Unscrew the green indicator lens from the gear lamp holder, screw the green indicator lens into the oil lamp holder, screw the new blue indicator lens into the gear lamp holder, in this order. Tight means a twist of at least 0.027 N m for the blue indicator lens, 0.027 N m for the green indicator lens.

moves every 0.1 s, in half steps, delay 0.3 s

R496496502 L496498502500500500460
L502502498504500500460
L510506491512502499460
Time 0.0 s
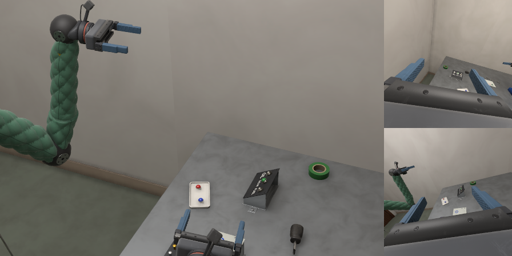C537 R506750501523507597597511476110e395799389 L454727666596507474473501404110e370843691

L523516481528504500460
L538526468544506501460
L552538457558510503500
L557544451566514504500e501454556
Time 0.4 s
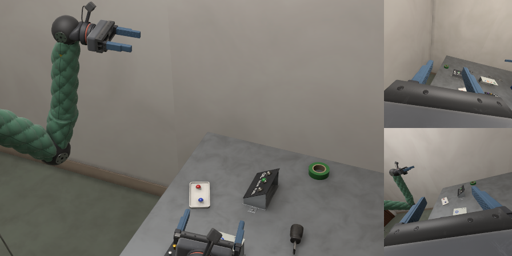C537 R506750502523507597597511476110e395799389 L457728664596510473472510404049e369842693

L561546448570518504500
R498498500 L561544446568520502500
L563546446568524502500
L561546446568526502500e536436540
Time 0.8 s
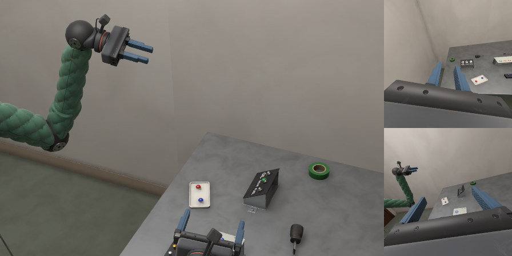C537 R506750502523507597596511476110e395799389 L467736655593523473465544417030e368836702

L559544449566528502500e546436529
L559544449564530502500e551440521
L561544448564534502500e557438515
L561542446562536504500e562440506
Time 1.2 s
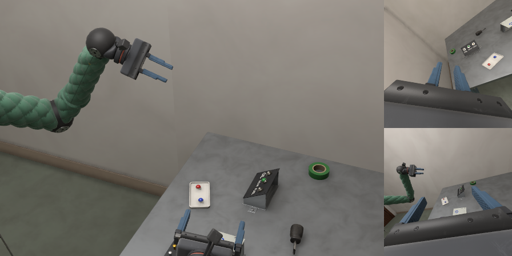C537 R506751501523507597597511476110e395799389 L481746644588538473453575454030e373823713

L559542447560540505500e564442500
L561542446560542505500e568446492
L561544446558544503500
L559540447554546503500
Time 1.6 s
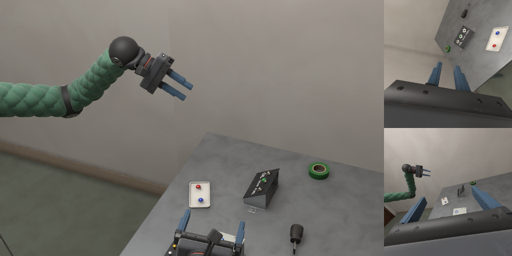C537 R506750501523507597597511476110e395799389 L496757632579555473446583510030e387807717

L559542447552548503500
L559540449552550505500
L557540449550550505500e572458460
L559540447548552505500
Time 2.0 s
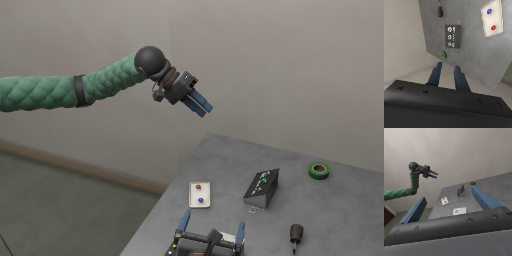C537 R506751501523507597597511476110e395799389 L509767621569568474455568559030e400796714

L559544447546556505500
L557542451542556504500
L554544455538554502500
L546544461532548500500
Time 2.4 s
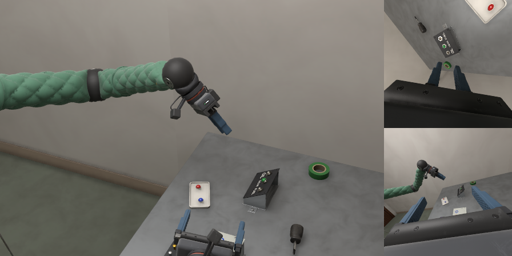C537 R506751501523507597597511476110e395799389 L522776610556579477481540590030e414787706

L540544472526542499500
L535546478522536497500e528502462
L529544482518532495500
L527546482516530495500
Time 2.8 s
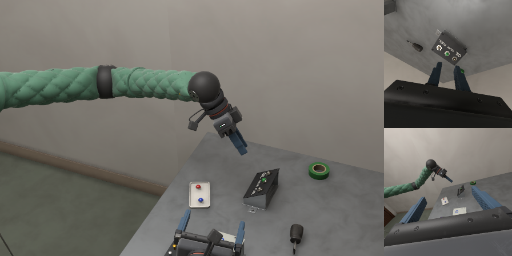C537 R506751501523507597597511476110e395798389 L533787601547585478515516597030e423780699

L523540489514524495500
L516528491510518495500
L506514498506510496500
hold
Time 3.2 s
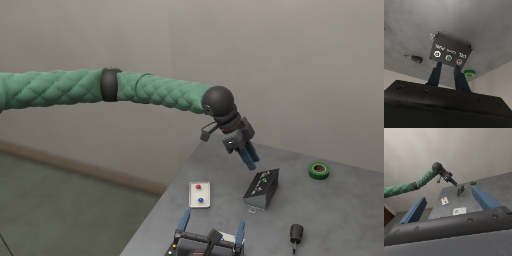C537 R506750501523507597597511476110e395798389 L539796598545587479536504593030e426781694

L498498502
L498498500
hold
hold
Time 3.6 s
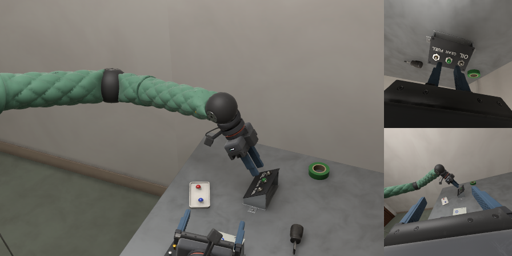C537 R506750501523507597597511476110e395798389 L540798597546586479540501592030e427781694

hold
L496494504
hold
L496494502
hold
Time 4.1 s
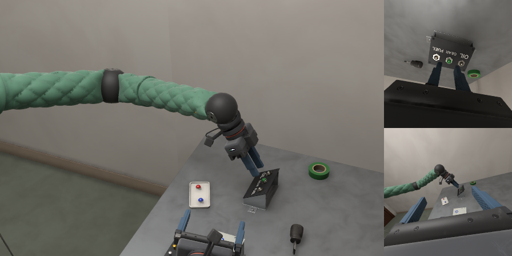C537 R506751501523507597597511476110e395798389 L540799597546586479540501592030e427781694

hold
hold
Le506474504
Le509444516
Le511430517
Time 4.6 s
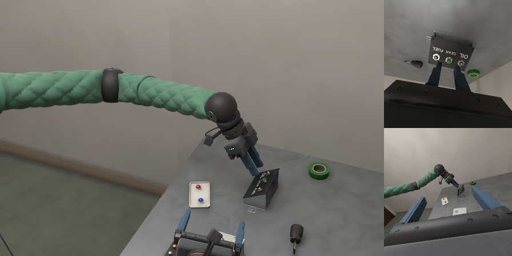C537 R506750501523507597597511476110e395798389 L540798597546586479540501592030e426781694

Le511428515
Le511428511
Le510430507
Le510430503
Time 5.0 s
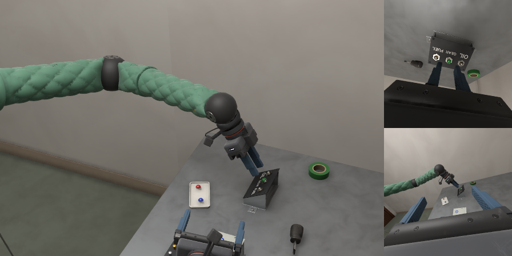C537 R506750501523507597597511476110e395798389 L540798597546586479540501592030e427767699

Le510426501
Le512428495
Le512432491
Le511428489
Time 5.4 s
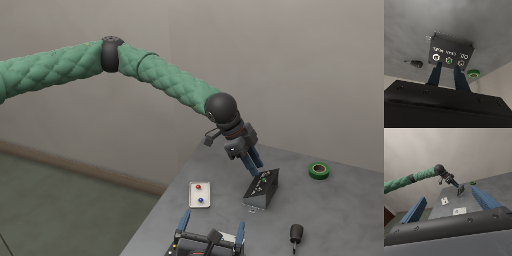C537 R506750501523507597597511476110e395798389 L540798597546586479540501592030e428752702

Le511430485
Le511428481
Le511432479
Le511430475
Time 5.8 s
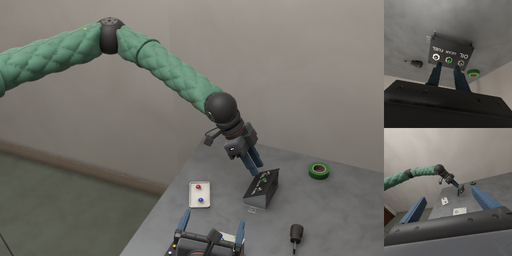C537 R506751501523507597597511476110e394798389 L540798597546586479540501592030e429740702

Le510430471
Le510432467
Le512436463
Le512438461
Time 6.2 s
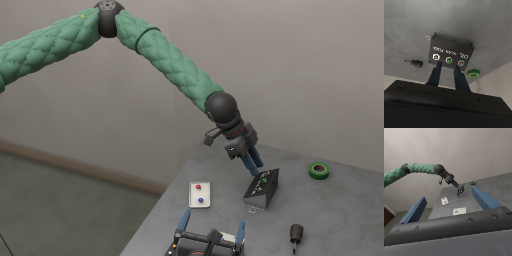C537 R506751501523507597597511476110e395799389 L540798597546586479540501592030e430720699

Le512438457
Le510456463
hold
hold
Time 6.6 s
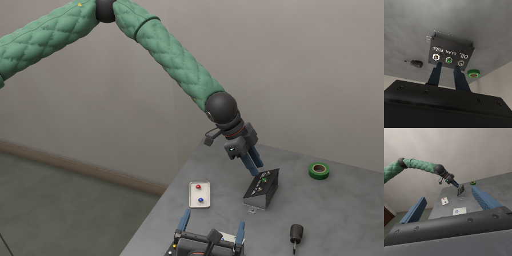C537 R506750501523507597597511476110e395798389 L540798597546586479540501592030e430704692

hold
R496496502
hold
hold
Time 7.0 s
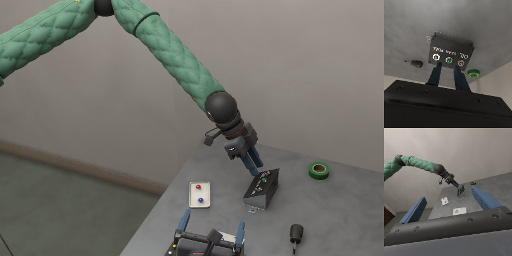C537 R506750502523507597597511476110e395798389 L540798597546586479540501592030e430701691

hold
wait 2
L502506502498500500493
L506516500
L510524499
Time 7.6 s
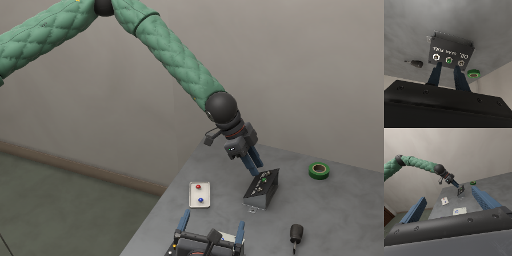C537 R506750501523507597597511476110e395798389 L540798597546586479540501592030e430701691

L510522497
L508520498
L508516496500500500500e519520479
L506512498
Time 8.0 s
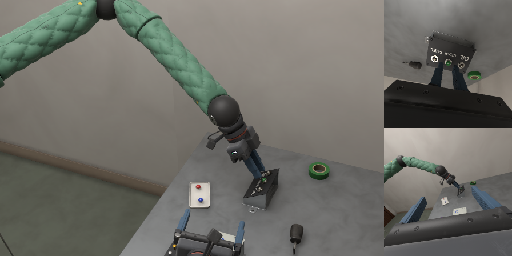C537 R506750502523507597597511476110e395798389 L542803597545586478540502592023e432705690

L504508498
L500506500
hold
hold
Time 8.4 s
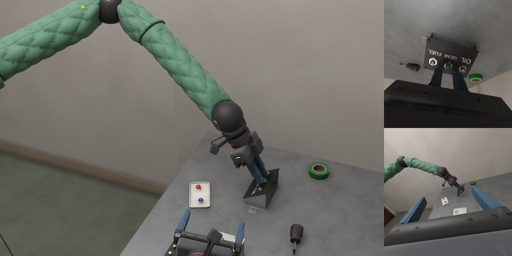C537 R506750501523507597597511476110e395798389 L544806596545586478540502592023e434706688

L496496502500500500487
hold
hold
hold
hold
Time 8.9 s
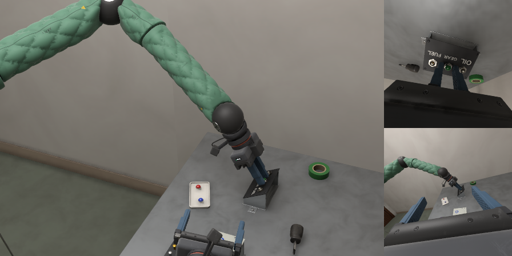C537 R506750502523507597597511476110e395798389 L544807596545587478540502592021e434707687

L498496500500500500494
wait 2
L498496500478460509500
L498496500459420518500e508512492
L498496502447400525500
L498496502447400525500e510516491
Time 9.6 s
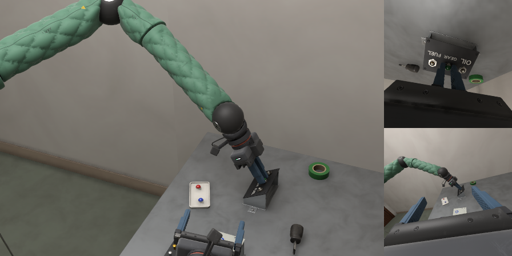C537 R506750502523507597597511476110e395798389 L544807596545587479539503592015e434707687

L498498502447400525500
L498498502447398525500e509512489
L498498502447398525500
L498498502447396525500
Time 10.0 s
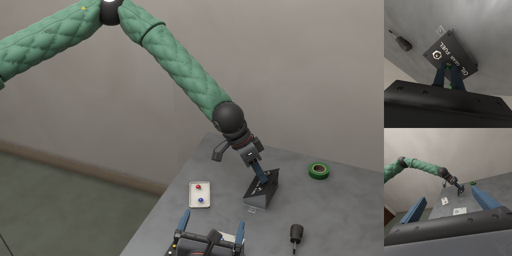C537 R506750501523507597597511476110e395798389 L544807596545587478469538587015e434707688

L498498502447396525500e510516491
L498498502445398525500
L498498502447400525500e510516491
L498498502447398525500
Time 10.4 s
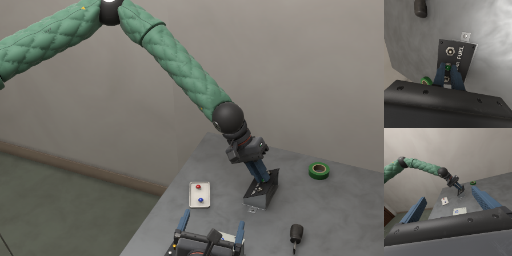C537 R506750501523507597597511476110e395798389 L544806596545587479417550525015e434708688

L498498502449400525500e509512489
L496498502447398525500
L496498502447400525500e510516491
L496498502447398527500
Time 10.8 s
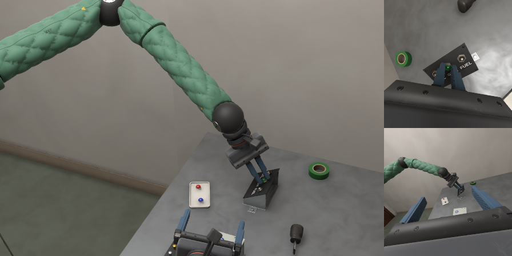C537 R506750502523507597597511476110e395798389 L544806596545586478421528446015e434708688

L496498502447398527500e511518489
L496498502447400525500
L496498500447400525500e510516491
L496498500447400527500
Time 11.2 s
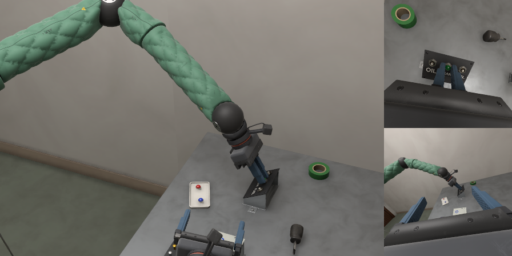C537 R506751502523507597597511476110e395798389 L544806596545586478468493405015e434709689

L496498500449400527500
L496498500447400525500e510518491
L496498500447398525500
L496498500451408525510
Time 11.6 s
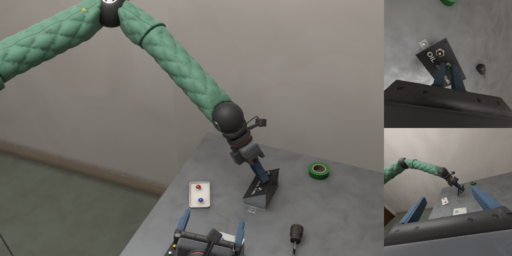C537 R506750502523507597597511476110e395798389 L544806596545586478540458418015e434710689

L496498500469440516508
L498498500486476507500
hold
L498496502504506498500e509506487
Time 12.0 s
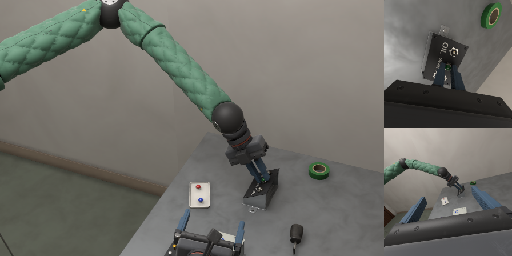C537 R506750502523507597597511476110e395798389 L544806596545587479586451483015e434711690

L496496502521540489500
L496496500539578480500e507500488
L498498502551598475500
L498496502553600475500
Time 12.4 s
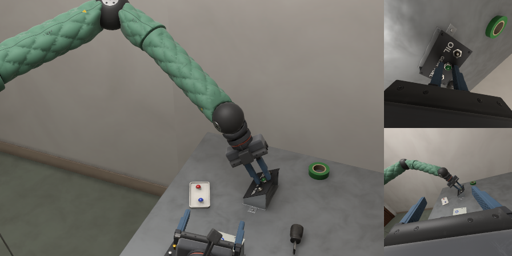C537 R506750501523507597597511476110e395798389 L544807596545587479588453493023e434712690

L498498500553602475500
L498498500553602475500e509508487
L498498502551600473500
L496494500551600473500e507500488
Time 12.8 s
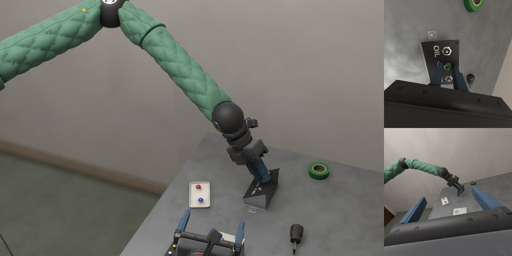C537 R506750501523507597597511476110e395798389 L544806596545587479548456424023e434710689

L496496502553600475500
L498496500553600475500
L498498502553600475500
L498498502553602473500e507506490
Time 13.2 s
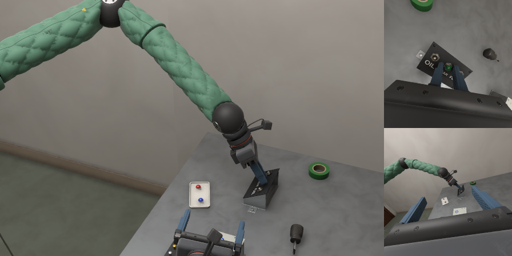C537 R506750502523507597597511476110e395798389 L544807596545586478485483403023e434709689

L498496502551600473500
L496496500553602473500
L496496500553600475500e509512489
L498496500555602475500
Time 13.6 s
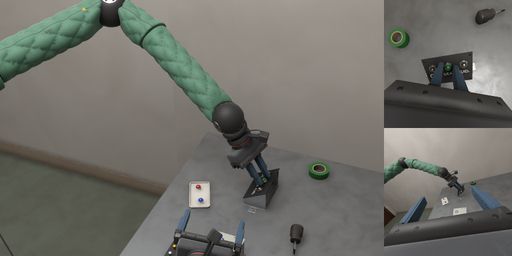C537 R506750502523507597597511476110e395798389 L544807596545587478420528447023e434708688

L498496502553600475500e509508487
L498498502553602475500
L498496502551600475500e509510489
L496496502551600475500
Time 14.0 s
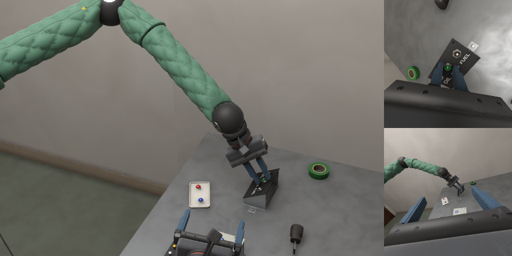C537 R506750501523507597597511476110e395798389 L544807596545587479417550525023e434708688

L496496500553600475500
L496498500553600475500e509510487
L498498500553602473500
L498496502549594475500
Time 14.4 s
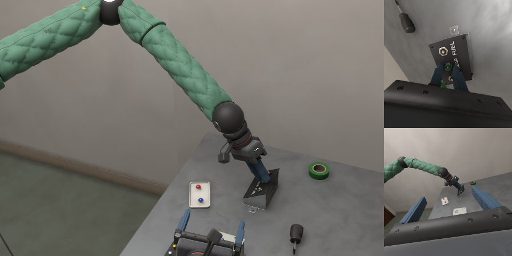C537 R506750502523507597597511476110e394798389 L544806596545587478468538587023e434707688

L498498502531560484500
hold
L496498502502504500500
L496496502500500500488
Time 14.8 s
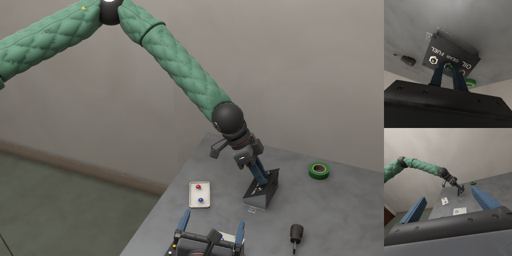C537 R506750501523507597597511476110e395798389 L544807596545586478536504593023e434707688

hold
L498496500
hold
hold
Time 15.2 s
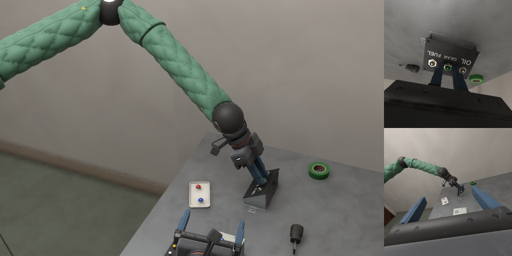C537 R506750502523507597597511476110e395798389 L544807596545587478541502591022e434707688

L498496500500500500494
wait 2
L498496500478460509500e509508487
L498496500457420520500
L498496500447400525500
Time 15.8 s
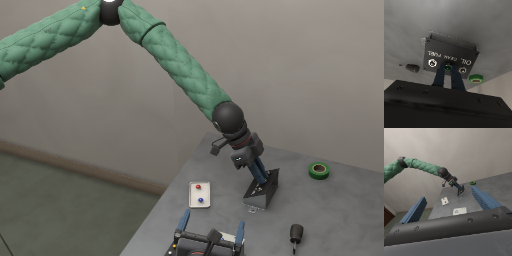C537 R506750502523507597597511476110e395798389 L544807596545587479540502591015e434707688

L498496502447400525500e510514491
L498496502447400525500
L498496502447398525500
L498496502447398525500
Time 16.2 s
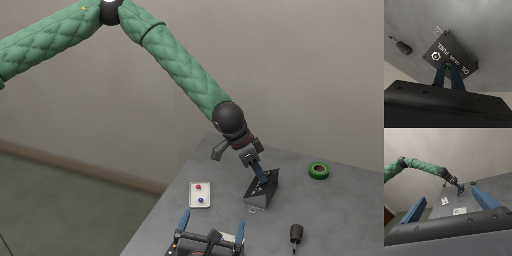C537 R506750501523507597597511476110e395798389 L544807596545587478477535591015e434707687

L498498502447400525500e510514491
L498498502449400523500
L498498502449400525500
L498498502447396525500
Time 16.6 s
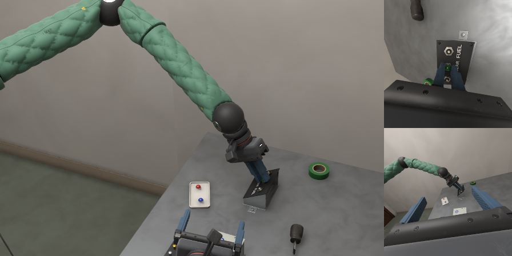C537 R506750501523507597597511476110e395798389 L544806596545587478420550534015e434708688

L498498502447400525500e508514492
L496498502447400525500
L496498502447400525500
L496498502447398527500e510516491
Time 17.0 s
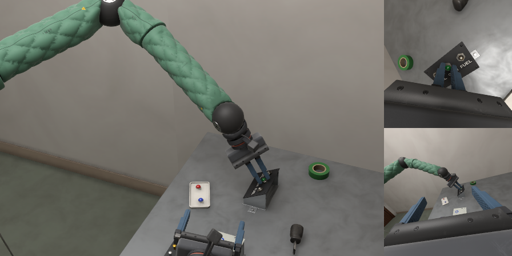C537 R506750502523507597597511476110e395798389 L544806596545586478417532455015e434708688

L496498502447400527500
L496498502449400525500
L496498502447398525500e510516491
L496498500447400527500
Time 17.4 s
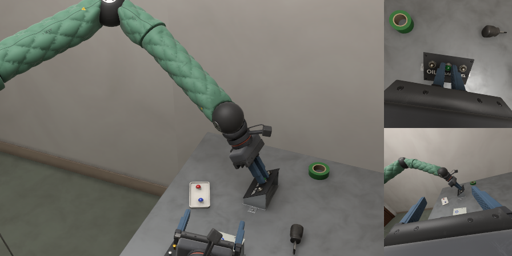C537 R506750502523507597597511476110e395798389 L544806596545586478467493406015e434709689

L496498500447400527500
L496498500449400525500e510518491
L496498500447398525500
L496498500447402525500e510516491
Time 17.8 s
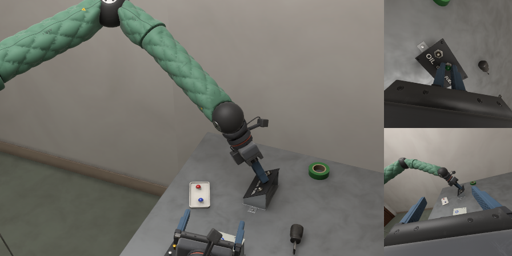C537 R506750502523507597597511476110e395798389 L544806596545587478540459418015e434710689

L496498500449406525510
L496498500467438516508
hold
hold
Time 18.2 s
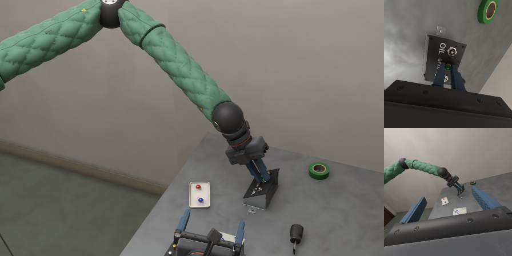C537 R506750502523507597597511476110e395798389 L544806596545586478586451484015e434711690

L498496502504508500500
L498496502522540491500
L498496502539576480500e509506487
L498496500551596475500
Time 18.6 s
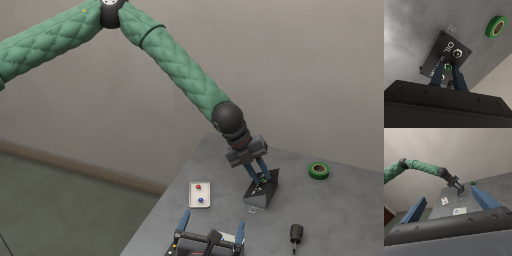C537 R506750501523507597597511476110e395798389 L544807596545587478588453493023e434711690

L498496500553602473500
L496498500553602475500e509506487
L496498502553602475500
L498496500553602473500
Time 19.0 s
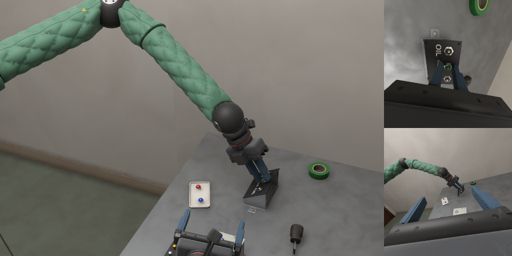C537 R506750501523507597597511476110e395798389 L544806596545587479556454431023e434710689

L498496502553600473500e509508487
L498496502553602475500
L496496500553602475500e507502488
L496498502553602473500
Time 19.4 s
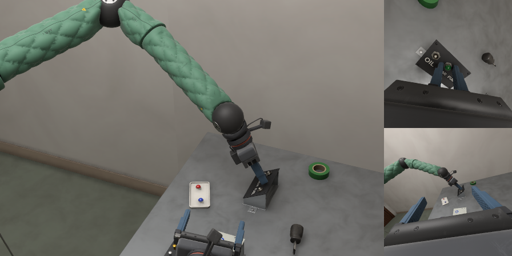C537 R506750502523507597597511476110e395798389 L544807596545586479486483402023e434709689

L498496502553602473500
L498496502553600475500
L498496500553602475500e509508487
L498496500553602473500
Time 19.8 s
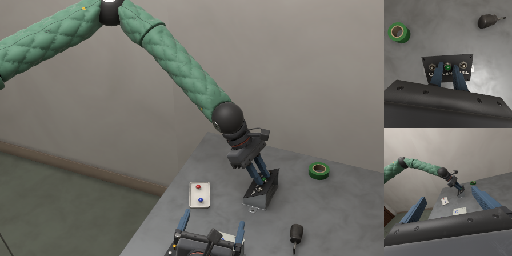C537 R506750501523507597597511476110e395798389 L544807596545586478425523438023e434708688

L498496502553602473500
L496496502553600475500e509510489
L496496502553600475500
L498496500553600475500e509508487
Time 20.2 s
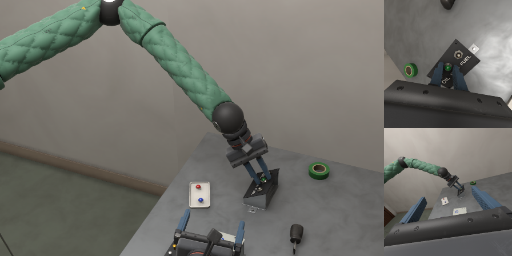C537 R506750501523507597597511476110e395798389 L544806596545586478414549515023e434708688

L498498502553602475500
L498496500551600475500e509508487
L496498502553600475500
L496496500553600475500
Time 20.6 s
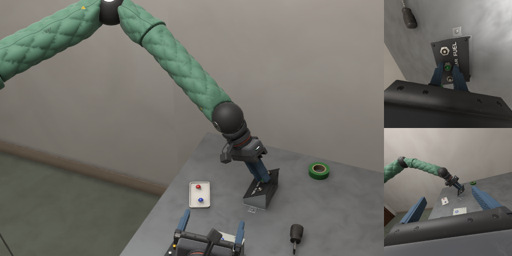C537 R506750502523507597597511476110e395798389 L544806596545587479451544576023e434707688

L496498502549594475500
L498498502531562484500
hold
hold
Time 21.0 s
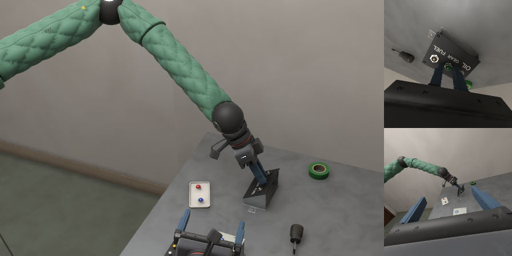C537 R506750501523507597597511476110e395798389 L544806596545587478530508595023e434707688

L498496500500500500488
hold
hold
hold
hold
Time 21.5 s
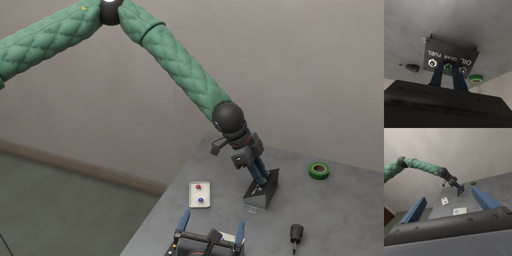C537 R506750501523507597597511476110e395798389 L544806596545587478541502591023e434707688

hold
L496496502478460509494e509506487
L496496502459420520500
L496496502449402525500
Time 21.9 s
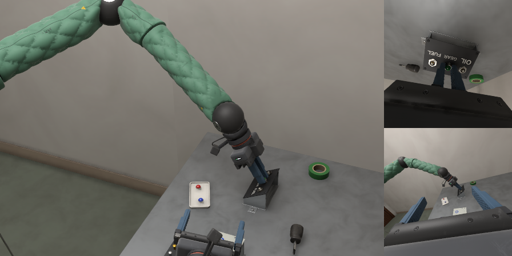C537 R506750502523507597597511476110e395798389 L544806596545587478541502591015e434707688

L496496502447398525500
L496496500447400525500e510516491
L496496500447400525500
L496496500447398525500e509512489
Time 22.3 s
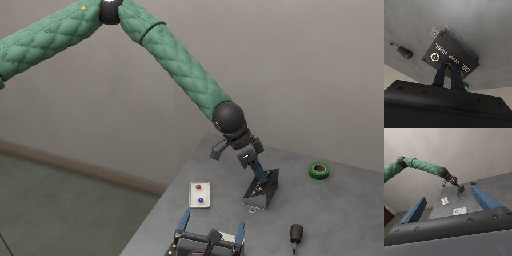C537 R506751501523507597597511476110e395798389 L544806596545587479486531594015e434707688

L496496502447400525500
L496496502447400525500e510514491
L496496502447400525500
L496496500447398525500
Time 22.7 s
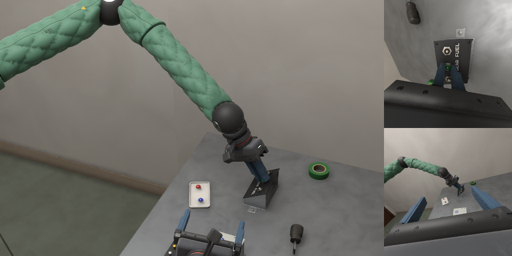C537 R506750502523507597597511476110e395798389 L544806596545587479425550543015e434707688

L496496500447398525500e510516491
L496496500449402525500
L496496500447402525500e509512489
L496496502447400525500
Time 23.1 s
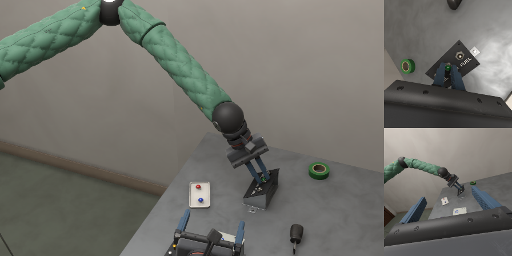C537 R506750501523507597597511476110e394798389 L544806596545587478412539473015e434708688

L496498502447398525500
L496498502447398527500
L496496502447400525500e510516491
L496498500445398527500
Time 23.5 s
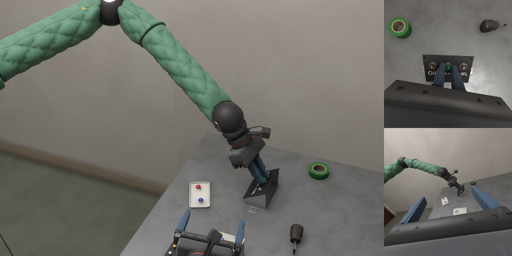C537 R506750501523507597597511476110e395798389 L544806596545586478459498409015e434708689

L496498500449400525500
L496498500447398527500e510518491
L496498500447400525500
L496498500447400525500e508516494
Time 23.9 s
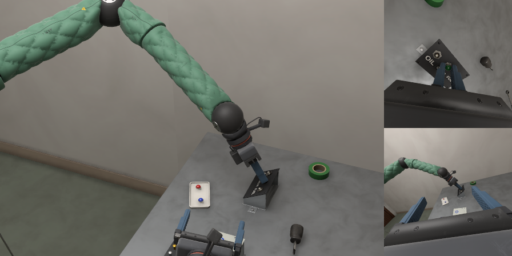C537 R506750502523507597597511476110e395798389 L544806596545586478531462413015e434710689

L496498502449404525510
L496498502467438516508
L496498502488478507500
L498496500
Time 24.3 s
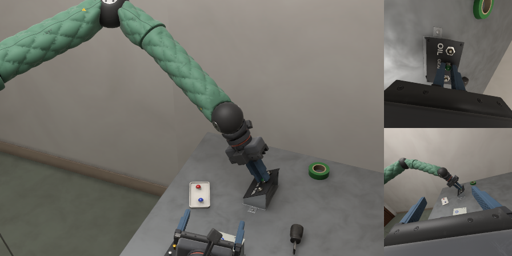C537 R506750502523507597597511476110e395798389 L544806596546586479583450475015e434711690

L498496500504506498500
L498496500519538489500
L498496502537572482500e509502485
L498496502547590477500
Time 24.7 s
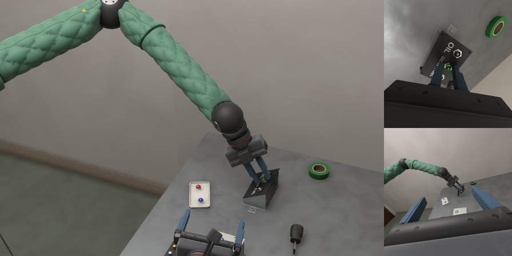C537 R506750502523507597597511476110e395798389 L544806596545587478588453494023e434711690

L498496502549594475500
L496498500549594477500e509508487
L496496502549594477500
L498496500551596475500
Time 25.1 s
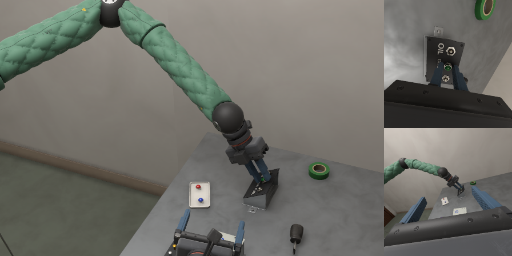C537 R506750501523507597597511476110e395798389 L544806596545587478565451441023e434710689

L498496502549594475500e509508487
L498496500549596475500
L498496502549594475500
L496498502549594475500e511510487
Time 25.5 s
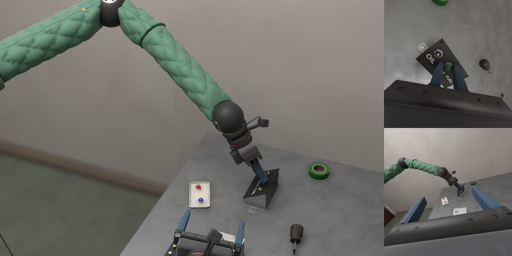C537 R506750502523507597597511476110e395798389 L544806596545587479503475403023e434709689

L496496502549594477500
L498496500549594477500e509506487
L498498500549594475500
L498496500549594475500
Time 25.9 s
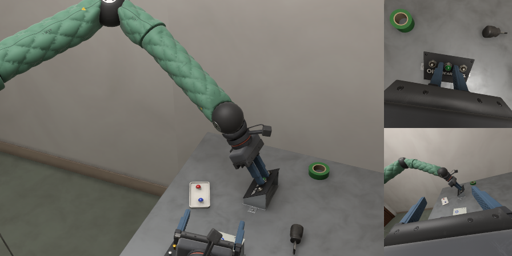C537 R506750502523507597597511476110e395798389 L544806596545587478438513422023e434708688

L496496502549596475500e509512489
L498496502549594477500
L498496502549594475500
L496496500549594475500e509510489
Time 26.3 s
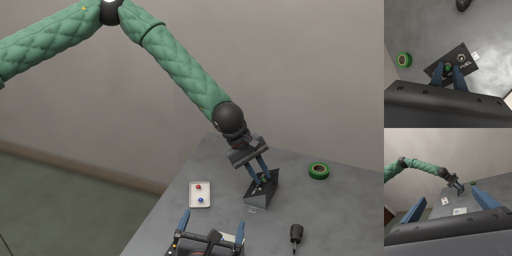C537 R506750501523507597597511476110e395798389 L544806596545587479412541477023e434708688

L496498502549596475500
L498496500551596475500
L498498502549594477500e509508487
L498496500551594477500
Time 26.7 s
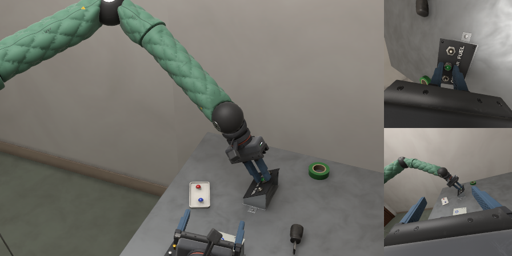C537 R506750502523507597597511476110e395798389 L544806596545586478436549559023e434707688

L496496502547588477500
L496498502529558484500
hold
L498498500502504500500
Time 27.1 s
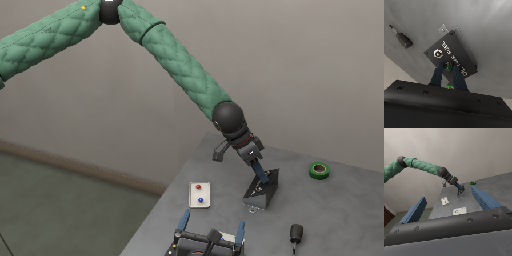C537 R506750502523507597597511476110e395798389 L544806596545587479497525597023e434706687

L498496500500500500488
hold
L496496502
hold
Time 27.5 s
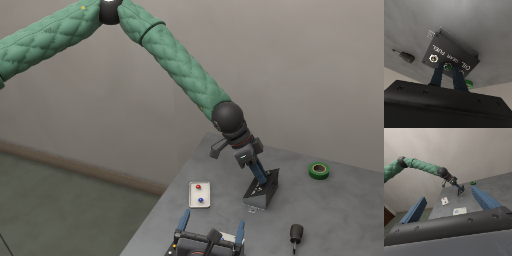C537 R506750502523507597597511476110e395798389 L544806596545587478516516597023e434707688

hold
L496496502500500500494
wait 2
L496496502480462509500
L496496500461424520500e509508487
L496496500451406525500
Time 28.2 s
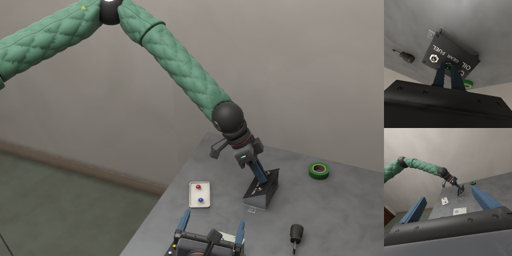C537 R506750501523507597597511476110e395798389 L544806596545586478515517597015e434707688

L496496500451404525500
L496496502451404525500
L496496502449404525500e510514491
L496496502449404523500
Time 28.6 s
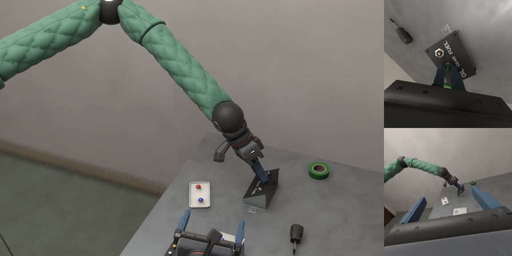C537 R506750502523507597597511476110e395798389 L544806596545587478456543579015e434707688

L496496500451406523500
L496496500451406525500e510518491
L496496500449404525500
L496496500451404523500
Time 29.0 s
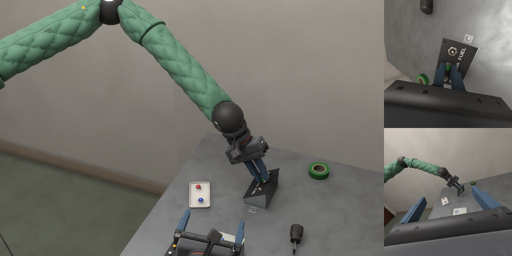C537 R506750501523507597597511476110e394798389 L544806596545586479414549516015e434707688

L496496502451406523500e510514491
L496496502449406525500
L496496500449406525500e509512489
L496496500451406523500
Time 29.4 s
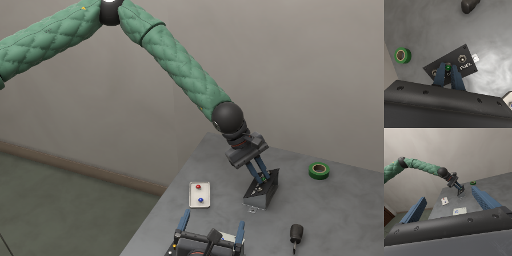C537 R506750502523507597597511476110e395798389 L544806596545587479423526442015e434708688

L496496500451404523500
L496496502451406523500
L496496502449404525500e508520496
L496496502449406525500
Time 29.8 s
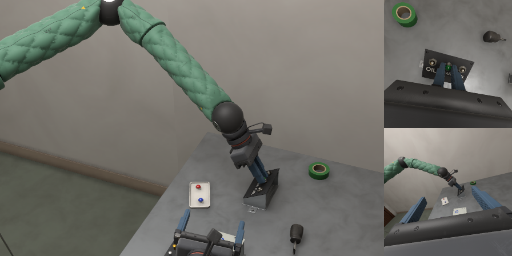C537 R506750502523507597597511476110e395798389 L544806596546586479468493405015e434708688

L496496500451408525500e509512489
L496496502451406525500
L496496502451406523500
L496496502451406523500
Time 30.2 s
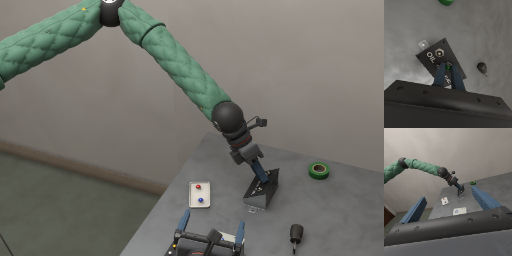C537 R506750501523507597597511476110e395798389 L544806596545586478537459416015e434709689

L496496502453410523500e510516491
L496494502471442516500
hold
hold
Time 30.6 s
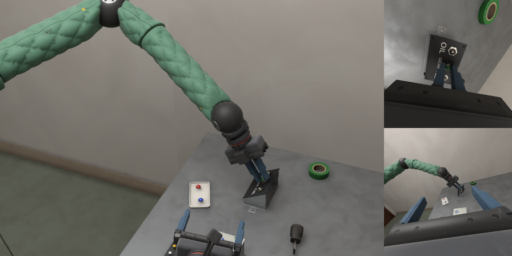C537 R506750502523507597597511476110e395798389 L544806596545586478586451484015e434710690

hold
L498498500
L500500500500500500510
L500500500500500500508
hold
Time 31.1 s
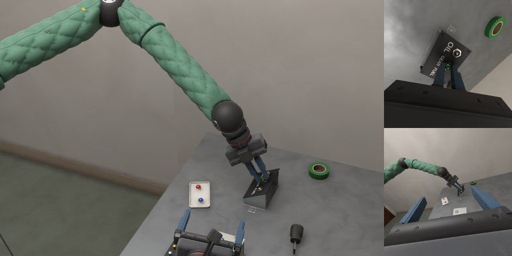C537 R506750502523507597597511476110e395798389 L544806596545587479588453495015e434710690

hold
L496496502502506498500
L496496502519538489500
L498498502537574480500
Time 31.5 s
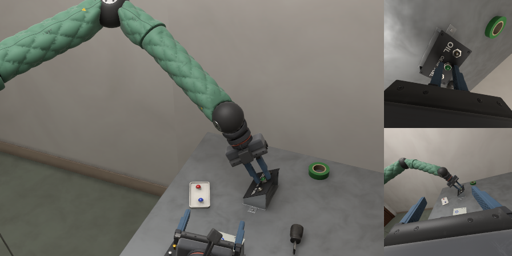C537 R506750501523507597597511476110e395798389 L544806596545587479588453495023e434710689

L498498500549594477500e509508487
L498498500551598475500
L498496500549594475500e509502485
L496496502551598475500
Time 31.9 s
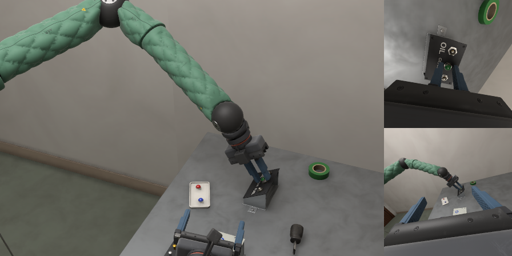C537 R506750502523507597597511476110e395798389 L544806596545586478575450457023e434710690

L496494502551598475500
L498496502551596475500e509512489
L498498502551596475500
L498496500551598475500e511508485
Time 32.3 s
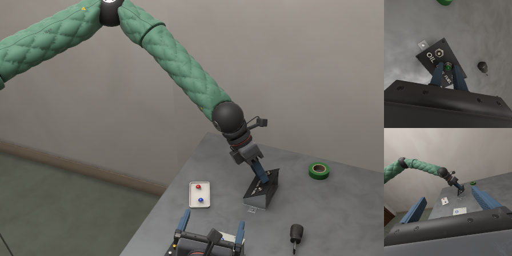C537 R506750501523507597597511476110e395798389 L544806596545587478518468407023e434709689

L496498500549596475500
L498496500547590477500e509508487
L498498502531560484500
hold
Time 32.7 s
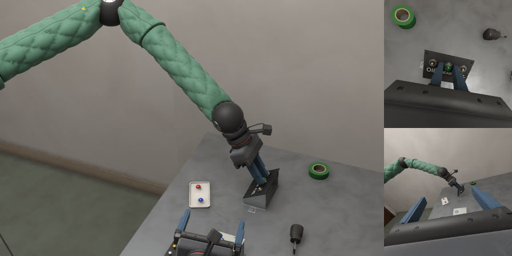C537 R506750502523507597597511476110e395798389 L544806596545587478443509418023e434708688

hold
L496496502500500500487
hold
hold
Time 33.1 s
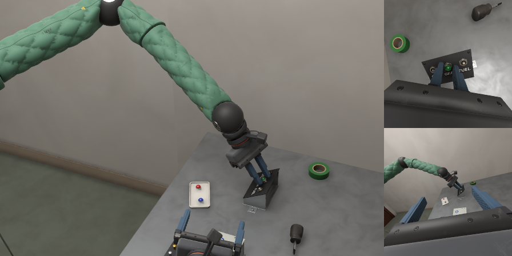C537 R506750502523507597597511476110e395798389 L544806596545587479425524438023e434708688

hold
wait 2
L498496500480462509494
L498496500459422518500e510516491
L498498502449406523500
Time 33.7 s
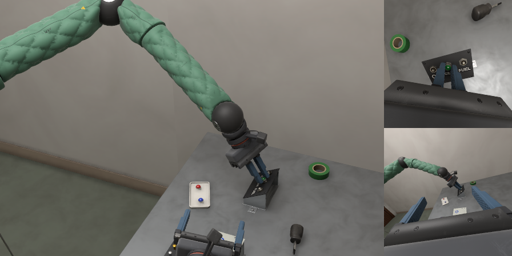C537 R506750501523507597597511476110e395798389 L544806596545587479425524438015e434708688

L496496502449402525500e508510492
L496496502449404525500
L498496500451404525500
L498498502449402525500e510516491
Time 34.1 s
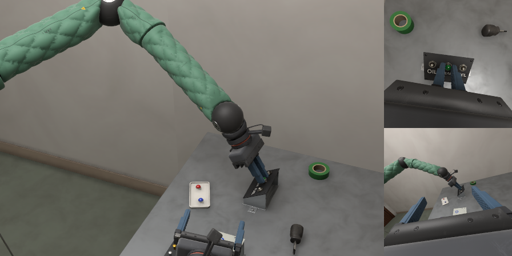C537 R506750502523507597597511476110e395798389 L544806596545586478458499409015e434709689

L498496500449402525500
L496496500451404523500
L496496502451404523500e508516494
L496496502449404523500
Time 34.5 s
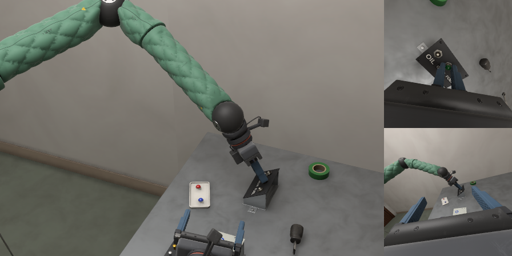C537 R506750502523507597597511476110e395798389 L544806596545587478536460415015e434709689

L496494502451410523500e508516494
L496494502471444516500
L496494502488478507500
L496494500
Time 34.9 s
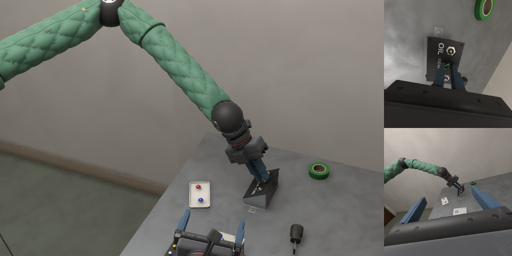C537 R506750502523507597597511476110e395798389 L544806596545586478583450476015e433710690

hold
hold
hold
L498500502
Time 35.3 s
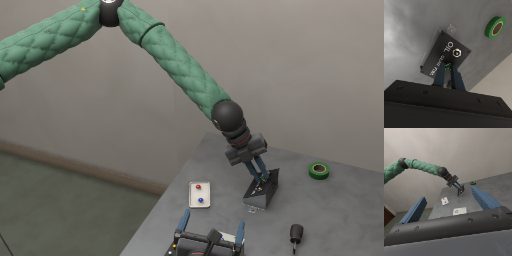C537 R506750502523507597597511476110e395798389 L544805596545587478588453495015e433710690

L500502500500500498510
L500500500500500500508
L498498500500500500500
hold
L496498502504506498500
L498498502520538491500
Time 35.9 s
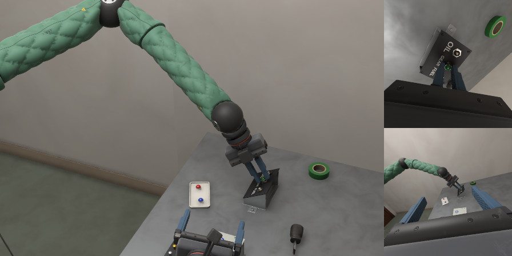C537 R506750502523507597597511476110e395798389 L544806596545587478588453495025e434710690

L498498500539574482500
L498496500549594475500e509506487
L496496500549596475500
L496496502551598475500e509504487
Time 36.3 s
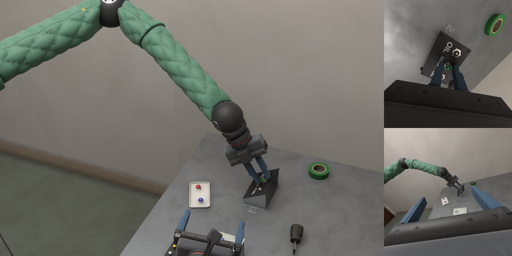C537 R506750502523507597597511476110e395798389 L544806596545587478583451475023e434710690

L498498502551598475500
L498496500551596475500
L498498502551596475500e509508487
L498496500551598475500
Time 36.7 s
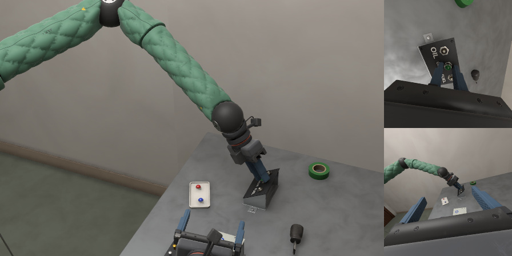C537 R506750502523507597597511476110e395798389 L544806596545587479535461415023e434709689

L498496502551598475500e509506487
L496498502551598475500
L498496502547590477500
L498498500529560484500
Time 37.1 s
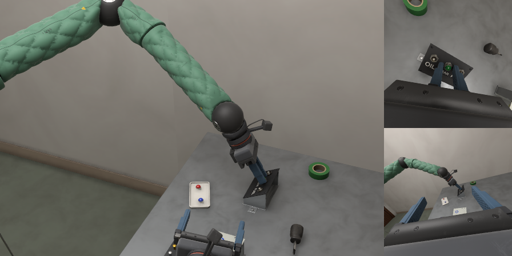C537 R506750502523507597597511476110e395798389 L544806596545587479466494406023e434708688

L498496500512524493500
hold
L498496500500500500488
hold
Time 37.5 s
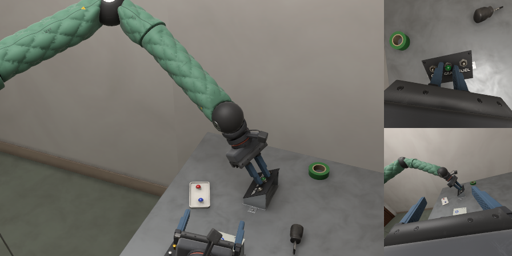C537 R506750502523507597597511476110e395798389 L544806596545587478426523436023e434708689

hold
hold
L496496502
L496496502500500500494
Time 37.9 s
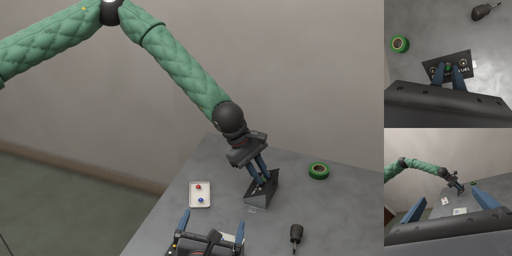C537 R506750501523507597597511476110e395798389 L544806596545587478425524438015e434708689

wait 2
L498498502480460509500e509508487
L498498502459422518500
L496496500449404525500e508512492
L496496502451406525500
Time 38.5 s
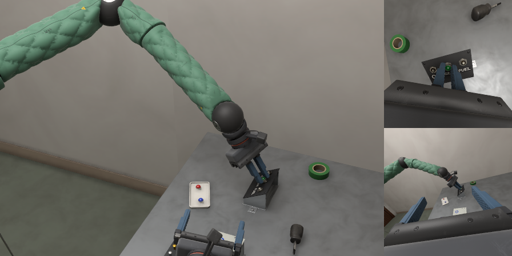C537 R506750502523507597597511476110e395798389 L544806596545587479430519431015e434708688

L496496502449404525500
L496498502451404523500e508516494
L496498500449402525500
L496496500451404525500e509512489
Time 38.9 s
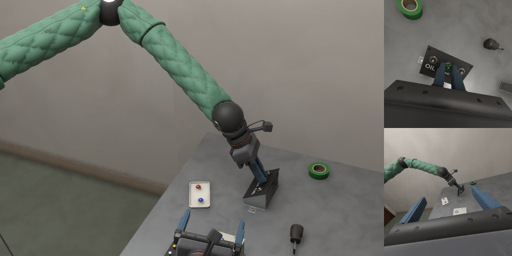C537 R506750502523507597597511476110e395798389 L544806596545587478483485403015e434708689

L496496500449404525500
L496496500449404525500
L496496502449404523500e510520493
L496496502453410523500
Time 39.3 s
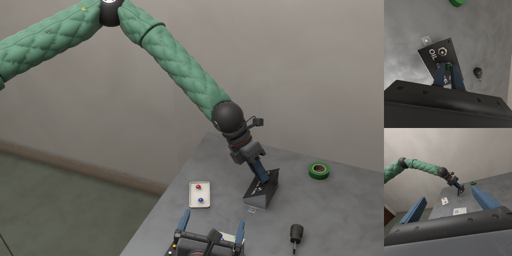C537 R506750502523507597597511476110e395798389 L544806596545587479551455427015e434709689

L496494502471442516500
L496494502488478507500
hold
L496496502
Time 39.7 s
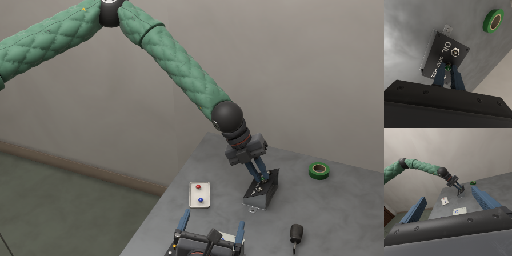C537 R506750501523507597597511476110e395798389 L544806596545587479588453493015e434710690

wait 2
L498500500
L500502500500500498510
L500500500500500498508
hold
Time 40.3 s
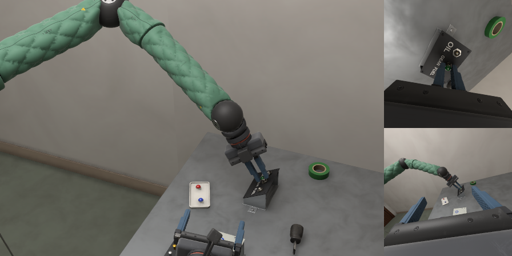C537 R506750502523507597597511476110e395798389 L544805596545587478588453495015e433710690

L498496500500500500500
L498498502504506498500e509506487
L498498502520538491500
L496496500537574482500
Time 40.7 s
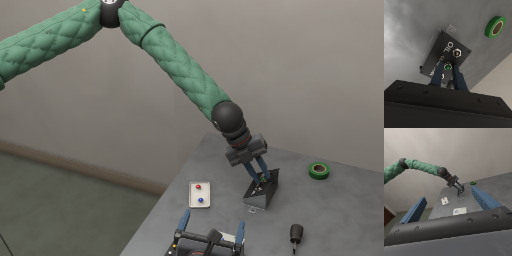C537 R506750502523507597597511476110e395798389 L544806596545586479588453495023e434711690

L496498500549592477500e507504488
L498498502551596475500
L498496500551598475500
L498496500549596475500e509506487
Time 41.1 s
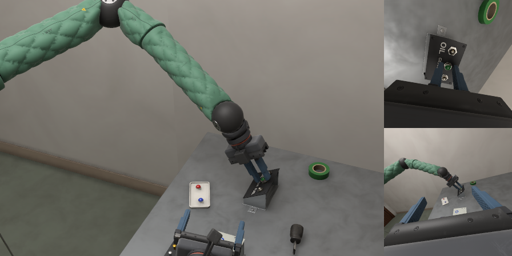C537 R506750502523507597597511476110e394798389 L544806596545587478576450458023e434710690

L498496500549596475500
L498496502551596475500
L496498502551598475500e509512489
L498498502551596475500
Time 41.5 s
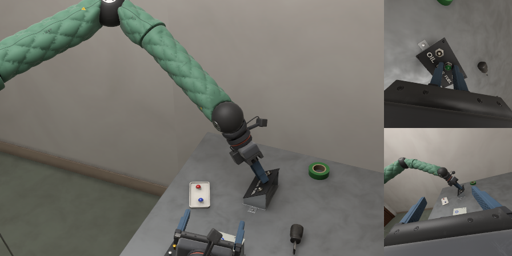C537 R506750502523507597597511476110e395798389 L544806596545587478510471405023e434708689

L498496500551598475500
L498496500547590477500e509508487
L496496502529558484500
L498496502512524493500
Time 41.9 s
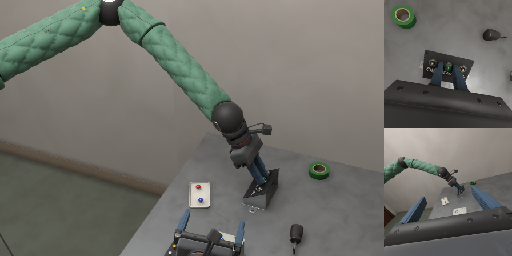C537 R506750502523507597597511476110e395798389 L544806596545587479450505414023e434708688

hold
L498498500500500500488
hold
hold
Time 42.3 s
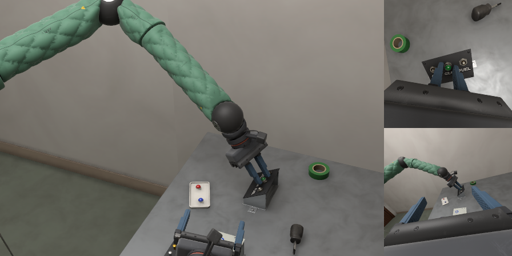C537 R506750502523507597597511476110e395798389 L544806596545587478425524438023e434708688

hold
hold
hold
L496496502480462509494
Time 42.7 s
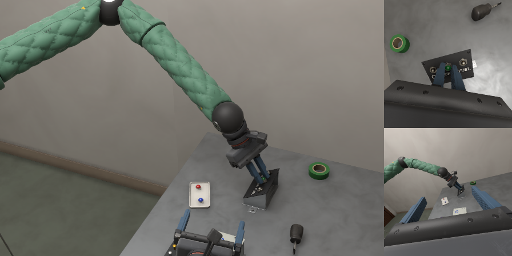C537 R506750501523507597597511476110e395798389 L544806596545587478425524438015e434708688

L496496502459422520500e510514491
L498498502449404525500
L498498500449404525500
L496498500451404523500
L496496502451404523500e509512489
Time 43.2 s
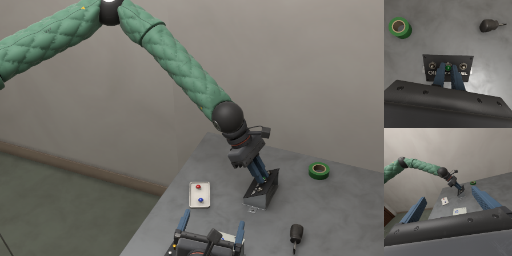C537 R506750502523507597597511476110e395798389 L544806596545587478451504413015e434708688

L496496502451404525500
L496496500449404525500
L496496502449402525500e510516491
L496496502449404525500
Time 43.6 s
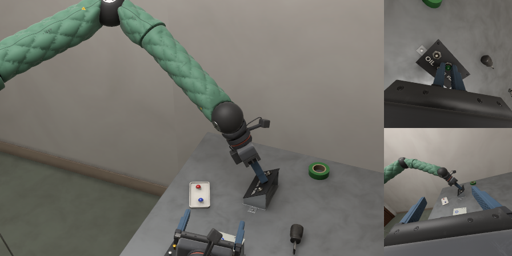C537 R506750502523507597597511476110e395798389 L544806596545587479526464411015e434709689

L496496500449404525500
L496496500453408523500e508516494
L496494502469442514500
L496494502486476505500
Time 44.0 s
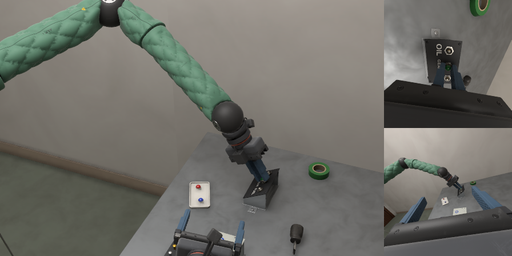C537 R506750502523507597597511476110e395798389 L544806596545587478580450466015e434710690

hold
hold
hold
L498498500
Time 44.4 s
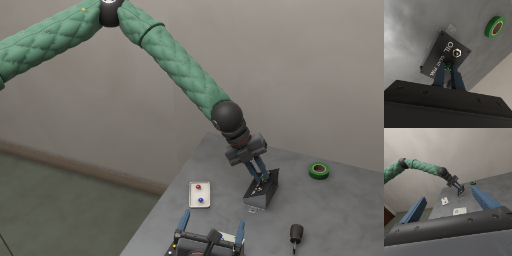C537 R506750502523507597597511476110e395798389 L544806596546586478588452495015e433710690

L500500500500500500510
L500500500500500500508
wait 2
L496498502504506498500
L496498502520538491500
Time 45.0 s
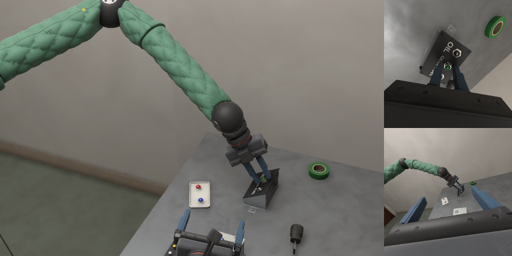C537 R506750502523507597597511476110e395798389 L544806596545586478588453495025e434710690

L496496500539574482500e509506487
L498496500549592477500
L498496500549596475500e509502485
L498498502549596475500
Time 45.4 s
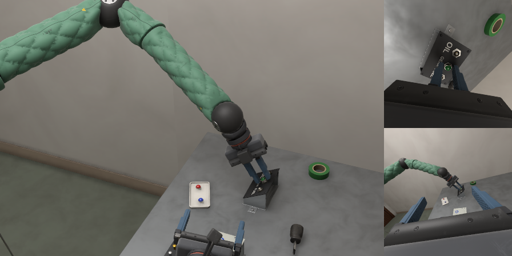C537 R506750502523507597597511476110e395798389 L544806596545587478583450475023e434710690

L498496502551598475500
L496496502551598475500
L498496500551598475500e509506487
L498496500551596475500
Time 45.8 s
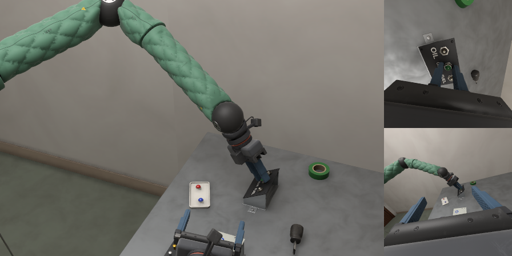C537 R506750501523507597597511476110e395798389 L544806596545587478543457421023e434709689

L498496500551596475500
L496498502549596475500e509512489
L498498502545588477500
L498496502529558484500
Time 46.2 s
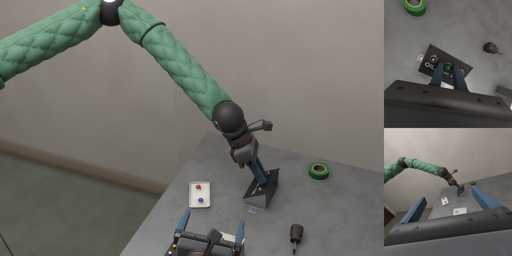C537 R506750502523507597597511476110e394798389 L544806596545587479465495406023e434708688

L496496500512524493500
L496496502
L498496500500500500487
hold
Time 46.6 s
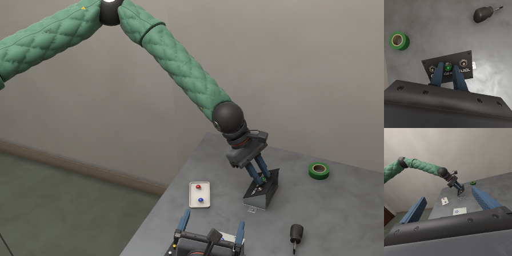C537 R506750502523507597597511476110e395798389 L544806596545587478426523436023e434708688

hold
hold
hold
L496498502500500500494
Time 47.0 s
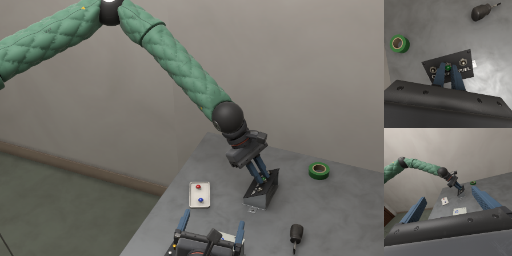C537 R506750502523507597597511476110e395798389 L544806596545587478425524438015e434708688

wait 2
L498498502480460509500
L498496502459422518500e509512489
L498496500449404525500
L496496500449404525500
L496498502451404525500e510514491
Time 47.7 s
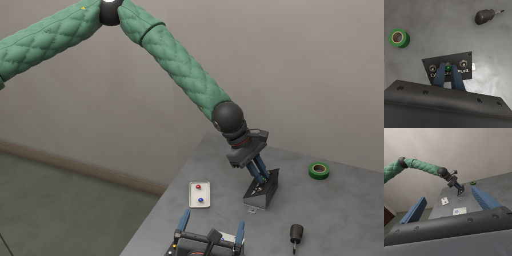C537 R506750502523507597597511476110e395798389 L544806596545586478443509418015e434708688

L496496502449402523500
L496496500449402525500
L496498502449404525500e510518491
L498498502451406525500
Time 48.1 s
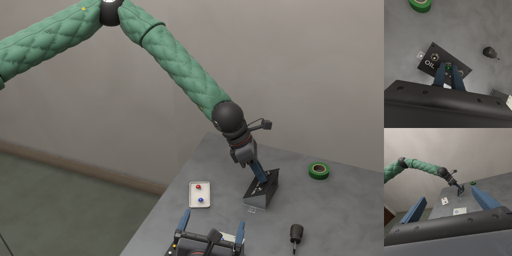C537 R506750502523507597597511476110e395798389 L544806596545586478510471405015e434708689

L496496500451404525500
L496496500451404525500e508516494
L496494502451408523500
L496494502469442514500
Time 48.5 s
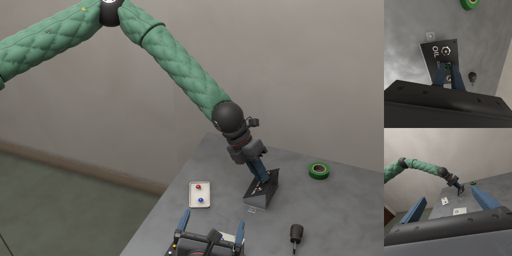C537 R506750502523507597597511476110e395798389 L544806596545587478564452440015e434709689

L496494502488478505500
L496494502
hold
L496496502500500500500
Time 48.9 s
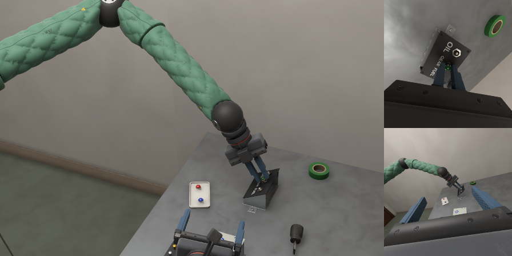C537 R506750502523507597597511476110e395798389 L544805596545587478588453495015e433710690

hold
L498498500
L500500500
L500502500500500500510
L498500500500500500508
hold
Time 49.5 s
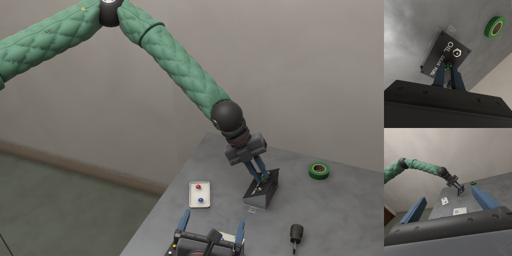C537 R506750502523507597597511476110e395798389 L544805596545587479588453495015e433710690

hold
L498498502502506498500
L498498502519538489500e509506487
L498498502539574482500
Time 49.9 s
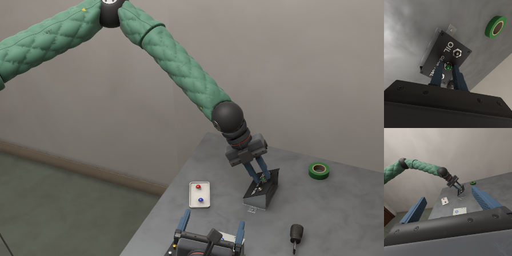C537 R506750502523507597597511476110e395798389 L544806596545587479588453495023e434710690

L498496500549592477500
L498496500549596475500e509508487
L498496500549598475500
L498496500551596475500
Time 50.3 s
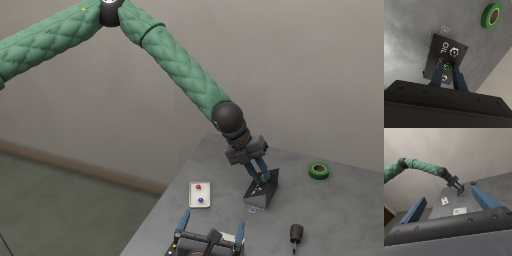C537 R506750502523507597597511476110e395798389 L544806596545587479579450465023e434709689

L496496502551594475500e509506487
L496496502551598475500
L498496502551598475500e509506487
L498498502551598475500
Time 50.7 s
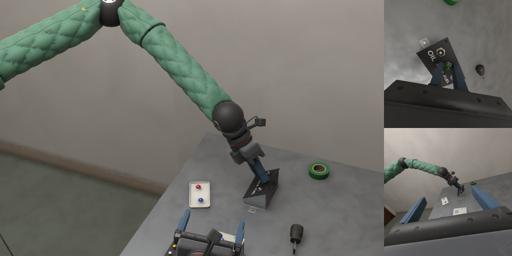C537 R506750502523507597597511476110e395798389 L544806596545587478527464411023e434709689

L498496500549596475500
L498498500547590477500e509508487
L498498502529556484500
L498496500512524493500
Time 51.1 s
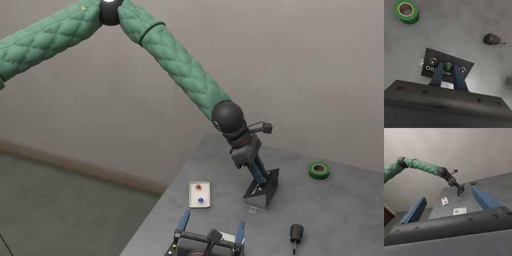C537 R506750502523507597597511476110e395798389 L544806596545587479458500409023e434708688

hold
L496496502500500500487
hold
hold
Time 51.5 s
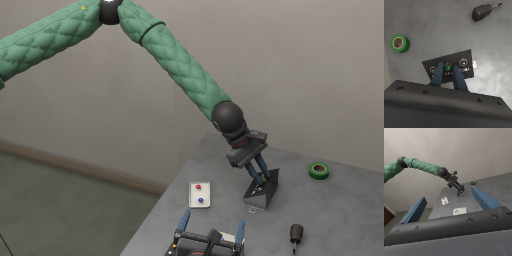C537 R506750501523507597597511476110e395798389 L544806596545586478425524438023e434707688

L498498500
hold
L498498500500500500494
hold
hold
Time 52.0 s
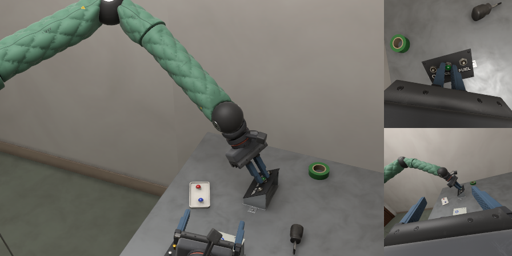C537 R506750502523507597597511476110e395798389 L544806596545587479425524438015e434707688

L496496502478460509500
L496494502461426518500
L496492502469440516500
hold
L496494502
hold
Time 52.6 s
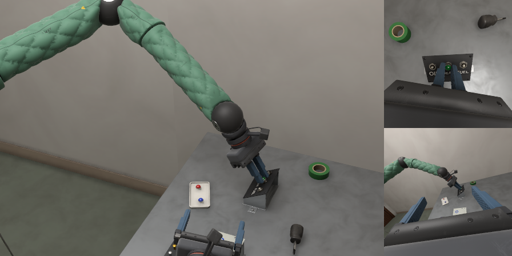C537 R506750501523507597597511476110e395798389 L544806596545587478448506415015e434708689

hold
hold
L494490502
L490482505498496500500e502498496
L488480507492488502500e500496498
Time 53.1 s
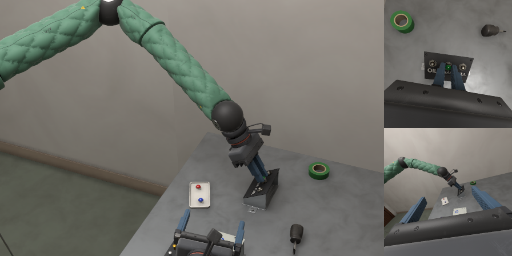C537 R506750502523507597597511476110e395798389 L544805596545587479451504413015e434708689

L491484511486474507500
L497490512475450511500
L503492514465430518500
L505496516459420520500
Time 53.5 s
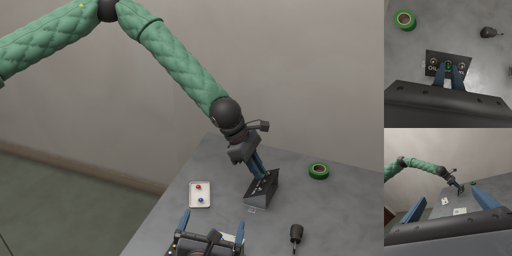C537 R506750501523507597597511476110e395798389 L542803597545587478456501410015e432706690

L505498516457418520500e506516498
L505498514457418518500e506512496
L505496514457418518500e506510496
L503496516457416520500e506516498
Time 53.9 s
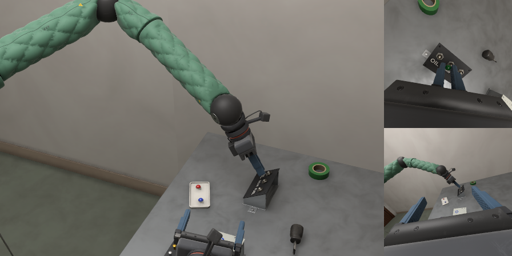C537 R506750502523507597597511476110e395798389 L543802600545587479505474404015e432706692

L503496516457418520500e508516496
L503498514457420520500e508516496
L505498514457418520500e508516496
L503500512463430518500e510518493
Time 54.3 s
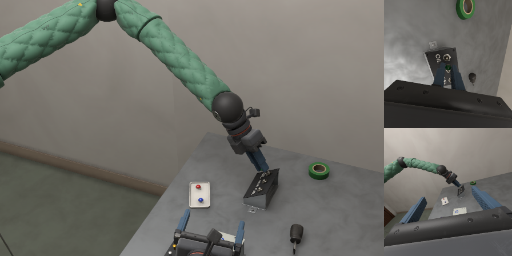C537 R506750501523507597597511476110e395798389 L545802603545587479560453435015e431706693

L505502510471442516500e510516491
L504504506482464509500
L504508502492484502500
L502506500
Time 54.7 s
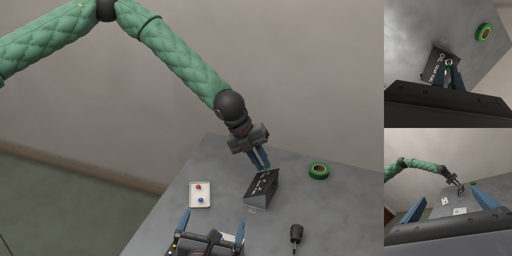C537 R506750502523507597597511476110e395798389 L546803605545587478587452490015e431707693

hold
hold
hold
hold
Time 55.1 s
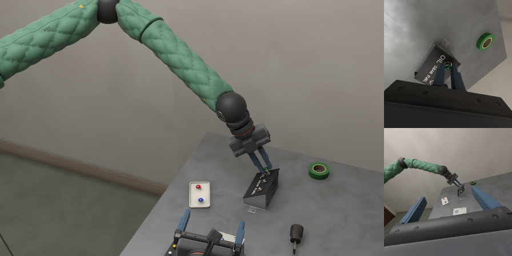C537 R506750502523507597597511476110e395798389 L547804605545587479589454503015e431708693

L500502500
L502506498
L502506498
L502502500
L500500500
L498500500
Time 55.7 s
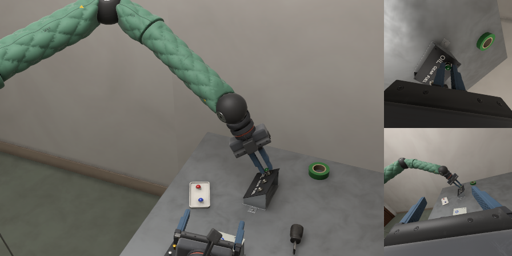C537 R506750502523507597597511476110e395798389 L548805605545587479589454503015e432709692

hold
hold
L498500500520540491500
L498500500541580480500e510518491
L498500500551600475500
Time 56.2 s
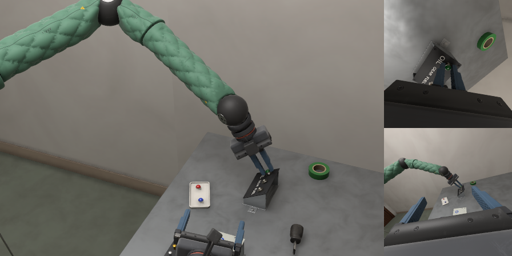C537 R506750502523507597597511476110e395798389 L548806605546586479589454503015e432710692

L498500500553600475500
L498500500553602475500e510516491
L498500500555604473500
L498500500553604473500
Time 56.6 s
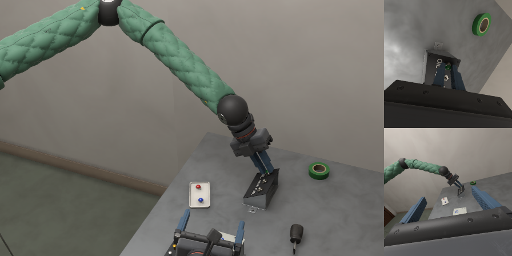C537 R506750502523507597597511476110e395798389 L548806605545587478569451447015e432711692

L498500500553604473500e510518491
L498500500553600475500
L498500500555602475500
L498500500553600475500
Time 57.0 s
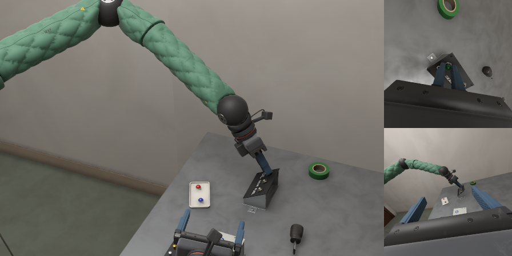C537 R506750501523507597597511476110e395798389 L548806605545586478512470405015e432711693

L498500500553602475500e510516491
L498500500553602475500
L498500500553604475500e509512489
L498500500553602475500
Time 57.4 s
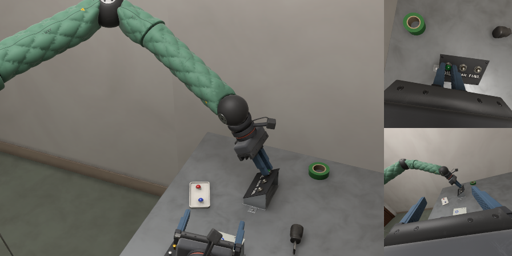C537 R506750501523507597597511476110e395798389 L548806605545587479443510418015e432712693

L498500500553602475500
L498500500553602475500
L498500500553602475500e509512489
L498500500553604473500
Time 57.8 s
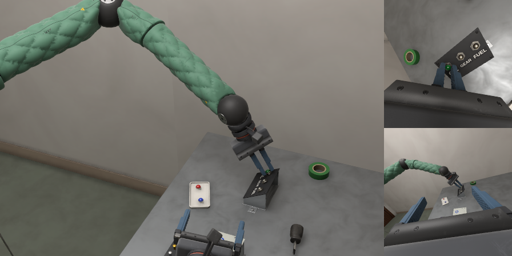C537 R506750501523507597597511476110e395798389 L548806605545587479411545495015e432712693

L498500500553602475500
L498500500553602475500e509514489
L498500500553600475500
L498500500553600475500
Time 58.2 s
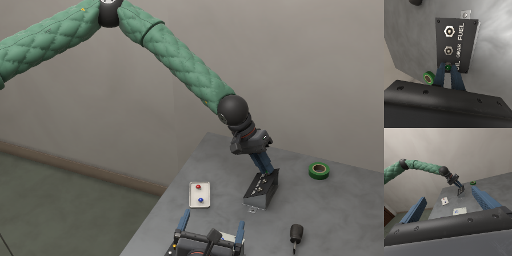C537 R506750502523507597597511476110e395798389 L548806605545586478438548562015e432712693

L498500500551596475510
L498500500531562484508
hold
L498500500502504500500
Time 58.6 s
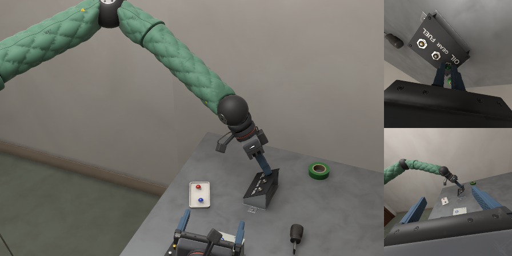C537 R506750501523507597597511476110e395798389 L548806605545587479514517598015e432713693

L498494500496494502500e509504487
L496494502478460509500
L496494502461422518500
L496498504449402525500
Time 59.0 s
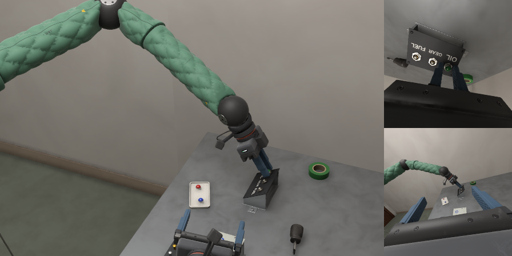C537 R506751501523507597596511476110e395798389 L548807604545587478533506594023e432713693

L498498502447400525500e509512489
L498498502447400525500
L498496500447398525500
L498496502447400525500e509510489
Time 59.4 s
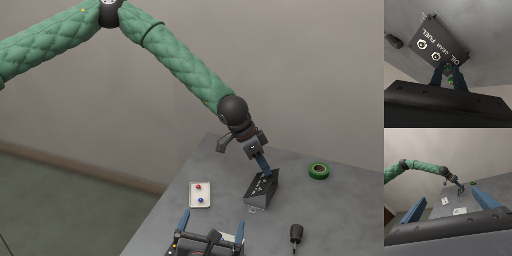C537 R506750502523507597597511476110e395798389 L548806605545587478479534592023e432713693

L498496502447398525500
L498496500447400525500
L496498500447400525500e509512489
L496498502447398525500
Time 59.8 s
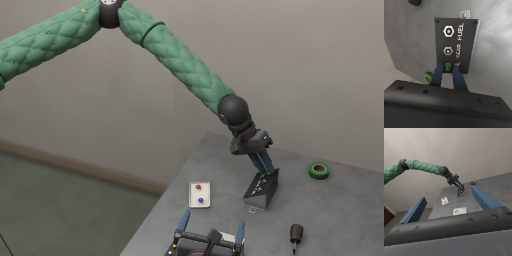C537 R506750501523507597597511476110e395798389 L548807605545587478426550545023e432712693

L496494500447398525500
L496496500447398525500e509512489
L498496502447398525500
L498498502447400525500e511512487
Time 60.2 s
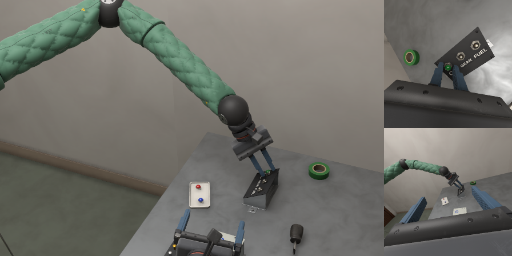C537 R506750502523507597597511476110e395798389 L548807605545587479416533457023e432712693

L498498502447400525500
L498496500447400525500
L496496500447398525500e509506487
L496496502447398525500
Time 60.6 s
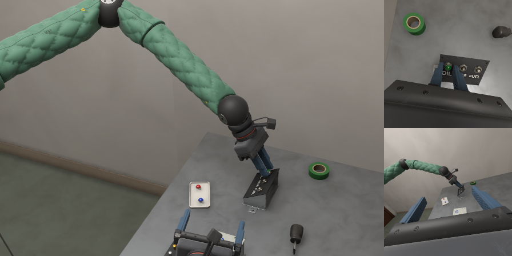C537 R506750501523507597597511476110e395798389 L548807605545587479458499409023e432712693

L498496500449402525500
L498498502447398525500e509512489
L498498500445396525500
L496496500445398525500e509504487
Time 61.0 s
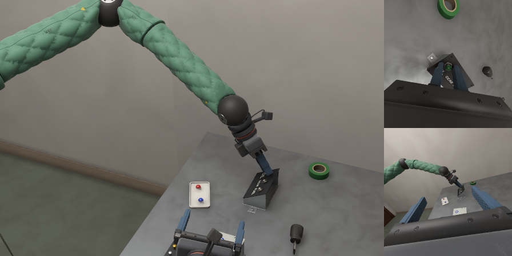C537 R506750501523507597597511476110e395798389 L548806605545587479538459417023e432711692

L496498502451408525488
L498496502469440516500
L498496502488476505500
L498498502498496500500
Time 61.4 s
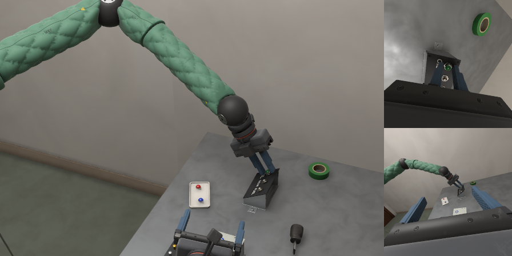C537 R506750502523507597597511476110e395798389 L548807605545586478582450473023e432710692

hold
L498498502500500500494
hold
hold
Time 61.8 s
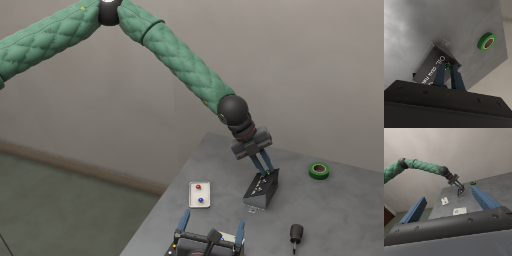C537 R506750502523507597597511476110e395798389 L548806605545587478589454504015e432710692

L498498502521540489500
L496498502543580480500
L498498502553600475500e510516491
L498498502553600475500
L498498502553600475500
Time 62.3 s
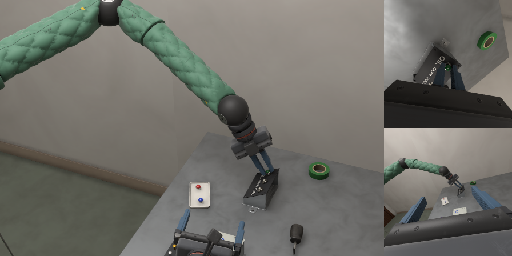C537 R506750501523507597597511476110e395798389 L548806605545586478585451482015e432711692

L498498502551600475500e508512492
L498498502553602473500
L498498502553600473500
L498498502553602473500
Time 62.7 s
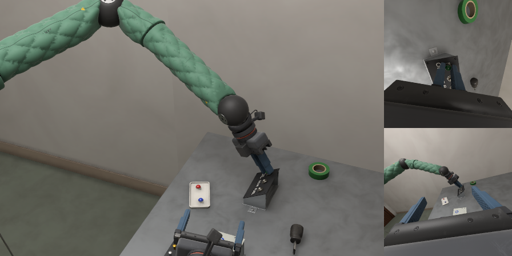C537 R506750501523507597597511476110e395798389 L548806605545587479547457423015e432711692

L498498502553602475500e510518491
L498498502553600475500
L498498502553600475500e507508490
L498498502553600475500
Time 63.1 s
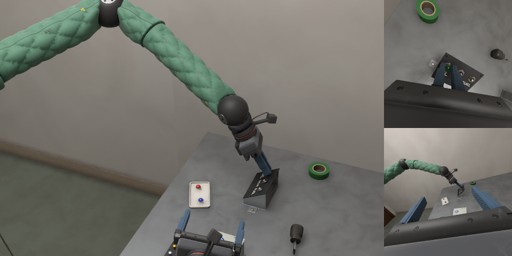C537 R506750501523507597597511476110e395798389 L548806605545586478466494406015e432712693

L498498502553598475500
L498498502553600475500
L498498502553602475500e508512492
L498498502551600475500
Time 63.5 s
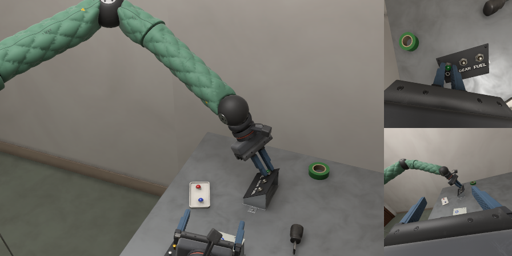C537 R506750501523507597597511476110e395798389 L548806605545587478420529448015e432712692

L498498502551600475500
L498498502553600475500e509512489
L498498502553600473500
L498498502553600473500
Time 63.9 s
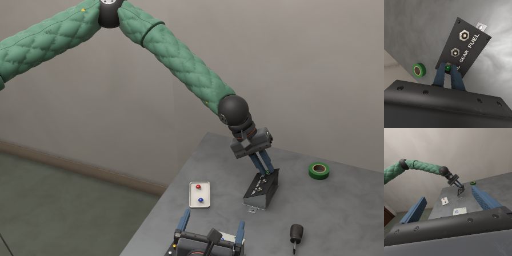C537 R506750502523507597597511476110e395798389 L548806605545587478417550527015e432712693

L498498502553600475500e509512489
L498498502553600475500
L498498502549594475510
L498498502531560484508
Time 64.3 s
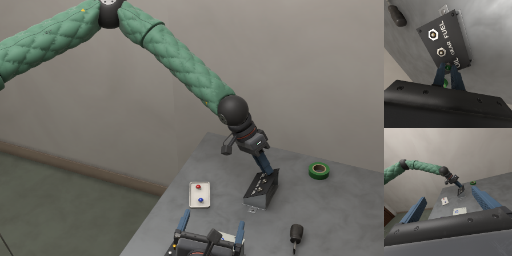C537 R506750502523507597597511476110e395798389 L548806605545586478479534591015e432713693

hold
hold
hold
hold
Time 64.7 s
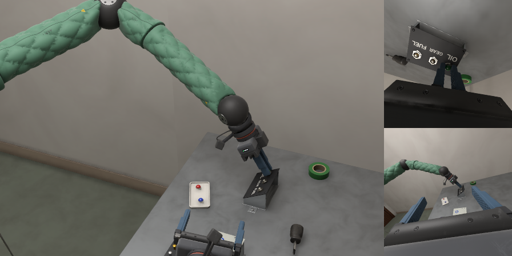C537 R506750502523507597597511476110e395798389 L548807605545587478533506594015e432713693

hold
hold
L496494500496494500500e511504485
L496496500480460509500
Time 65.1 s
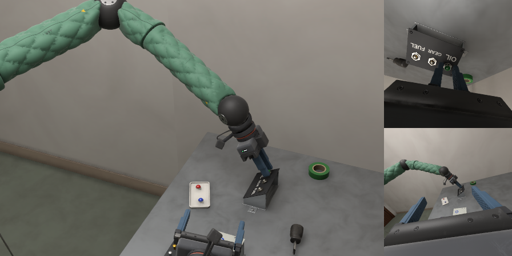C537 R506750502523507597597511476110e395798389 L549807605545587478533506594023e432713693

L496496500461424520500
L498498500449402525500
L498498502447400525500e509512489
L498496502445398525500
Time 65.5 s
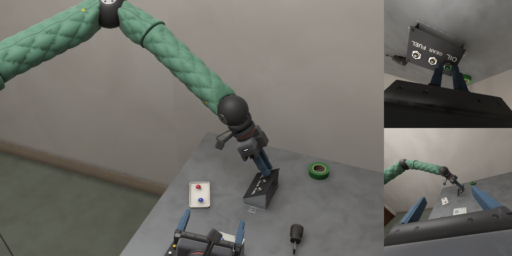C537 R506750501523507597597511476110e394798389 L548807605545587479514516598023e432712693

L496494502447400525500
L496496502447398525500e509510489
L498498500447398525500
L498496500447400525500e511506485
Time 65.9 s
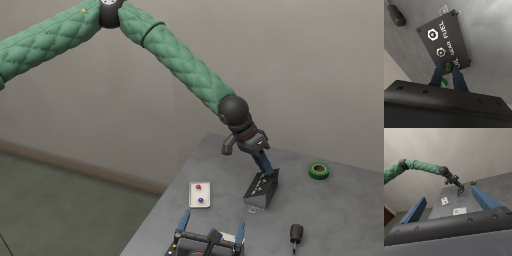C537 R506750502523507597597511476110e395798389 L549807605545587478445546570023e432713693

L498498500447400525500
L498496502447398525500
L496498500447396525500
L496496502447398525500e509512489
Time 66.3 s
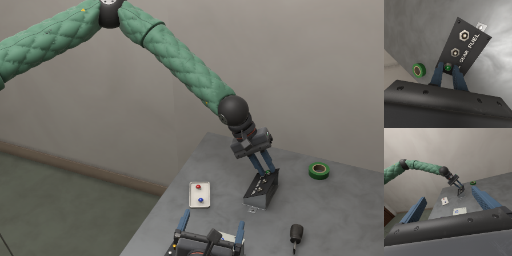C537 R506750502523507597597511476110e395798389 L548807605545587478411546497023e432711692

L496496500447398525500
L498496502447400525500e509510489
L498496500447400525500
L498496502447400525500
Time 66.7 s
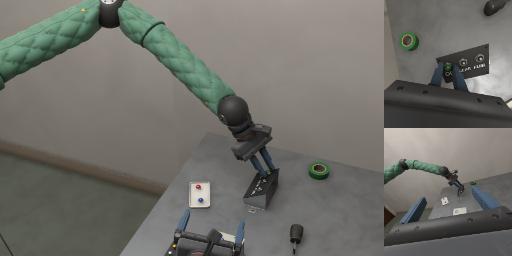C537 R506750502523507597597511476110e395798389 L548807605545587479436515425023e432712692

L496498502447400525500e509510489
L498498502447400525500
L498496500447398525500
L496498500447400525500e509508487
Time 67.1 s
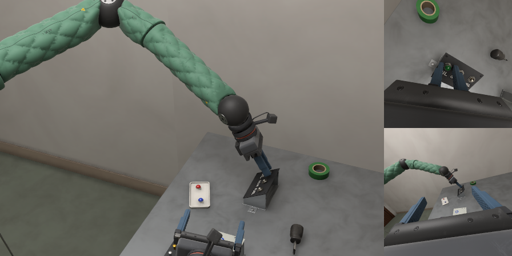C537 R506750501523507597597511476110e394798389 L548807605545587478502475403023e432712693

L496496500447400525500
L498496500447398525500
L498498502451406525500
L498498502469438516500
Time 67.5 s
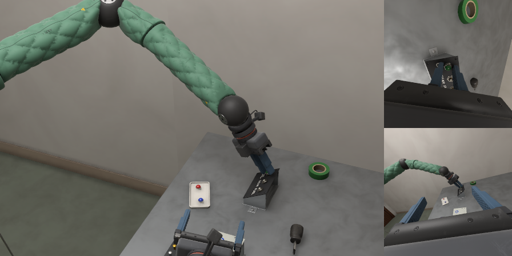C537 R506750502523507597597511476110e395798389 L548807605545586478568451446023e432710692

L496496502488476507500
L496496500
L498496502500500500488
hold
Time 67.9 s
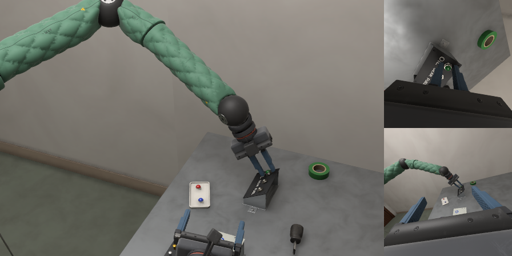C537 R506750502523507597597511476110e395798389 L548807605545587479589454502023e432711692

hold
hold
hold
L496498502500500498494
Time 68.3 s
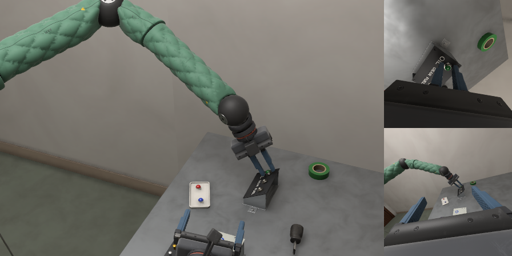C537 R506750502523507597597511476110e395798389 L548807605545587479589455504015e432711692

hold
hold
L498498500522540491500e509508487
L498498500541580480500
L498498500553600475500
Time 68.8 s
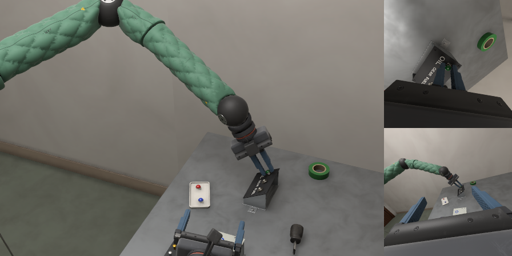C537 R506750501523507597597511476110e395798389 L548807605546586479589454504015e432711692

L496498502553602475500e510516491
L496498502553602475500
L496498502553602475500
L496498502553600475500e510516491
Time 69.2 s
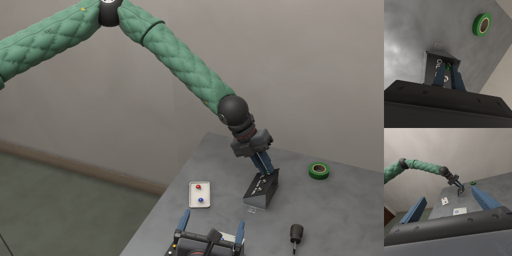C537 R506750502523507597597511476110e395798389 L548807605545586479574450455015e432711692

L496498500553602475500
L496498500553600475500
L496498502553602475500e509512489
L496498502553602475500
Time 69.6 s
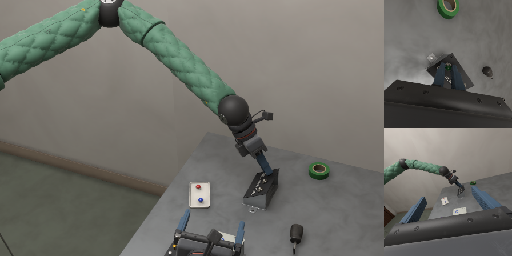C537 R506750501523507597597511476110e395798389 L549807605545587479503475403015e432711692

L496498502551600475500
L496498502551600475500
L496498502553600475500e509512489
L496498502553600475500
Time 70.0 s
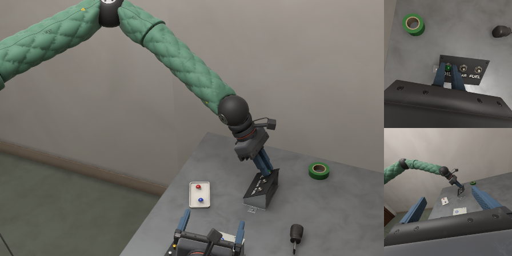C537 R506750501523507597597511476110e395798389 L548807605545587479436515425015e432712693

L496498502553600475500
L496498502555602475500e509514489
L498498502553600475500
L498498502553600475500e509512489
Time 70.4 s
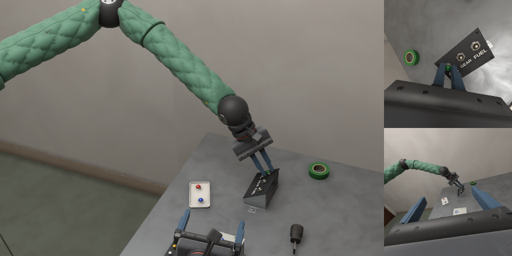C537 R506750501523507597597511476110e395798389 L548807604545586478411545495015e432712693

L498498502553602475500
L498498502553602475500
L498498502553602473500e509510489
L498498502553602473500
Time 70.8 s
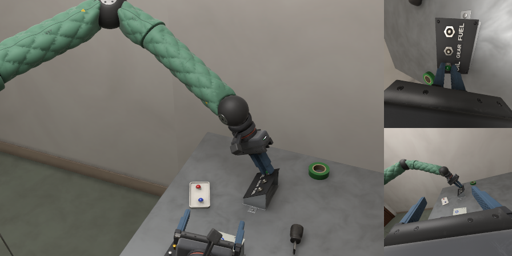C537 R506750502523507597597511476110e395798389 L548807604545586478445546569015e432713693

L498496502551594475510
L498496502533560484508
hold
L496496500502504500500
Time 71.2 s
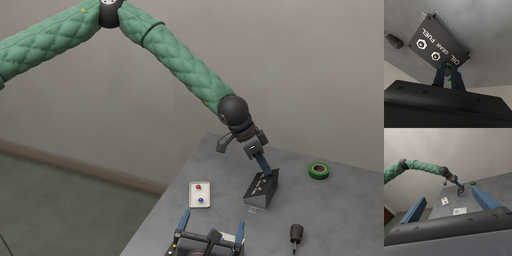C537 R506750502523507597597511476110e395798389 L548807605545586478506522597015e432712693

L496496500496494502500
L498496500478460509500
L498496502459422518500e509512489
L498496502449402525500
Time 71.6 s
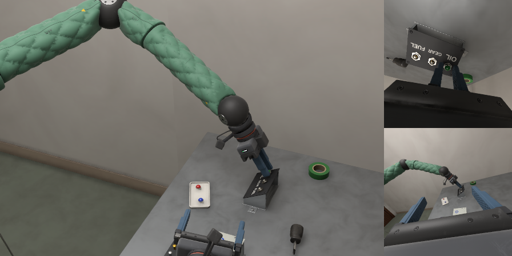C537 R506750502523507597597511476110e395798389 L548807605545587479533506594023e432713693

L498496500447398525500e509508487
L496498500447400525500
L496496500447402525500e509510489
L496498502447400525500
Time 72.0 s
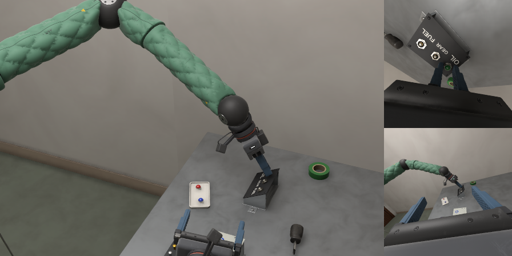C537 R506750501523507597597511476110e395798389 L549807605545587479477534591023e432713693

L498496502447398525500
L498498502447398525500e509512489
L498496502447400525500
L498496500449402525500
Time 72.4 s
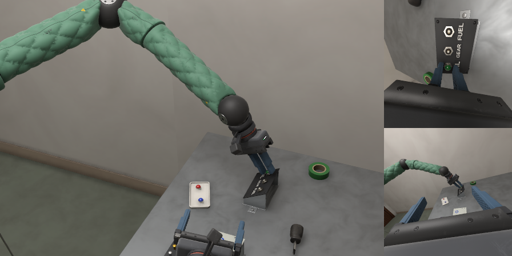C537 R506750502523507597597511476110e395798389 L548807605545587478421550536023e432712693

L496498502447400525500e509510489
L496496500447398525500
L496496500447398525500
L498496500449400525500e509512489
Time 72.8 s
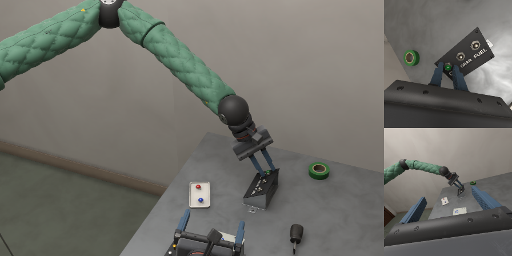C537 R506750502523507597597511476110e395798389 L549807605545587478416533458023e432712693

L498498502447400525500
L498496502447398525500e509506487
L496498502447398525500
L498494500447400525500
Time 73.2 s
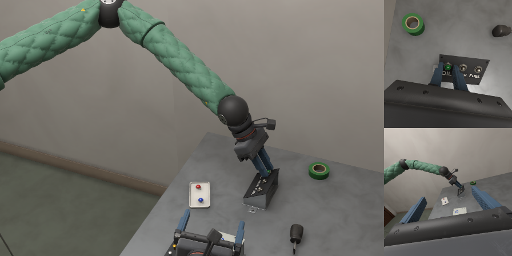C537 R506750502523507597597511476110e395798389 L548807605545587479465495406023e432712692

L496498500447400525500e509512489
L498498502447398525500
L498496500451406523500
L498496502467438516500e509510489
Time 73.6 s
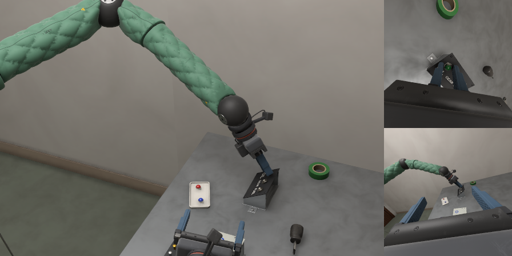C537 R506750501523507597597511476110e395798389 L548807605545587478538459417023e432711692

hold
L498496502498496500500
L496498500500500500487
hold
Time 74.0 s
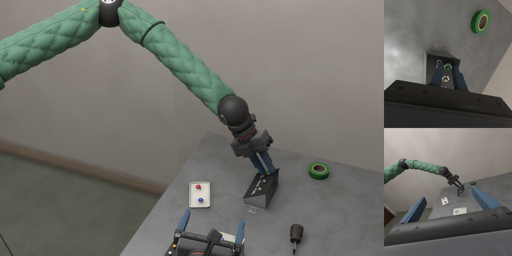C537 R506750502523507597597511476110e395798389 L548807605545587478577450461023e432711692

hold
L498498502
hold
hold
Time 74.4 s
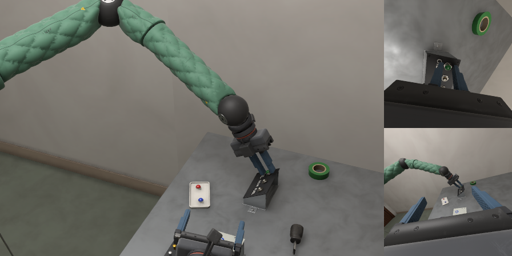C537 R506750502523507597597511476110e395798389 L548806604545587478578450462019e432710692

L498498502521538489493
L498498502541578480500
L498498502551600475500
L498498502553602475500e508512492
L498498502553600473500
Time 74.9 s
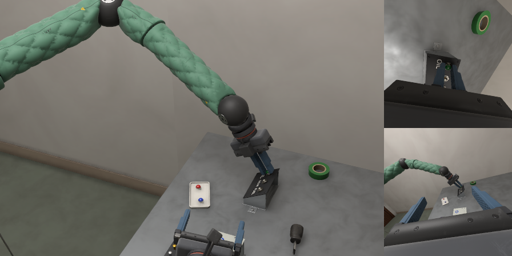C537 R506750501523507597597511476110e395798389 L548806605545587479573450453015e432710692

L498498502553598473500
L498498502553600475500
L498498502553600475500e509512489
L498498502551600475500
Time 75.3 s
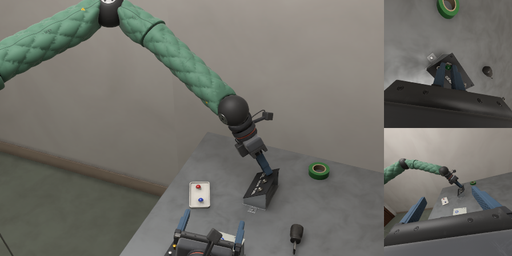C537 R506750501523507597597511476110e395798389 L548807605545586478503475403015e432711692

L498498502553602473500
L498498502551598475500e509512489
L498498502551598475500
L498498500553600475500
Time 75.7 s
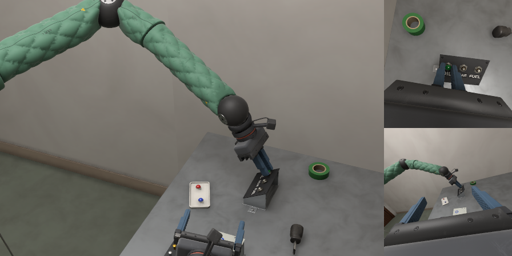C537 R506750502523507597597511476110e395798389 L548807605545587478436515425015e432712693

L498498500553600475500
L498498500553600475500e509512489
L498498500551600475500
L498498500553600475500e509508487
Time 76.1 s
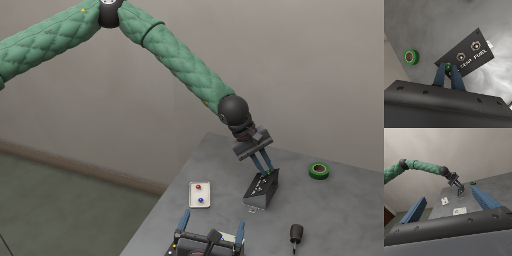C537 R506750502523507597597511476110e395798389 L548807605545587479411545494015e432713693

L496498502551598475500
L496498502553602473500
L496498502551596475500e510516491
L496498502543580480500
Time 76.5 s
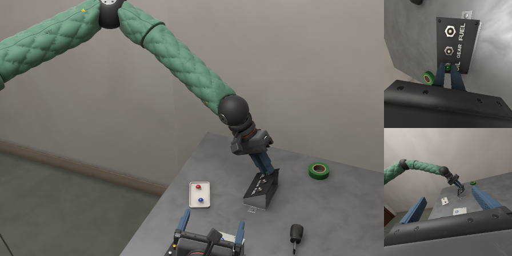C537 R506750502523507597597511476110e395798389 L549807605545587478436548560015e432712693

L496498500531558486500
L498498502522540491500
L498496502514526493500
L498496502506514496500
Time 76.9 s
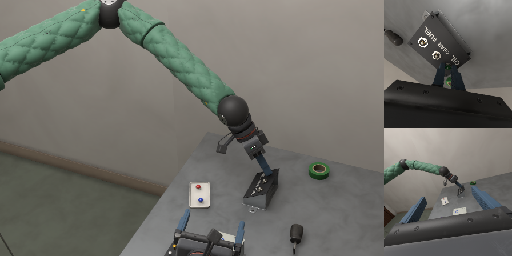C537 R506750501523507597597511476110e395798389 L548807604546586479497526597015e432713693

hold
hold
L498498502502500500510
L498498502502500500507e511508485
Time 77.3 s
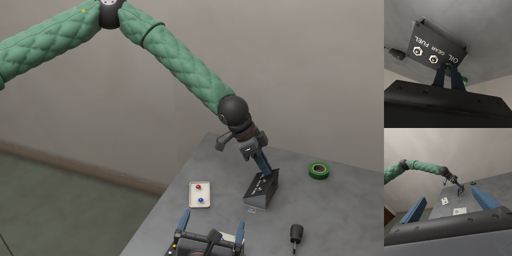C537 R506750502523507597597511476110e395798389 L548807605545586478519515597015e432713693

Le509506487
hold
hold
hold
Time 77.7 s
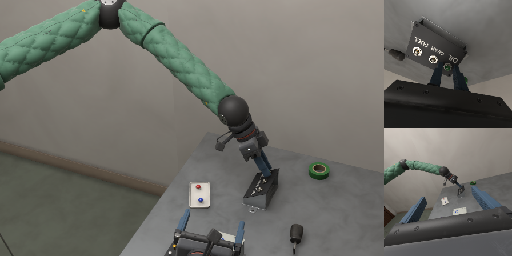C537 R506750502523507597597511476110e395798389 L549807605545587479518514597025e432713693

hold
hold
L492486502494492502500
L486476505488478507500
L478468507475450513500
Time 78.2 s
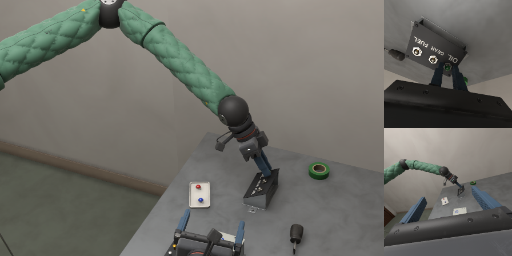C537 R506750502523507597597511476110e395798389 L548807605545587479519514597022e432712693

L472470506463426520500e494486502
L460478498460412528500e498484496
L449486489464410532500e503484488
L439496481466408536500e507482482
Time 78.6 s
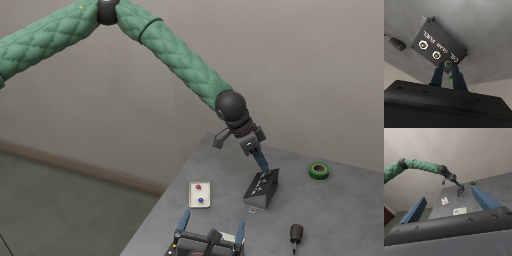C537 R506750502523507597597511476110e394798389 L546803605545587479493527596022e431710694

L437500482472408536500
L433498480474406536500
L433500480478408533500
L433500482482406531500e510478471
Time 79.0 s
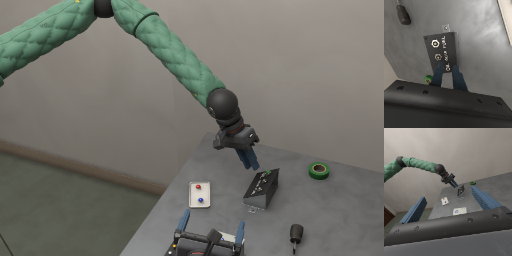C537 R506750501523507597597511476110e395798389 L534801602535592484425538554022e429702693

L433500480484404531500e512474465
L433498478488402529500e514472461
L433498480490402529500e514474461
L435498480493402526500e514472457
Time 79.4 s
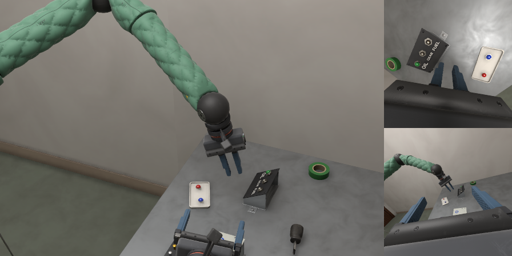C537 R506750502523507597597511476110e395798389 L520801598523597490403521489022e429696689

L433500482497400524500e512472457
L439504481499406522500e513476455
L447506485501414518500
L463514490503434512500
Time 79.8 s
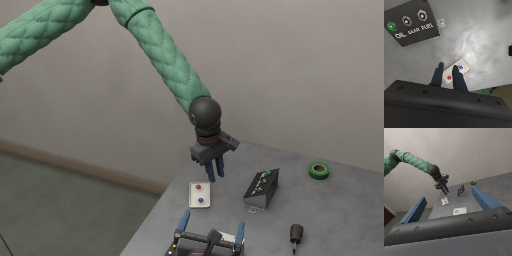C537 R506750501523507597597511476110e395798389 L507802593509599496432503427022e430688683

L478520495502450508500e519520481
L488528499502460504500e522546499
L492532500500466502500e522544499
L494528500500474500500e519528489
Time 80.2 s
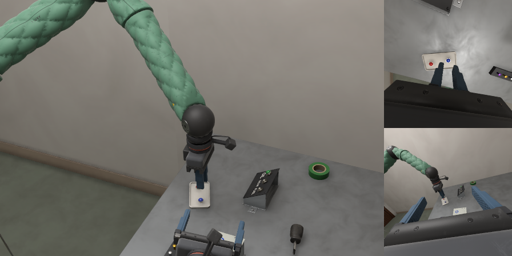C537 R506750501523507597597511476110e395798389 L499804591501600499472499404022e431683677

L496522500500480500500
L496512500500488500500
L498502500
hold
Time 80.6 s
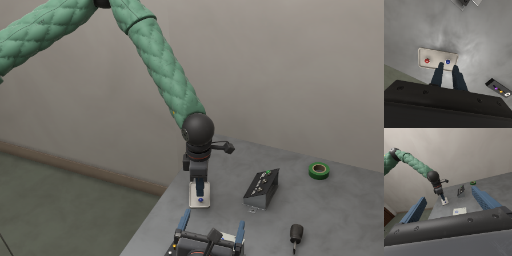C537 R506750502523507597597511476110e395798389 L498811590500600500496500400022e433689677

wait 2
L498508502
L498518504
L498522504e516534495
L498520502e514540503
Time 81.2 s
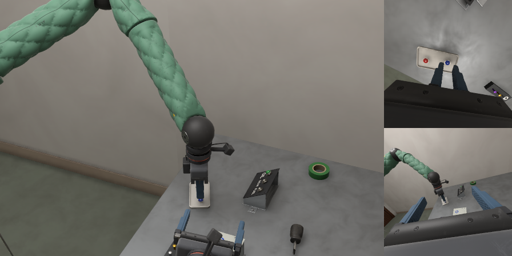C537 R506750502523507597597511476110e395798389 L498812590500600500498500400022e434689677

L498518500e514546507
L498514500e512542507
L498508502e510530501
Le508520498
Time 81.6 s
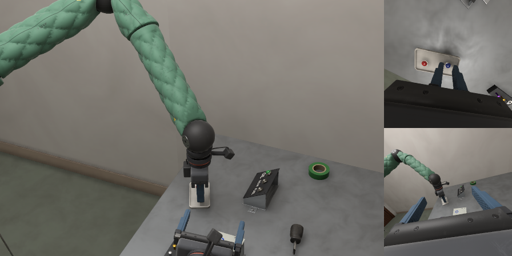C537 R506750501523507597597511476110e395798389 L498817591500600500498500400022e435693677

hold
L498496500500500498489
hold
hold
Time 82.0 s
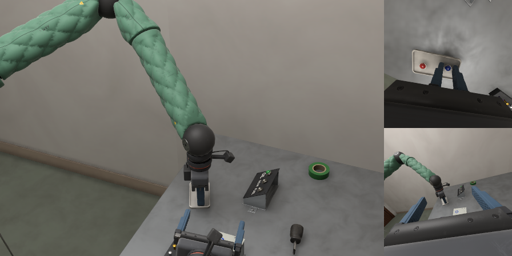C537 R506750502523507597597511476110e395798389 L499819591500600500498500400022e436697679

L498498502
hold
L498498502500500500494
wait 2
L496484502
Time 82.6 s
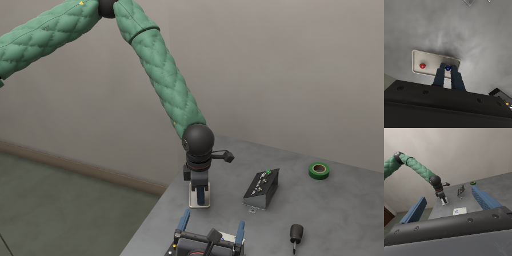C537 R506750501523507597597511476110e395798389 L499819590500600500498500400015e436697679

L496468502500494500500
L498446500500476500500
L500434500500456500500
L510434503498444496500
L522444507494442492500
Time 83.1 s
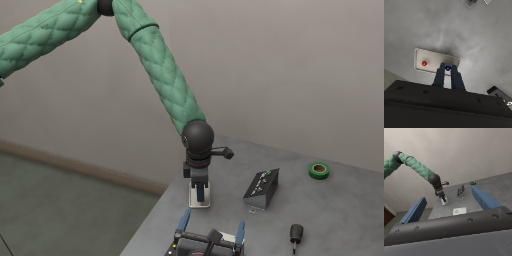C537 R506750502523507597597511476110e395798389 L498813591500600500505500400015e434694680

L545464509489440489500e496480492
L563480512485440483500
L575488512481438479500e506520506
L577494514479438479500e509546522
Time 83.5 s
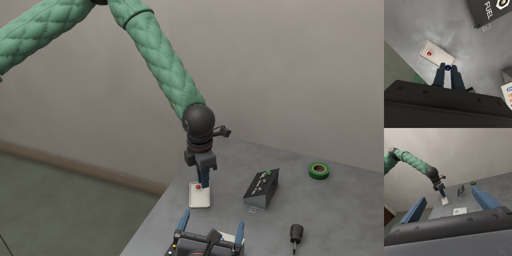C537 R506750501523507597597511476110e395798389 L503802591506600497544495411015e430686680

L579496516475440479500
L581494515473440480500
L581490513471440480500e511538509
L577492512469444482500e513556517
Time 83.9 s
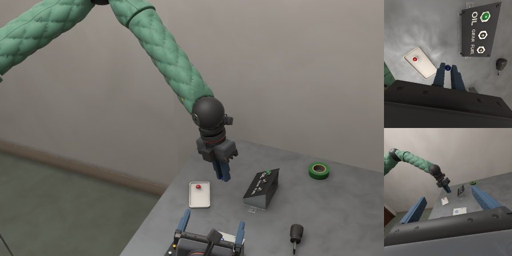C537 R506750502523507597596511476110e395798389 L520801594522597488576475440015e430689683

L567496514469452486500
L557500511473462489500
L538504506482476493500
L524510499492488494500
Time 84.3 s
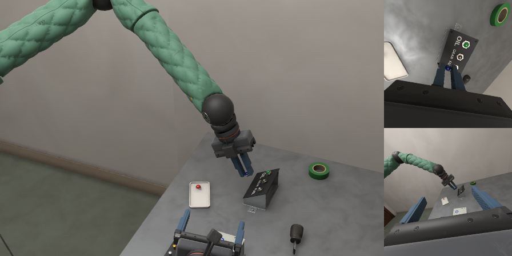C537 R506750501523507597597511476110e395798389 L534800596538591482588459476015e431694686

L514512497496494496500
L508512498
L502508500500500500500
hold
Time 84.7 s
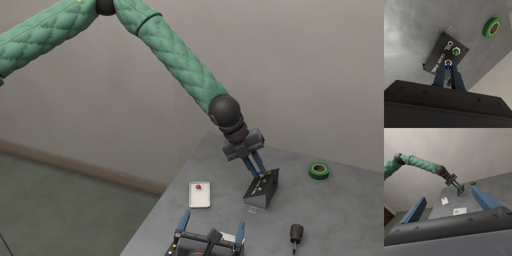C537 R506750501523507597597511476110e395798389 L542803597545587478588453495015e433699686

hold
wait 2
L500502500
L504508500
L504508500
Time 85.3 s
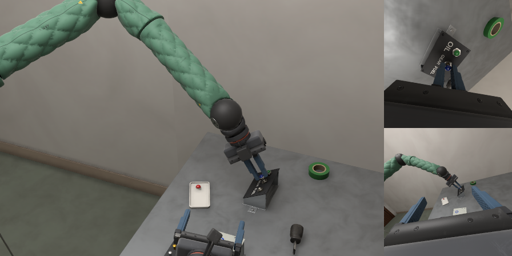C537 R506750502523507597597511476110e395798389 L543804597545587478588453495015e433700685

L502504500
L498500500
L498500500
hold
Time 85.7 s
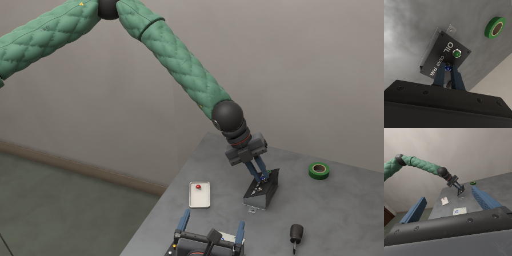C537 R506750501523507597597511476110e395798389 L544806596545587478588453495015e434701685

hold
hold
L498498500521540489500e509546510
L498498500541580480500
L498498500551598475500
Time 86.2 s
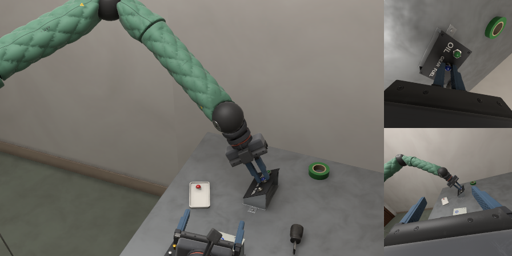C537 R506750502523507597597511476110e395798389 L544806596545587478588453495015e434702685

L498498500553602475500e510516491
L498498500553602473500
L498498500553602475500e509512489
L498498502553602475500
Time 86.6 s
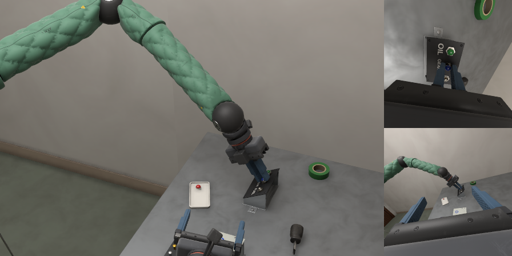C537 R506750502523507597597511476110e395798389 L544806596545587479563452439015e434706687

L498500502553602475500e509512489
L498500502553602473500
L498500502553600473500
L498500502551598475500e510516491
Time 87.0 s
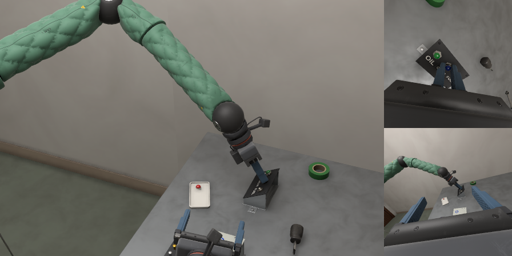C537 R506750501523507597597511476110e395798389 L544806596545587479505474404015e434706687

L498500502553600475500
L498500502555602475500
L498500502553600475500e509512489
L498500502553600475500
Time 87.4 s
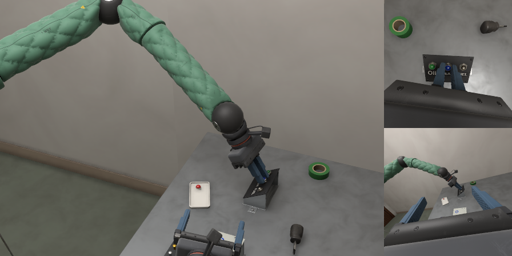C537 R506750502523507597597511476110e395798389 L544806596545586478431519430015e434706687

L498500502553600475500
L498498504553602475500e508510492
L498498504553602475500
L498498504553600473500
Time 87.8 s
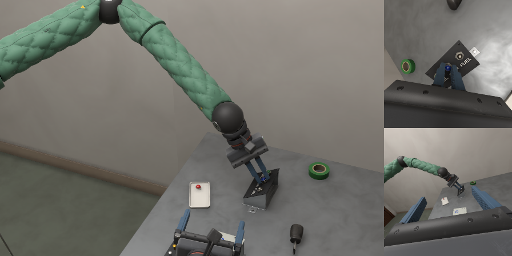C537 R506750502523507597597511476110e395798389 L544806596545587479412547504015e434706687

L500498502555602473500
L500498502555602475500e511514487
L500498502553600475500
L500498502551600473500e509510489
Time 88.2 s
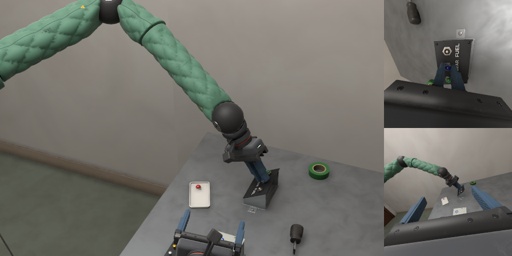C537 R506750501523507597597511476110e395798389 L544806596545586478451545575015e434706687

L500498502549596475510
L500498502531560484508
L500498502514524493500
hold
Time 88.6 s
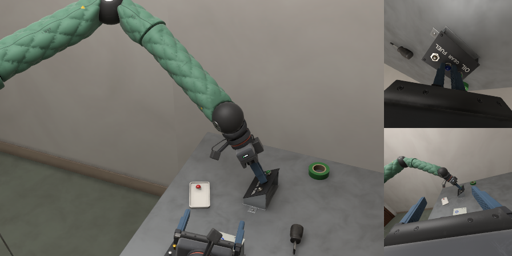C537 R506750502523507597597511476110e395798389 L544806596545587478514518598015e434706687

L498496502496492500500
L496496502478458509500
L496496502459422518500e509510489
L496496500449404525500
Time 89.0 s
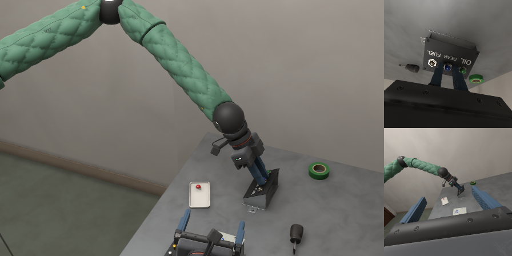C537 R506751501523507597596511476110e395798389 L545807596545587479540502592023e434706687

L498496500447400525500
L498498500447398525500e509514489
L498498502447398525500
L496496502447400525500e508512492
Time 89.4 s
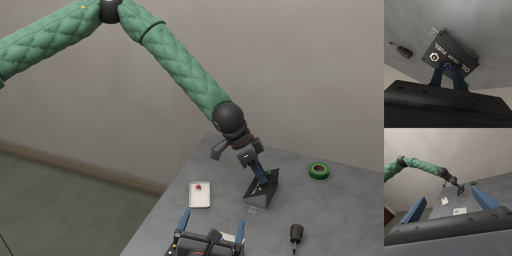C537 R506750502523507597597511476110e395798389 L544806596545587479486531594023e434706687

L496496502445398525500
L496496500447400525500
L498496500447398525500e508510492
L498496502447400525500
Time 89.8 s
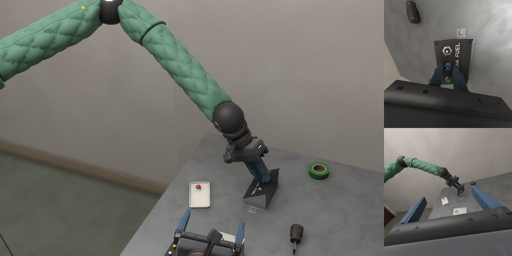C537 R506750501523507597597511476110e395798389 L544807596545587479430549552023e434706687

L498496502447398525500
L496498502447398525500e509512489
L496498500447400525500
L498496500447400525500
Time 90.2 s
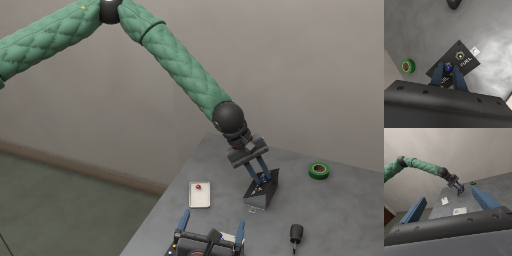C537 R506750501523507597597511476110e395798389 L544806596545587478414536464023e434706687

L498496502447400525500e510514491
L498496502447398525500
L496496502449400525500
L496498502449400525500e509512489
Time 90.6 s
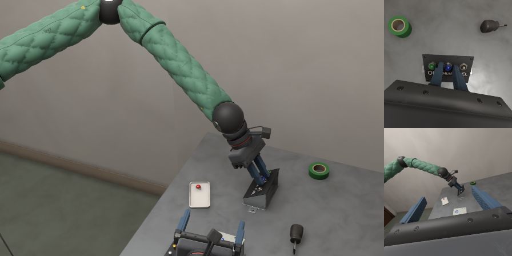C537 R506750502523507597597511476110e395798389 L544806596545587478460498408023e434706687

L498498502447400525500
L498496500447400525500
L496496500447398525500e509512489
L496496500447400525500
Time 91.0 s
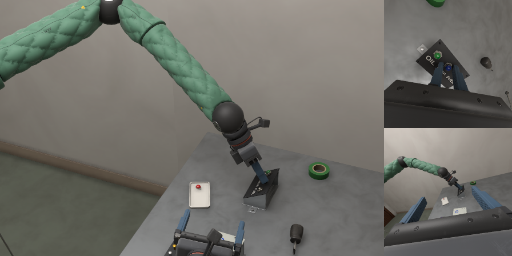C537 R506750502523507597597511476110e395798389 L544806596545587479532462413023e434706687

L498496500451406523500
L498498502469440516500e509512489
L498496502488476507500
L496496502498496500500
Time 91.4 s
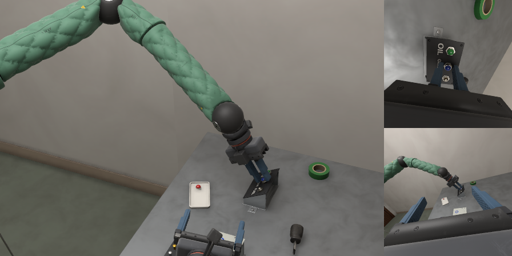C537 R506750501523507597597511476110e395798389 L544806596545586478583450475023e434707688

L496496502500500500488
hold
hold
L498498500
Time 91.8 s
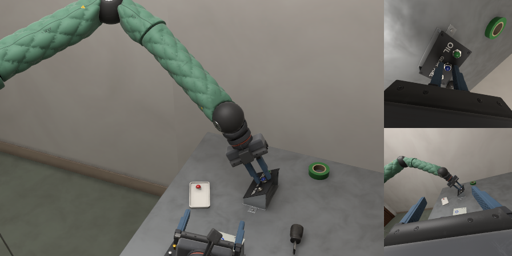C537 R506750501523507597597511476110e395798389 L544806596545587479588453496023e434706687

hold
L498498500500500498494
hold
hold
L498498500520540491500
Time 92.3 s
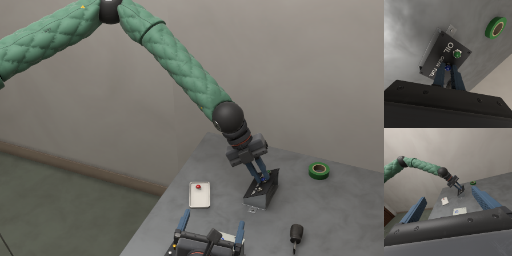C537 R506750502523507597597511476110e395798389 L544806596545587479588453495015e434706687

L498498500541580480500
L498498500551600475500e510516491
L498498500553602475500
L498498500553600475500e509512489
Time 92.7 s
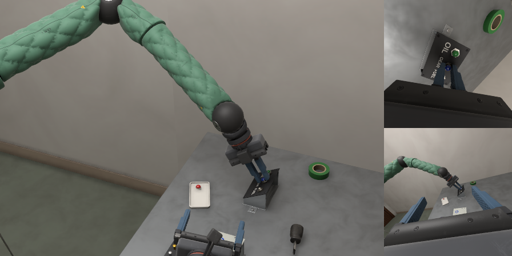C537 R506750502523507597597511476110e395798389 L544806596545587478579450466015e434706687

L498498500553600473500
L498498500553600473500e509512489
L498498502553602475500
L498498502553602475500e509512489
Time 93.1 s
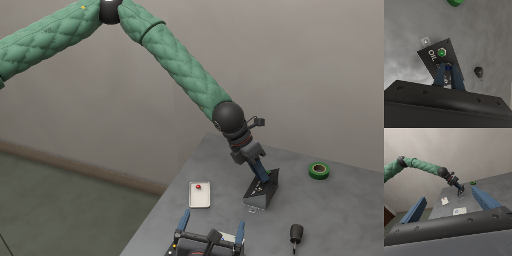C537 R506750501523507597597511476110e395798389 L544806596545587479524465409015e434706687

L496498502553602475500
L498498502553602473500
L498500502553602475500e510516491
L498500502553600475500
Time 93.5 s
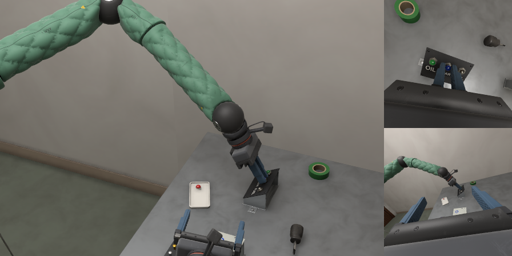C537 R506750501523507597597511476110e395798389 L544806596545587479460498408015e434706687

L498500502553600475500e509508487
L498498502553602475500
L498498502553602475500
L498498504553602473500e510514491
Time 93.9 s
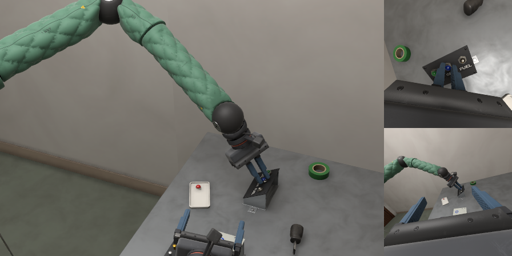C537 R506750502523507597597511476110e395798389 L544806596545586479414536463015e434706687

L498498504553600473500
L498498504553600473500
L500498502555602475500e509514489
L500498502553600475500
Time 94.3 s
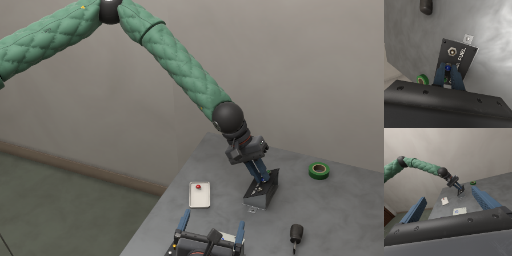C537 R506750502523507597597511476110e395798389 L544806596545586478430550552015e434706687

L500498502553600473500e509508487
L500498502553602473500
L500498502551594475510
L500498502531558484508
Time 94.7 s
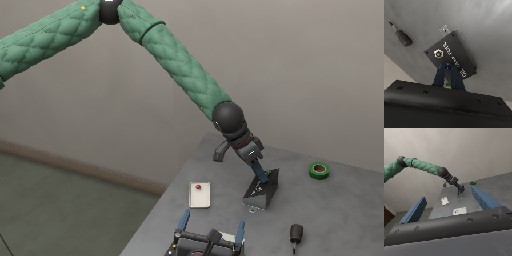C537 R506750502523507597597511476110e395798389 L544806596545587478485531594015e434706687

L500498502512522493500
hold
L498496500496494500500
L496494500478460509500e509510489
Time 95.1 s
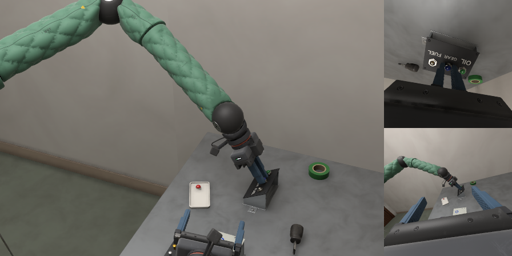C537 R506750502523507597597511476110e395798389 L544807596545587479540502592023e434706687

L496496502459422520500
L496496502449402525500e509510489
L498498502447400525500
L498496500447400525500e509512489
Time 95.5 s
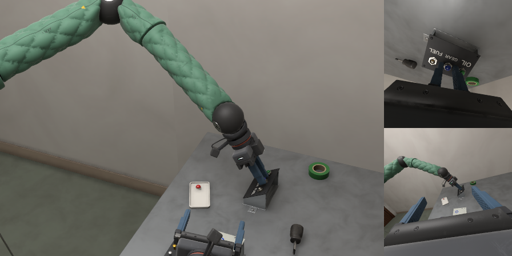C537 R506750501523507597597511476110e395798389 L544806596545587478513517598023e434706687

L498498502447400525500
L498496500447398525500
L496496502447398525500e508510492
L496496502447398525500
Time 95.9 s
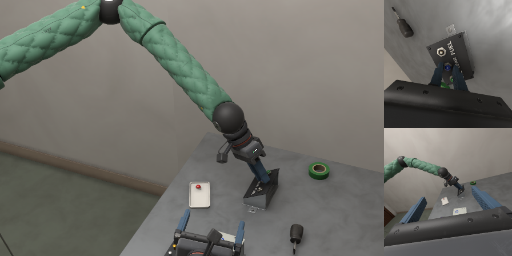C537 R506750502523507597597511476110e395798389 L545807596545587478444546569023e434706687

L498496502447398525500
L498496500447398525500e510516491
L498498500447398525500
L496498500447400525500e509512489
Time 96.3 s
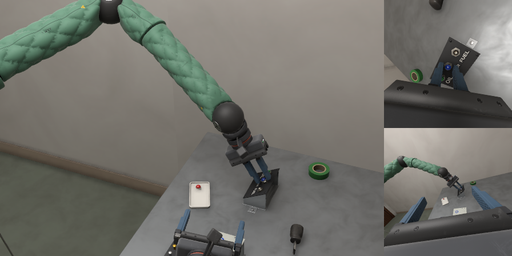C537 R506750502523507597597511476110e395798389 L544807596545587479412547504023e434705687

L496498502447400525500
L498496502447398525500
L498496502447400525500e510514491
L498496502447398525500
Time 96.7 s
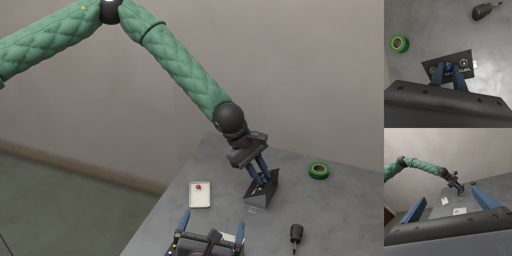C537 R506750502523507597597511476110e395798389 L544807596545587478437513423023e434706687

L496496500447400525500
L496498500447398525500e508512492
L498498502447398525500
L498496500449400525500
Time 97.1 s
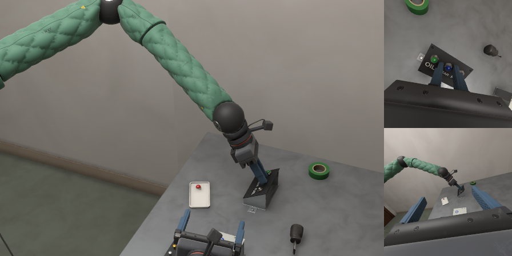C537 R506750501523507597597511476110e395798389 L544806596545587478504473404023e434706687

L496496502447398525500e510514491
L496496502447400525500
L498496500451408523500e509512489
L498498500469440516500
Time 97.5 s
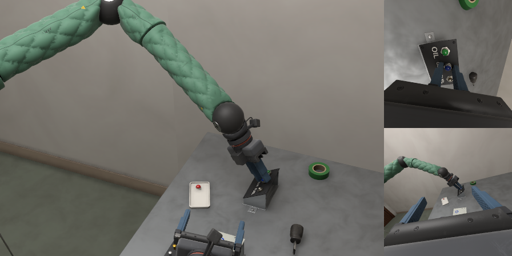C537 R506750502523507597597511476110e395798389 L544807596545587479570451448023e434706687

hold
hold
L496496502500500500488
hold
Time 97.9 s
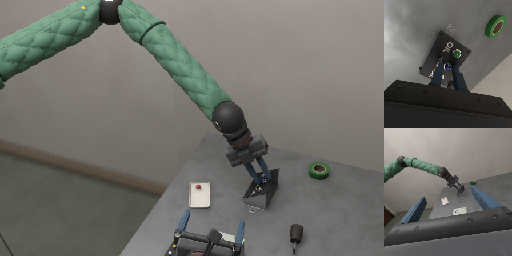C537 R506750501523507597597511476110e395798389 L545807596545587478588453496023e434706687

hold
hold
hold
hold
L498498502521540489494
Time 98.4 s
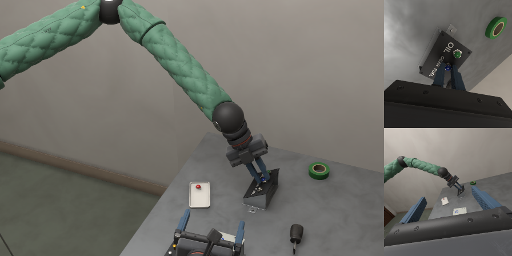C537 R506750502523507597597511476110e395798389 L544806596545587479588453496015e434706687

L498498502541582480500
L498498502551600475500e509512489
L498498502553600473500
L498498500555600473500
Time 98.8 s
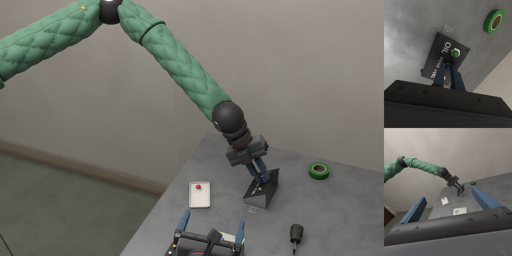C537 R506750501523507597597511476110e395798389 L544806596545587478580450465015e434707687

L498498502553600475500
L498498502553602475500e508510492
L498498502551600475500
L498498502553600473500
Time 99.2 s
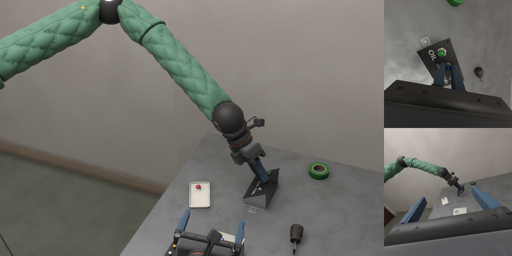C537 R506750501523507597597511476110e395798389 L544806596545587479523466409015e434706687

L498498502553602473500e509512489
L498498502553602475500
L498498502553602475500
L498498502553602473500e510514491
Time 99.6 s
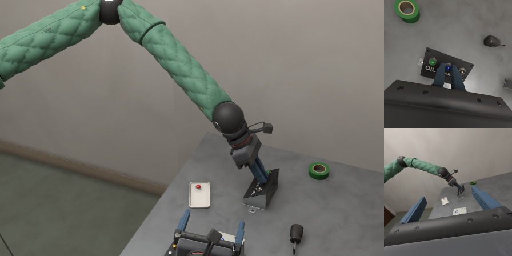C537 R506750502523507597597511476110e395798389 L544806596545586478452503412015e434706687

L498498502553600473500
L498498502553600475500
L498498502553600475500e509512489
L498498502553598475500
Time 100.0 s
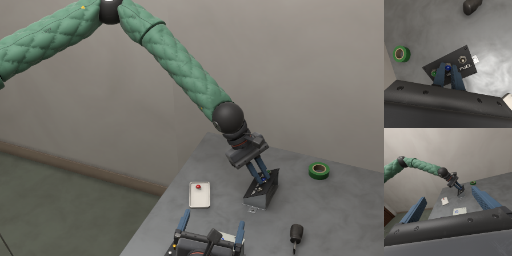C537 R506750502523507597597511476110e395798389 L544806596545586478412540474015e434706687

L498498502555602473500
L498498502553602473500e510516491
L498498502553602475500
L498498502553600475500e509508487
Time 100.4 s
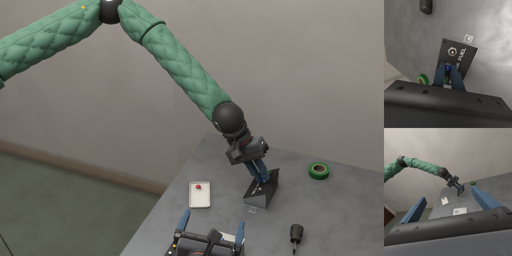C537 R506750502523507597597511476110e395798389 L544807596545587479424550543015e434706687

L498498502553600475500
L498498502553600473500
L498498502549594475510e510516491
L498498502531560484508
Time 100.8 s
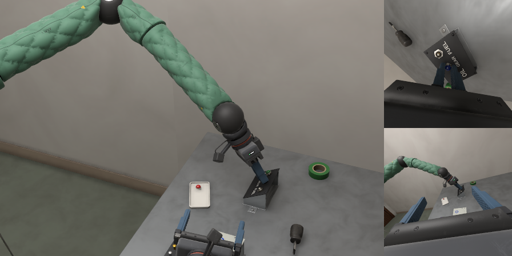C537 R506750501523507597597511476110e395798389 L544807596545587478494527596015e434706687

hold
hold
L498496500496494502500
L498494500478460509500
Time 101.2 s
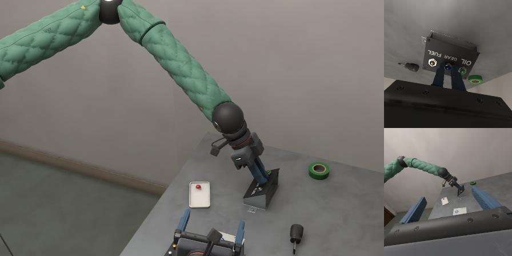C537 R506750502523507597597511476110e395798389 L544807596545586478540502592025e434706687

L498496500461422518500e509512489
L496498502449404525500e511512487
L496496502447402525500
L498496502447400525500
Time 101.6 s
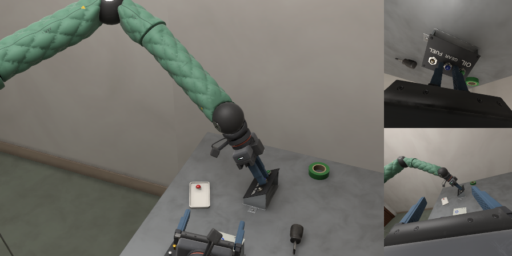C537 R506750502523507597597511476110e395798389 L545807596546586479513517598023e434706687

L498496500447400525500e509512489
L498498500447398525500
L496496500447398525500
L496496500447400525500e508514494
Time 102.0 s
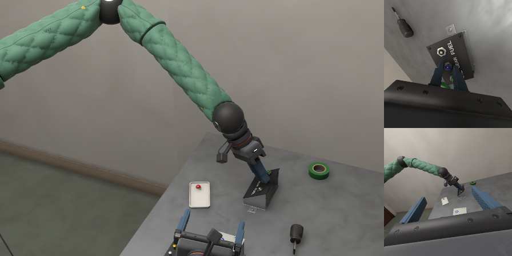C537 R506750502523507597597511476110e395798389 L545807596545587478444546568023e434706687

L496496502447400525500
L498496502447400525500
L498498502447400525500e510516491
L498498502447398525500
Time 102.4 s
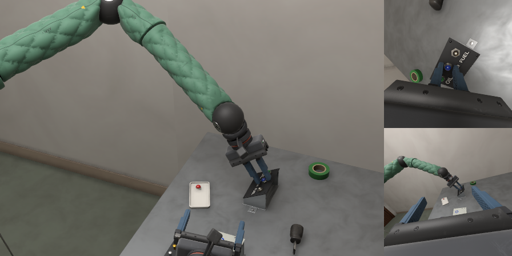C537 R506750502523507597597511476110e395798389 L544807596545587478411545494023e434706687

L498496500449400525500
L496496500447400525500e508510492
L496496502447400525500
L498496502449400525500
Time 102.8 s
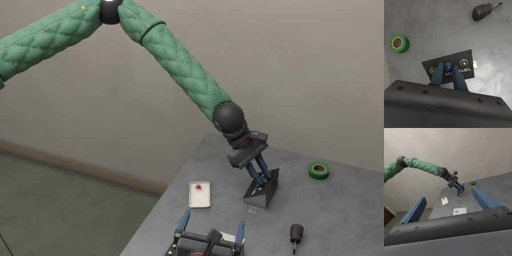C537 R506750502523507597597511476110e395798389 L545807596545587479431519430023e434706687

L498496502447398525500e510516491
L498498502447400525500
L496498502447400525500e508510492
L496498500449400525500
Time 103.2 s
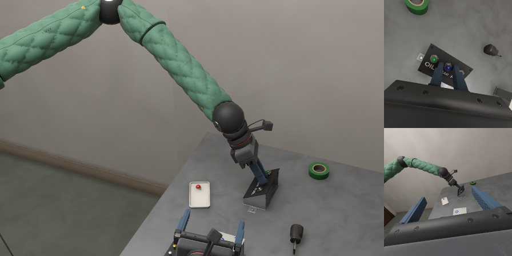C537 R506750502523507597597511476110e395798389 L545806596545587479495479402023e434706687

L498494500451406523500
L498496500469440514500
hold
hold
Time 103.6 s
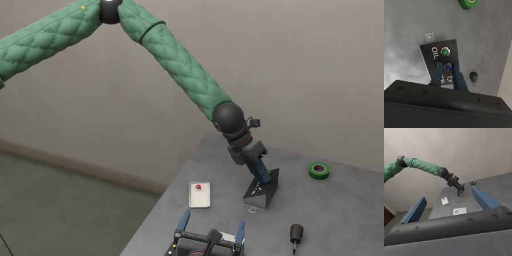C537 R506750501523507597597511476110e395798389 L544806596545587478568451445023e434706687

L496496502500500500487
hold
hold
hold
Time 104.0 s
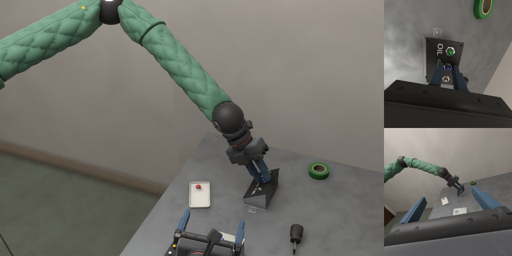C537 R506750502523507597597511476110e395798389 L544807596545586479574450455022e434706687

hold
L498498500500500500493
hold
hold
L498498502519540489500
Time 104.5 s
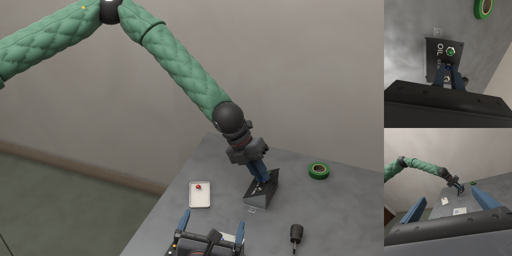C537 R506750502523507597597511476110e395798389 L544806596545587479574450455015e434706687

L498498502541580480500e509510489
L498498502553600475500
L498498500553600475500
L496498502553600475500e508512492
L496498502551600475500
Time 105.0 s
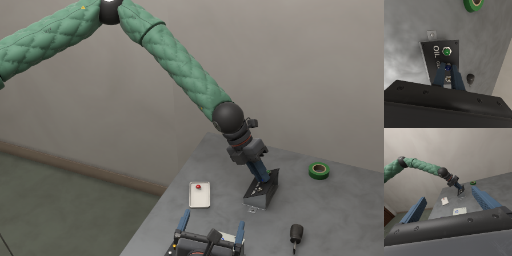C537 R506750501523507597597511476110e394798389 L544806596545587478548456424015e434706687

L496498502551600475500
L496498502553600475500e509512489
L496498502553598475500
L498498502553600475500e509512489
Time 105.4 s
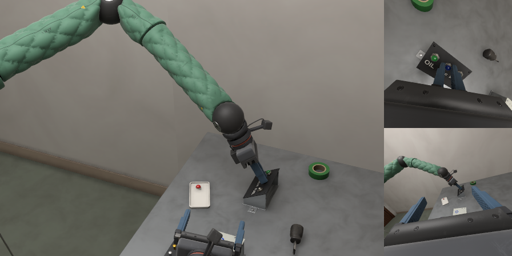C537 R506750501523507597597511476110e395798389 L545806596545587478477488404015e434706687

L498498502551600475500
L498498502553602475500e508512492
L498498504551598475500
L498498502551598475500e509512489
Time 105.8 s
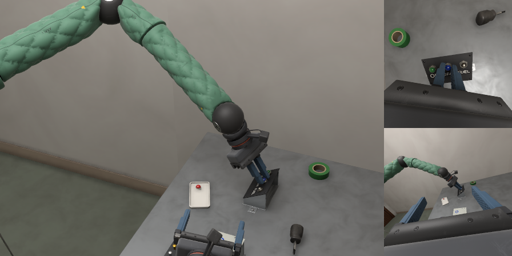C537 R506750502523507597597511476110e395798389 L544807596545587479421528446015e434706687

L498498504551598475500
L498498504553600473500e509506487
L498498504553600473500
L498498502555600475500
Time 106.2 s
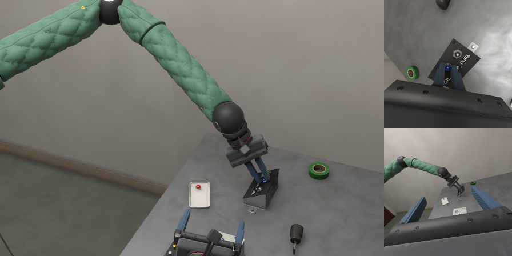C537 R506750501523507597597511476110e395798389 L544807596545587478413548512015e434706687

L498496502555600475500
L498496502551598475500e509512489
L498496502541580480500
L498498502531558484500
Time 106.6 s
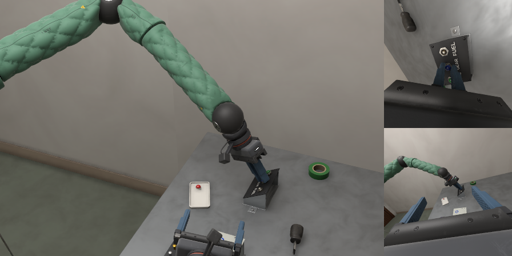C537 R506750501523507597597511476110e395798389 L544807596545587478457542580015e434706687

L498498502521540489500
L498498502514524493500
L498498502508512498500
hold
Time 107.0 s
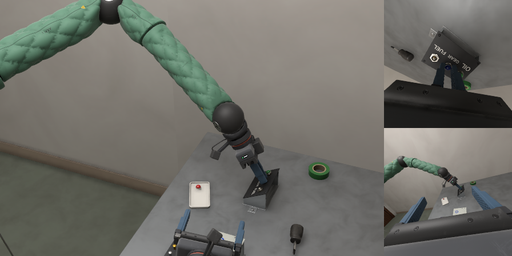C537 R506750501523507597597511476110e395798389 L545807596545586478518515597015e434706687

L496498502500502500500
hold
hold
L496498502500500500515
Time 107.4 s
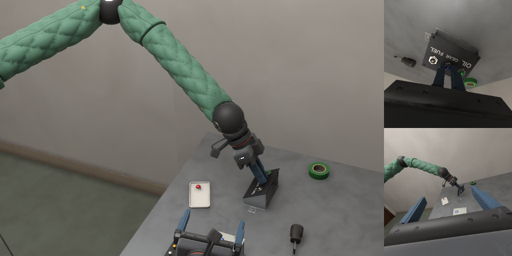C537 R506750501523507597597511476110e395798389 L545807596545587479525510596015e434706687

hold
hold
L498496502
L498494502
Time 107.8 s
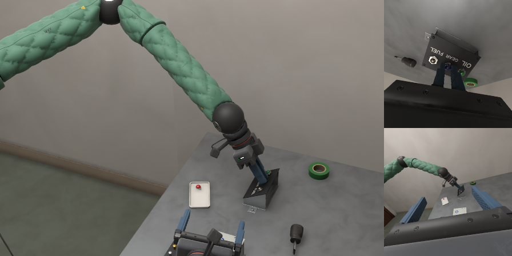C537 R506750501523507597597511476110e395798389 L545807596545586478526511596017e434706687

L492486502
L484474507
L476458509502500500500
L469446514502500500540e488474507
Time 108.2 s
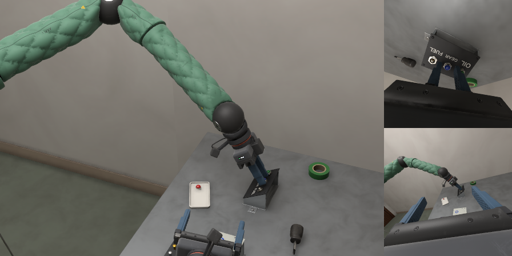C537 R506750502523507597597511476110e395798389 L544806596545587478526511596030e434706687

L463442512504498502540e484464505
L457438514508496506540e484458501
L447436513513496509540e484452495
L443434513517494513540
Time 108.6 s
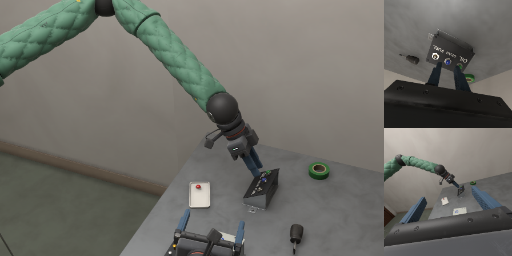C537 R506750502523507597597511476110e395798389 L540798598545587479526510596038e431701690

L445438511517494513500
L452446507515496511500
L466464506510498507500
L478478505506498506500
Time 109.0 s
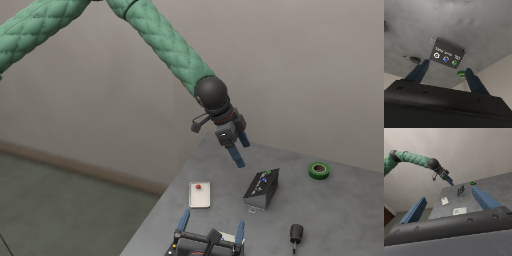C537 R506750501523507597597511476110e395798389 L528784601539592491521501598108e424686691

L488488505
hold
hold
hold
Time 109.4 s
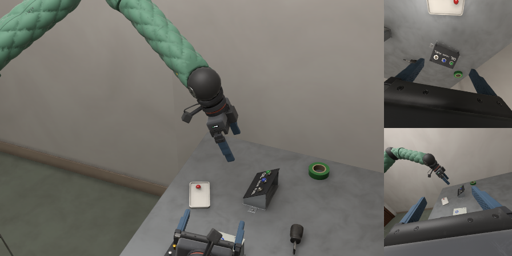C537 R506750502523507597597511476110e395798389 L523779602535594496520497598110e422681690

hold
hold
hold
hold
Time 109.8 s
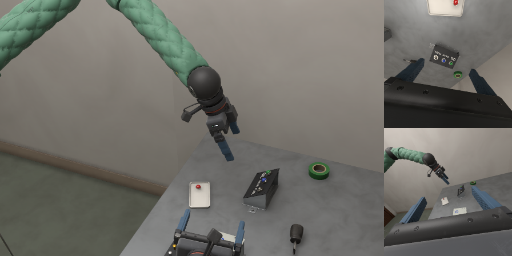C537 R506750502523507597597511476110e395798389 L523779602535594496520497598110e422681690

hold
hold
hold
hold
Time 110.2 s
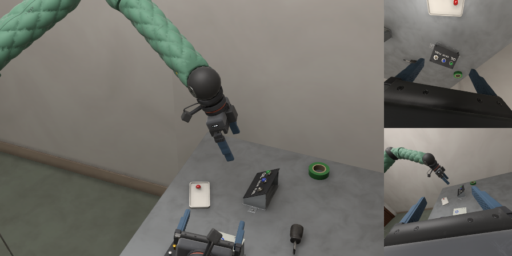C537 R506750502523507597597511476110e395798389 L523779602535594496520497598110e422681690

done
